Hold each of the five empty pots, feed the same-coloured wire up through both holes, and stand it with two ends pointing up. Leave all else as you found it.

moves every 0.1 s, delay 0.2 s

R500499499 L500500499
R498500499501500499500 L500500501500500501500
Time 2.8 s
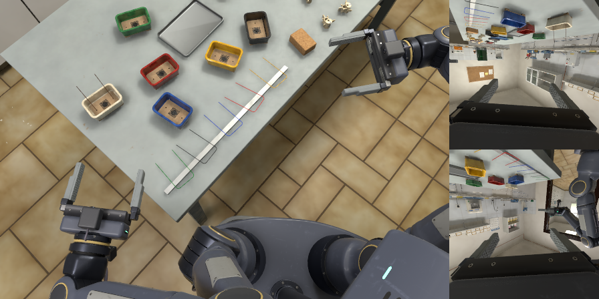C572 R563652344401507485516509402110e631625279 L446652289511507599401497512110e507610224

R496500500503499499500 L500501504500501503500
R492501500507497497500 L499502510500503507500
R487503501511496495500 L499503517499505511500
R482503502514495493500 L498505523499506515500
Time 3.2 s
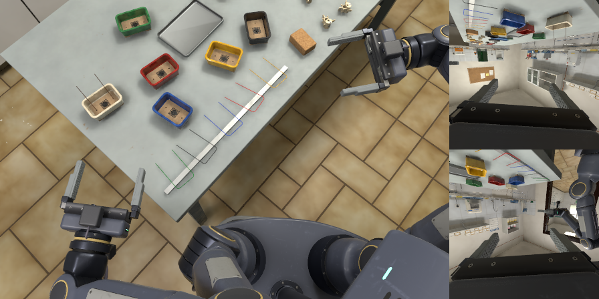C572 R562652344402509484517512402110e630625279 L446653291512508599401493513110e507610224

R480504503516494492500 L498506526499507517500
R479504503517494492500 L499506528498507518500
R479505503517494492500 L499506528498507519500
R480505503517494492500 L498506527499507519500
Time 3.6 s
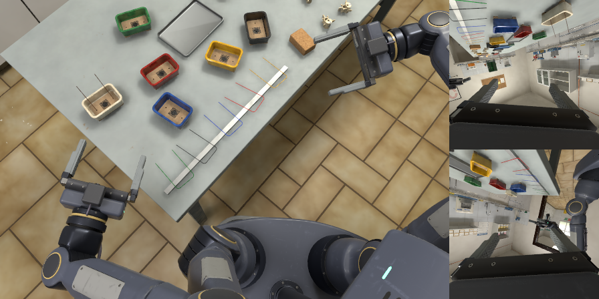C572 R554654346405523480527530408110e627625282 L446655301520513597407472522110e500609224

R480504503517494492500 L498506527499507518500
R480504503517494492500 L498506528499507518500
R480504503517494492500 L498506527499507518500
R480504504517494492500 L498507527498507519500
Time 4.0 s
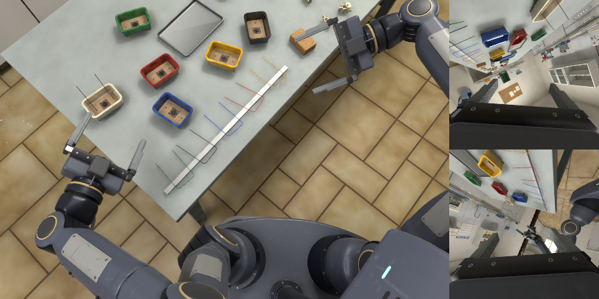C572 R545656348410539479539547421110e622625285 L445658314525521594421449533110e492608226

R481504504517494492500 L498506526498507518500
R481504504517494492500 L498506527499507518500
R480504504518494491500 L498506528499507519500
R480504505517494492500 L498506527499507518500
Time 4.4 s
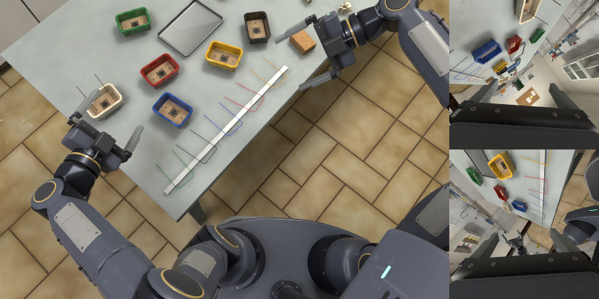C572 R537658350418555483553559439110e615624287 L444661326529530591442430542110e484608229

R480503505517494492500 L498506527498507518500
R481503505517494492500 L497506527498507518500
R481503505517494492500 L497506527499507519500
R481504505517494492500 L498506528499507519500
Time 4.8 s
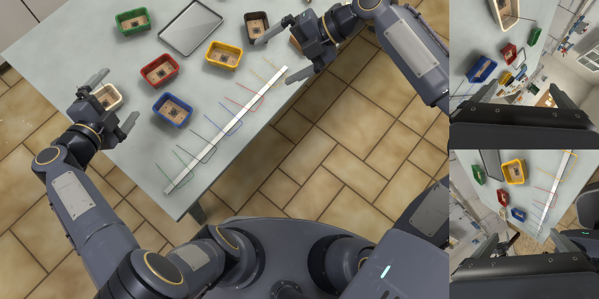C572 R528660352427568491565565460110e608622288 L443664338529540587467419548110e476608235

R481503506517494492500 L498506528499507518500
R481502505518494492500 L497505527499507518500
R481502505517494492500 L496505526499507518500
R481502505517494492500 L497505527499507518500
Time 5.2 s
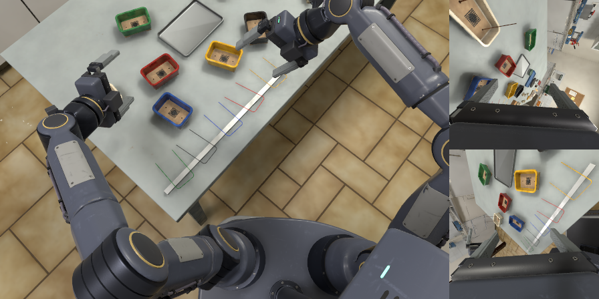C572 R520662355436577503576563483110e601621289 L442667351526549583496414552110e469609242

R481502506517494492500 L497506528499507519500
R481502506517494492500 L497505527499507519500
R481502506517494492500 L497505527498507518500
R481501506518494492500 L497505528498507518500
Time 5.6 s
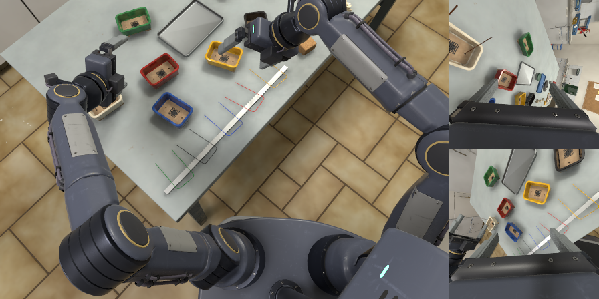C572 R512663358444582515583556503110e594620288 L440670362521556580521417552110e463611250

R481501506518494492500 L497505528499507519500
R481501506517494492500 L497504527499507519500
R480501506517493492500 L497505527499507518500
R481500506517494492500 L497505527499507518500
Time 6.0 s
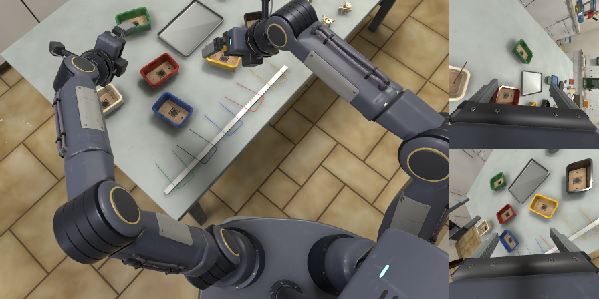C572 R503664361453582534588540526110e586619286 L439673376512563577552430549110e459613259

R481500506518494492500 L497505528499507519500
R481500506517494493500 L496504528499507518500
R481500505516494493500 L496504528499507518500
R482499504515495493500 L497504528499507519500
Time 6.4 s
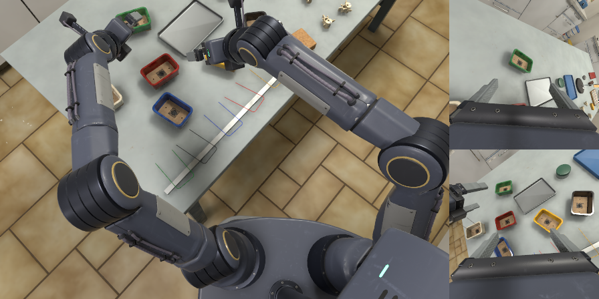C572 R495665364459578548589522540110e577619284 L437675386504566575571446544110e457617269

R486499504513496494500 L497504528499507519500
R491499502509497496500 L496504528499507518500
R496500501505498498500 L496504528499507518500e502514528
R499499500 L497503526499507518500e503514526
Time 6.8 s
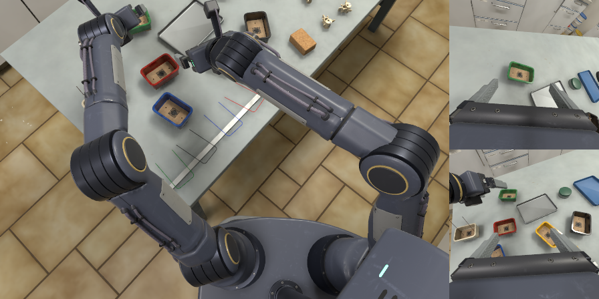C572 R487665367462569561586502550110e570620282 L435678400493567573589471535110e458621281

L498502524499506516500
L498501518499504512500
L499501512500503509500
L499500506500502505500
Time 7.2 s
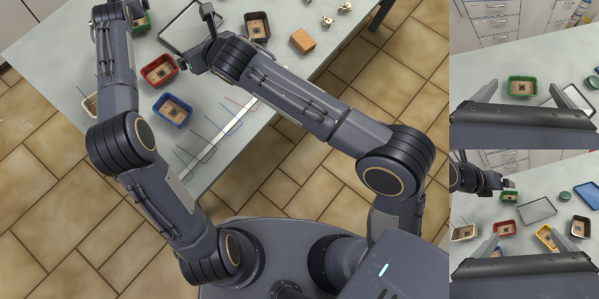C572 R486665368463568563586500551110e569620281 L434680412484566573596494527110e460626292

hold
hold
hold
hold
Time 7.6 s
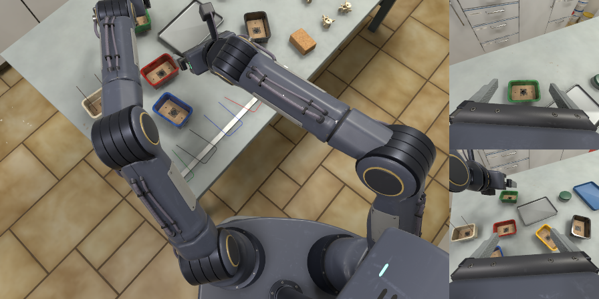C572 R486665367463568563586500551110e569620281 L433680414481565573597500524110e461629295

hold
hold
R502498498 L502497498
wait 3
R501501499 L501500499
R501505499e501507502 L501505498e499506501
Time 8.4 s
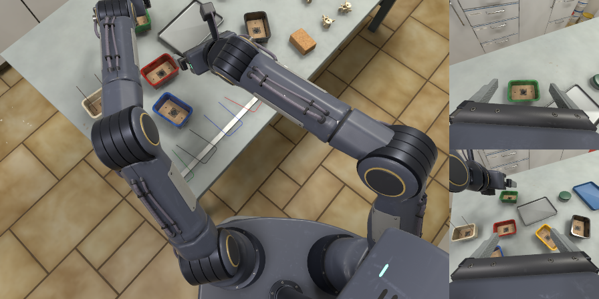C572 R486664367463568563586500551110e569620281 L433680414481565574597500524110e461628295

R502513499e501515502 L501513498e499515500
R502520499e500521501 L501520499e500522501
R501520499e499522500 L501519499e500522501
R500516498e499519501 L501515499e500519501
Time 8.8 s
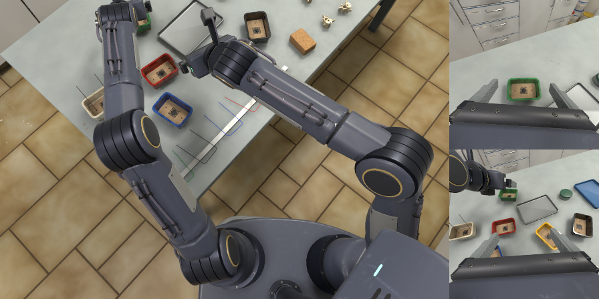C572 R486669367463568563586500551110e569623281 L433684414482565573597500524110e461631295

R501508499e500511501 L500507499e500511501
R501501499 Le500504501
hold
hold
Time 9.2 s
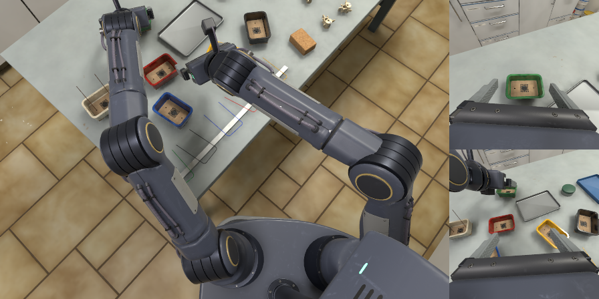C572 R486675367463568563586500551110e569630281 L433690414481565574597500524110e461638295

hold
L501503502500498500500
L501506506501495500500
L501511509501493500500
L500515509500493500500
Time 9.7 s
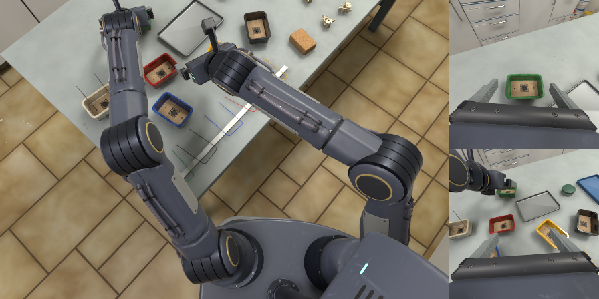C572 R486674367463568563586500551110e569630281 L433690414481565573597500525110e461638296

L500518506500495500500
L501518502
L501514499
L501510499
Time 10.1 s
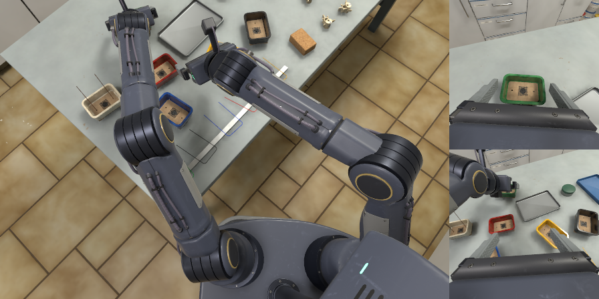C572 R486675367463568563586500551110e569630281 L433697418474565572594500534110e465641301

L500504499500499501500
hold
hold
hold
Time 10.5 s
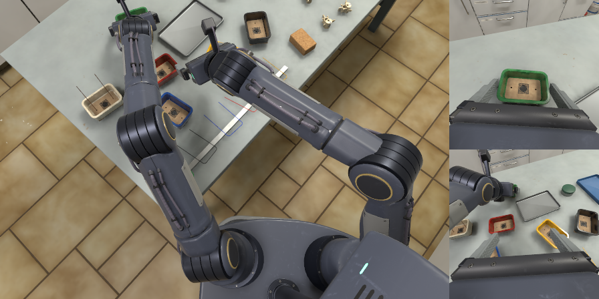C572 R486675367463568563586500551110e569630281 L433702418473565571594500535110e466642303

L501498499500500500477
hold
hold
L501499499
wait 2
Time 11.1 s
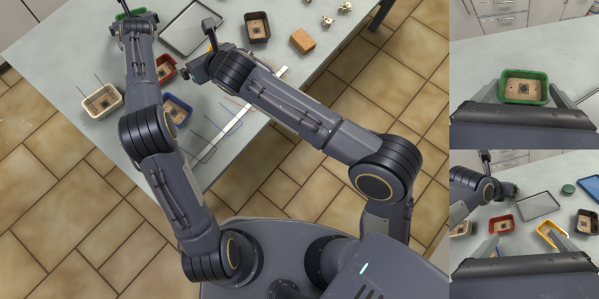C572 R486675367463568563586500551110e569630281 L433702418473565571594500535101e466642303

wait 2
R508499499 L501495499
R516499498 L501489499
R529499497 L502477499501501500500
R540499497 L502466499501502500500
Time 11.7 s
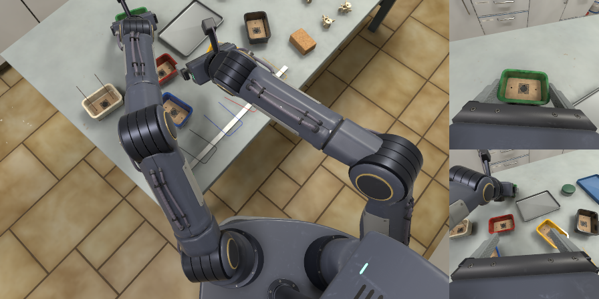C572 R487675367463568563586500551110e570630281 L433701418473565571594500535099e466642303

R548499497 L502457497500503500500
R553500496 L505455494500504500500
R551500496 L513460486501506500500
R543500496 L521471477501509500500
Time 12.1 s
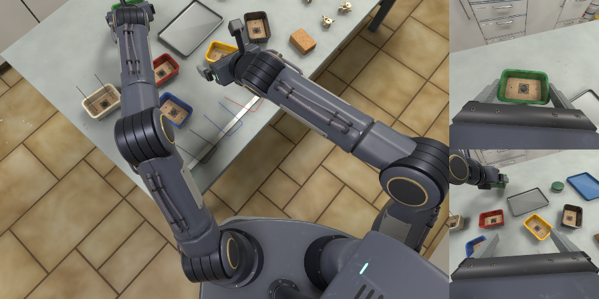C572 R502675366462568563586500551110e582625277 L434689418475565572595500533099e465640300

R530500497 L529483467500513500500
R517500498 L535493460500515500500
R508500499 L539498457500516500500
L540500455500516500500
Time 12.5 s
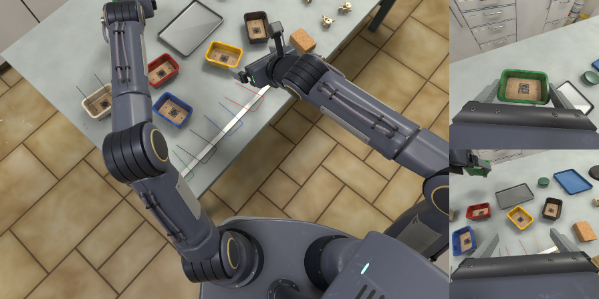C572 R520675365462568563586500551110e595622272 L441677409485565575598500520099e463632288

L541500454499517500500
L541500454499517500500
L541499454500517500500
L540500454500516500500
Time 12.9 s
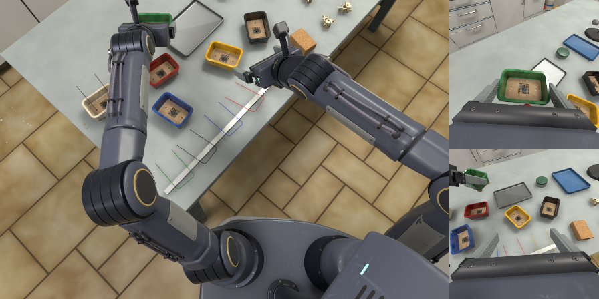C572 R522675365462568563586500551110e597622271 L457676391502564577600500497099e461625269

L538503456500515500500
L534508461499514499500
L527518469499513499500
L519529479500510500500
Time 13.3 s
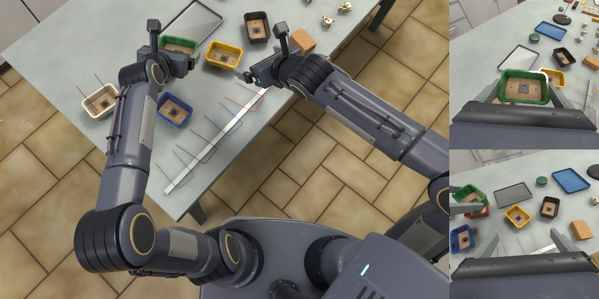C572 R522675365463568563586500551110e596622271 L474677372520564574597501474099e463621252

L510538488500506500500
L504540495500503500500
L501535498
L500526499500501500500
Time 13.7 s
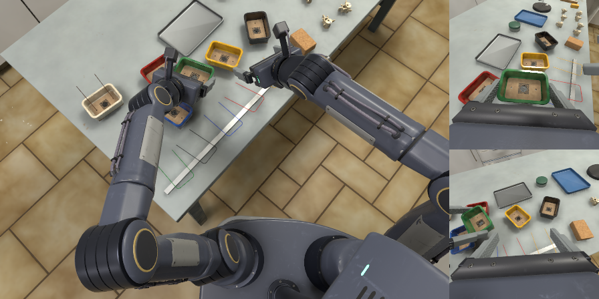C572 R522675365463568563586500551110e596622272 L482688362530564570592500460099e464621248

L500515499
L501510498
L501504499
L501500499500500500511
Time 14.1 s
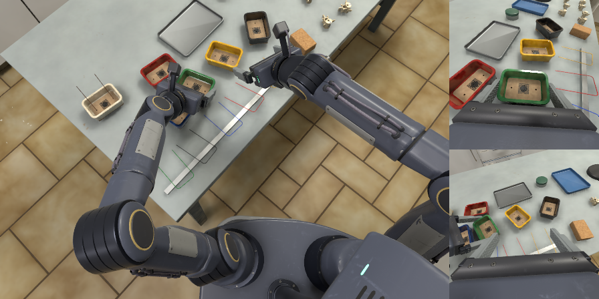C572 R522675365463568563586500551110e596622271 L482700362532565569591500458099e462622254

L501500499
hold
hold
hold
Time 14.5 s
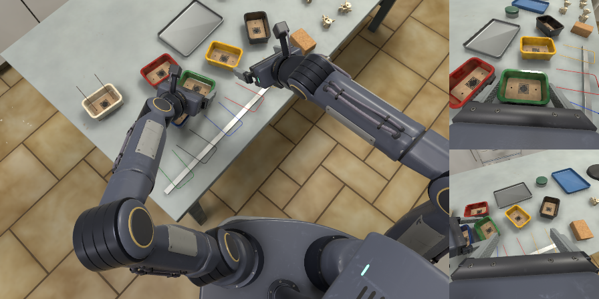C572 R522675365463568563586500551110e596622271 L482702362532565570591500458099e462622255

hold
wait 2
R496501499500497500500 L500496497
R490503498500494501493 L498493493
R480507497501490501500 L495487487
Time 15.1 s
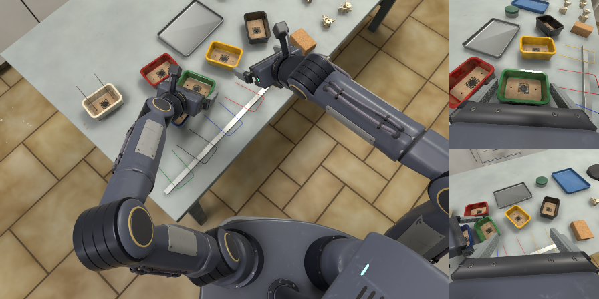C572 R522675365463568563586500551110e596622271 L482702362532565569591500458110e462622255

R471511495501487501486 L492482481500500500495
R464514494501484501500 L491480477498498501500
R461515494501481501488 L492481474495497501481
R459517494501480501500 L495486474492494502500
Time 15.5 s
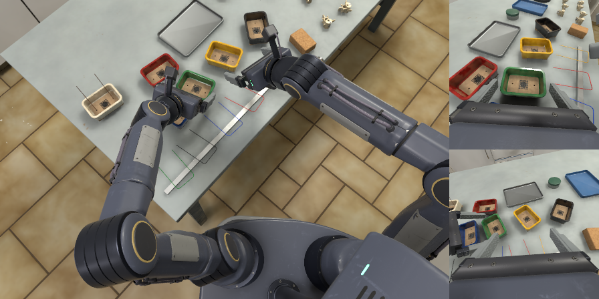C572 R513678364454568557578500563102e596624276 L480697357532564569591500458110e464620248

R460516493501480502495 L496493476489491503465
R464514493501482502500 L498498478487490504500
R468513494501484501500 L499500478485489504484
R477509495501488501500 L500501477485487503500
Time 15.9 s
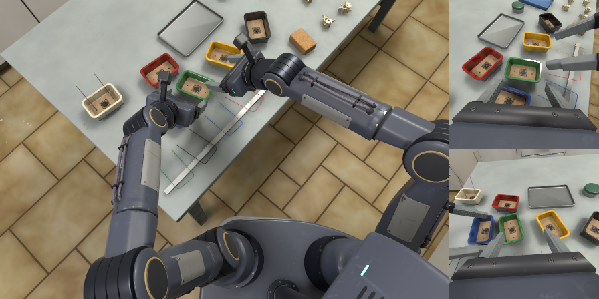C572 R496685362439566543558500582085e593631290 L477691347524572564594498466083e469619237

R485505497501492501500 L500501478486487503500
R495501498 L501501486492493502500
R499500498500499500497 L501500495497498500500
Le492502500
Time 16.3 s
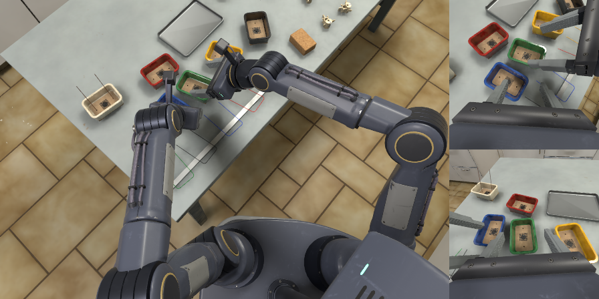C572 R485690361431565532541500591085e590639299 L476692338510586551599498484067e474619233

Le488503500
L501499499500500500500
L501500492497495500500e496501498
L501500481492490501500
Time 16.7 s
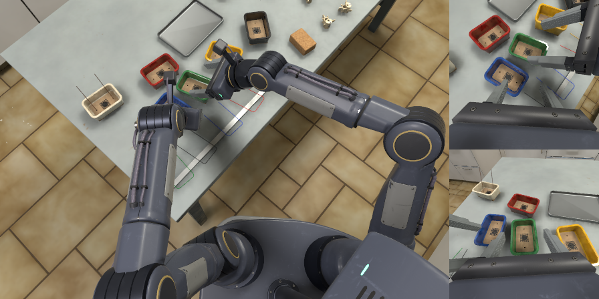C572 R485690360431565531541500591082e590640299 L476692337509587549599498486067e471620233

L502500474489486501500
L501500472490484501500
L502500471492483500500
L502500470495482500500
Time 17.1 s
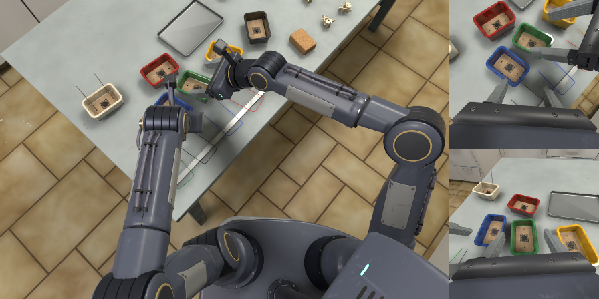C572 R485690360431565531541500591082e590639299 L477692330502591541600498499067e471620230

L502500471498482500500
L502499471502483501500
L502499473505483502500
L502498474507483503500
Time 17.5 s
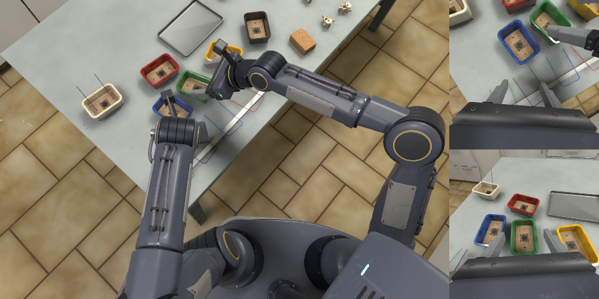C572 R485690360431565531541500591082e590639299 L477693318493594533597499525067e477621222

L501499475508485504500
L501501473509486506500
L501504471509487507500
L501506470509487507500
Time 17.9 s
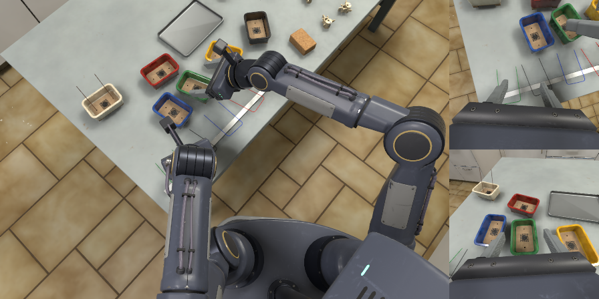C572 R485690360431565531541500591082e590639299 L477692307480590539588499548067e488626207

L500506474507490506500
L500504480505493504500
R500499500 L501503488503496503500
L501501495
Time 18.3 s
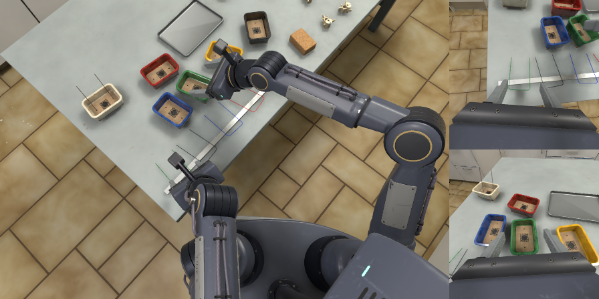C572 R485690360431565531541500591082e590640299 L477695295464582545578500563067e501637192

hold
hold
hold
hold
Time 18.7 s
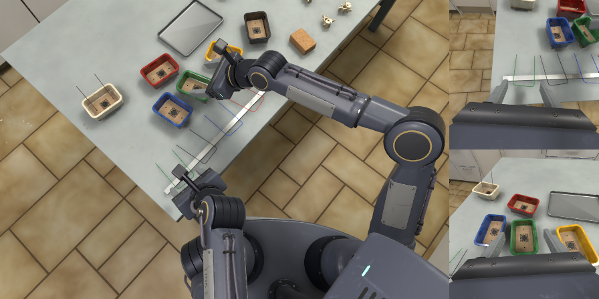C572 R485690360431565531541500591082e590640299 L477696293460580546576500565067e504641188

hold
L500500499
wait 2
R497503500500501500500 L500504500
R494507500 L499508501
R492513501500502500500 L497513502
R492517502 L497516503500499499500
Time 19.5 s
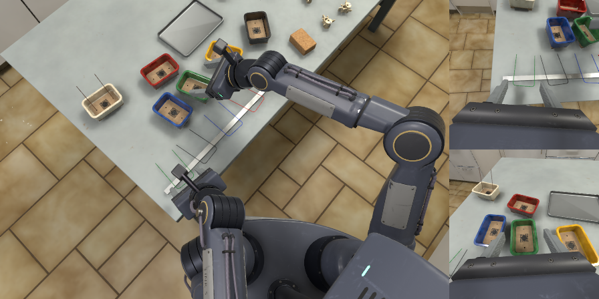C572 R485690361431565531541500591082e589640299 L477696293460580546576500565067e504640188

R493518501500501500500 L498516502
R497517500 L499512501
R500513499 L500507500
R501507499 L500504500
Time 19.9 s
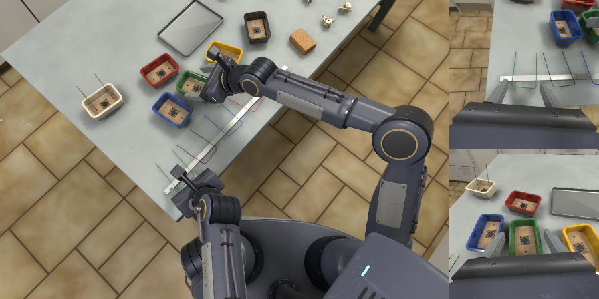C572 R481697361432565533543500590082e585642301 L476703294461580545575500566067e505637192

R501502499
hold
hold
R500499499500500500475 L501499499500500500489
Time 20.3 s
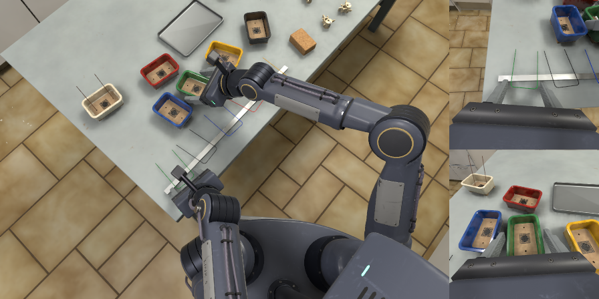C572 R481701361432565533543500590082e585642302 L476705294461580545575500566067e506636193

hold
hold
hold
hold
hold
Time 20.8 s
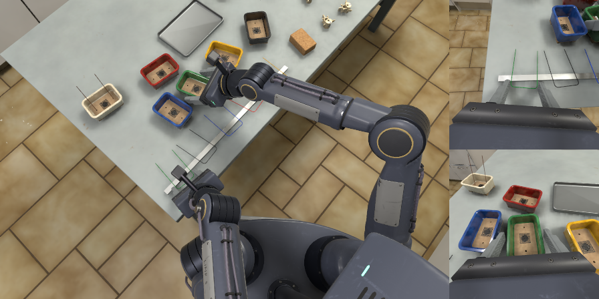C572 R481701361432565533543500590082e585643302 L476705294461580545575500566057e506636193

hold
hold
R501496499 L500496499
R501491499499500501500 L500491499501501500500
R500485499497501502500 L499486501501503500500
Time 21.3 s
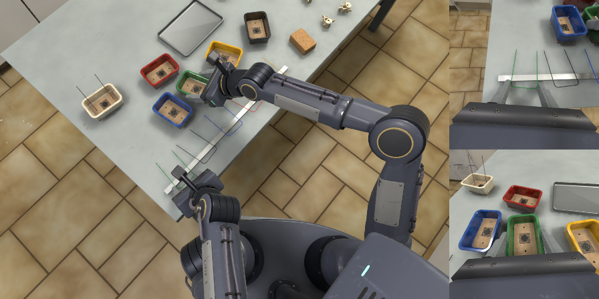C572 R481701361432565533543500590069e585643302 L476705294461580545575500566057e506636193

R500483498494501504500 L498482504501506501500
R499483497490501506500 L497480507501510501500
R499484497486500508500 L496480510502514501500
R499485497484500509500 L494482512502517501500
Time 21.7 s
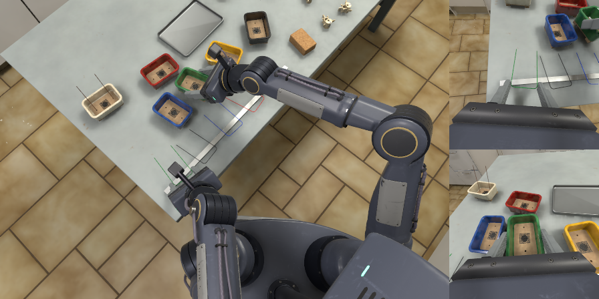C572 R481696361429565529544508589069e586642302 L475699296463579548579499561057e502638191

R499486496483501509500 L493483513502519501500
R499486496483501509500 L493483514503519501500
R499485496482501510500 L493483514503520501500
R499486496482501510500 L494483513503520501500
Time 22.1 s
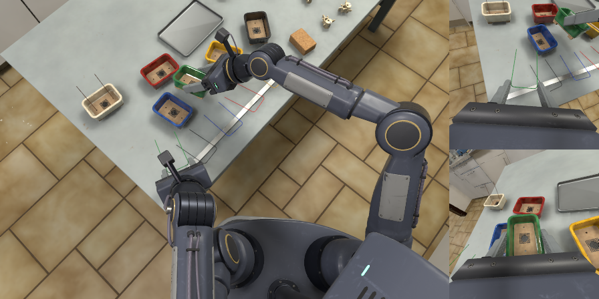C572 R480690360422560515542534584069e590647306 L472691301477578558592499538057e490639189

R499486496483501510500 L494483512503519501500
R500485497483501510500 L494482512503519501500
R500485497483501510500 L494483512503519501500
R500485497483501509500 L494483512503519501500
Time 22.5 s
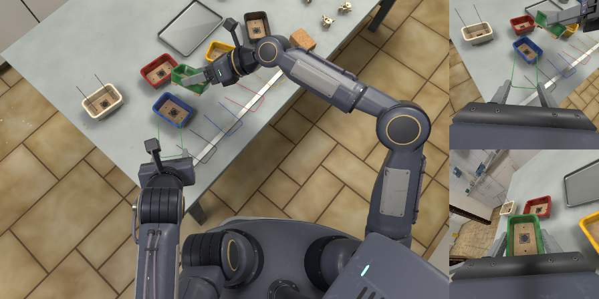C572 R480685359415552503538557573069e592652310 L470685306492575565599498513057e474641190

R499485496483500509500 L495483512502519501500
R500484497482501510500 L496485514502517501500
R500485497482501510500 L498488515502514501500
R500484497483501510500 L502491517502509501500
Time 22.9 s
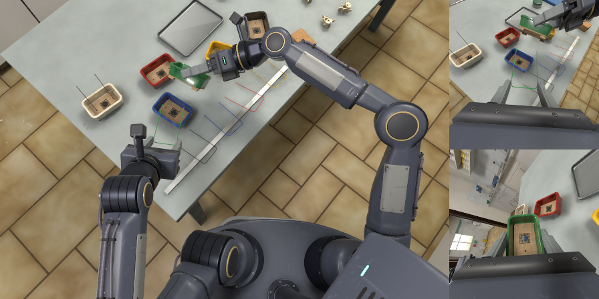C572 R479678358408537491528581552069e594657313 L467677313513573567598499482057e460643194

R500485497483501510500 L505494519501505500500
R501487497483501510500 L506497517
R501492497483501509500 L505499513
R500497496483501509500e507520509 L503499507
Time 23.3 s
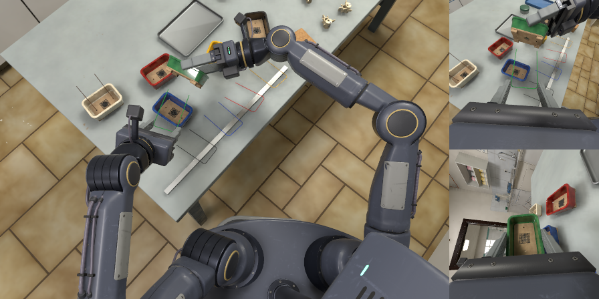C572 R479672357403520486515594529069e596662315 L467674321521572566595500470057e453640203

R500500496485501508500 L502499503
R501502497488500507500
R501502497492500505500
R501501498496500503500
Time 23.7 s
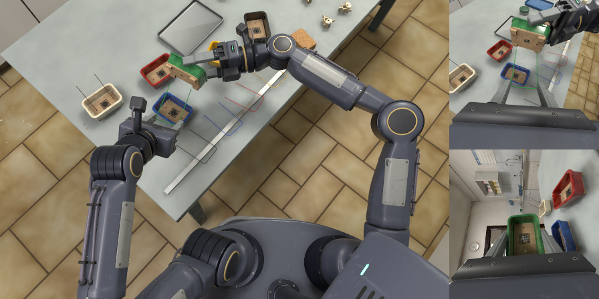C572 R478671356401505484504600506069e599669319 L468674324521572566595500470057e453637207

hold
R501500499
R501499499500500500500
R501499499
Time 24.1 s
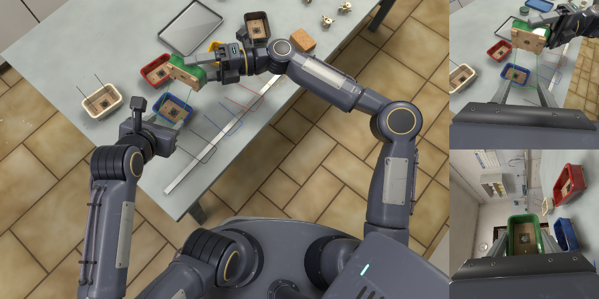C572 R479672355401500484500600500069e601673320 L468674324521572566595500470057e453637207

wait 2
L501497502
L501495505501500501500
L502496505
L503499503
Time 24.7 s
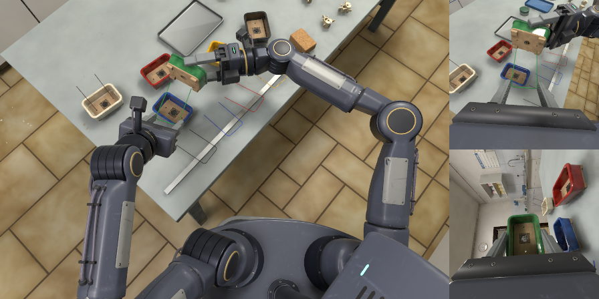C572 R479672355401500484500600500069e601673320 L468674324521572567595500470057e453637207

L503500503
L502500503
L502500503
L503500503
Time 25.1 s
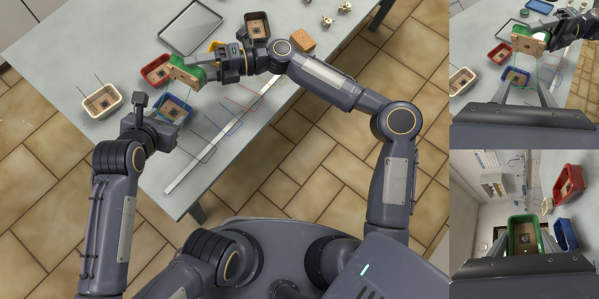C572 R479672355401500484500600500069e601673320 L469674327520571567595501470057e453636209

L503499504
L502497504
L502498503
L502499502
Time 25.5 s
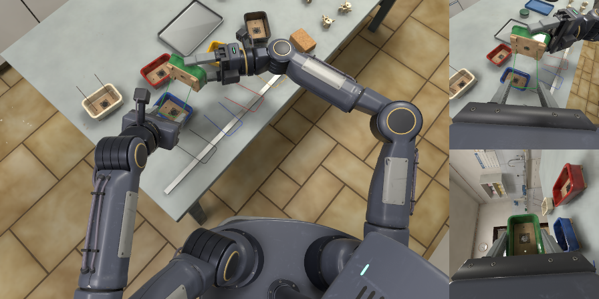C572 R479672355401500484500600500069e601673320 L470674329520571567595501470057e453634211

L502500503
L501500504
L502500504
L502499503
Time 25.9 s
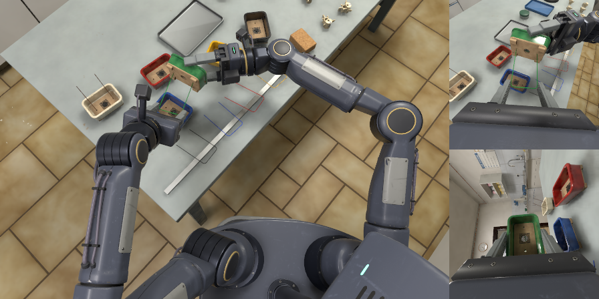C572 R479672355401500484500600500069e601673320 L470674330520571567595501470057e453634213

hold
L501499500
hold
hold
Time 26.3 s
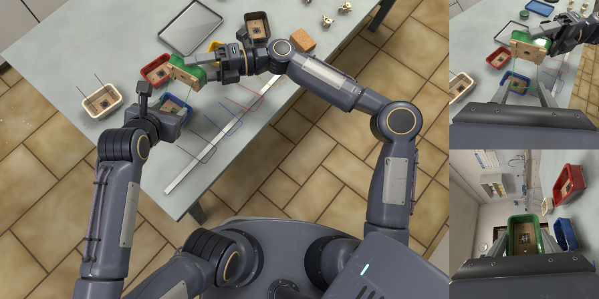C572 R479672355401500484500600500069e601673320 L470674332521571567595501470057e453633214

L501499503500502500500
L502499508500505500500
L503499516500510500500
L504498521500513500500
L506498523500513500500
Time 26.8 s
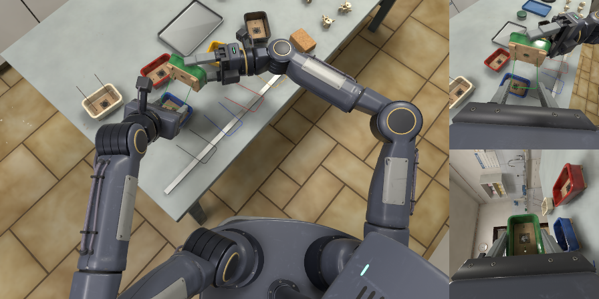C572 R479672355401500484500600500069e601673320 L471674335524571566594501465057e453632217

L507498522500511500500
L508499519501507500500
L508499516
L507499511500501500500
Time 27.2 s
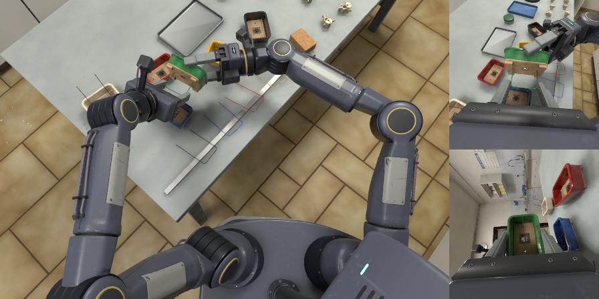C572 R479672356401500484500600500069e601673320 L473673344534572561587500450057e452628229

L506499507
hold
L502499500500500500510
hold
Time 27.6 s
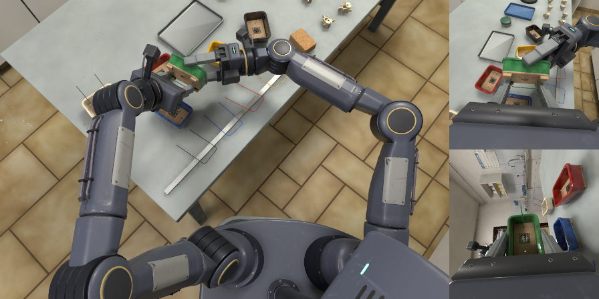C572 R479672355401500484500600500069e601673320 L476674349536572560585500447057e455625236

L501499499
hold
hold
hold
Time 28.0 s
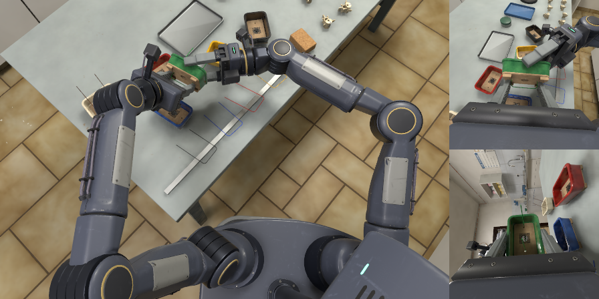C572 R479672355401500484500600500069e601673320 L476674349537572559585500447063e455625236

hold
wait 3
L501499498
hold
hold
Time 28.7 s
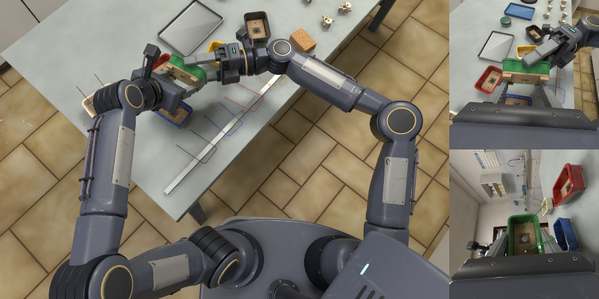C572 R479672355401500484500600500069e601673320 L476674349537572559585500447067e455625236

hold
L499499495
R501499499 L496499490500500500503
R502500500502501499500 L490498485
R503503501505502497500 L485498485498501501511
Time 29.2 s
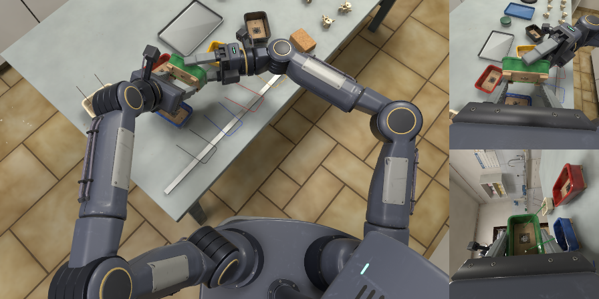C572 R479672356401500484500600500069e601673320 L475674348537572559585500447067e455625235

R504506502509503493500 L482497495495503504500
R506509504513503490500 L480496508492506505505
R507510505515503489500 L481498521491508505500
R508510506516504488500 L480501530492509506500
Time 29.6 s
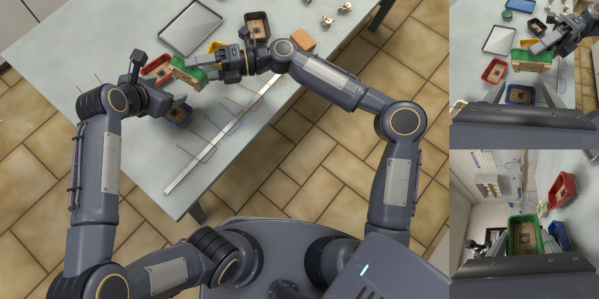C572 R480674356401509488508599510069e601670319 L468673345536576555583500445083e454626233

R507510505515504488500 L483509533497510504500
R507510505515504489500 L484518532501510500500
R507510506515504489500 L485526530505509495500
R508509506516504488500 L487530528509509492500
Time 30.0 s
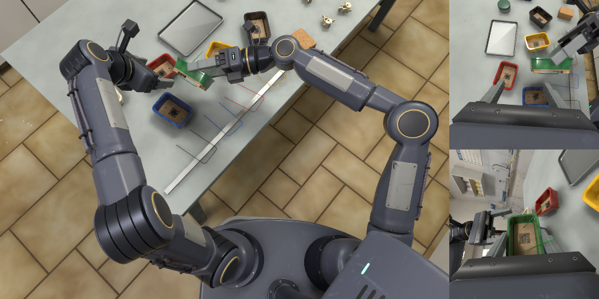C572 R482679359404528497526592530069e601661314 L460675358538582543575500434083e469619258

R508509506516504488500 L490525523510507491500
R508509505516504488500 L493518517509505492500
R508509506516504488500 L497511511506504494500
R508510505515504488500 L499506505504502496500
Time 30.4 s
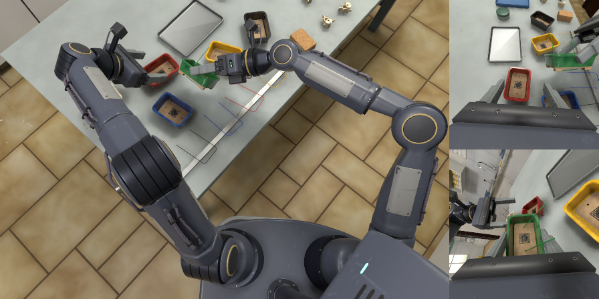C572 R485684362411543511543576548069e600652309 L455687369552572545566500425083e471625280

R507513504515503488500 L500501502
R505516503515502488500
R503518501514501488500 L501499499
R501518499514500487500
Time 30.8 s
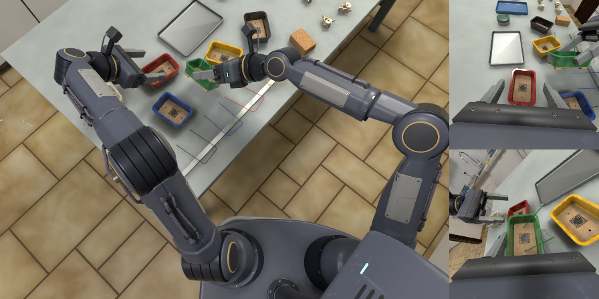C572 R488690365421555526558554561069e597644303 L454690372557567547564500423083e468629285

R499515497514500487500
R497512495513500488500
R496509494512500488500
R496506493512500489500
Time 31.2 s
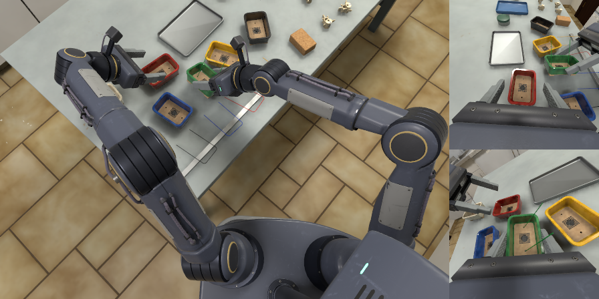C572 R488697365432562538566530569069e589638298 L454690372557567547564500423083e468629285

R496504493511500491500
R497503494509500492500
R497502495506500494500
R498501496504500496500
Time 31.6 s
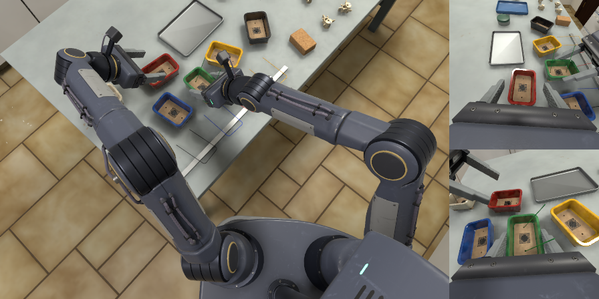C572 R486700363440565547568510572069e578633289 L454690372557567547564500423083e468628285

R500501498503501498500
R501500499501500499514
R501500499500500500500
hold
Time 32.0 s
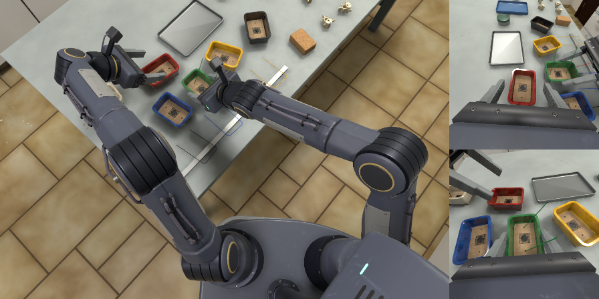C572 R485701361445565552569500572069e572631285 L454690372557567547564500423083e468628285

hold
hold
hold
hold
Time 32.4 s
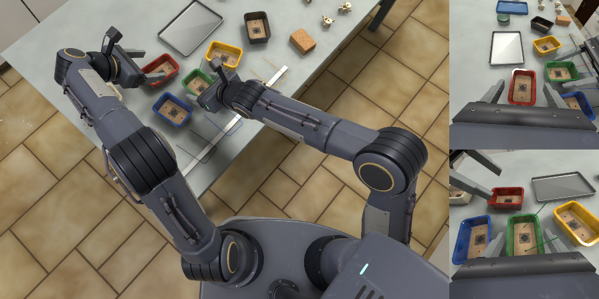C572 R485701362445565552569500572083e572631285 L454690372557567547564500423083e468628285

hold
R503496497
R505492494
R510486490
R516482486500500500497
R525480483500499500500
R532482482500497499494
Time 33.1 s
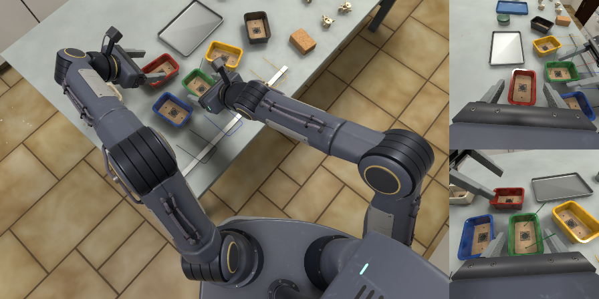C572 R487699359445565552569500572083e575629283 L454690372557567547564500423083e468628285

R541489484499496498500
R547498486498494498488
R551504488498493498500
R551507490498493498496
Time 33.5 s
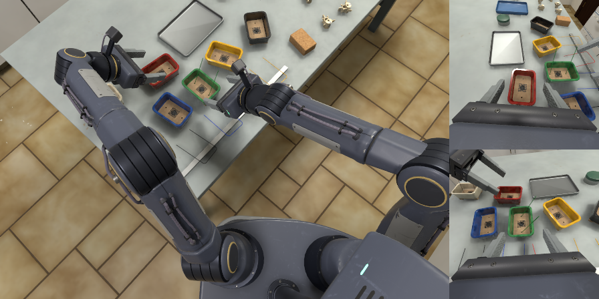C572 R500692352444566550567500575077e589624277 L454690372557567547564500423083e468629285

R546507492498493498500
R538505493499494498500
R523503495499496499500
R513502497
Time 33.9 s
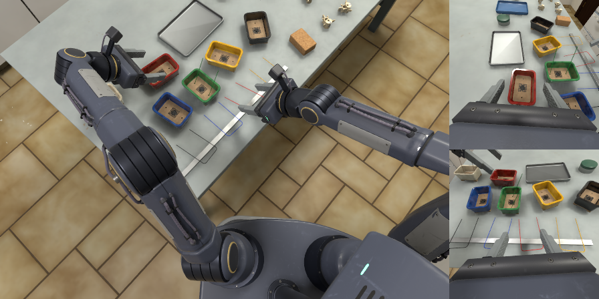C572 R520694348441569543559500581067e609625275 L454690372557567547564500423083e468629285

R506501499
hold
hold
R499503500 L502502501
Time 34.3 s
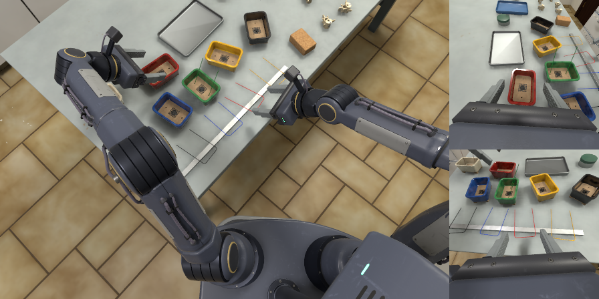C572 R527695347441570540556500583067e615625273 L454690372557567547564500423083e468629285

R498508501 L504507503500501500500
R497513502500500499500 L506513504
R496516502 L507517504500501501500
R496515502 L505518503e503505510
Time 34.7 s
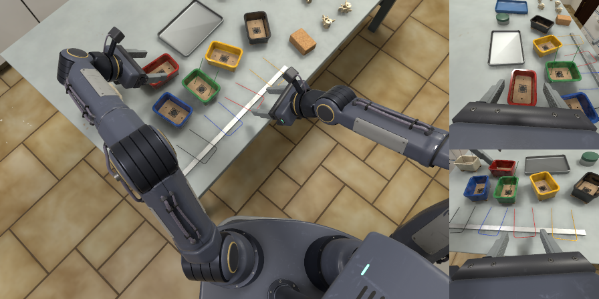C572 R527697347441570540556500583067e615626275 L455691373557567547564500423083e468629286

R498512501 L503517501e503505510
R500508500 L501512500
L500507499
R501500499
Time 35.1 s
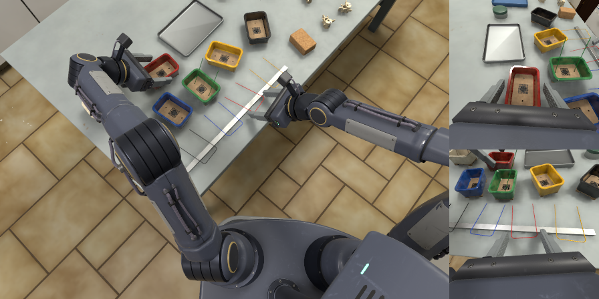C572 R525704348441570540556500583067e612627279 L457700374557568546563500422083e469631290

L501500499
R500500499500500500489 L501499499500500500474
hold
L501499499
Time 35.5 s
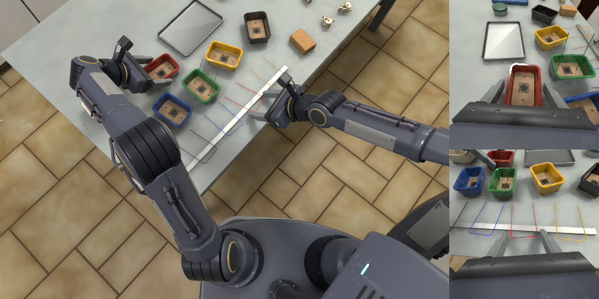C572 R525705348441570540556500583067e612627279 L456701374557568547563500422083e469631291

R501499499
hold
hold
hold
hold
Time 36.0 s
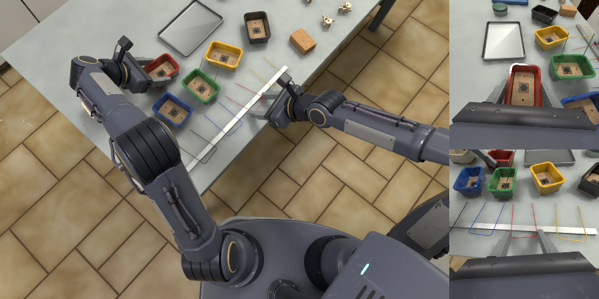C572 R525705348441570540556500583057e612627279 L456701374557568546563500422069e469631291

R501495499 L501495499
R501490499 L501491499500500499500
R499480499501500501500 L502487498498499497500
R498470498 L503485497496498494500
R496460497501501501500 L505484496493497491500
R492453496501501502500 L506485495491496488500
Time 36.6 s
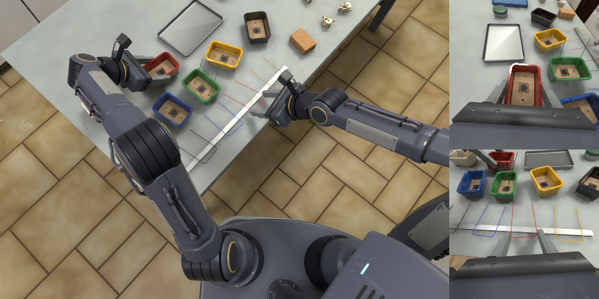C572 R525701348441570540556500583057e612627277 L457698374558567546563498423069e469631290

R486455493502501503500 L507488494490496485500
R479460489503500504500 L507489494490495484500
R470471486503500505500 L507490494489495484500
R465484486503501505500 L507489494489495485500
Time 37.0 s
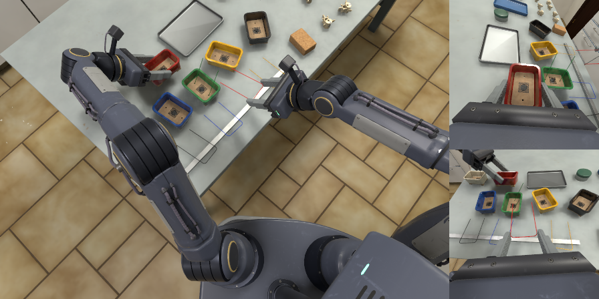C572 R521683347440568542557500582057e612623271 L459693372567562541565478428069e468632291

R463493491502501504500 L507489495489496484500
R467496496 L507489494489496484500
R475499503501500501500 L507489495489495484500
R482499507 L508488494489495484500
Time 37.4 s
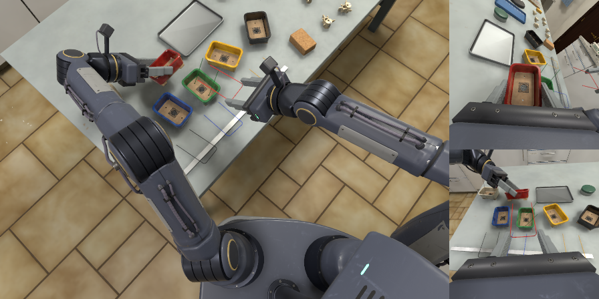C572 R507674342436562545558500582057e605622269 L462689370577552536562451439069e465634292

R490499507 L507489494490495485500
R495499504 L506489495489495485500e499502502
R498499501 L506488495489495485500e499502503
L507488495489495484500
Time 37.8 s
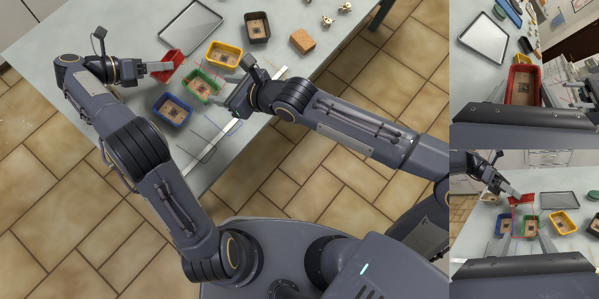C572 R498674345436562546558500582057e598623274 L464684368585539535552429453069e464635292

L506488495490496484500
L506488495489496484500
L506488496489495484500
L506488495489495485500
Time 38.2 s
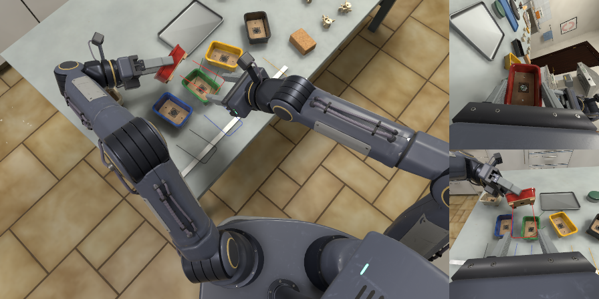C572 R497674345436561546558500582057e598623274 L466680366590525536536412470069e463635292

L506488495489495485500
L505489496490495485500
L505491497491496487500
L504492497493497489500
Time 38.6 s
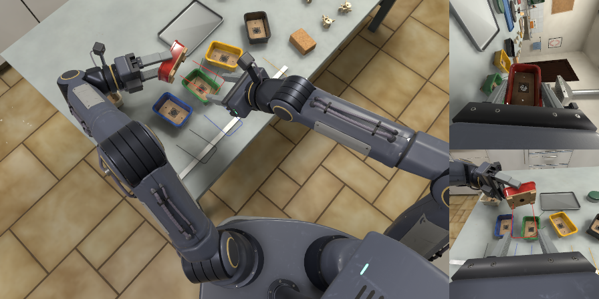C572 R497674345436561546558500582057e598623274 L469675365591511539517402488069e462634290

L503494497495498493500
L501497498498499497500
L501498499499500499500
hold
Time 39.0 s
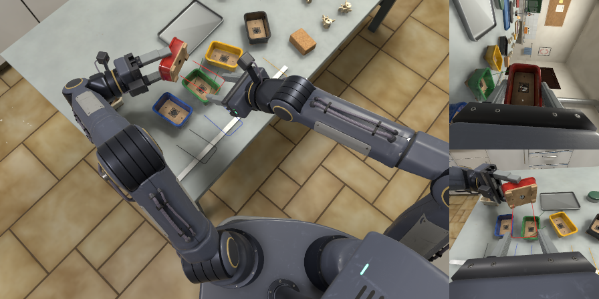C572 R497674345436561546558500582057e598623274 L470672364590501543501400499069e462632288

hold
hold
hold
R498496500501501500500
R496494501
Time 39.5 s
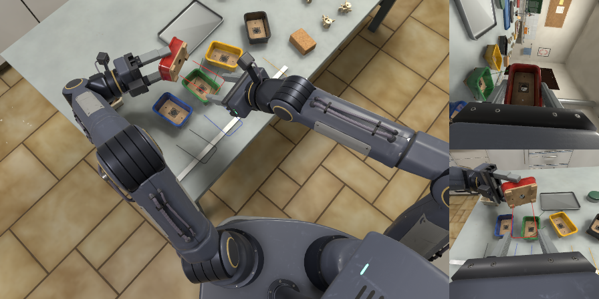C572 R497674345436561546558500582057e598623274 L470672364590501543501400500069e462632288

R495495501
R497498502
R497499501501500500500
R497499501
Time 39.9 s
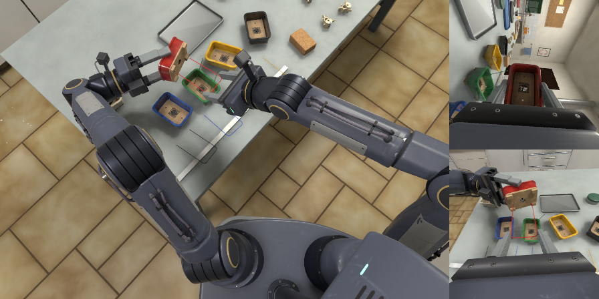C572 R495673346436561547558499581057e596623274 L470672364590501543501400500069e462632288

R497500501
R497500502
R498499503
R499498503
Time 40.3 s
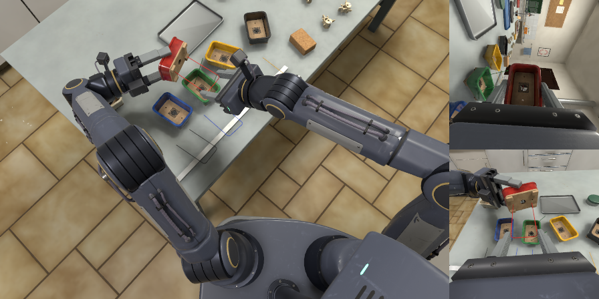C572 R494673347436561547558498581057e595623275 L470672364590501543501400500069e462632288

R499498502
R498499502
R497500502
R497500502
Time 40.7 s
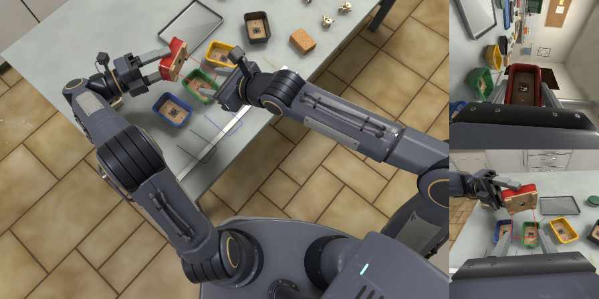C572 R493673349436561547558499581057e593624276 L470672364590501543501400500069e462632288

R498499502
R498499502
hold
hold
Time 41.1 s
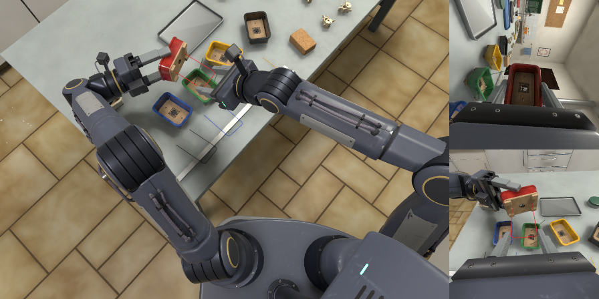C572 R491673350436561547558498581057e592624278 L470672364590501543501400500069e462632288

R501499499
hold
R500499500
R498499502500498500500
R495499505500495500500
R490500510500491500500
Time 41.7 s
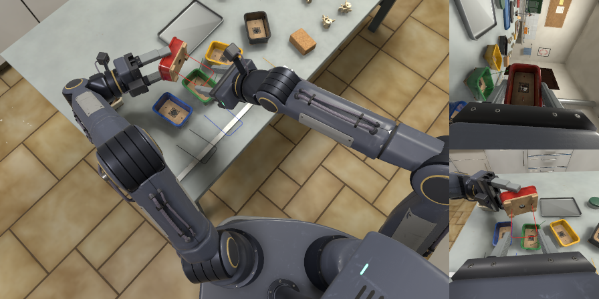C572 R491673351436561547558499581057e591625278 L470672364590501543501400500069e462632288

R485499513500488500500
R483499515500488500500
R482499514500489501500
R483499511500492501500
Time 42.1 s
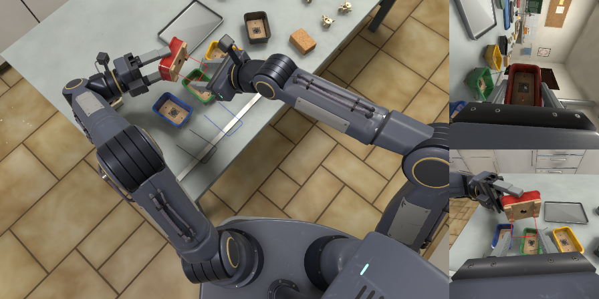C572 R486673355431561539548499588057e591630287 L470672364590501543501400500069e462632288

R485498508500496500500
R487498504
R490499502
R496499501501500501500
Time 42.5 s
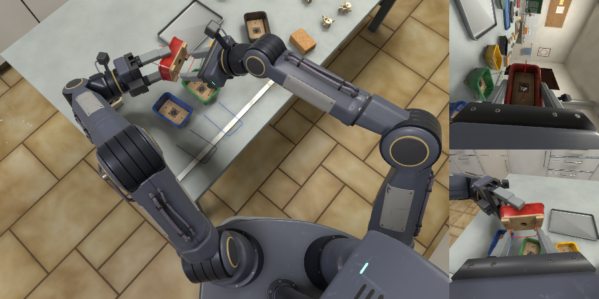C572 R479673360427561530538499593057e586638297 L470672364590501543501400500069e462632287

R500499500501500501510
R501499500500500500500
hold
hold
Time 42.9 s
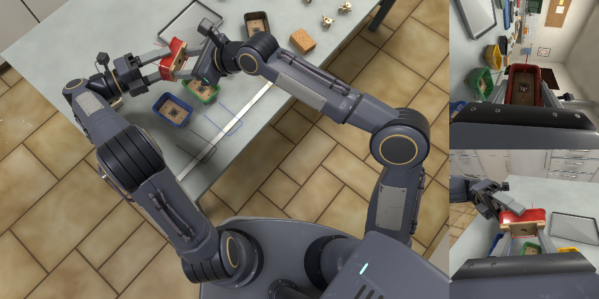C572 R476673361427561530537499593057e583639298 L470672364590501543501400500069e462632287

hold
hold
hold
hold
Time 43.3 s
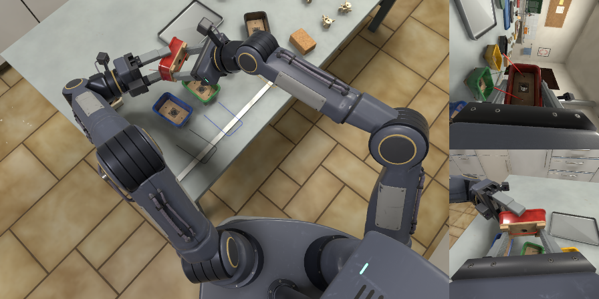C572 R476673361427561530537499593067e583639298 L470672364590501543501400500069e462632287

R506499497
R511499494
R516501490500501500500 L499500499501499502500
R516505485500502500505 L496503501502498506500
R508511479499505499500 L492506503503497511500
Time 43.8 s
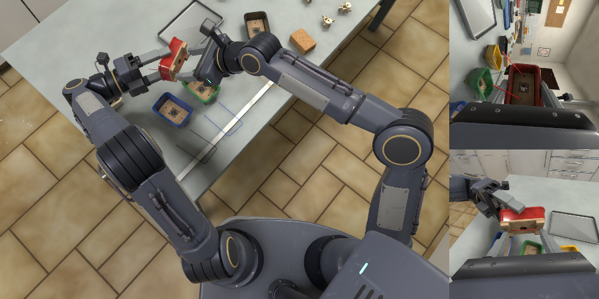C572 R478673361427561530537499593067e585638297 L470672364590501543501400500069e462632288

R496518475499508499512 L489508505504496515500
R483524471499510498500 L486509506504495518500e506497498
R475527470498511498511 L486510507504494519500e507496498
R476523474498510498500 L486510507505494518500
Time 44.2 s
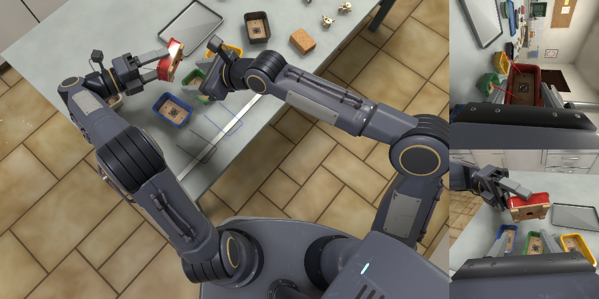C572 R480678353430562535544499590072e587632290 L466675366587512547515401496069e462632287

R482518480499508498500 L486510506505495518500
R489511487500505499500 L485510506504495519500
R495505493500502500500 L485509506504495519500
L485509507505494519500
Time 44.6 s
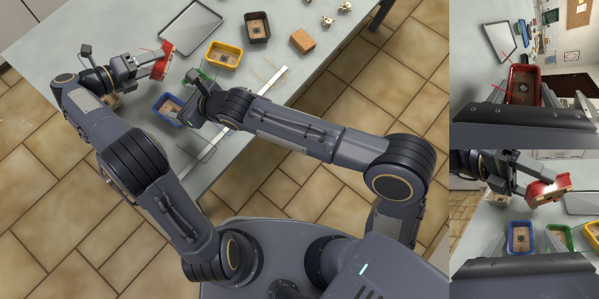C572 R471688342437565543556500583083e573628280 L460680369577531555542410492069e465630285

L485509507505494519500
L484508506504495518500
L485509505504495519500
L488513504504496519500
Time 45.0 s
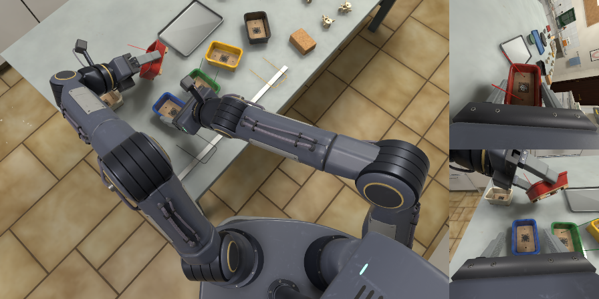C572 R469690341438565544558500582083e571628278 L453685372562546564566425491069e467627282

L493515502503498519500e509496496
L496517500502499519500e509495496
R501499499 L500518499502499519500e508495494
L503515499502500518500
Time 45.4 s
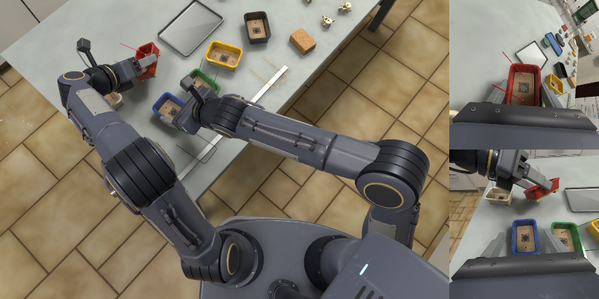C572 R469690341438565544558500582083e571628278 L448690375543557569584447491069e470625279

L506512498502500518500
L507508498502500517500
L508507498501500516500
L508505499501500514500
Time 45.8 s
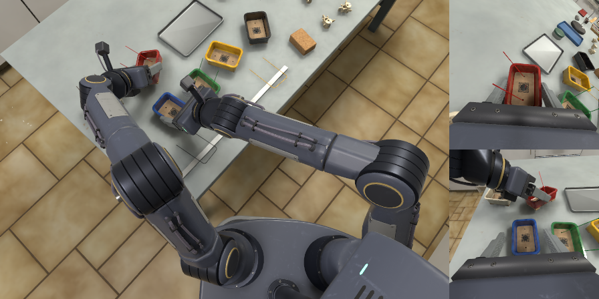C572 R469690341438565544558500582083e570628278 L448698375527565572595472490069e473623276

L508503498501500512500
L507502498501500509500
L506501498501500507500
L504500499
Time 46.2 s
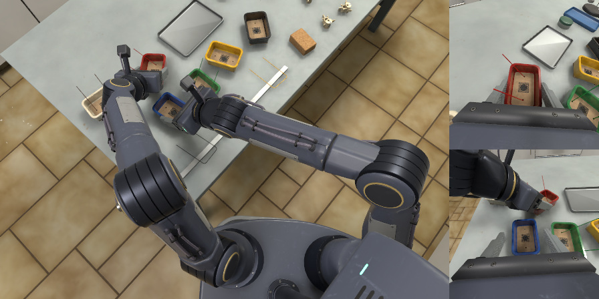C572 R469690341438565544558500582083e570628278 L451700374512567573599493490069e474621271

L502500499500500501514
hold
hold
hold
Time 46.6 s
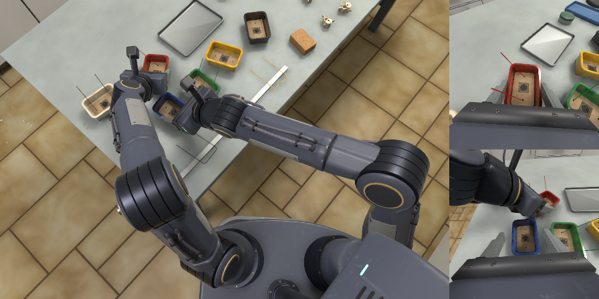C572 R469690341438565544558500582083e570628278 L452701374508568573599500490069e475620270

hold
hold
L501496497
L501492493
L500485486
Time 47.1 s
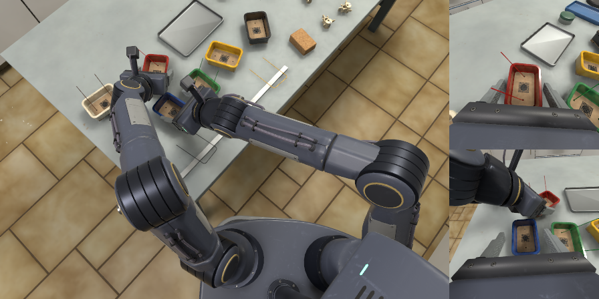C572 R469690341438565544558500582083e570628278 L452701374508568573599500490083e475621270

L500480481
L499479479
L499479479
L500485483
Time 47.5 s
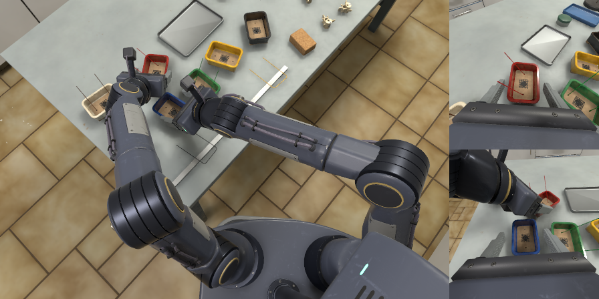C572 R469690341438565544558500582083e570628278 L452696369508568573599500490083e473619262

L500491489
L500495495
hold
hold
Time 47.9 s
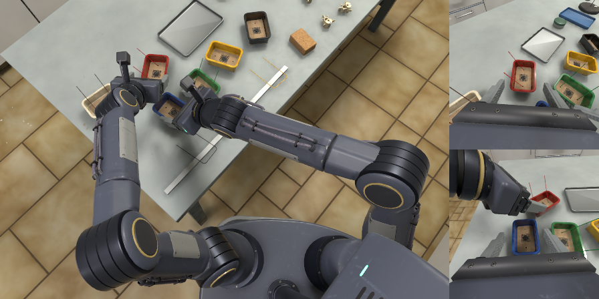C572 R469690341438565544558500582083e570628278 L451690363508568573599500490083e463621249

hold
R498503500500501500500
R496507502
R494512503500501499500
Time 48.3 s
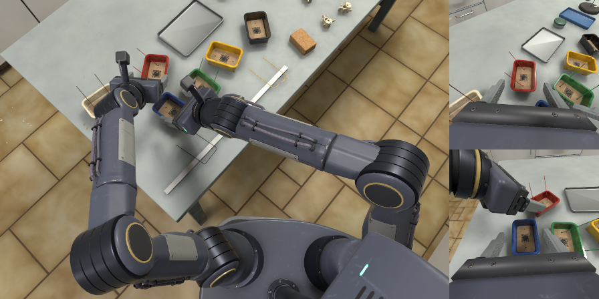C572 R469690341438565544558500582083e570628278 L451689363508568573599500490083e462621248

R494516504
R495518502
R499516501
R501512500
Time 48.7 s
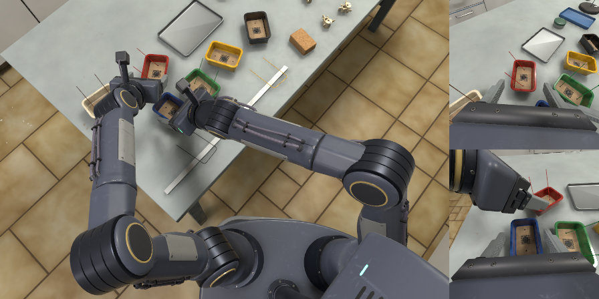C572 R466695342439566544559500581083e566630279 L451689363508568573599500490083e462621248

R501507499
R501503499
hold
hold
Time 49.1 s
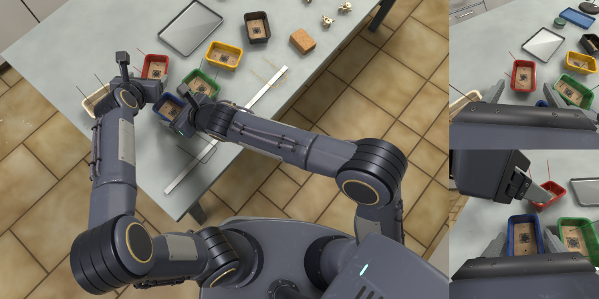C572 R466701343439566545559500581083e564632280 L451689363508568573599500490083e462621248

R501499499500500500474
hold
hold
hold
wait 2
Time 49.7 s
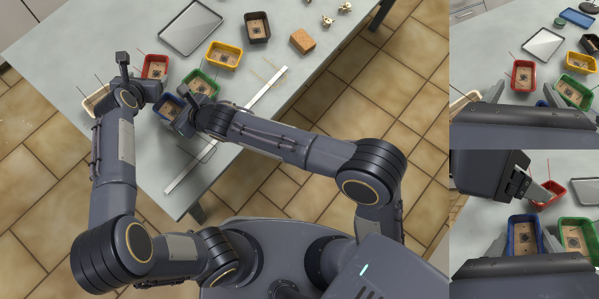C572 R466701343439566545559500581069e564632280 L451689363508568573599500490083e462621248

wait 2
R501496499 L501495494
R501491500499500501500 L501490488500500500494
R502484502497500503500 L499481478500499500500
R504480505494500504500 L498472470500498500489e476517458
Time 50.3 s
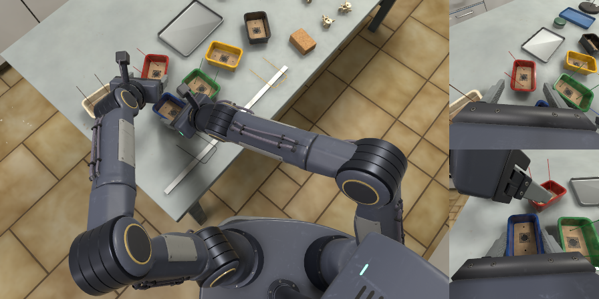C572 R466701343439566544559500581069e564632280 L451689362508568573599500489083e460622246

R506476509490500507500 L497465463e480519454
R508475513486500509500 L498463460500498500485e487519454
R510476515485499511500 L504468462499496500500e497515461
R510477516484499511500 L513476466499494500500e504511468
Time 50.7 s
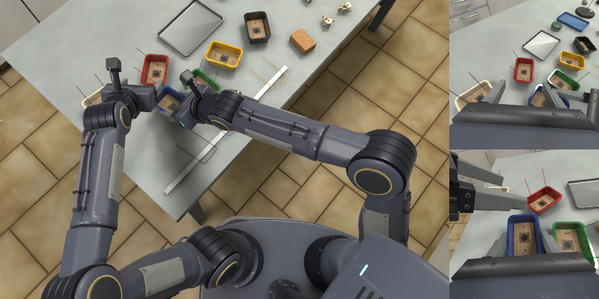C572 R467693345435566539559511580069e570632285 L450678350507567574600500491072e450629229

R510476516484499511500 L527489474499491500500e512503478
R510475515484499511500 L538499480499487500500e517496486
R510476516484499512500 L547507485498485499500
R510476516484499512500 L551510487499484499500
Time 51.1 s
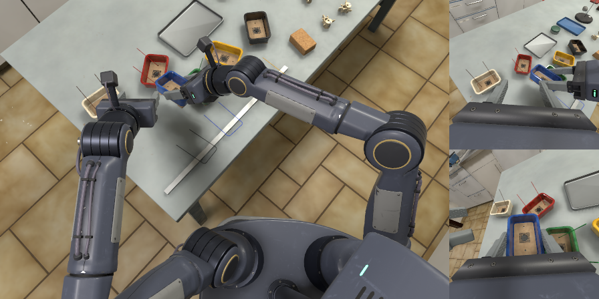C572 R471684352425562523554538575069e581639297 L454668336500568574600500501068e451634215

R510476516484499511500 L553512488499483499500
R510475515484499511500 L553512487499483499500
R509475516483499511500 L553513487499483499500
R510475516484500511500 L553512487499483499500
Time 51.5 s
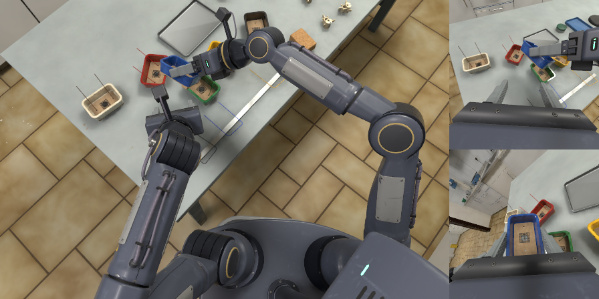C572 R475674359415552508545563564069e586647305 L475672331482569570597500525068e459629215

R509476515484500511500 L553512487498483499500
R509477513484499512500 L553512487499483499500
R506483506484499511500 L549514489499485499500
R502488498484499511500 L543516492499486499500
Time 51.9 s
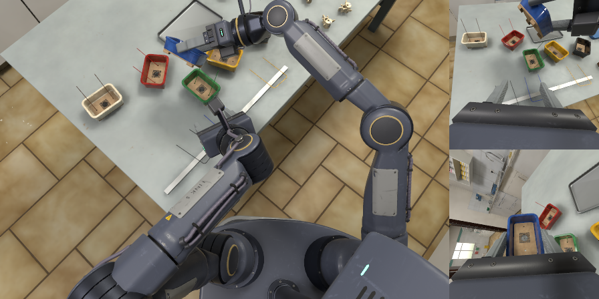C572 R479663366408538496532583546069e584655311 L497678325466570562587500548068e462622235

R498496487484499511500 L528521499499488499500e523503560
R495502479484500511500 L511525507499491499500
R493505474485500510500e526511507 L496525511499495500500
R493506474485499510500e522515508 L489524513
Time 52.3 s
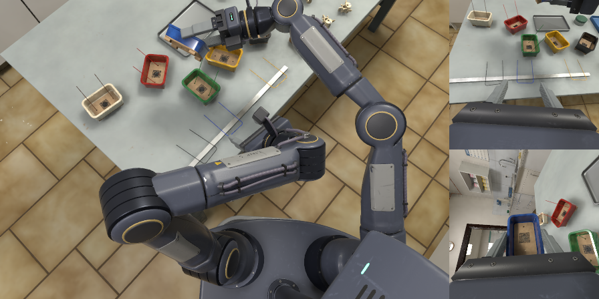C572 R480659366403520487517595525069e586660314 L514685322454571553575500566068e470621267

R494506479488499508500 L490516510500499500500
R496504484491499506500 L494509505
R498502490495499504500 L498503501
R500500495
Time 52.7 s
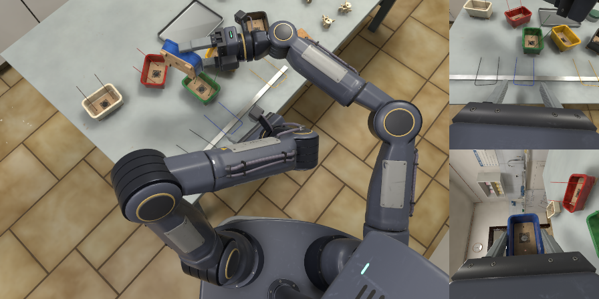C572 R477662357401504484503600504069e596665317 L511695328451572550572500569068e472622273

hold
hold
hold
R500499499 L499503501
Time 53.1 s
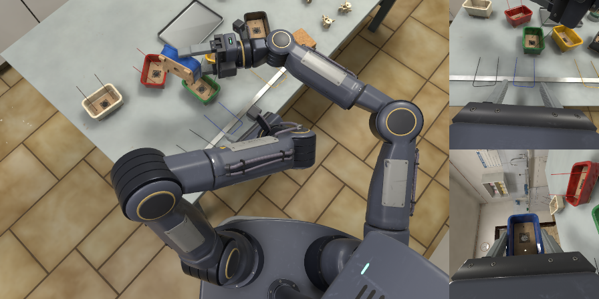C572 R476662354401500483500600500069e597667318 L510696328451572550572500570068e472623273

L498508502
L497513503500500499500
L496516504
L497515503
L498512501
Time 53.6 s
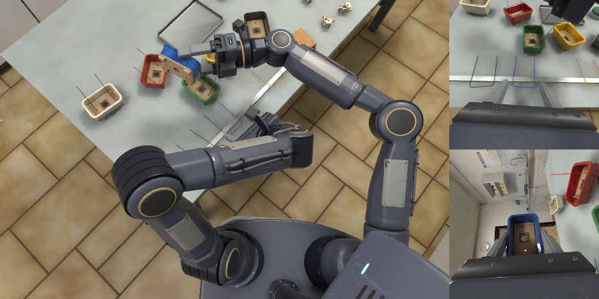C572 R476662354401500483500600500069e597667318 L510699329452572550572500570068e472623275

L499507500
L500503500
hold
L501500499
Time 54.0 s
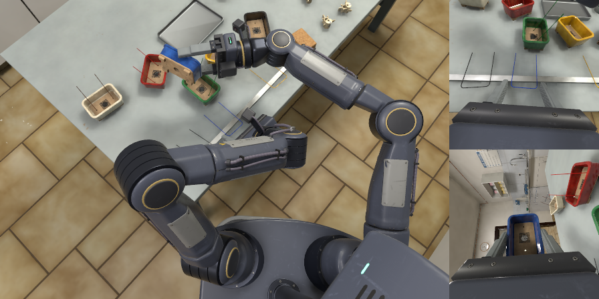C572 R476662355401500483500600500069e597667318 L508704330452572550572500570068e472624277

L501499499500500500489
hold
hold
hold
hold
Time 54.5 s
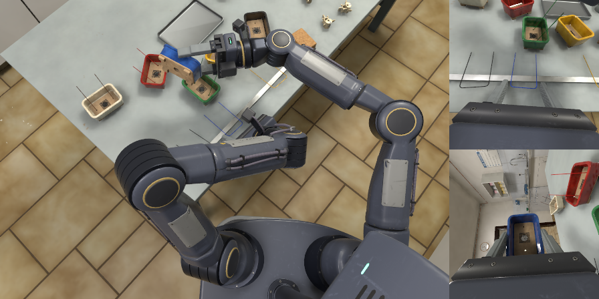C572 R476662354401500483500600500069e597667318 L508705331452572550572500570068e473624278

hold
hold
hold
L500500499500500500505
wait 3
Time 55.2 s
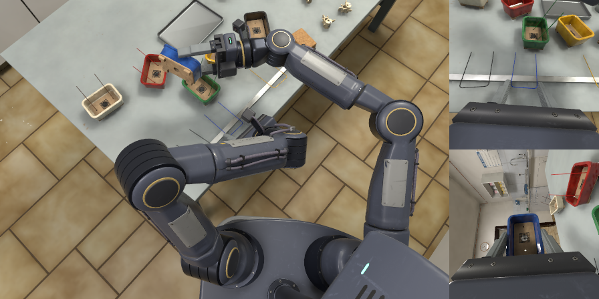C572 R476662354401500483500600500069e597667318 L508705331452572550572500570057e473624278

hold
hold
L501499499500500500494
L501498499
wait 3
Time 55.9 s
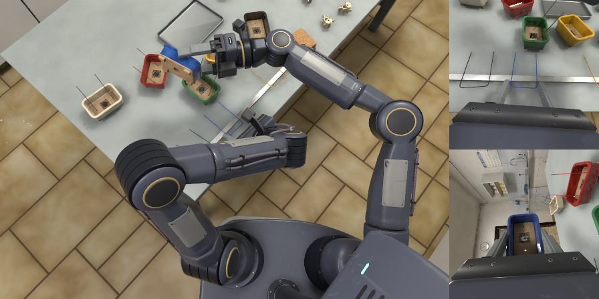C572 R476662354401500483500600500069e597667318 L509705331452573550572500570056e473624278

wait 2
R506497499500499500500 L500496499
R514493500500498500500 L500491499501501500500
R526488502500496500500 L499483497501503501500
R535484502500494500500 L497477495501506501500
R539482503500493500500 L493472493501510501500
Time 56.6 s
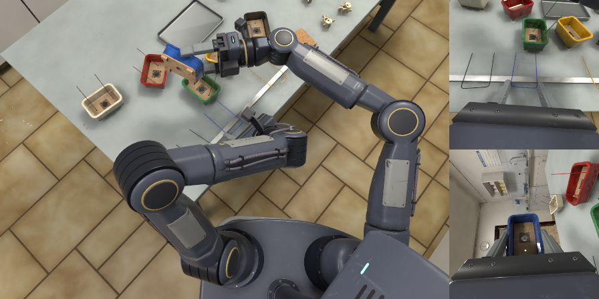C572 R479661355402500482500600500069e599666317 L508703331452572550572500569057e472624276

R537482502500494500500 L491469491502514501500
R529486502500495500500 L489468489502517501500
R519490501500496501500 L488468488502519501500
R508496500 L487468489502519501500
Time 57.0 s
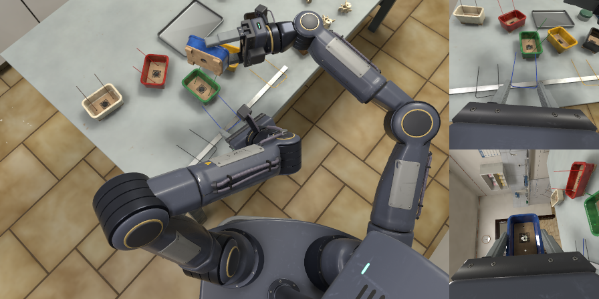C572 R494655356403500474500600500069e605664315 L506692328459571558581499558057e466621260

L487468488502519501500
L488467487503520500500
L488467487503520501500
L488467487503520501500
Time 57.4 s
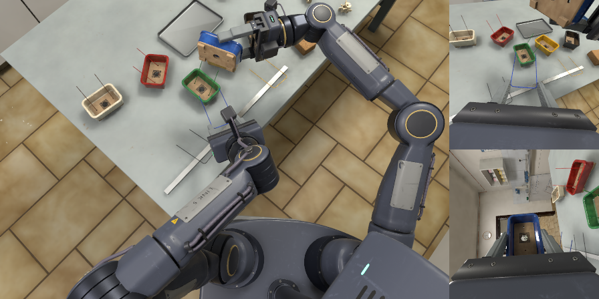C572 R499652357404500471500600500069e606664315 L500678324476568569594499534057e461624227

L489468487503519501500
R501499499 L489470488502518502500
L490472491502517502500
L494478498502514501500
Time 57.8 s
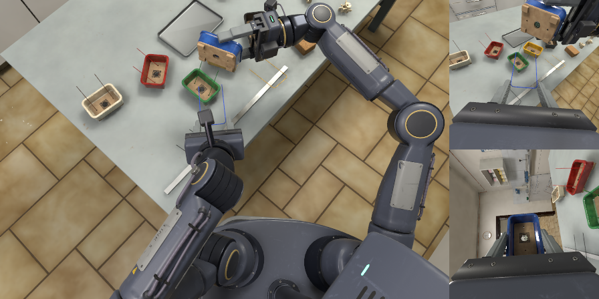C572 R499652357404500471500600500069e606664315 L495664318498565576600498505057e454636209

L497483505501510501500
L500491513500505501500
L503496516
L503499513
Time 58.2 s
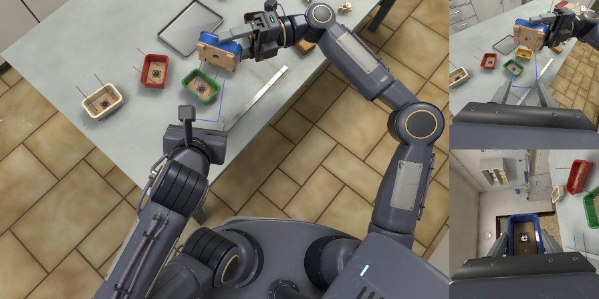C572 R499652356404500471500600500069e606664315 L492655318513563576599500484057e447641208

L502499508501500500500
L501499503
hold
hold
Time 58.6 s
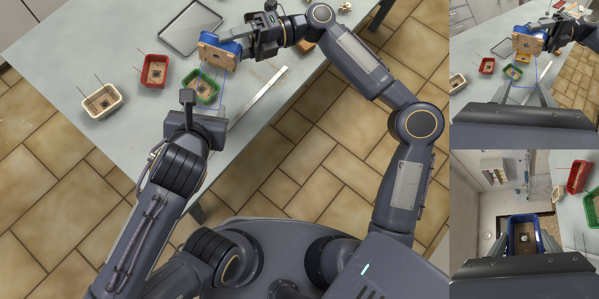C572 R499652357404500471500600500069e606664315 L493654323513563576598500482057e448637212

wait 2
L502497502
L502494505
L502495505
L501498504
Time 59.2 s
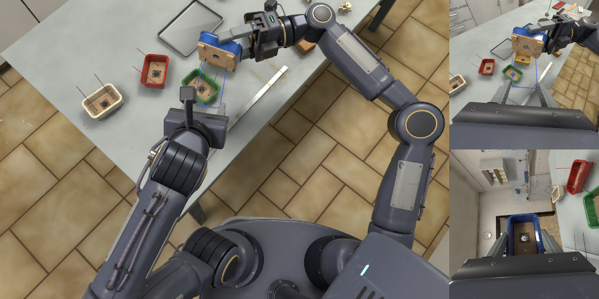C572 R499652356404500471500600500069e606664315 L493654324514563576598500482057e449637213

L502500503
L502500504
L502499503
L501499503
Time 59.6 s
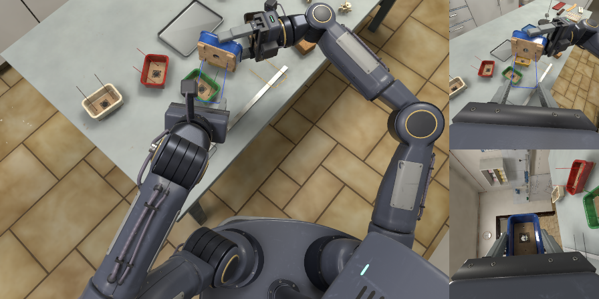C572 R499652357404500471500600500069e606664315 L493653327514563576598500482057e449635215

L502499503
L502499503
L501499503
L501499503
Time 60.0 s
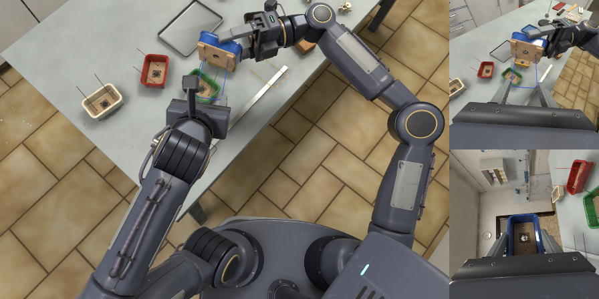C572 R499652357404500471500600500069e606664315 L494653329514563576598500482057e450634216

L501499503
L501499504
L500500504
L501500503
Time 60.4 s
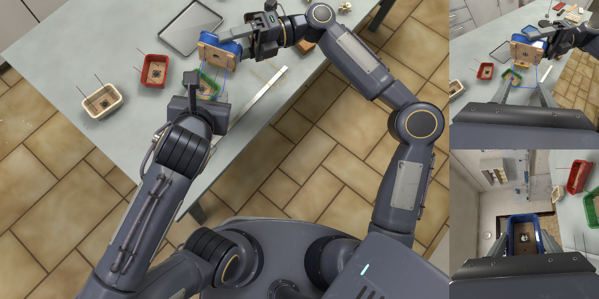C572 R499652357404500471500600500069e606664315 L494653330514563576598500482057e451633218

L501500501
hold
hold
hold
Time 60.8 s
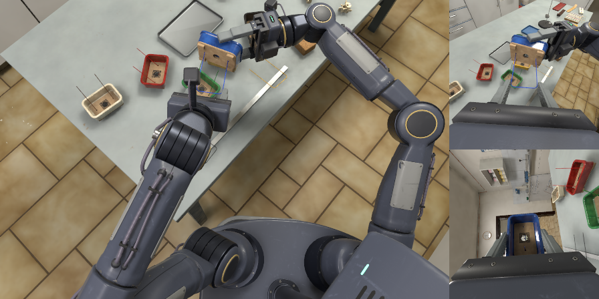C572 R499652357404500471500600500069e606664315 L494653332514563576598500482057e451632219

L501499503499502501500
L501499509499505501500
L501499516500509500500
L501499520500512500500
L501499523500512500500
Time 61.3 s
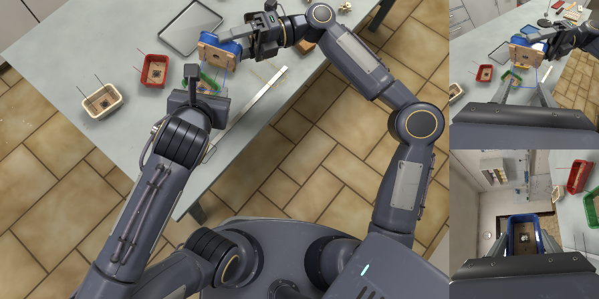C572 R499652357404500471500600500069e606664315 L494653334516564575598501479057e451631221

L503498524500511500500
L505499520500507500500
L506499516500504500500
L505499512
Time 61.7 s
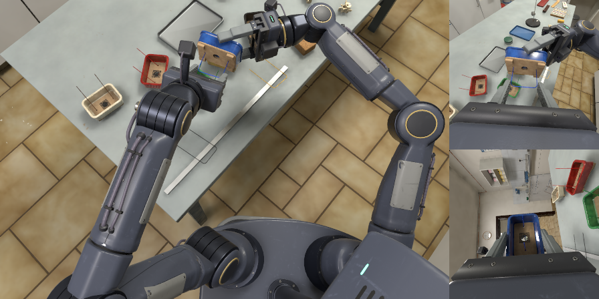C572 R499652357404500471500600500069e606664315 L495653344528564571593500463057e452628229

L504499509
hold
L501499500501500500510
L501499499
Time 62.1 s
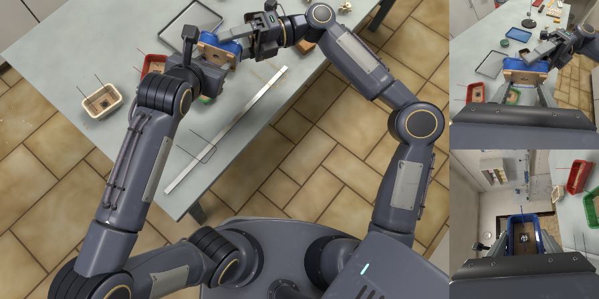C572 R499652357404500471500600500069e606664315 L497653350531564570591500459057e454626235

hold
hold
hold
hold
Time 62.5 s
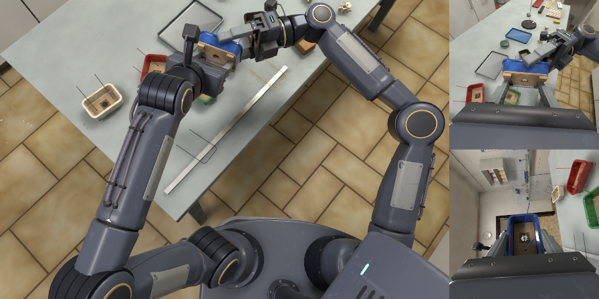C572 R499652357404500471500600500069e606664315 L497653350531564571591501459067e454626235

L500499498
L499499494
R500500498 L497499489
R496503497503500499500 L494498480500498500500
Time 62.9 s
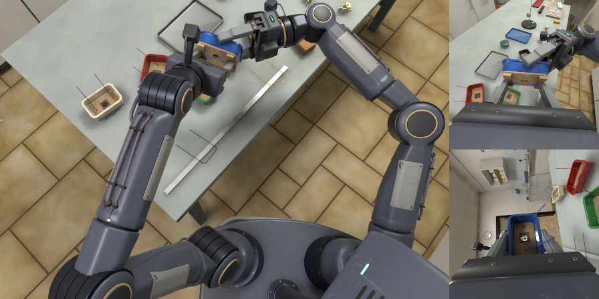C572 R499652357404500471500600500069e606664315 L497653350531564571591501459067e454626235

R491507496506500498500 L492497473499496500500
R483514493511499496500 L494496468499493500500
R477520490515498494500 L497495467499489500500
R474522489517498494500 L501495470498484500500e499507481
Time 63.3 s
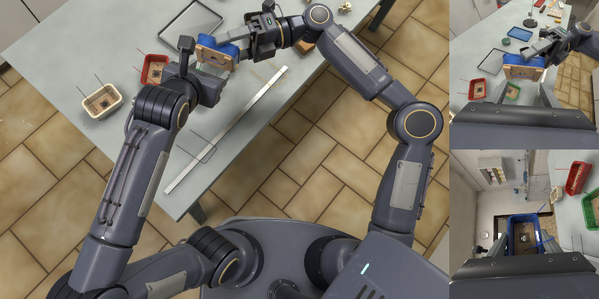C572 R497654356404502470501600504069e605663315 L494653343529564571592500462067e451629228

R473524489518498493500 L504497472498481500500
R473525489518498493500 L504504476498481500500
R473525489519498493500 L502511479498480499500
R473524490518499494500 L502520484498480499500
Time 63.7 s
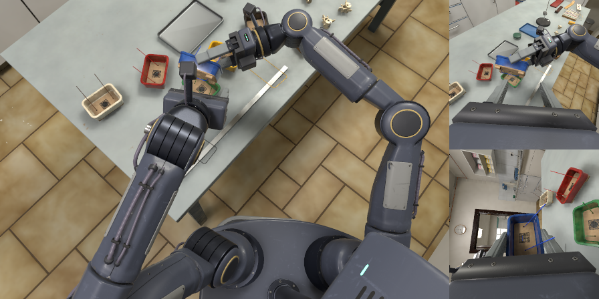C572 R486664352406519470510596528069e597662315 L494651330514565574598500483067e451632219

R473524491518499494500 L501526487498481499500
R473524491518498493500 L500529489498481499500
R473524490519498493500 L499531488498480500500
R475523491518499493500 L500531488498480500500
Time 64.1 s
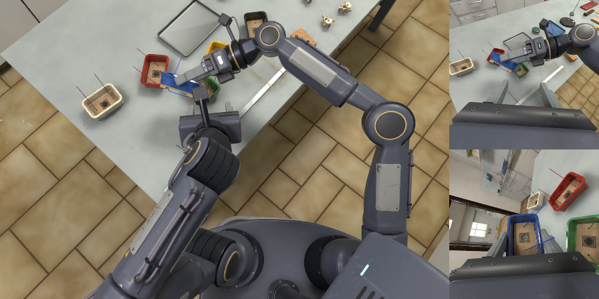C572 R474675348410535475518583552069e588660314 L494659323493567574599498511067e455631216

R477524492518499493500 L501531488498480499500
R483523494519499494500 L501530488498480499500
R490522497519499494500 L500531487498480499500
R497520498519499494500 L501531487498480499500
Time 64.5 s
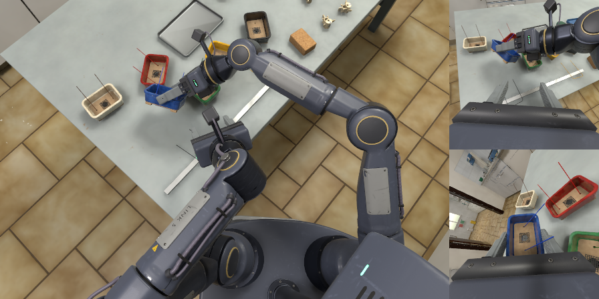C572 R463686345415551484525564573069e578657311 L494672319472569566592498540067e459627220

R500518498518500494500 L501530487498480499500
R500514496517500495500 L501528488498482499500
R499511494517500495500 L501526488498483499500
R499508493516500495500 L501520490498487500500
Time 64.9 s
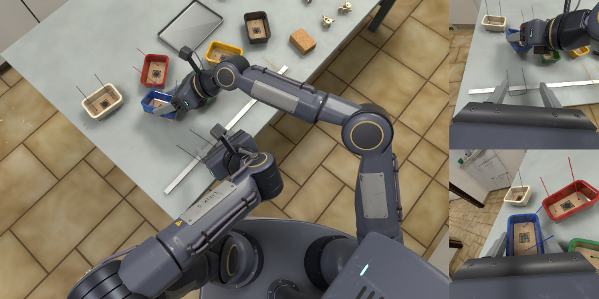C572 R460695344421561499529539588069e575653308 L493686314455572553576499565067e462622234

R499506492515500495500 L501513493499491500500
R499505492513500496500 L501507496500495500500
R499503492512500497500
R500502494509500497500
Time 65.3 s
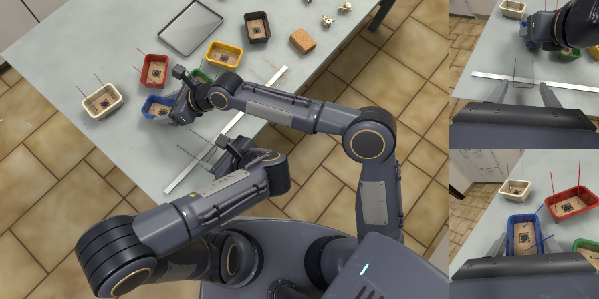C572 R459700342425565514530515594069e572646302 L493695310446573542562500579067e464621248

R500502495505500498500
hold
R501501498501500500514
hold
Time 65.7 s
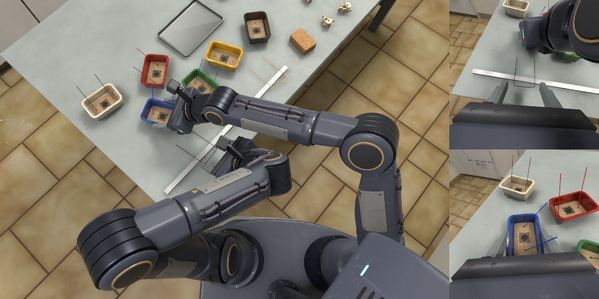C572 R458701340428566523531501595069e570642296 L493695310445573541560500580067e464621250

hold
R500500499499500500500
hold
R501499499
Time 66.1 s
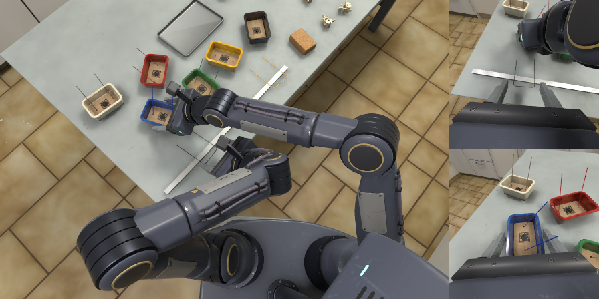C572 R458701340428566524531500595083e569641296 L493696310445573541560500580067e464621250

hold
hold
R503496498
R507492497
R514486495
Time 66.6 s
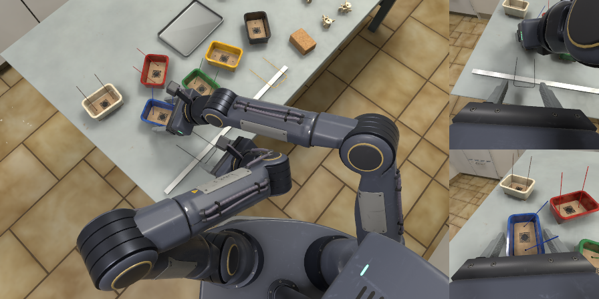C572 R458701340428566523531500595083e569641296 L493695310445573541560500580067e464621250

R519480494
R521471493500501500500
R520464493
R516457495500502500500
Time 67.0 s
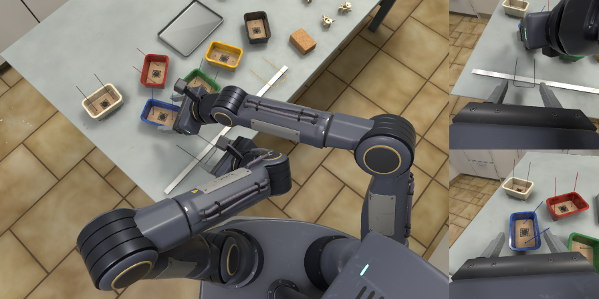C572 R464695338428566523531500595083e575638294 L493695310445573541560500580067e464621250

R513454500500504500500
R513459509500507500500e507491489
R517467520500510500500e505493492
R524481531500514500500e504495494
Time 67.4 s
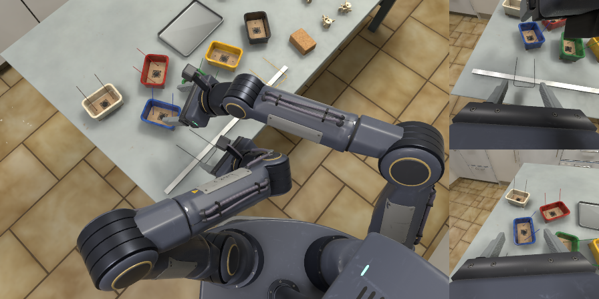C572 R471677337429566527536500593083e582631287 L493695310445573541560500580067e464621250

R530490540501517500500
R536497546501519500500
R537498547500520500500
R538498547500520500500
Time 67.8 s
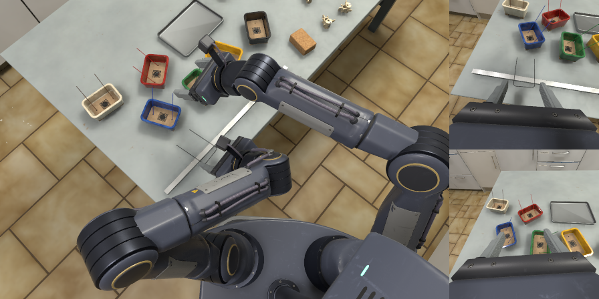C572 R482670352437566541555500584083e584629284 L493695310445573541560500580067e464621250

R537499546501520500500
R538500547501520500500
R538499547501520500500
R539499547500520500500
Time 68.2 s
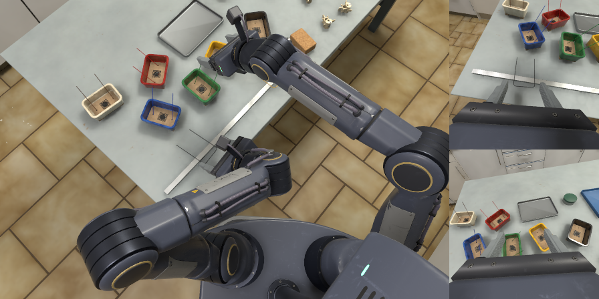C572 R498670372451565558577500564083e583628284 L493695310445573541560500580067e464621250

R538499545500520500500
R538501545501520500500
R535503542501518500500
R530511534501516500500
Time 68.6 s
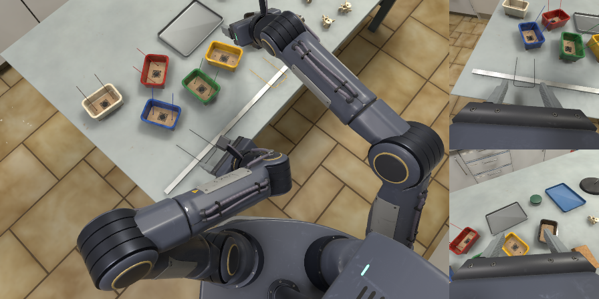C572 R514670392470566570592500539083e579632288 L493695310445573541560500580067e464621250

R523521525501513500500
R513532514501509500500
R507538507500506500500
R502533501500504500500
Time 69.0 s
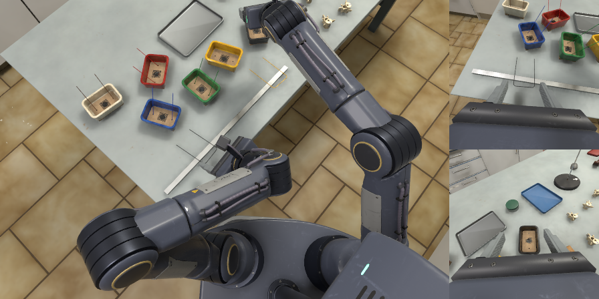C572 R526676406486565575598500518083e574638294 L493695310445573541560500580067e464621250

R501522499
R501512499
R501504499
hold
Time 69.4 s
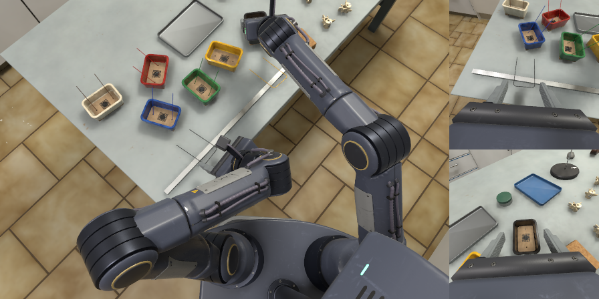C572 R527689407490565575599500513083e571640295 L493695310445573541560500580067e464621250

R501499499
hold
hold
R500502502500501500500 L500503500
R500507505 L499508501
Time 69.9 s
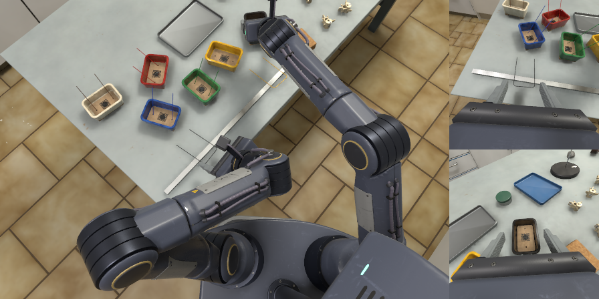C572 R527690407490565575599500513083e571640295 L493695310445573541560500580067e464621250

R501513508500502500500 L497514502
R501517509500502500500 L496517503500500499500
R500518506 L497516502
R500517503 L499512501
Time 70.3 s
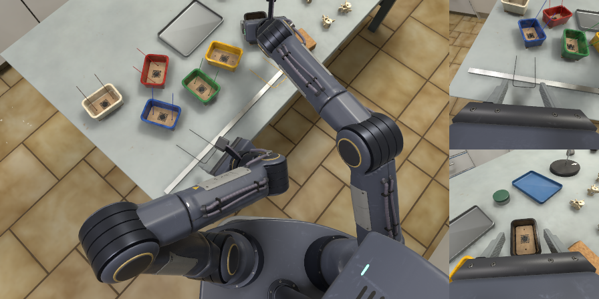C572 R527694410492565575599500511083e569642297 L492700311445573541560500580067e464621252

R500512500 L500507500
R501508499 L500503500
L500501499
R501500499
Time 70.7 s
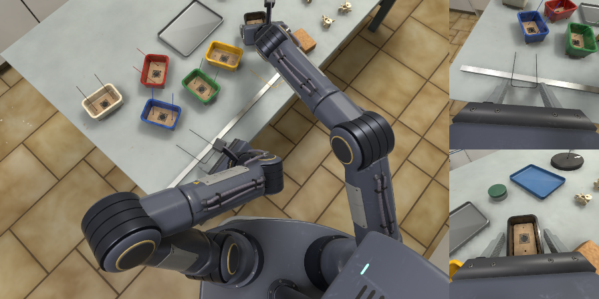C572 R527700411492565575599500511083e568645299 L492704311446573541560500580067e464621256

hold
R500499499500501500474 L501499499500500500490
hold
hold
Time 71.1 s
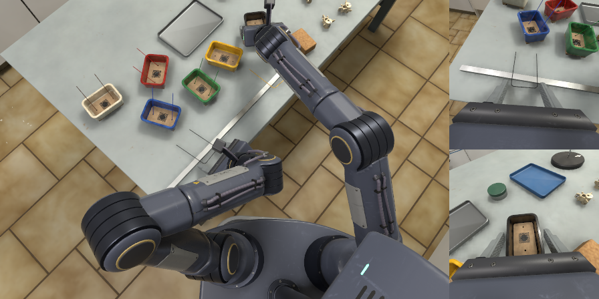C572 R527701411492565575599500511083e567645299 L491705311446573541560500580067e464621256

hold
R501499499
hold
hold
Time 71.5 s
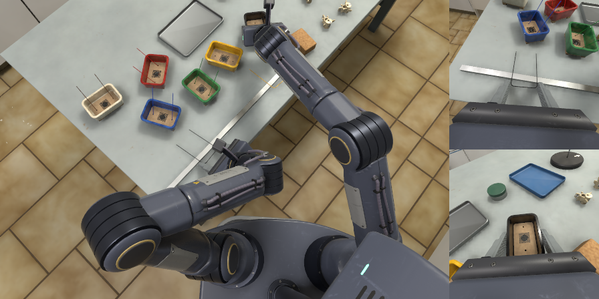C572 R527701411493565575600500510070e567646299 L492705311446573541560500580057e464621256

hold
R501495499 L501496499
R501491498500499501500 L501491500
R500483497499498504500 L501486501501503501500
R499478495497497506500 L501483503501506501500
R497474493495496510500 L501482506501510500500
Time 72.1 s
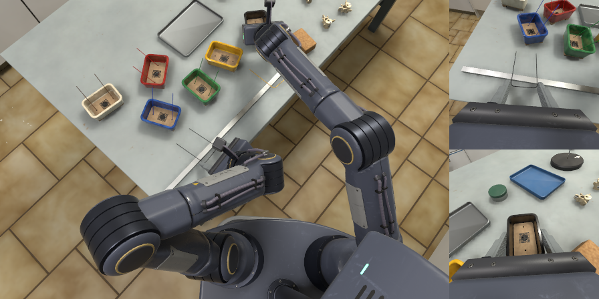C572 R527699411491565575599501511070e568645299 L492703312446573541561500579057e464621255

R497473491493495513500 L502482510501514500500
R497473489492493515500 L503485512502517501500
R496473489491492516500 L503486513502519501500
R496474488491493517500 L503487513502520501500
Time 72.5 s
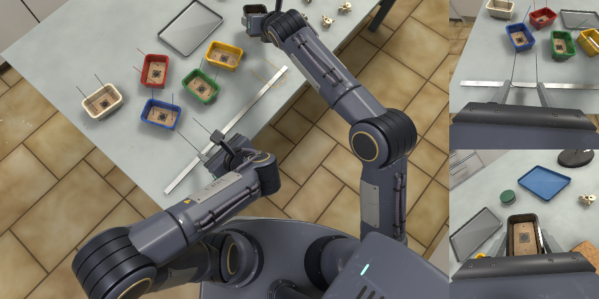C572 R525689408476569569597517516070e576642300 L492695315453572551573499568057e463621243

R495478487491493517500 L503487513502520500500
R496482486491493517500 L504487512503520500500
R496489485491493516500 L504487512503520501500
R496494484492493516500 L504487512502520501500
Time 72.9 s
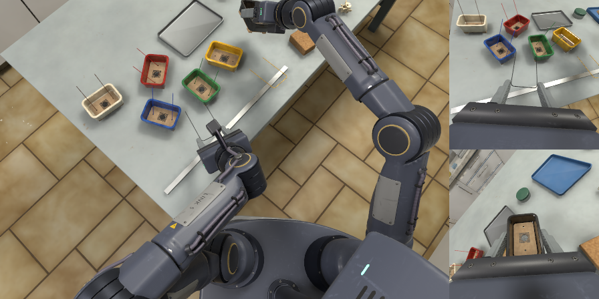C572 R523679403452568555587543522069e588642302 L493690321470571564590498544057e463623229

R496496483492492516500 L504487512502520501500
R496497483491492517500 L504487511502520500500
R496497483491493516500 L504487511502520500500
R496498483490493516500 L504487511502520501500
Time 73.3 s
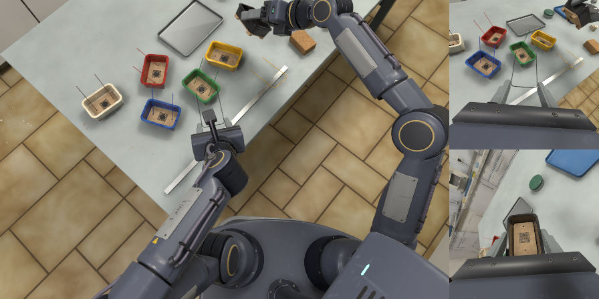C572 R521676397432560541572565524069e598644303 L495685327490568573599498516057e461626220

R496497482491492516500 L503487510502520501500
R496497483491492517500 L504487510502520501500
R497496483491493517500 L504487510502519501500
R497496483491493516500 L504488511502518501500
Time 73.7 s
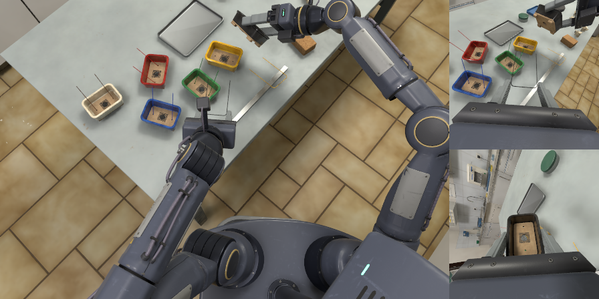C572 R519676389415546526552583521069e607649306 L496680332512566574599498486057e457629218

R498496483491493516500 L505490513502516501500
R498496483491492516500 L507493515502511501500
R498495483491492516500e515525509 L509495517501507501500
R498495483491493516500 L509497517
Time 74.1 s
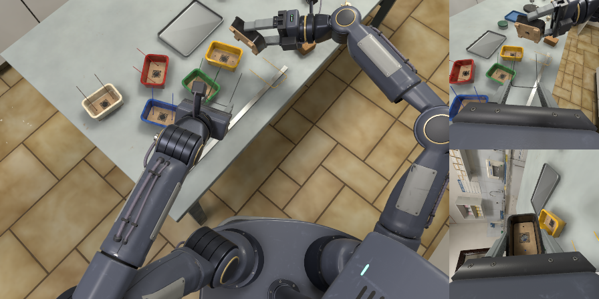C572 R518674383404527512529595513069e615656309 L498675337529565571593500462057e451631223

R499496485492494514500 L507498515500501500500
R499496488494495511500 L505499509
R499497491496496508500 L503499504
R500498494498498505500
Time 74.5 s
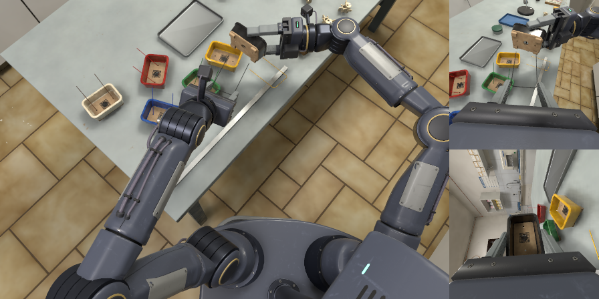C572 R517673376400506500506600503069e620666312 L501674344532565569591501458057e452627231

hold
hold
hold
hold
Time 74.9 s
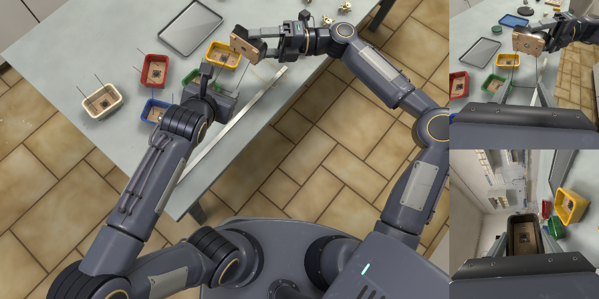C572 R517672375400500497500600501069e622670313 L502674345532564570591501458057e453627232

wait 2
L501497502501500498500
L502496504501500497500
L503497504
L503498503
L503499503
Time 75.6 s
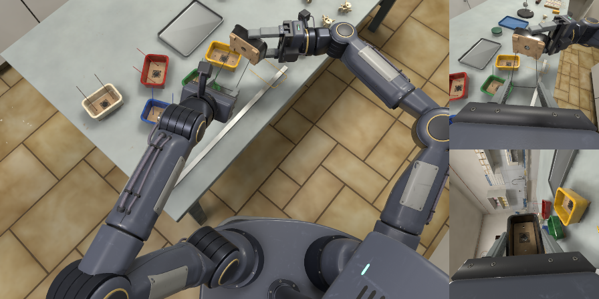C572 R517672375400500497500600501069e622669313 L502674346533563570591499458057e453627233

L502500503
L502500503
L503499503
L503499503
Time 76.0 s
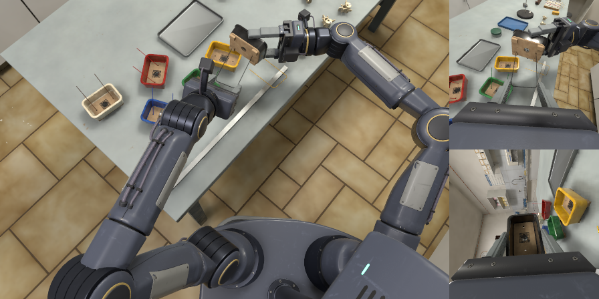C572 R517672375400500497500600501069e622669313 L503674348533563570591498458057e454626235

L503499503
L503499503
L502499502
L502499502
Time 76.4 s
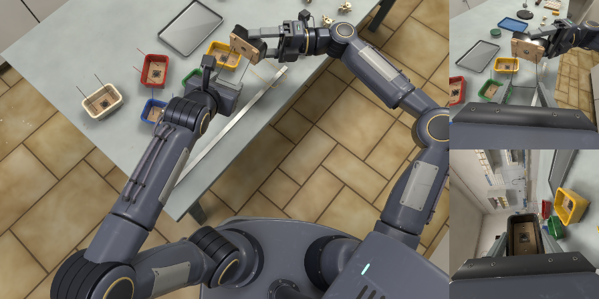C572 R517672375400500497500600501069e622669313 L504673350533563570591498458057e455625237

L502500503
L502500504
L501500504
L501499502
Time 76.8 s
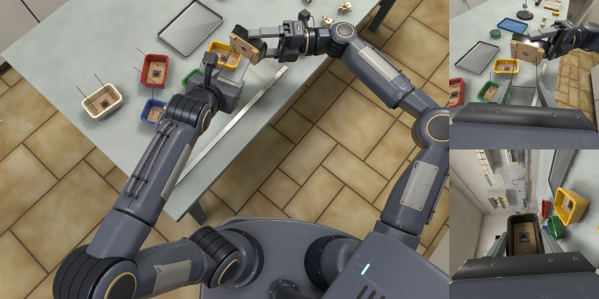C572 R517672375400500497500600501069e622669313 L505673351533563570591498458057e456624238

hold
hold
hold
L501499502500503500500
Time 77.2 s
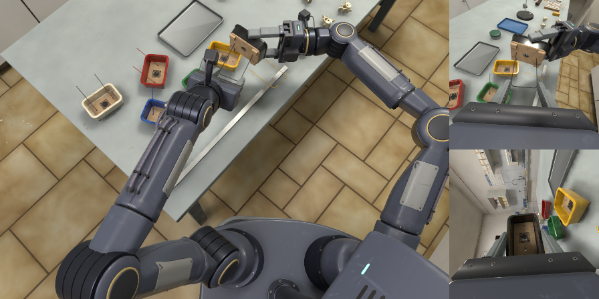C572 R517672375400500497500600501069e622669313 L505674353533563570591498458057e457624240

L503499507500505500500
L505500515500509500500
L506499520500512500500
L508498522500513500500
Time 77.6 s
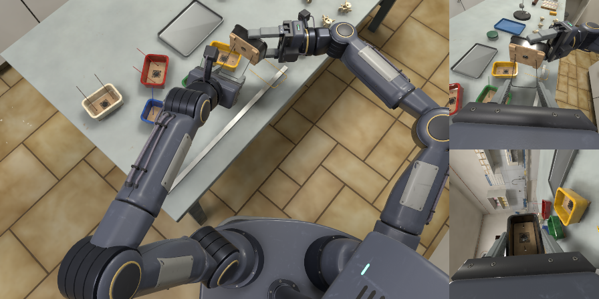C572 R517672375400500497500600501069e622669313 L506674355537563568588498453057e458623241

L509498522501512500500
L510498519501508500500
L510498515501504500500
L509498510
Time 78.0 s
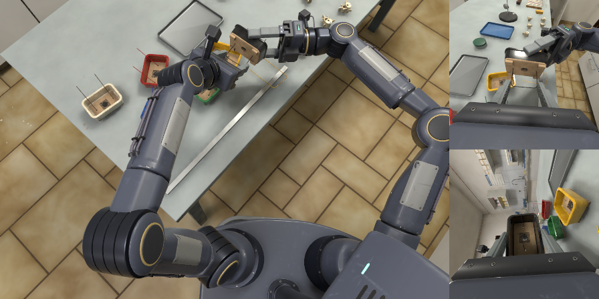C572 R517672375400500497500600501069e622669313 L509674365548563561579498439057e466620252

L506499507
L503500503
L502499501500500500509
hold
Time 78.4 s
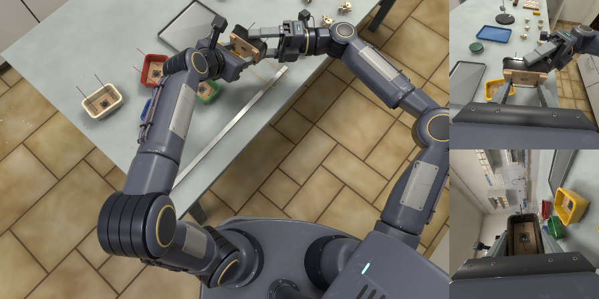C572 R517672375400500497500600501069e622669313 L513673369550563560578499437057e471619258

hold
hold
hold
hold
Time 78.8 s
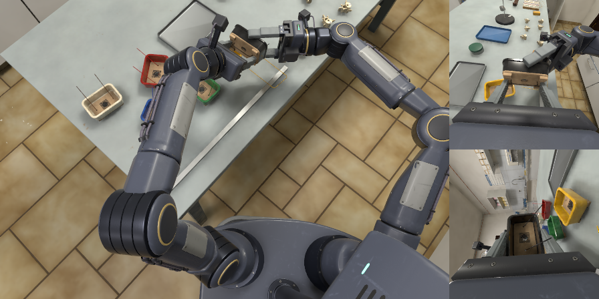C572 R517672375400500497500600501069e622669313 L513673370550563560578499437066e471619259

hold
hold
L499499499
hold
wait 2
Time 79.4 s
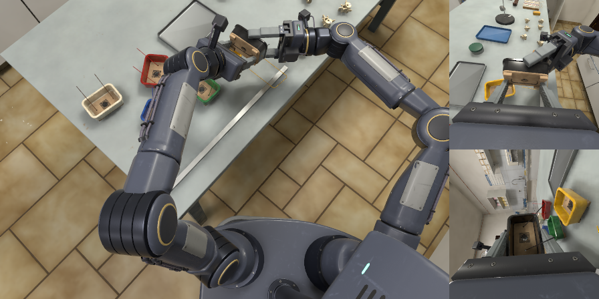C572 R517672375400500497500600501069e622669313 L513673370550563560578499437066e471619259

L497499495
L494500490
R501500502501501499500 L488500485500499500500
R502502507503503496500 L484499482500496500500
R504505513506506492500 L483499484500492500500
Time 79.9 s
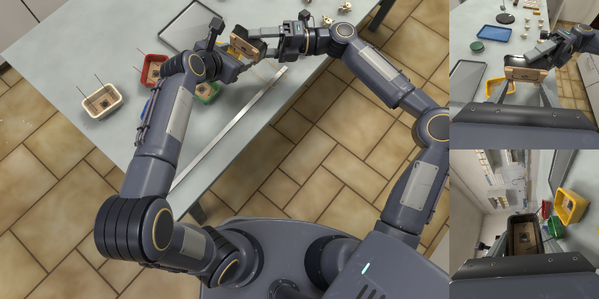C572 R517673375400501497500600501069e622669313 L511673367550563560578499437066e470619257

R506508518508509488500 L483500489499488500500
R508509520509510487500 L486500496499485500500
R509509522509511486500 L487500501499482500500
R509508522509511486500 L488500503499480500500
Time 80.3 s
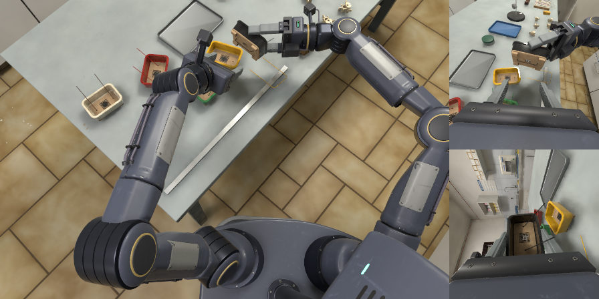C572 R519676381401514508514599509069e620665312 L503674362541563565585498448066e463621249

R508508522509510486500 L489500503499480500500
R509509522509510486500 L489499502500480500500
R509508522510510487500 L488500502500480500500
R509508522510510487500 L488499502500480500500
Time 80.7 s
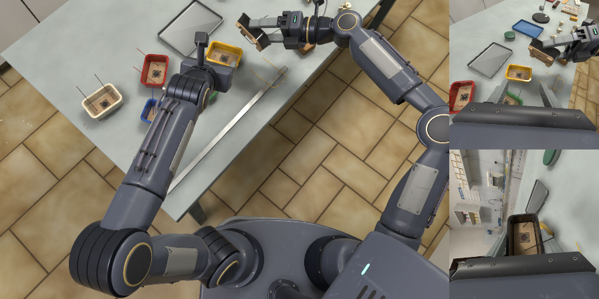C572 R522680391409532525537591518069e617658310 L498674363521564574597497474066e462621247

R510508522510511486500 L487499502499479500500
R510507522509511486500 L487499502499479500500
R510508521509511486500 L488499501500480500500
R510508522509510486500 L488500501500480500500
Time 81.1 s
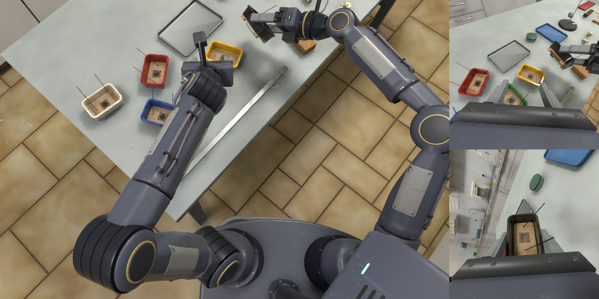C572 R526684401422544544557579523069e611653308 L493674365499565576600497504066e463621248

R510508519509509486500 L488500500499480500500
R508511515509507485500 L488500500499480500500
R506514509508505483500 L489500500499480500500e519496515
R503517504506503483500 L489500500500480500500
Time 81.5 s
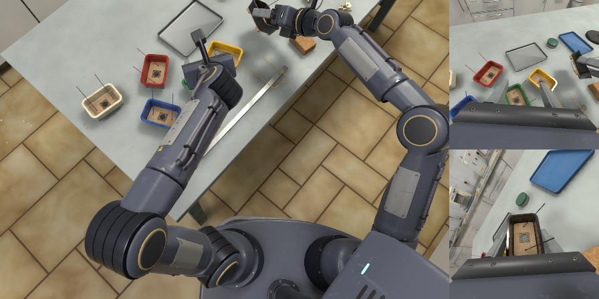C572 R530688410439553560576561523069e603648306 L487674365477566572594498533066e467620253

R501518500506501482500 L489499499500480501500
R498516498505500482500 L488500499499480501500
R495513497505500482500 L488500499499480500500
R494509497505500484500 L489500499499480500500
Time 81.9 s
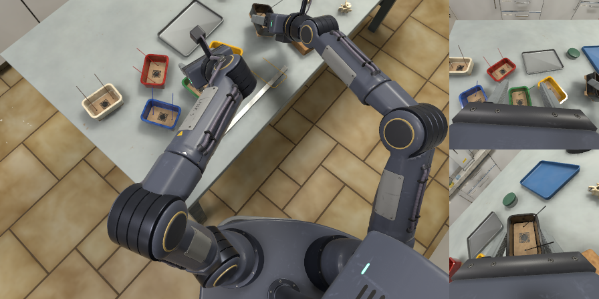C572 R531696412456560567589537525069e593645304 L482674366457566561581498559066e475618259

R494507496504500485500 L489500498499480500500
R494505497504500486500 L490500498500481500500
R493503497504500488500 L490500498500481500500
R495502497503501491500 L491499498499483500500
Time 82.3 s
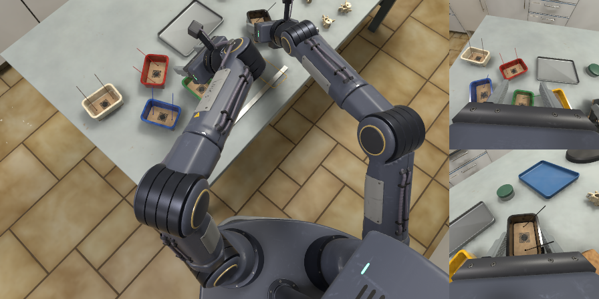C572 R529700411471565570595514526069e581644302 L477675366441567545560499580066e483618267

R497501498502501494500 L493499499499485500500
R498500498501500497500 L495499498500489500500
R499500498501500498514 L498499499500494501500
hold
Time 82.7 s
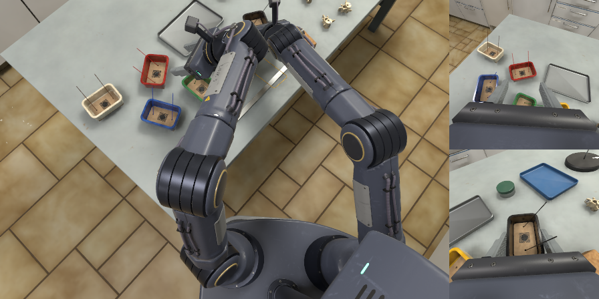C572 R527701411479565573597501526069e572644300 L474675365432568529539500592066e490620274

R500500499500500500500 L500499499500499500500
hold
R501500499
hold
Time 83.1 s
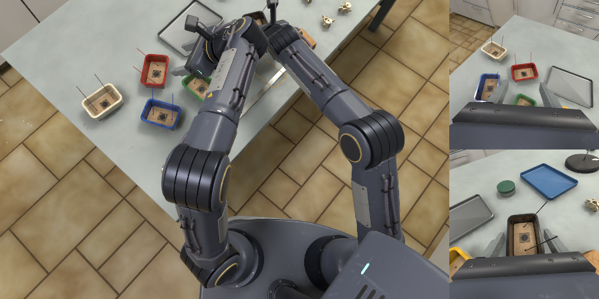C572 R526701411480565573597500526083e571644299 L473675365431567526535500593066e492620276

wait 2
R502496496
R503493493
R504486487
R506481480500499500500
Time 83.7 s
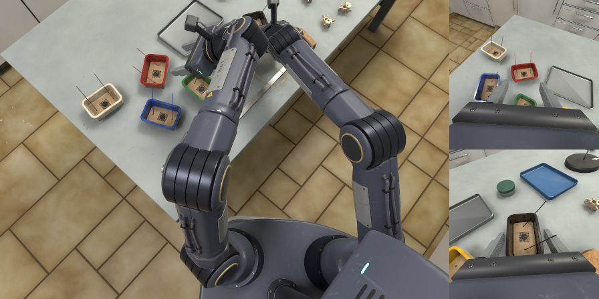C572 R527701410480565573597500526083e572643299 L473675365431567526536500593066e492621276

R508480471500497500500
R512482465499494500494 L501499499500500500506
R514488459498490499500 L504495501
R518497457498486499489 L509490504500500500514
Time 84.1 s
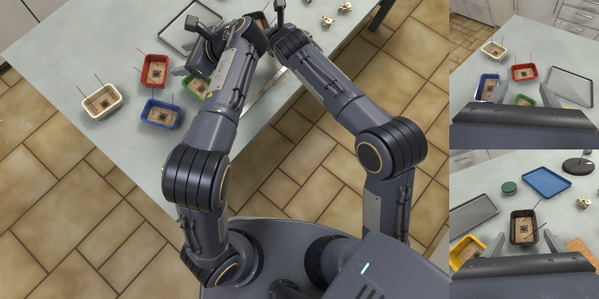C572 R529694400478565573596500529083e575636292 L473675365431567526536500593066e492620276

R519503454498483499500 L518485509
R519506454498482499496 L526483514500500500514
R518507454497481499500 L535486521
R516506458497483499500 L540493525
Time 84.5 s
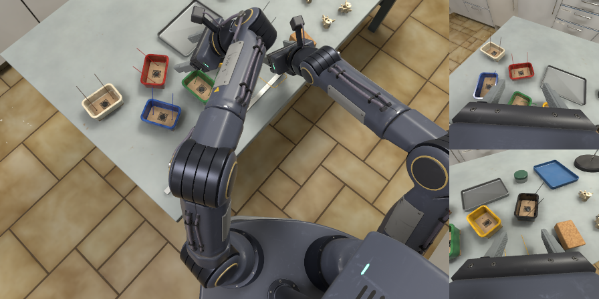C572 R536693382464567565588500548068e593627282 L478670368431568526536500593083e494621278

R513504467498487499500 L541503525
R508503477499491499500 L536512522501501501500
R504502488499494499500 L529526518
L522536513
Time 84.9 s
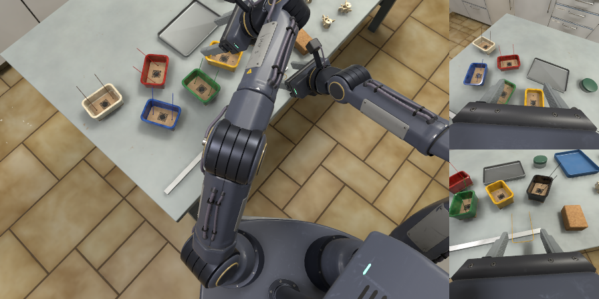C572 R542695366452569554575500566068e611626276 L495669379431568526535500594083e506628288

L514540509500500500500
R499499499 L509536505
L505526502
L503514500
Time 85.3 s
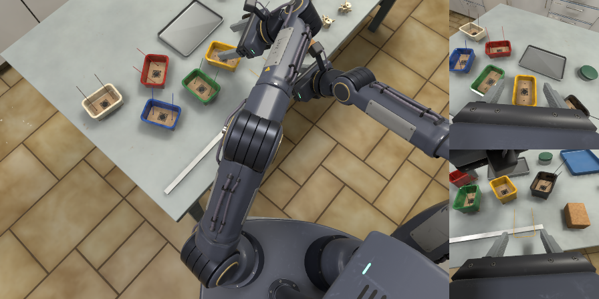C572 R543696365451570552573500569068e614626275 L504684384430567526536500593083e514634296

R500499499 L501505500
hold
hold
hold
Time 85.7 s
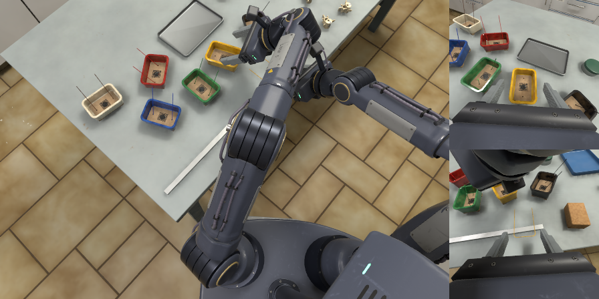C572 R543696364451570552573500569068e614626275 L505690385431567527536500593083e516636297

hold
hold
R498500499
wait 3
R499502500 L497503500
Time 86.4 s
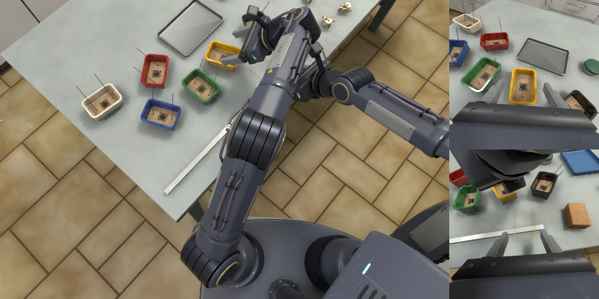C572 R543696364451570552573500569068e614626275 L505690385431567527536500593083e516636297

R498507502 L493507501
R497513503500501500500 L490513502
R497516503 L490517502
R497515502 L493518502
R498512501 L496517500
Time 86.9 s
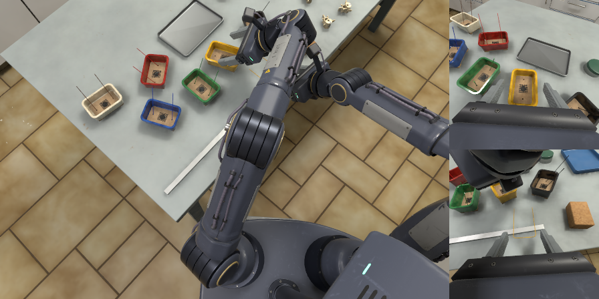C572 R542699365451570552573500568068e613627277 L503693385431567527536500593083e515637298

R499507500 L499512499
L500507499
R500501499
hold
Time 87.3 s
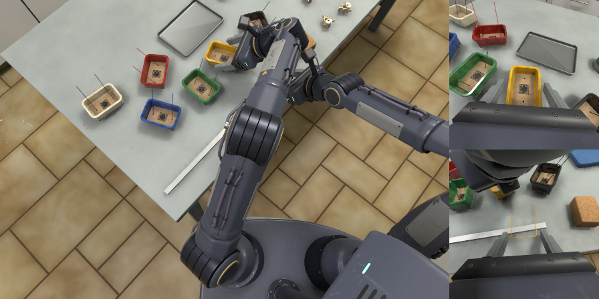C572 R541704366451570552573500568068e612628280 L501700386431567527536500593083e516638300

L500499499
R500499500501500500488 L500499499500500499474
hold
R500499499500500500500
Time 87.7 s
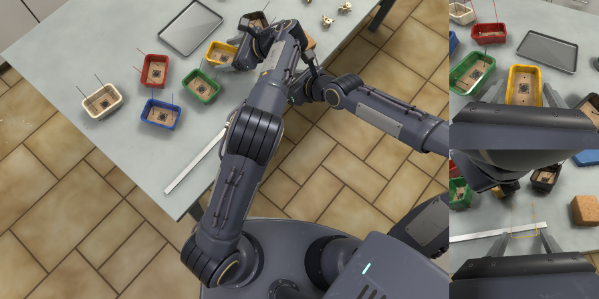C572 R541705366451570552573500568068e612628280 L501701386431567527536500593083e516638300

hold
hold
hold
hold
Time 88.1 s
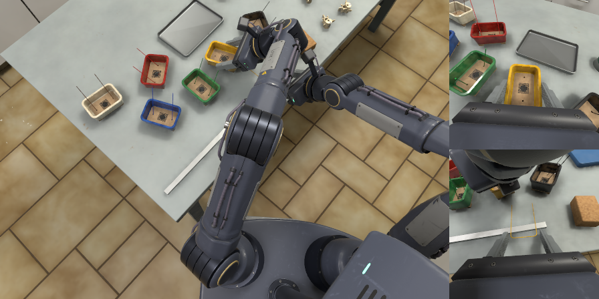C572 R541705367451570552573500568059e612628280 L501701386431568527536500593069e516638300

hold
R499497499 L500496499
R499495499 L500492499
R500493499 L500486498501501497500
R500492498 L500483497502503493500
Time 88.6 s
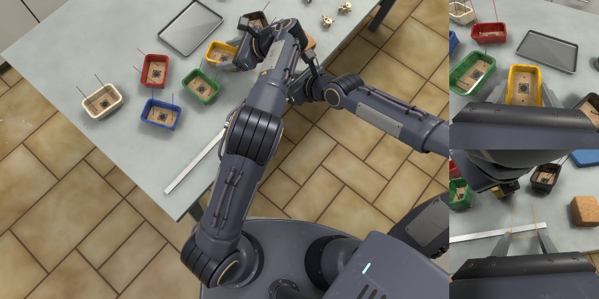C572 R541704367451570552573500568057e612628280 L501700386431568526536500593069e515638300

R500489497500498501500 L501482496504505489500
R500486496501496501500 L501483495504506486500
R501483496501495501500 L502484494504507484500
R500481495501495501500 L502484493505508483500
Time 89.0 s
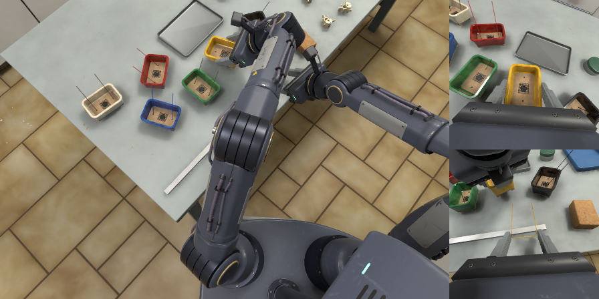C572 R541700366450570551572500569057e613627279 L501694385441574533540492591069e510633296

R500480494501493501500 L502483493505508483500
R500479492501492502500 L502482493505508484500
R501479491501491502500 L502481493505508484500
R501478491501490502500 L501479492506508484500
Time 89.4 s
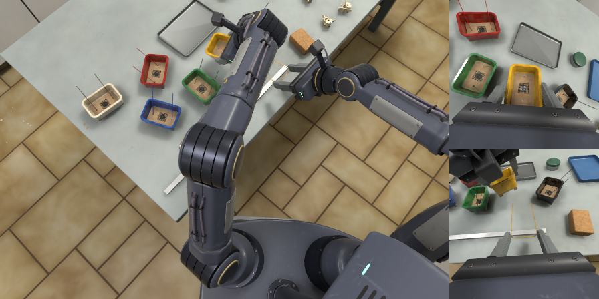C572 R541692364444568548565500576057e618628276 L502687383465583543547476585069e497625286

R501478490501489502500 L501477491508509484500
R501479490501489502500 L502477491509509485500
R502479490501489502500 L501477492510509486500
R502478490501489502500 L502477492510508487500
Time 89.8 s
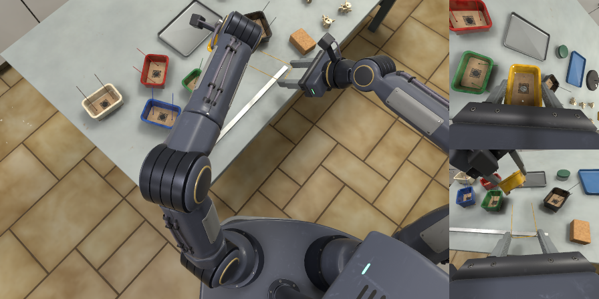C572 R542683360436566540554501584057e624629274 L503679380491584554549456575069e483621276

R501479490501490502500 L501479493511507488500
R501479490501490502500 L501480493512508488500
R500480492501490502500 L501481493512508487500
R499482493501491502500 L502483492512507487500
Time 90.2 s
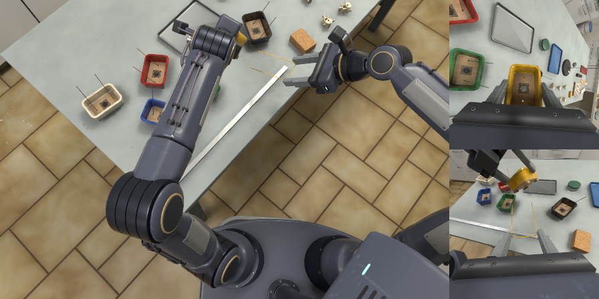C572 R543675356429563530540501592057e627630273 L503670377513574566547436561069e473620265

R497485493501492502500 L501488490512507487500
R496487494501493502500 L501491488512507487500
R494490496500495501500 L499495488511506489500
R493494498 L499498489510506490500
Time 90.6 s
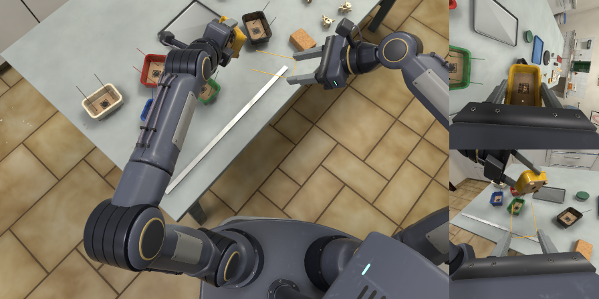C572 R542667353424561522528500596057e629631274 L504664374534556575538419544069e466620255

R492495499500498500500 L499499489510506490500
R493497499 L499499489510505490500
R493497500 L499498489509505489500
R493498501501500501500 L500498488510506488500
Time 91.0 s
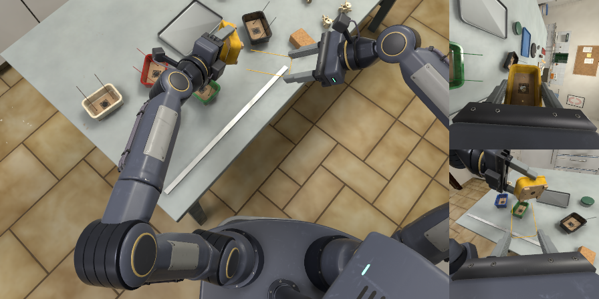C572 R539665353423561518523500597057e628632277 L503663369548539579528408528069e464621248

R492499501 L499497487512507487500
R493499500 L499496487512507488500
R495499500 L498496488511506488500
R496499500 L499497490509504490500
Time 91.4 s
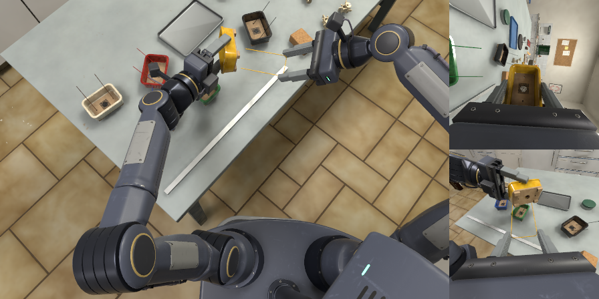C572 R536664354422560518523500597057e627633279 L503663364560517578513402512069e463621247

L499498493506503493500
R499499499 L500498496504502497500
hold
hold
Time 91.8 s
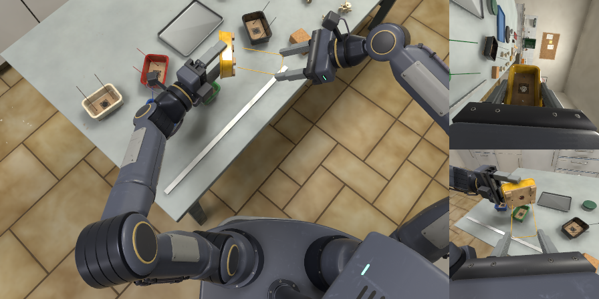C572 R534664354422560518523500597057e626633280 L502662361566501576501400501069e464621249

hold
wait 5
R498496500499499500500
R496494501
R495496501
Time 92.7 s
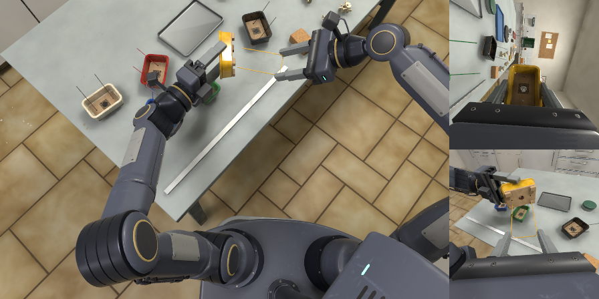C572 R534664354422560518523500597057e626633280 L502662361566500575501400500069e464621250

R496498500
R496499500
R496499499
R496500499
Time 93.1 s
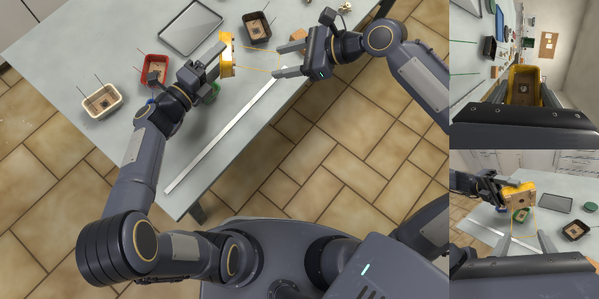C572 R532663355422560517522501598057e624633281 L502662361566500575501400500069e464621250

R496500499
R495499500
R496498500
R497499500
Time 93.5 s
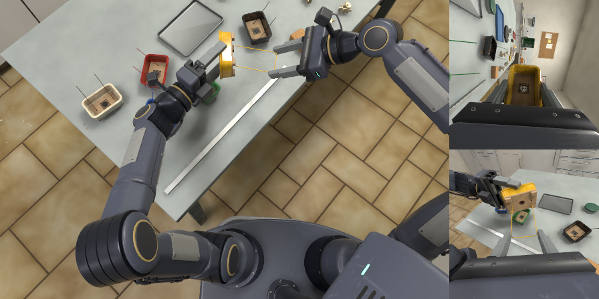C572 R530663355422560517522501598057e623633282 L502662361566500575501400500069e464621250

R497500500
R496500500
R496499500
R496499500
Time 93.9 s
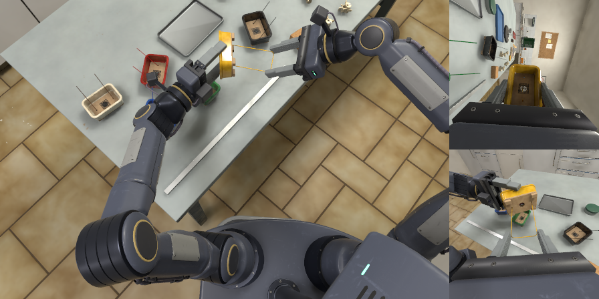C572 R528663355422560517522501598057e622634283 L502662361566500575501400500069e464621250

R496500501
hold
hold
hold
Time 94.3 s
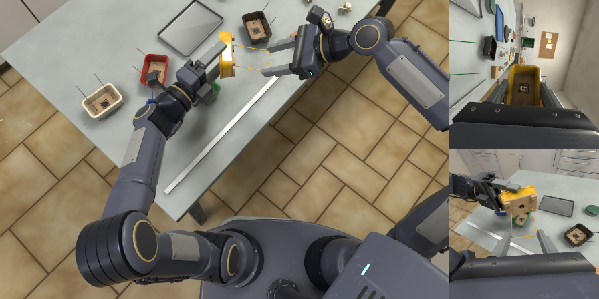C572 R526663356422560517522501598057e621634285 L502662361566500575501400500069e464621250

R496499500500498501500
R491499502500495501500
R485499504500491500500
R480498506500488500500
R477498507500487500500
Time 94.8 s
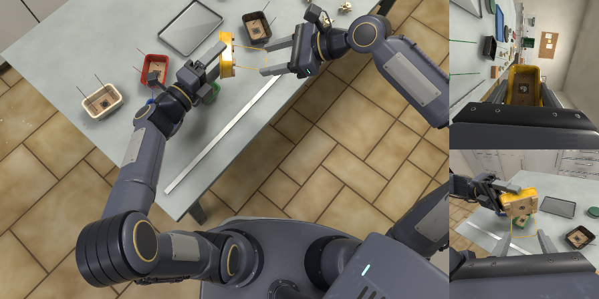C572 R525663357421560514519501598057e620635287 L502662361566500575501400500069e464621250

R477499506500489500500
R478499503500493501500
R481499500500496501500
R486499499
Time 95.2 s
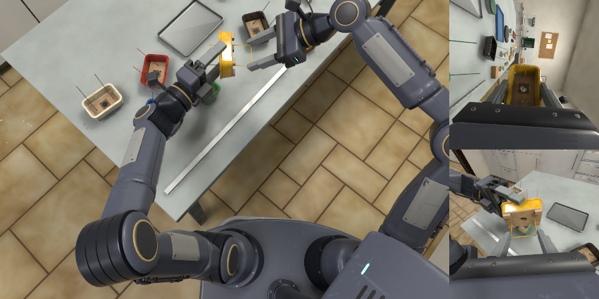C572 R515663360420560500501501600057e610642299 L502662361566500575501400500069e464621250

R491499499
R495499499
R498499499501500500510
hold
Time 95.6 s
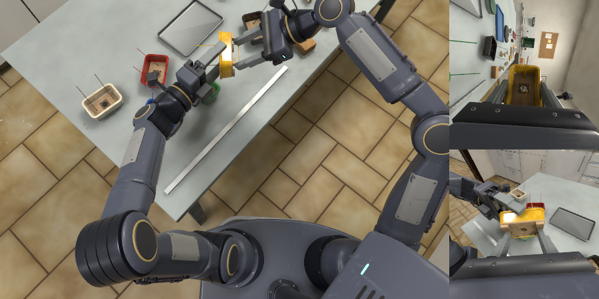C572 R509663360420559497498501600057e605644302 L502662361566500575501400500069e464621250

hold
L501499498
hold
hold
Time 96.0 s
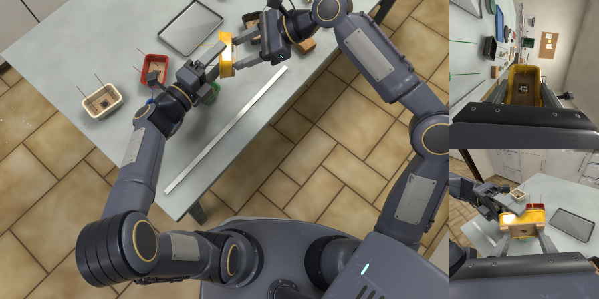C572 R508663360420559498498501600063e604644302 L502662361566500576501400500069e464621250

hold
hold
R506499499
R513499499
R524499499 L502500501498500502500
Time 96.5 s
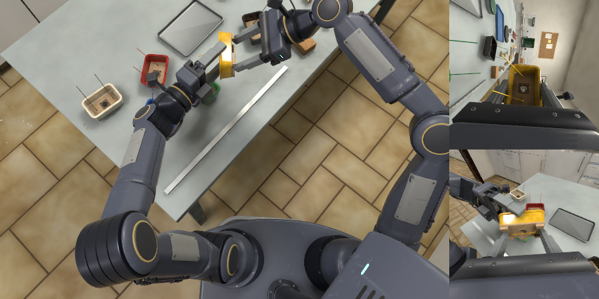C572 R508663360420559498498501600067e604644302 L502662361566500575501400500069e464621250

R533499499 L502501502496499504500
R543500498 L503502504493497508500
R551500497 L504503505490496512500
R556499496e534500485 L505503506488495514500
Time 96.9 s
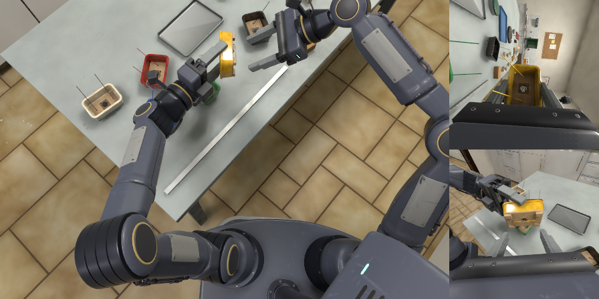C572 R519663360420559498498501600067e611643300 L502663362565506576505400504069e464621249

R556499496e532501485 L503503507488495514500
R555499496 L502502507489495514500
R551499496 L502502506490495512500
R549500496 L503502506490495512500
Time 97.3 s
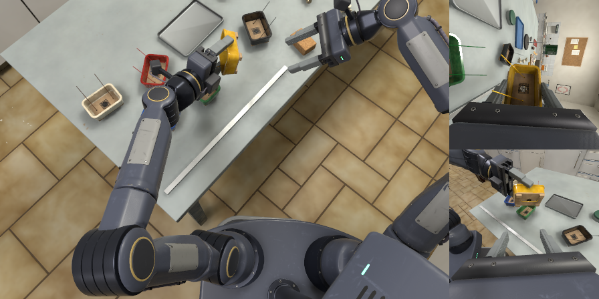C572 R543663359419559498498500600067e625642293 L504665365556532577524405522069e463621246

R547500496 L503503506489495512500
R544499496 L503503507489495512500
R538499497 L503503508488495512500
R529500497 L503502510488494513500
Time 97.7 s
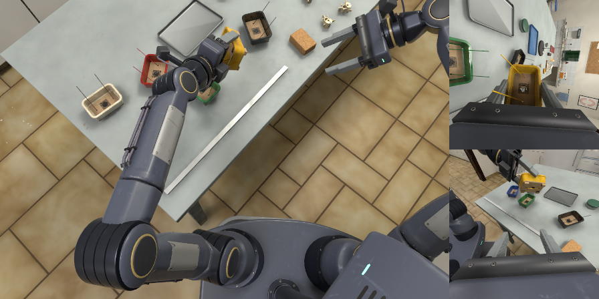C572 R563663357419559498498500600067e634642286 L505666368543553574539416538069e464621248

R518500498 L504502512490493514500
R509499498 L505504514492492514500
L504508515496492513500
R500499499 L504514515501491513500
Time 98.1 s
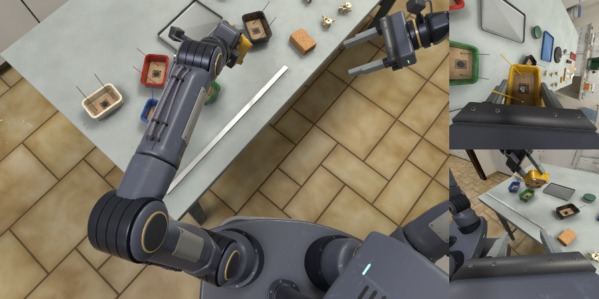C572 R574663356419559498498501600067e638643282 L507668373524570567550432554069e467620258

L503523512506491513500
L502528509509492513500
L500529507511493513500
L500526506511493512500
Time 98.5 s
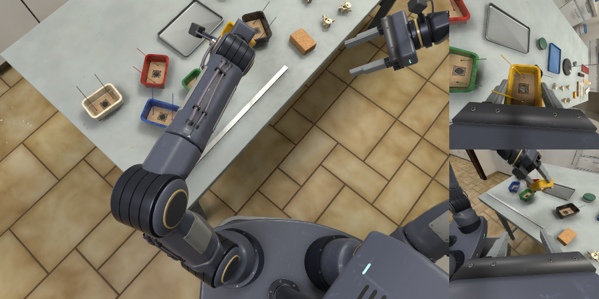C572 R575663356420559498498501600067e638643282 L509676379501571570555441559069e474620267

L500525505509494513500
L500524503504496513500
L499523500497498514500
L499521499492499514500
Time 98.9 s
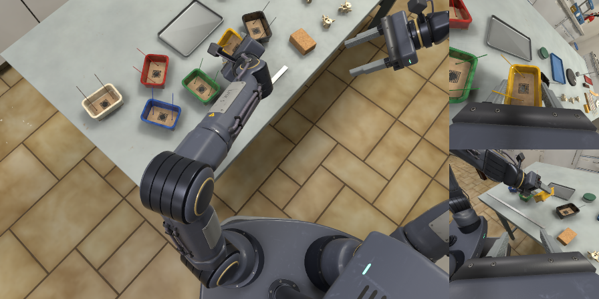C572 R575663356420559498498501600067e638643282 L509687382482559579561444556069e484620272

L500518500489500514500
L501515501488500514500
L503511502488500513500
L505509503488500512500
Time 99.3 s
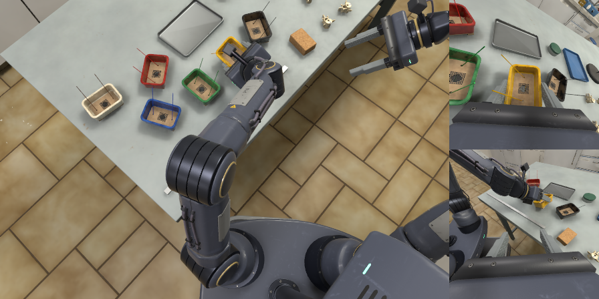C572 R575663356420559498498501600067e638643282 L509696383469563571570464562069e493622279

L506507504490500511500
L505505504491500510500
L504503504493500508500
L503502503494500506500
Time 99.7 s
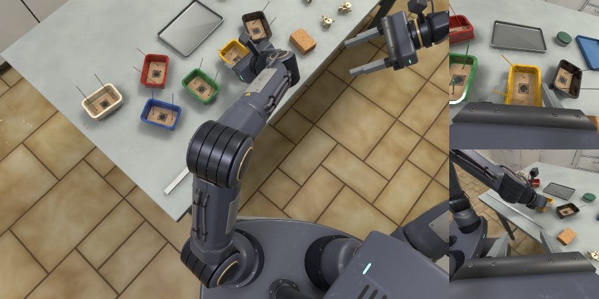C572 R575663356420559498498501600067e638643282 L511700384457567560574488566069e500626287

L502502501496500504500
L501501501498500502514
hold
hold
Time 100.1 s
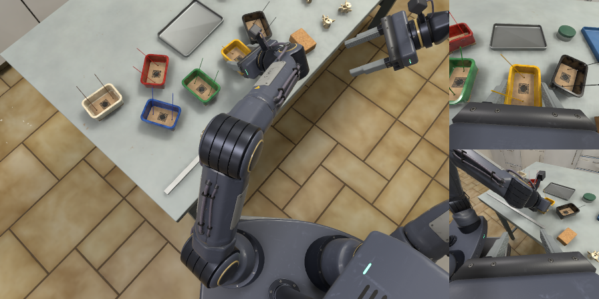C572 R575663356420559498498501600067e638642282 L512701386451568555574499567069e505629291

hold
hold
hold
hold
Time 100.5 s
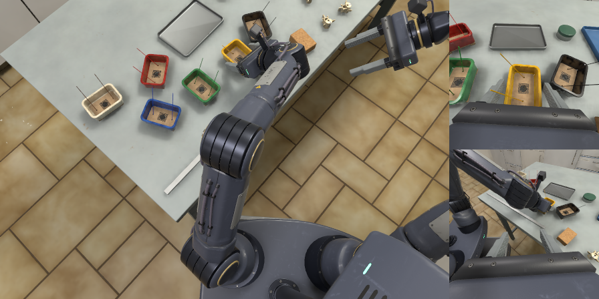C572 R575663356419559498498501600067e638643282 L513701386451568555574500567083e505629292

hold
hold
hold
R498499499
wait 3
L501497497
L503493494
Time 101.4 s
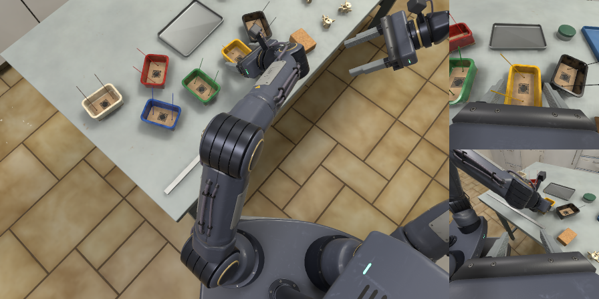C572 R574663356420559498498501600067e638643282 L513701386451568555574500567083e505629292

L508486490
L511480486
L512471482
L509463480
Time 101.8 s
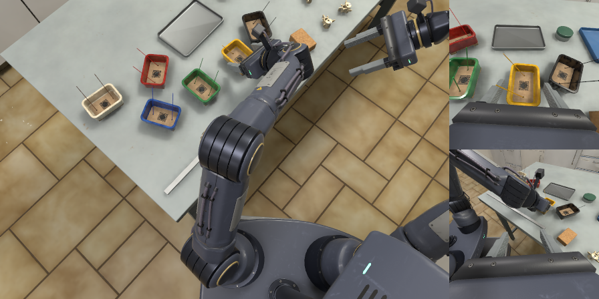C572 R574663356419559498498501600067e638643283 L515697383451568555574499567083e505628290

L503458481
L497457483
L493461487
L493469491
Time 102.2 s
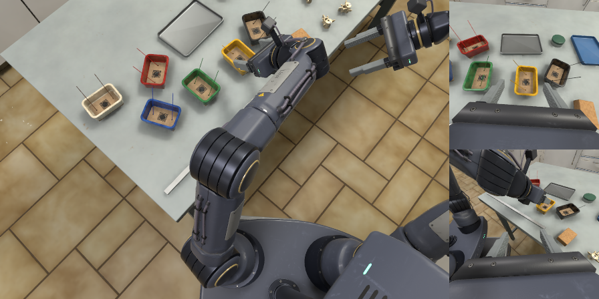C572 R574663356419559498498501600067e638643283 L518681375451568555574499567083e502624282

L494481495500500501500
L497491498
hold
L499499499
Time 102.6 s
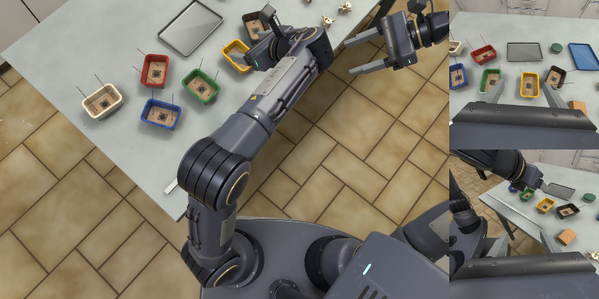C572 R574663356419559498498501600067e638643283 L515670372451568555574500567083e498621277

hold
hold
hold
hold
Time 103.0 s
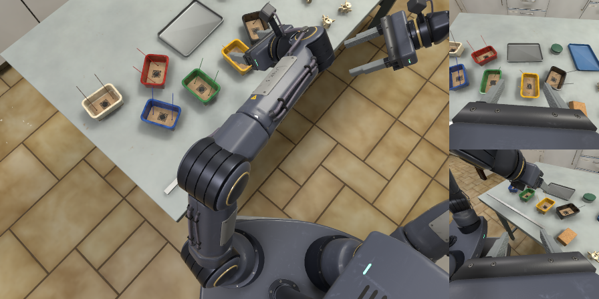C572 R574663356419559498498501600067e638643283 L515670372451567555574500567083e498621277

hold
hold
hold
hold
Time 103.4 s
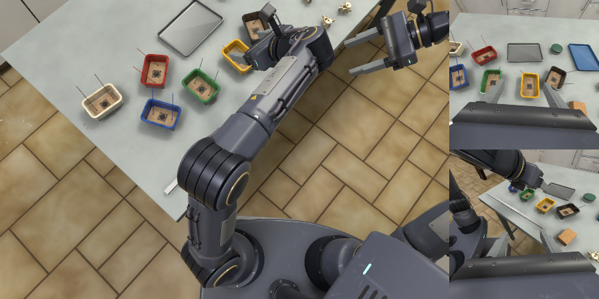C572 R574663356419559498498501600067e638643283 L515670372451567555574500567083e498621277

done
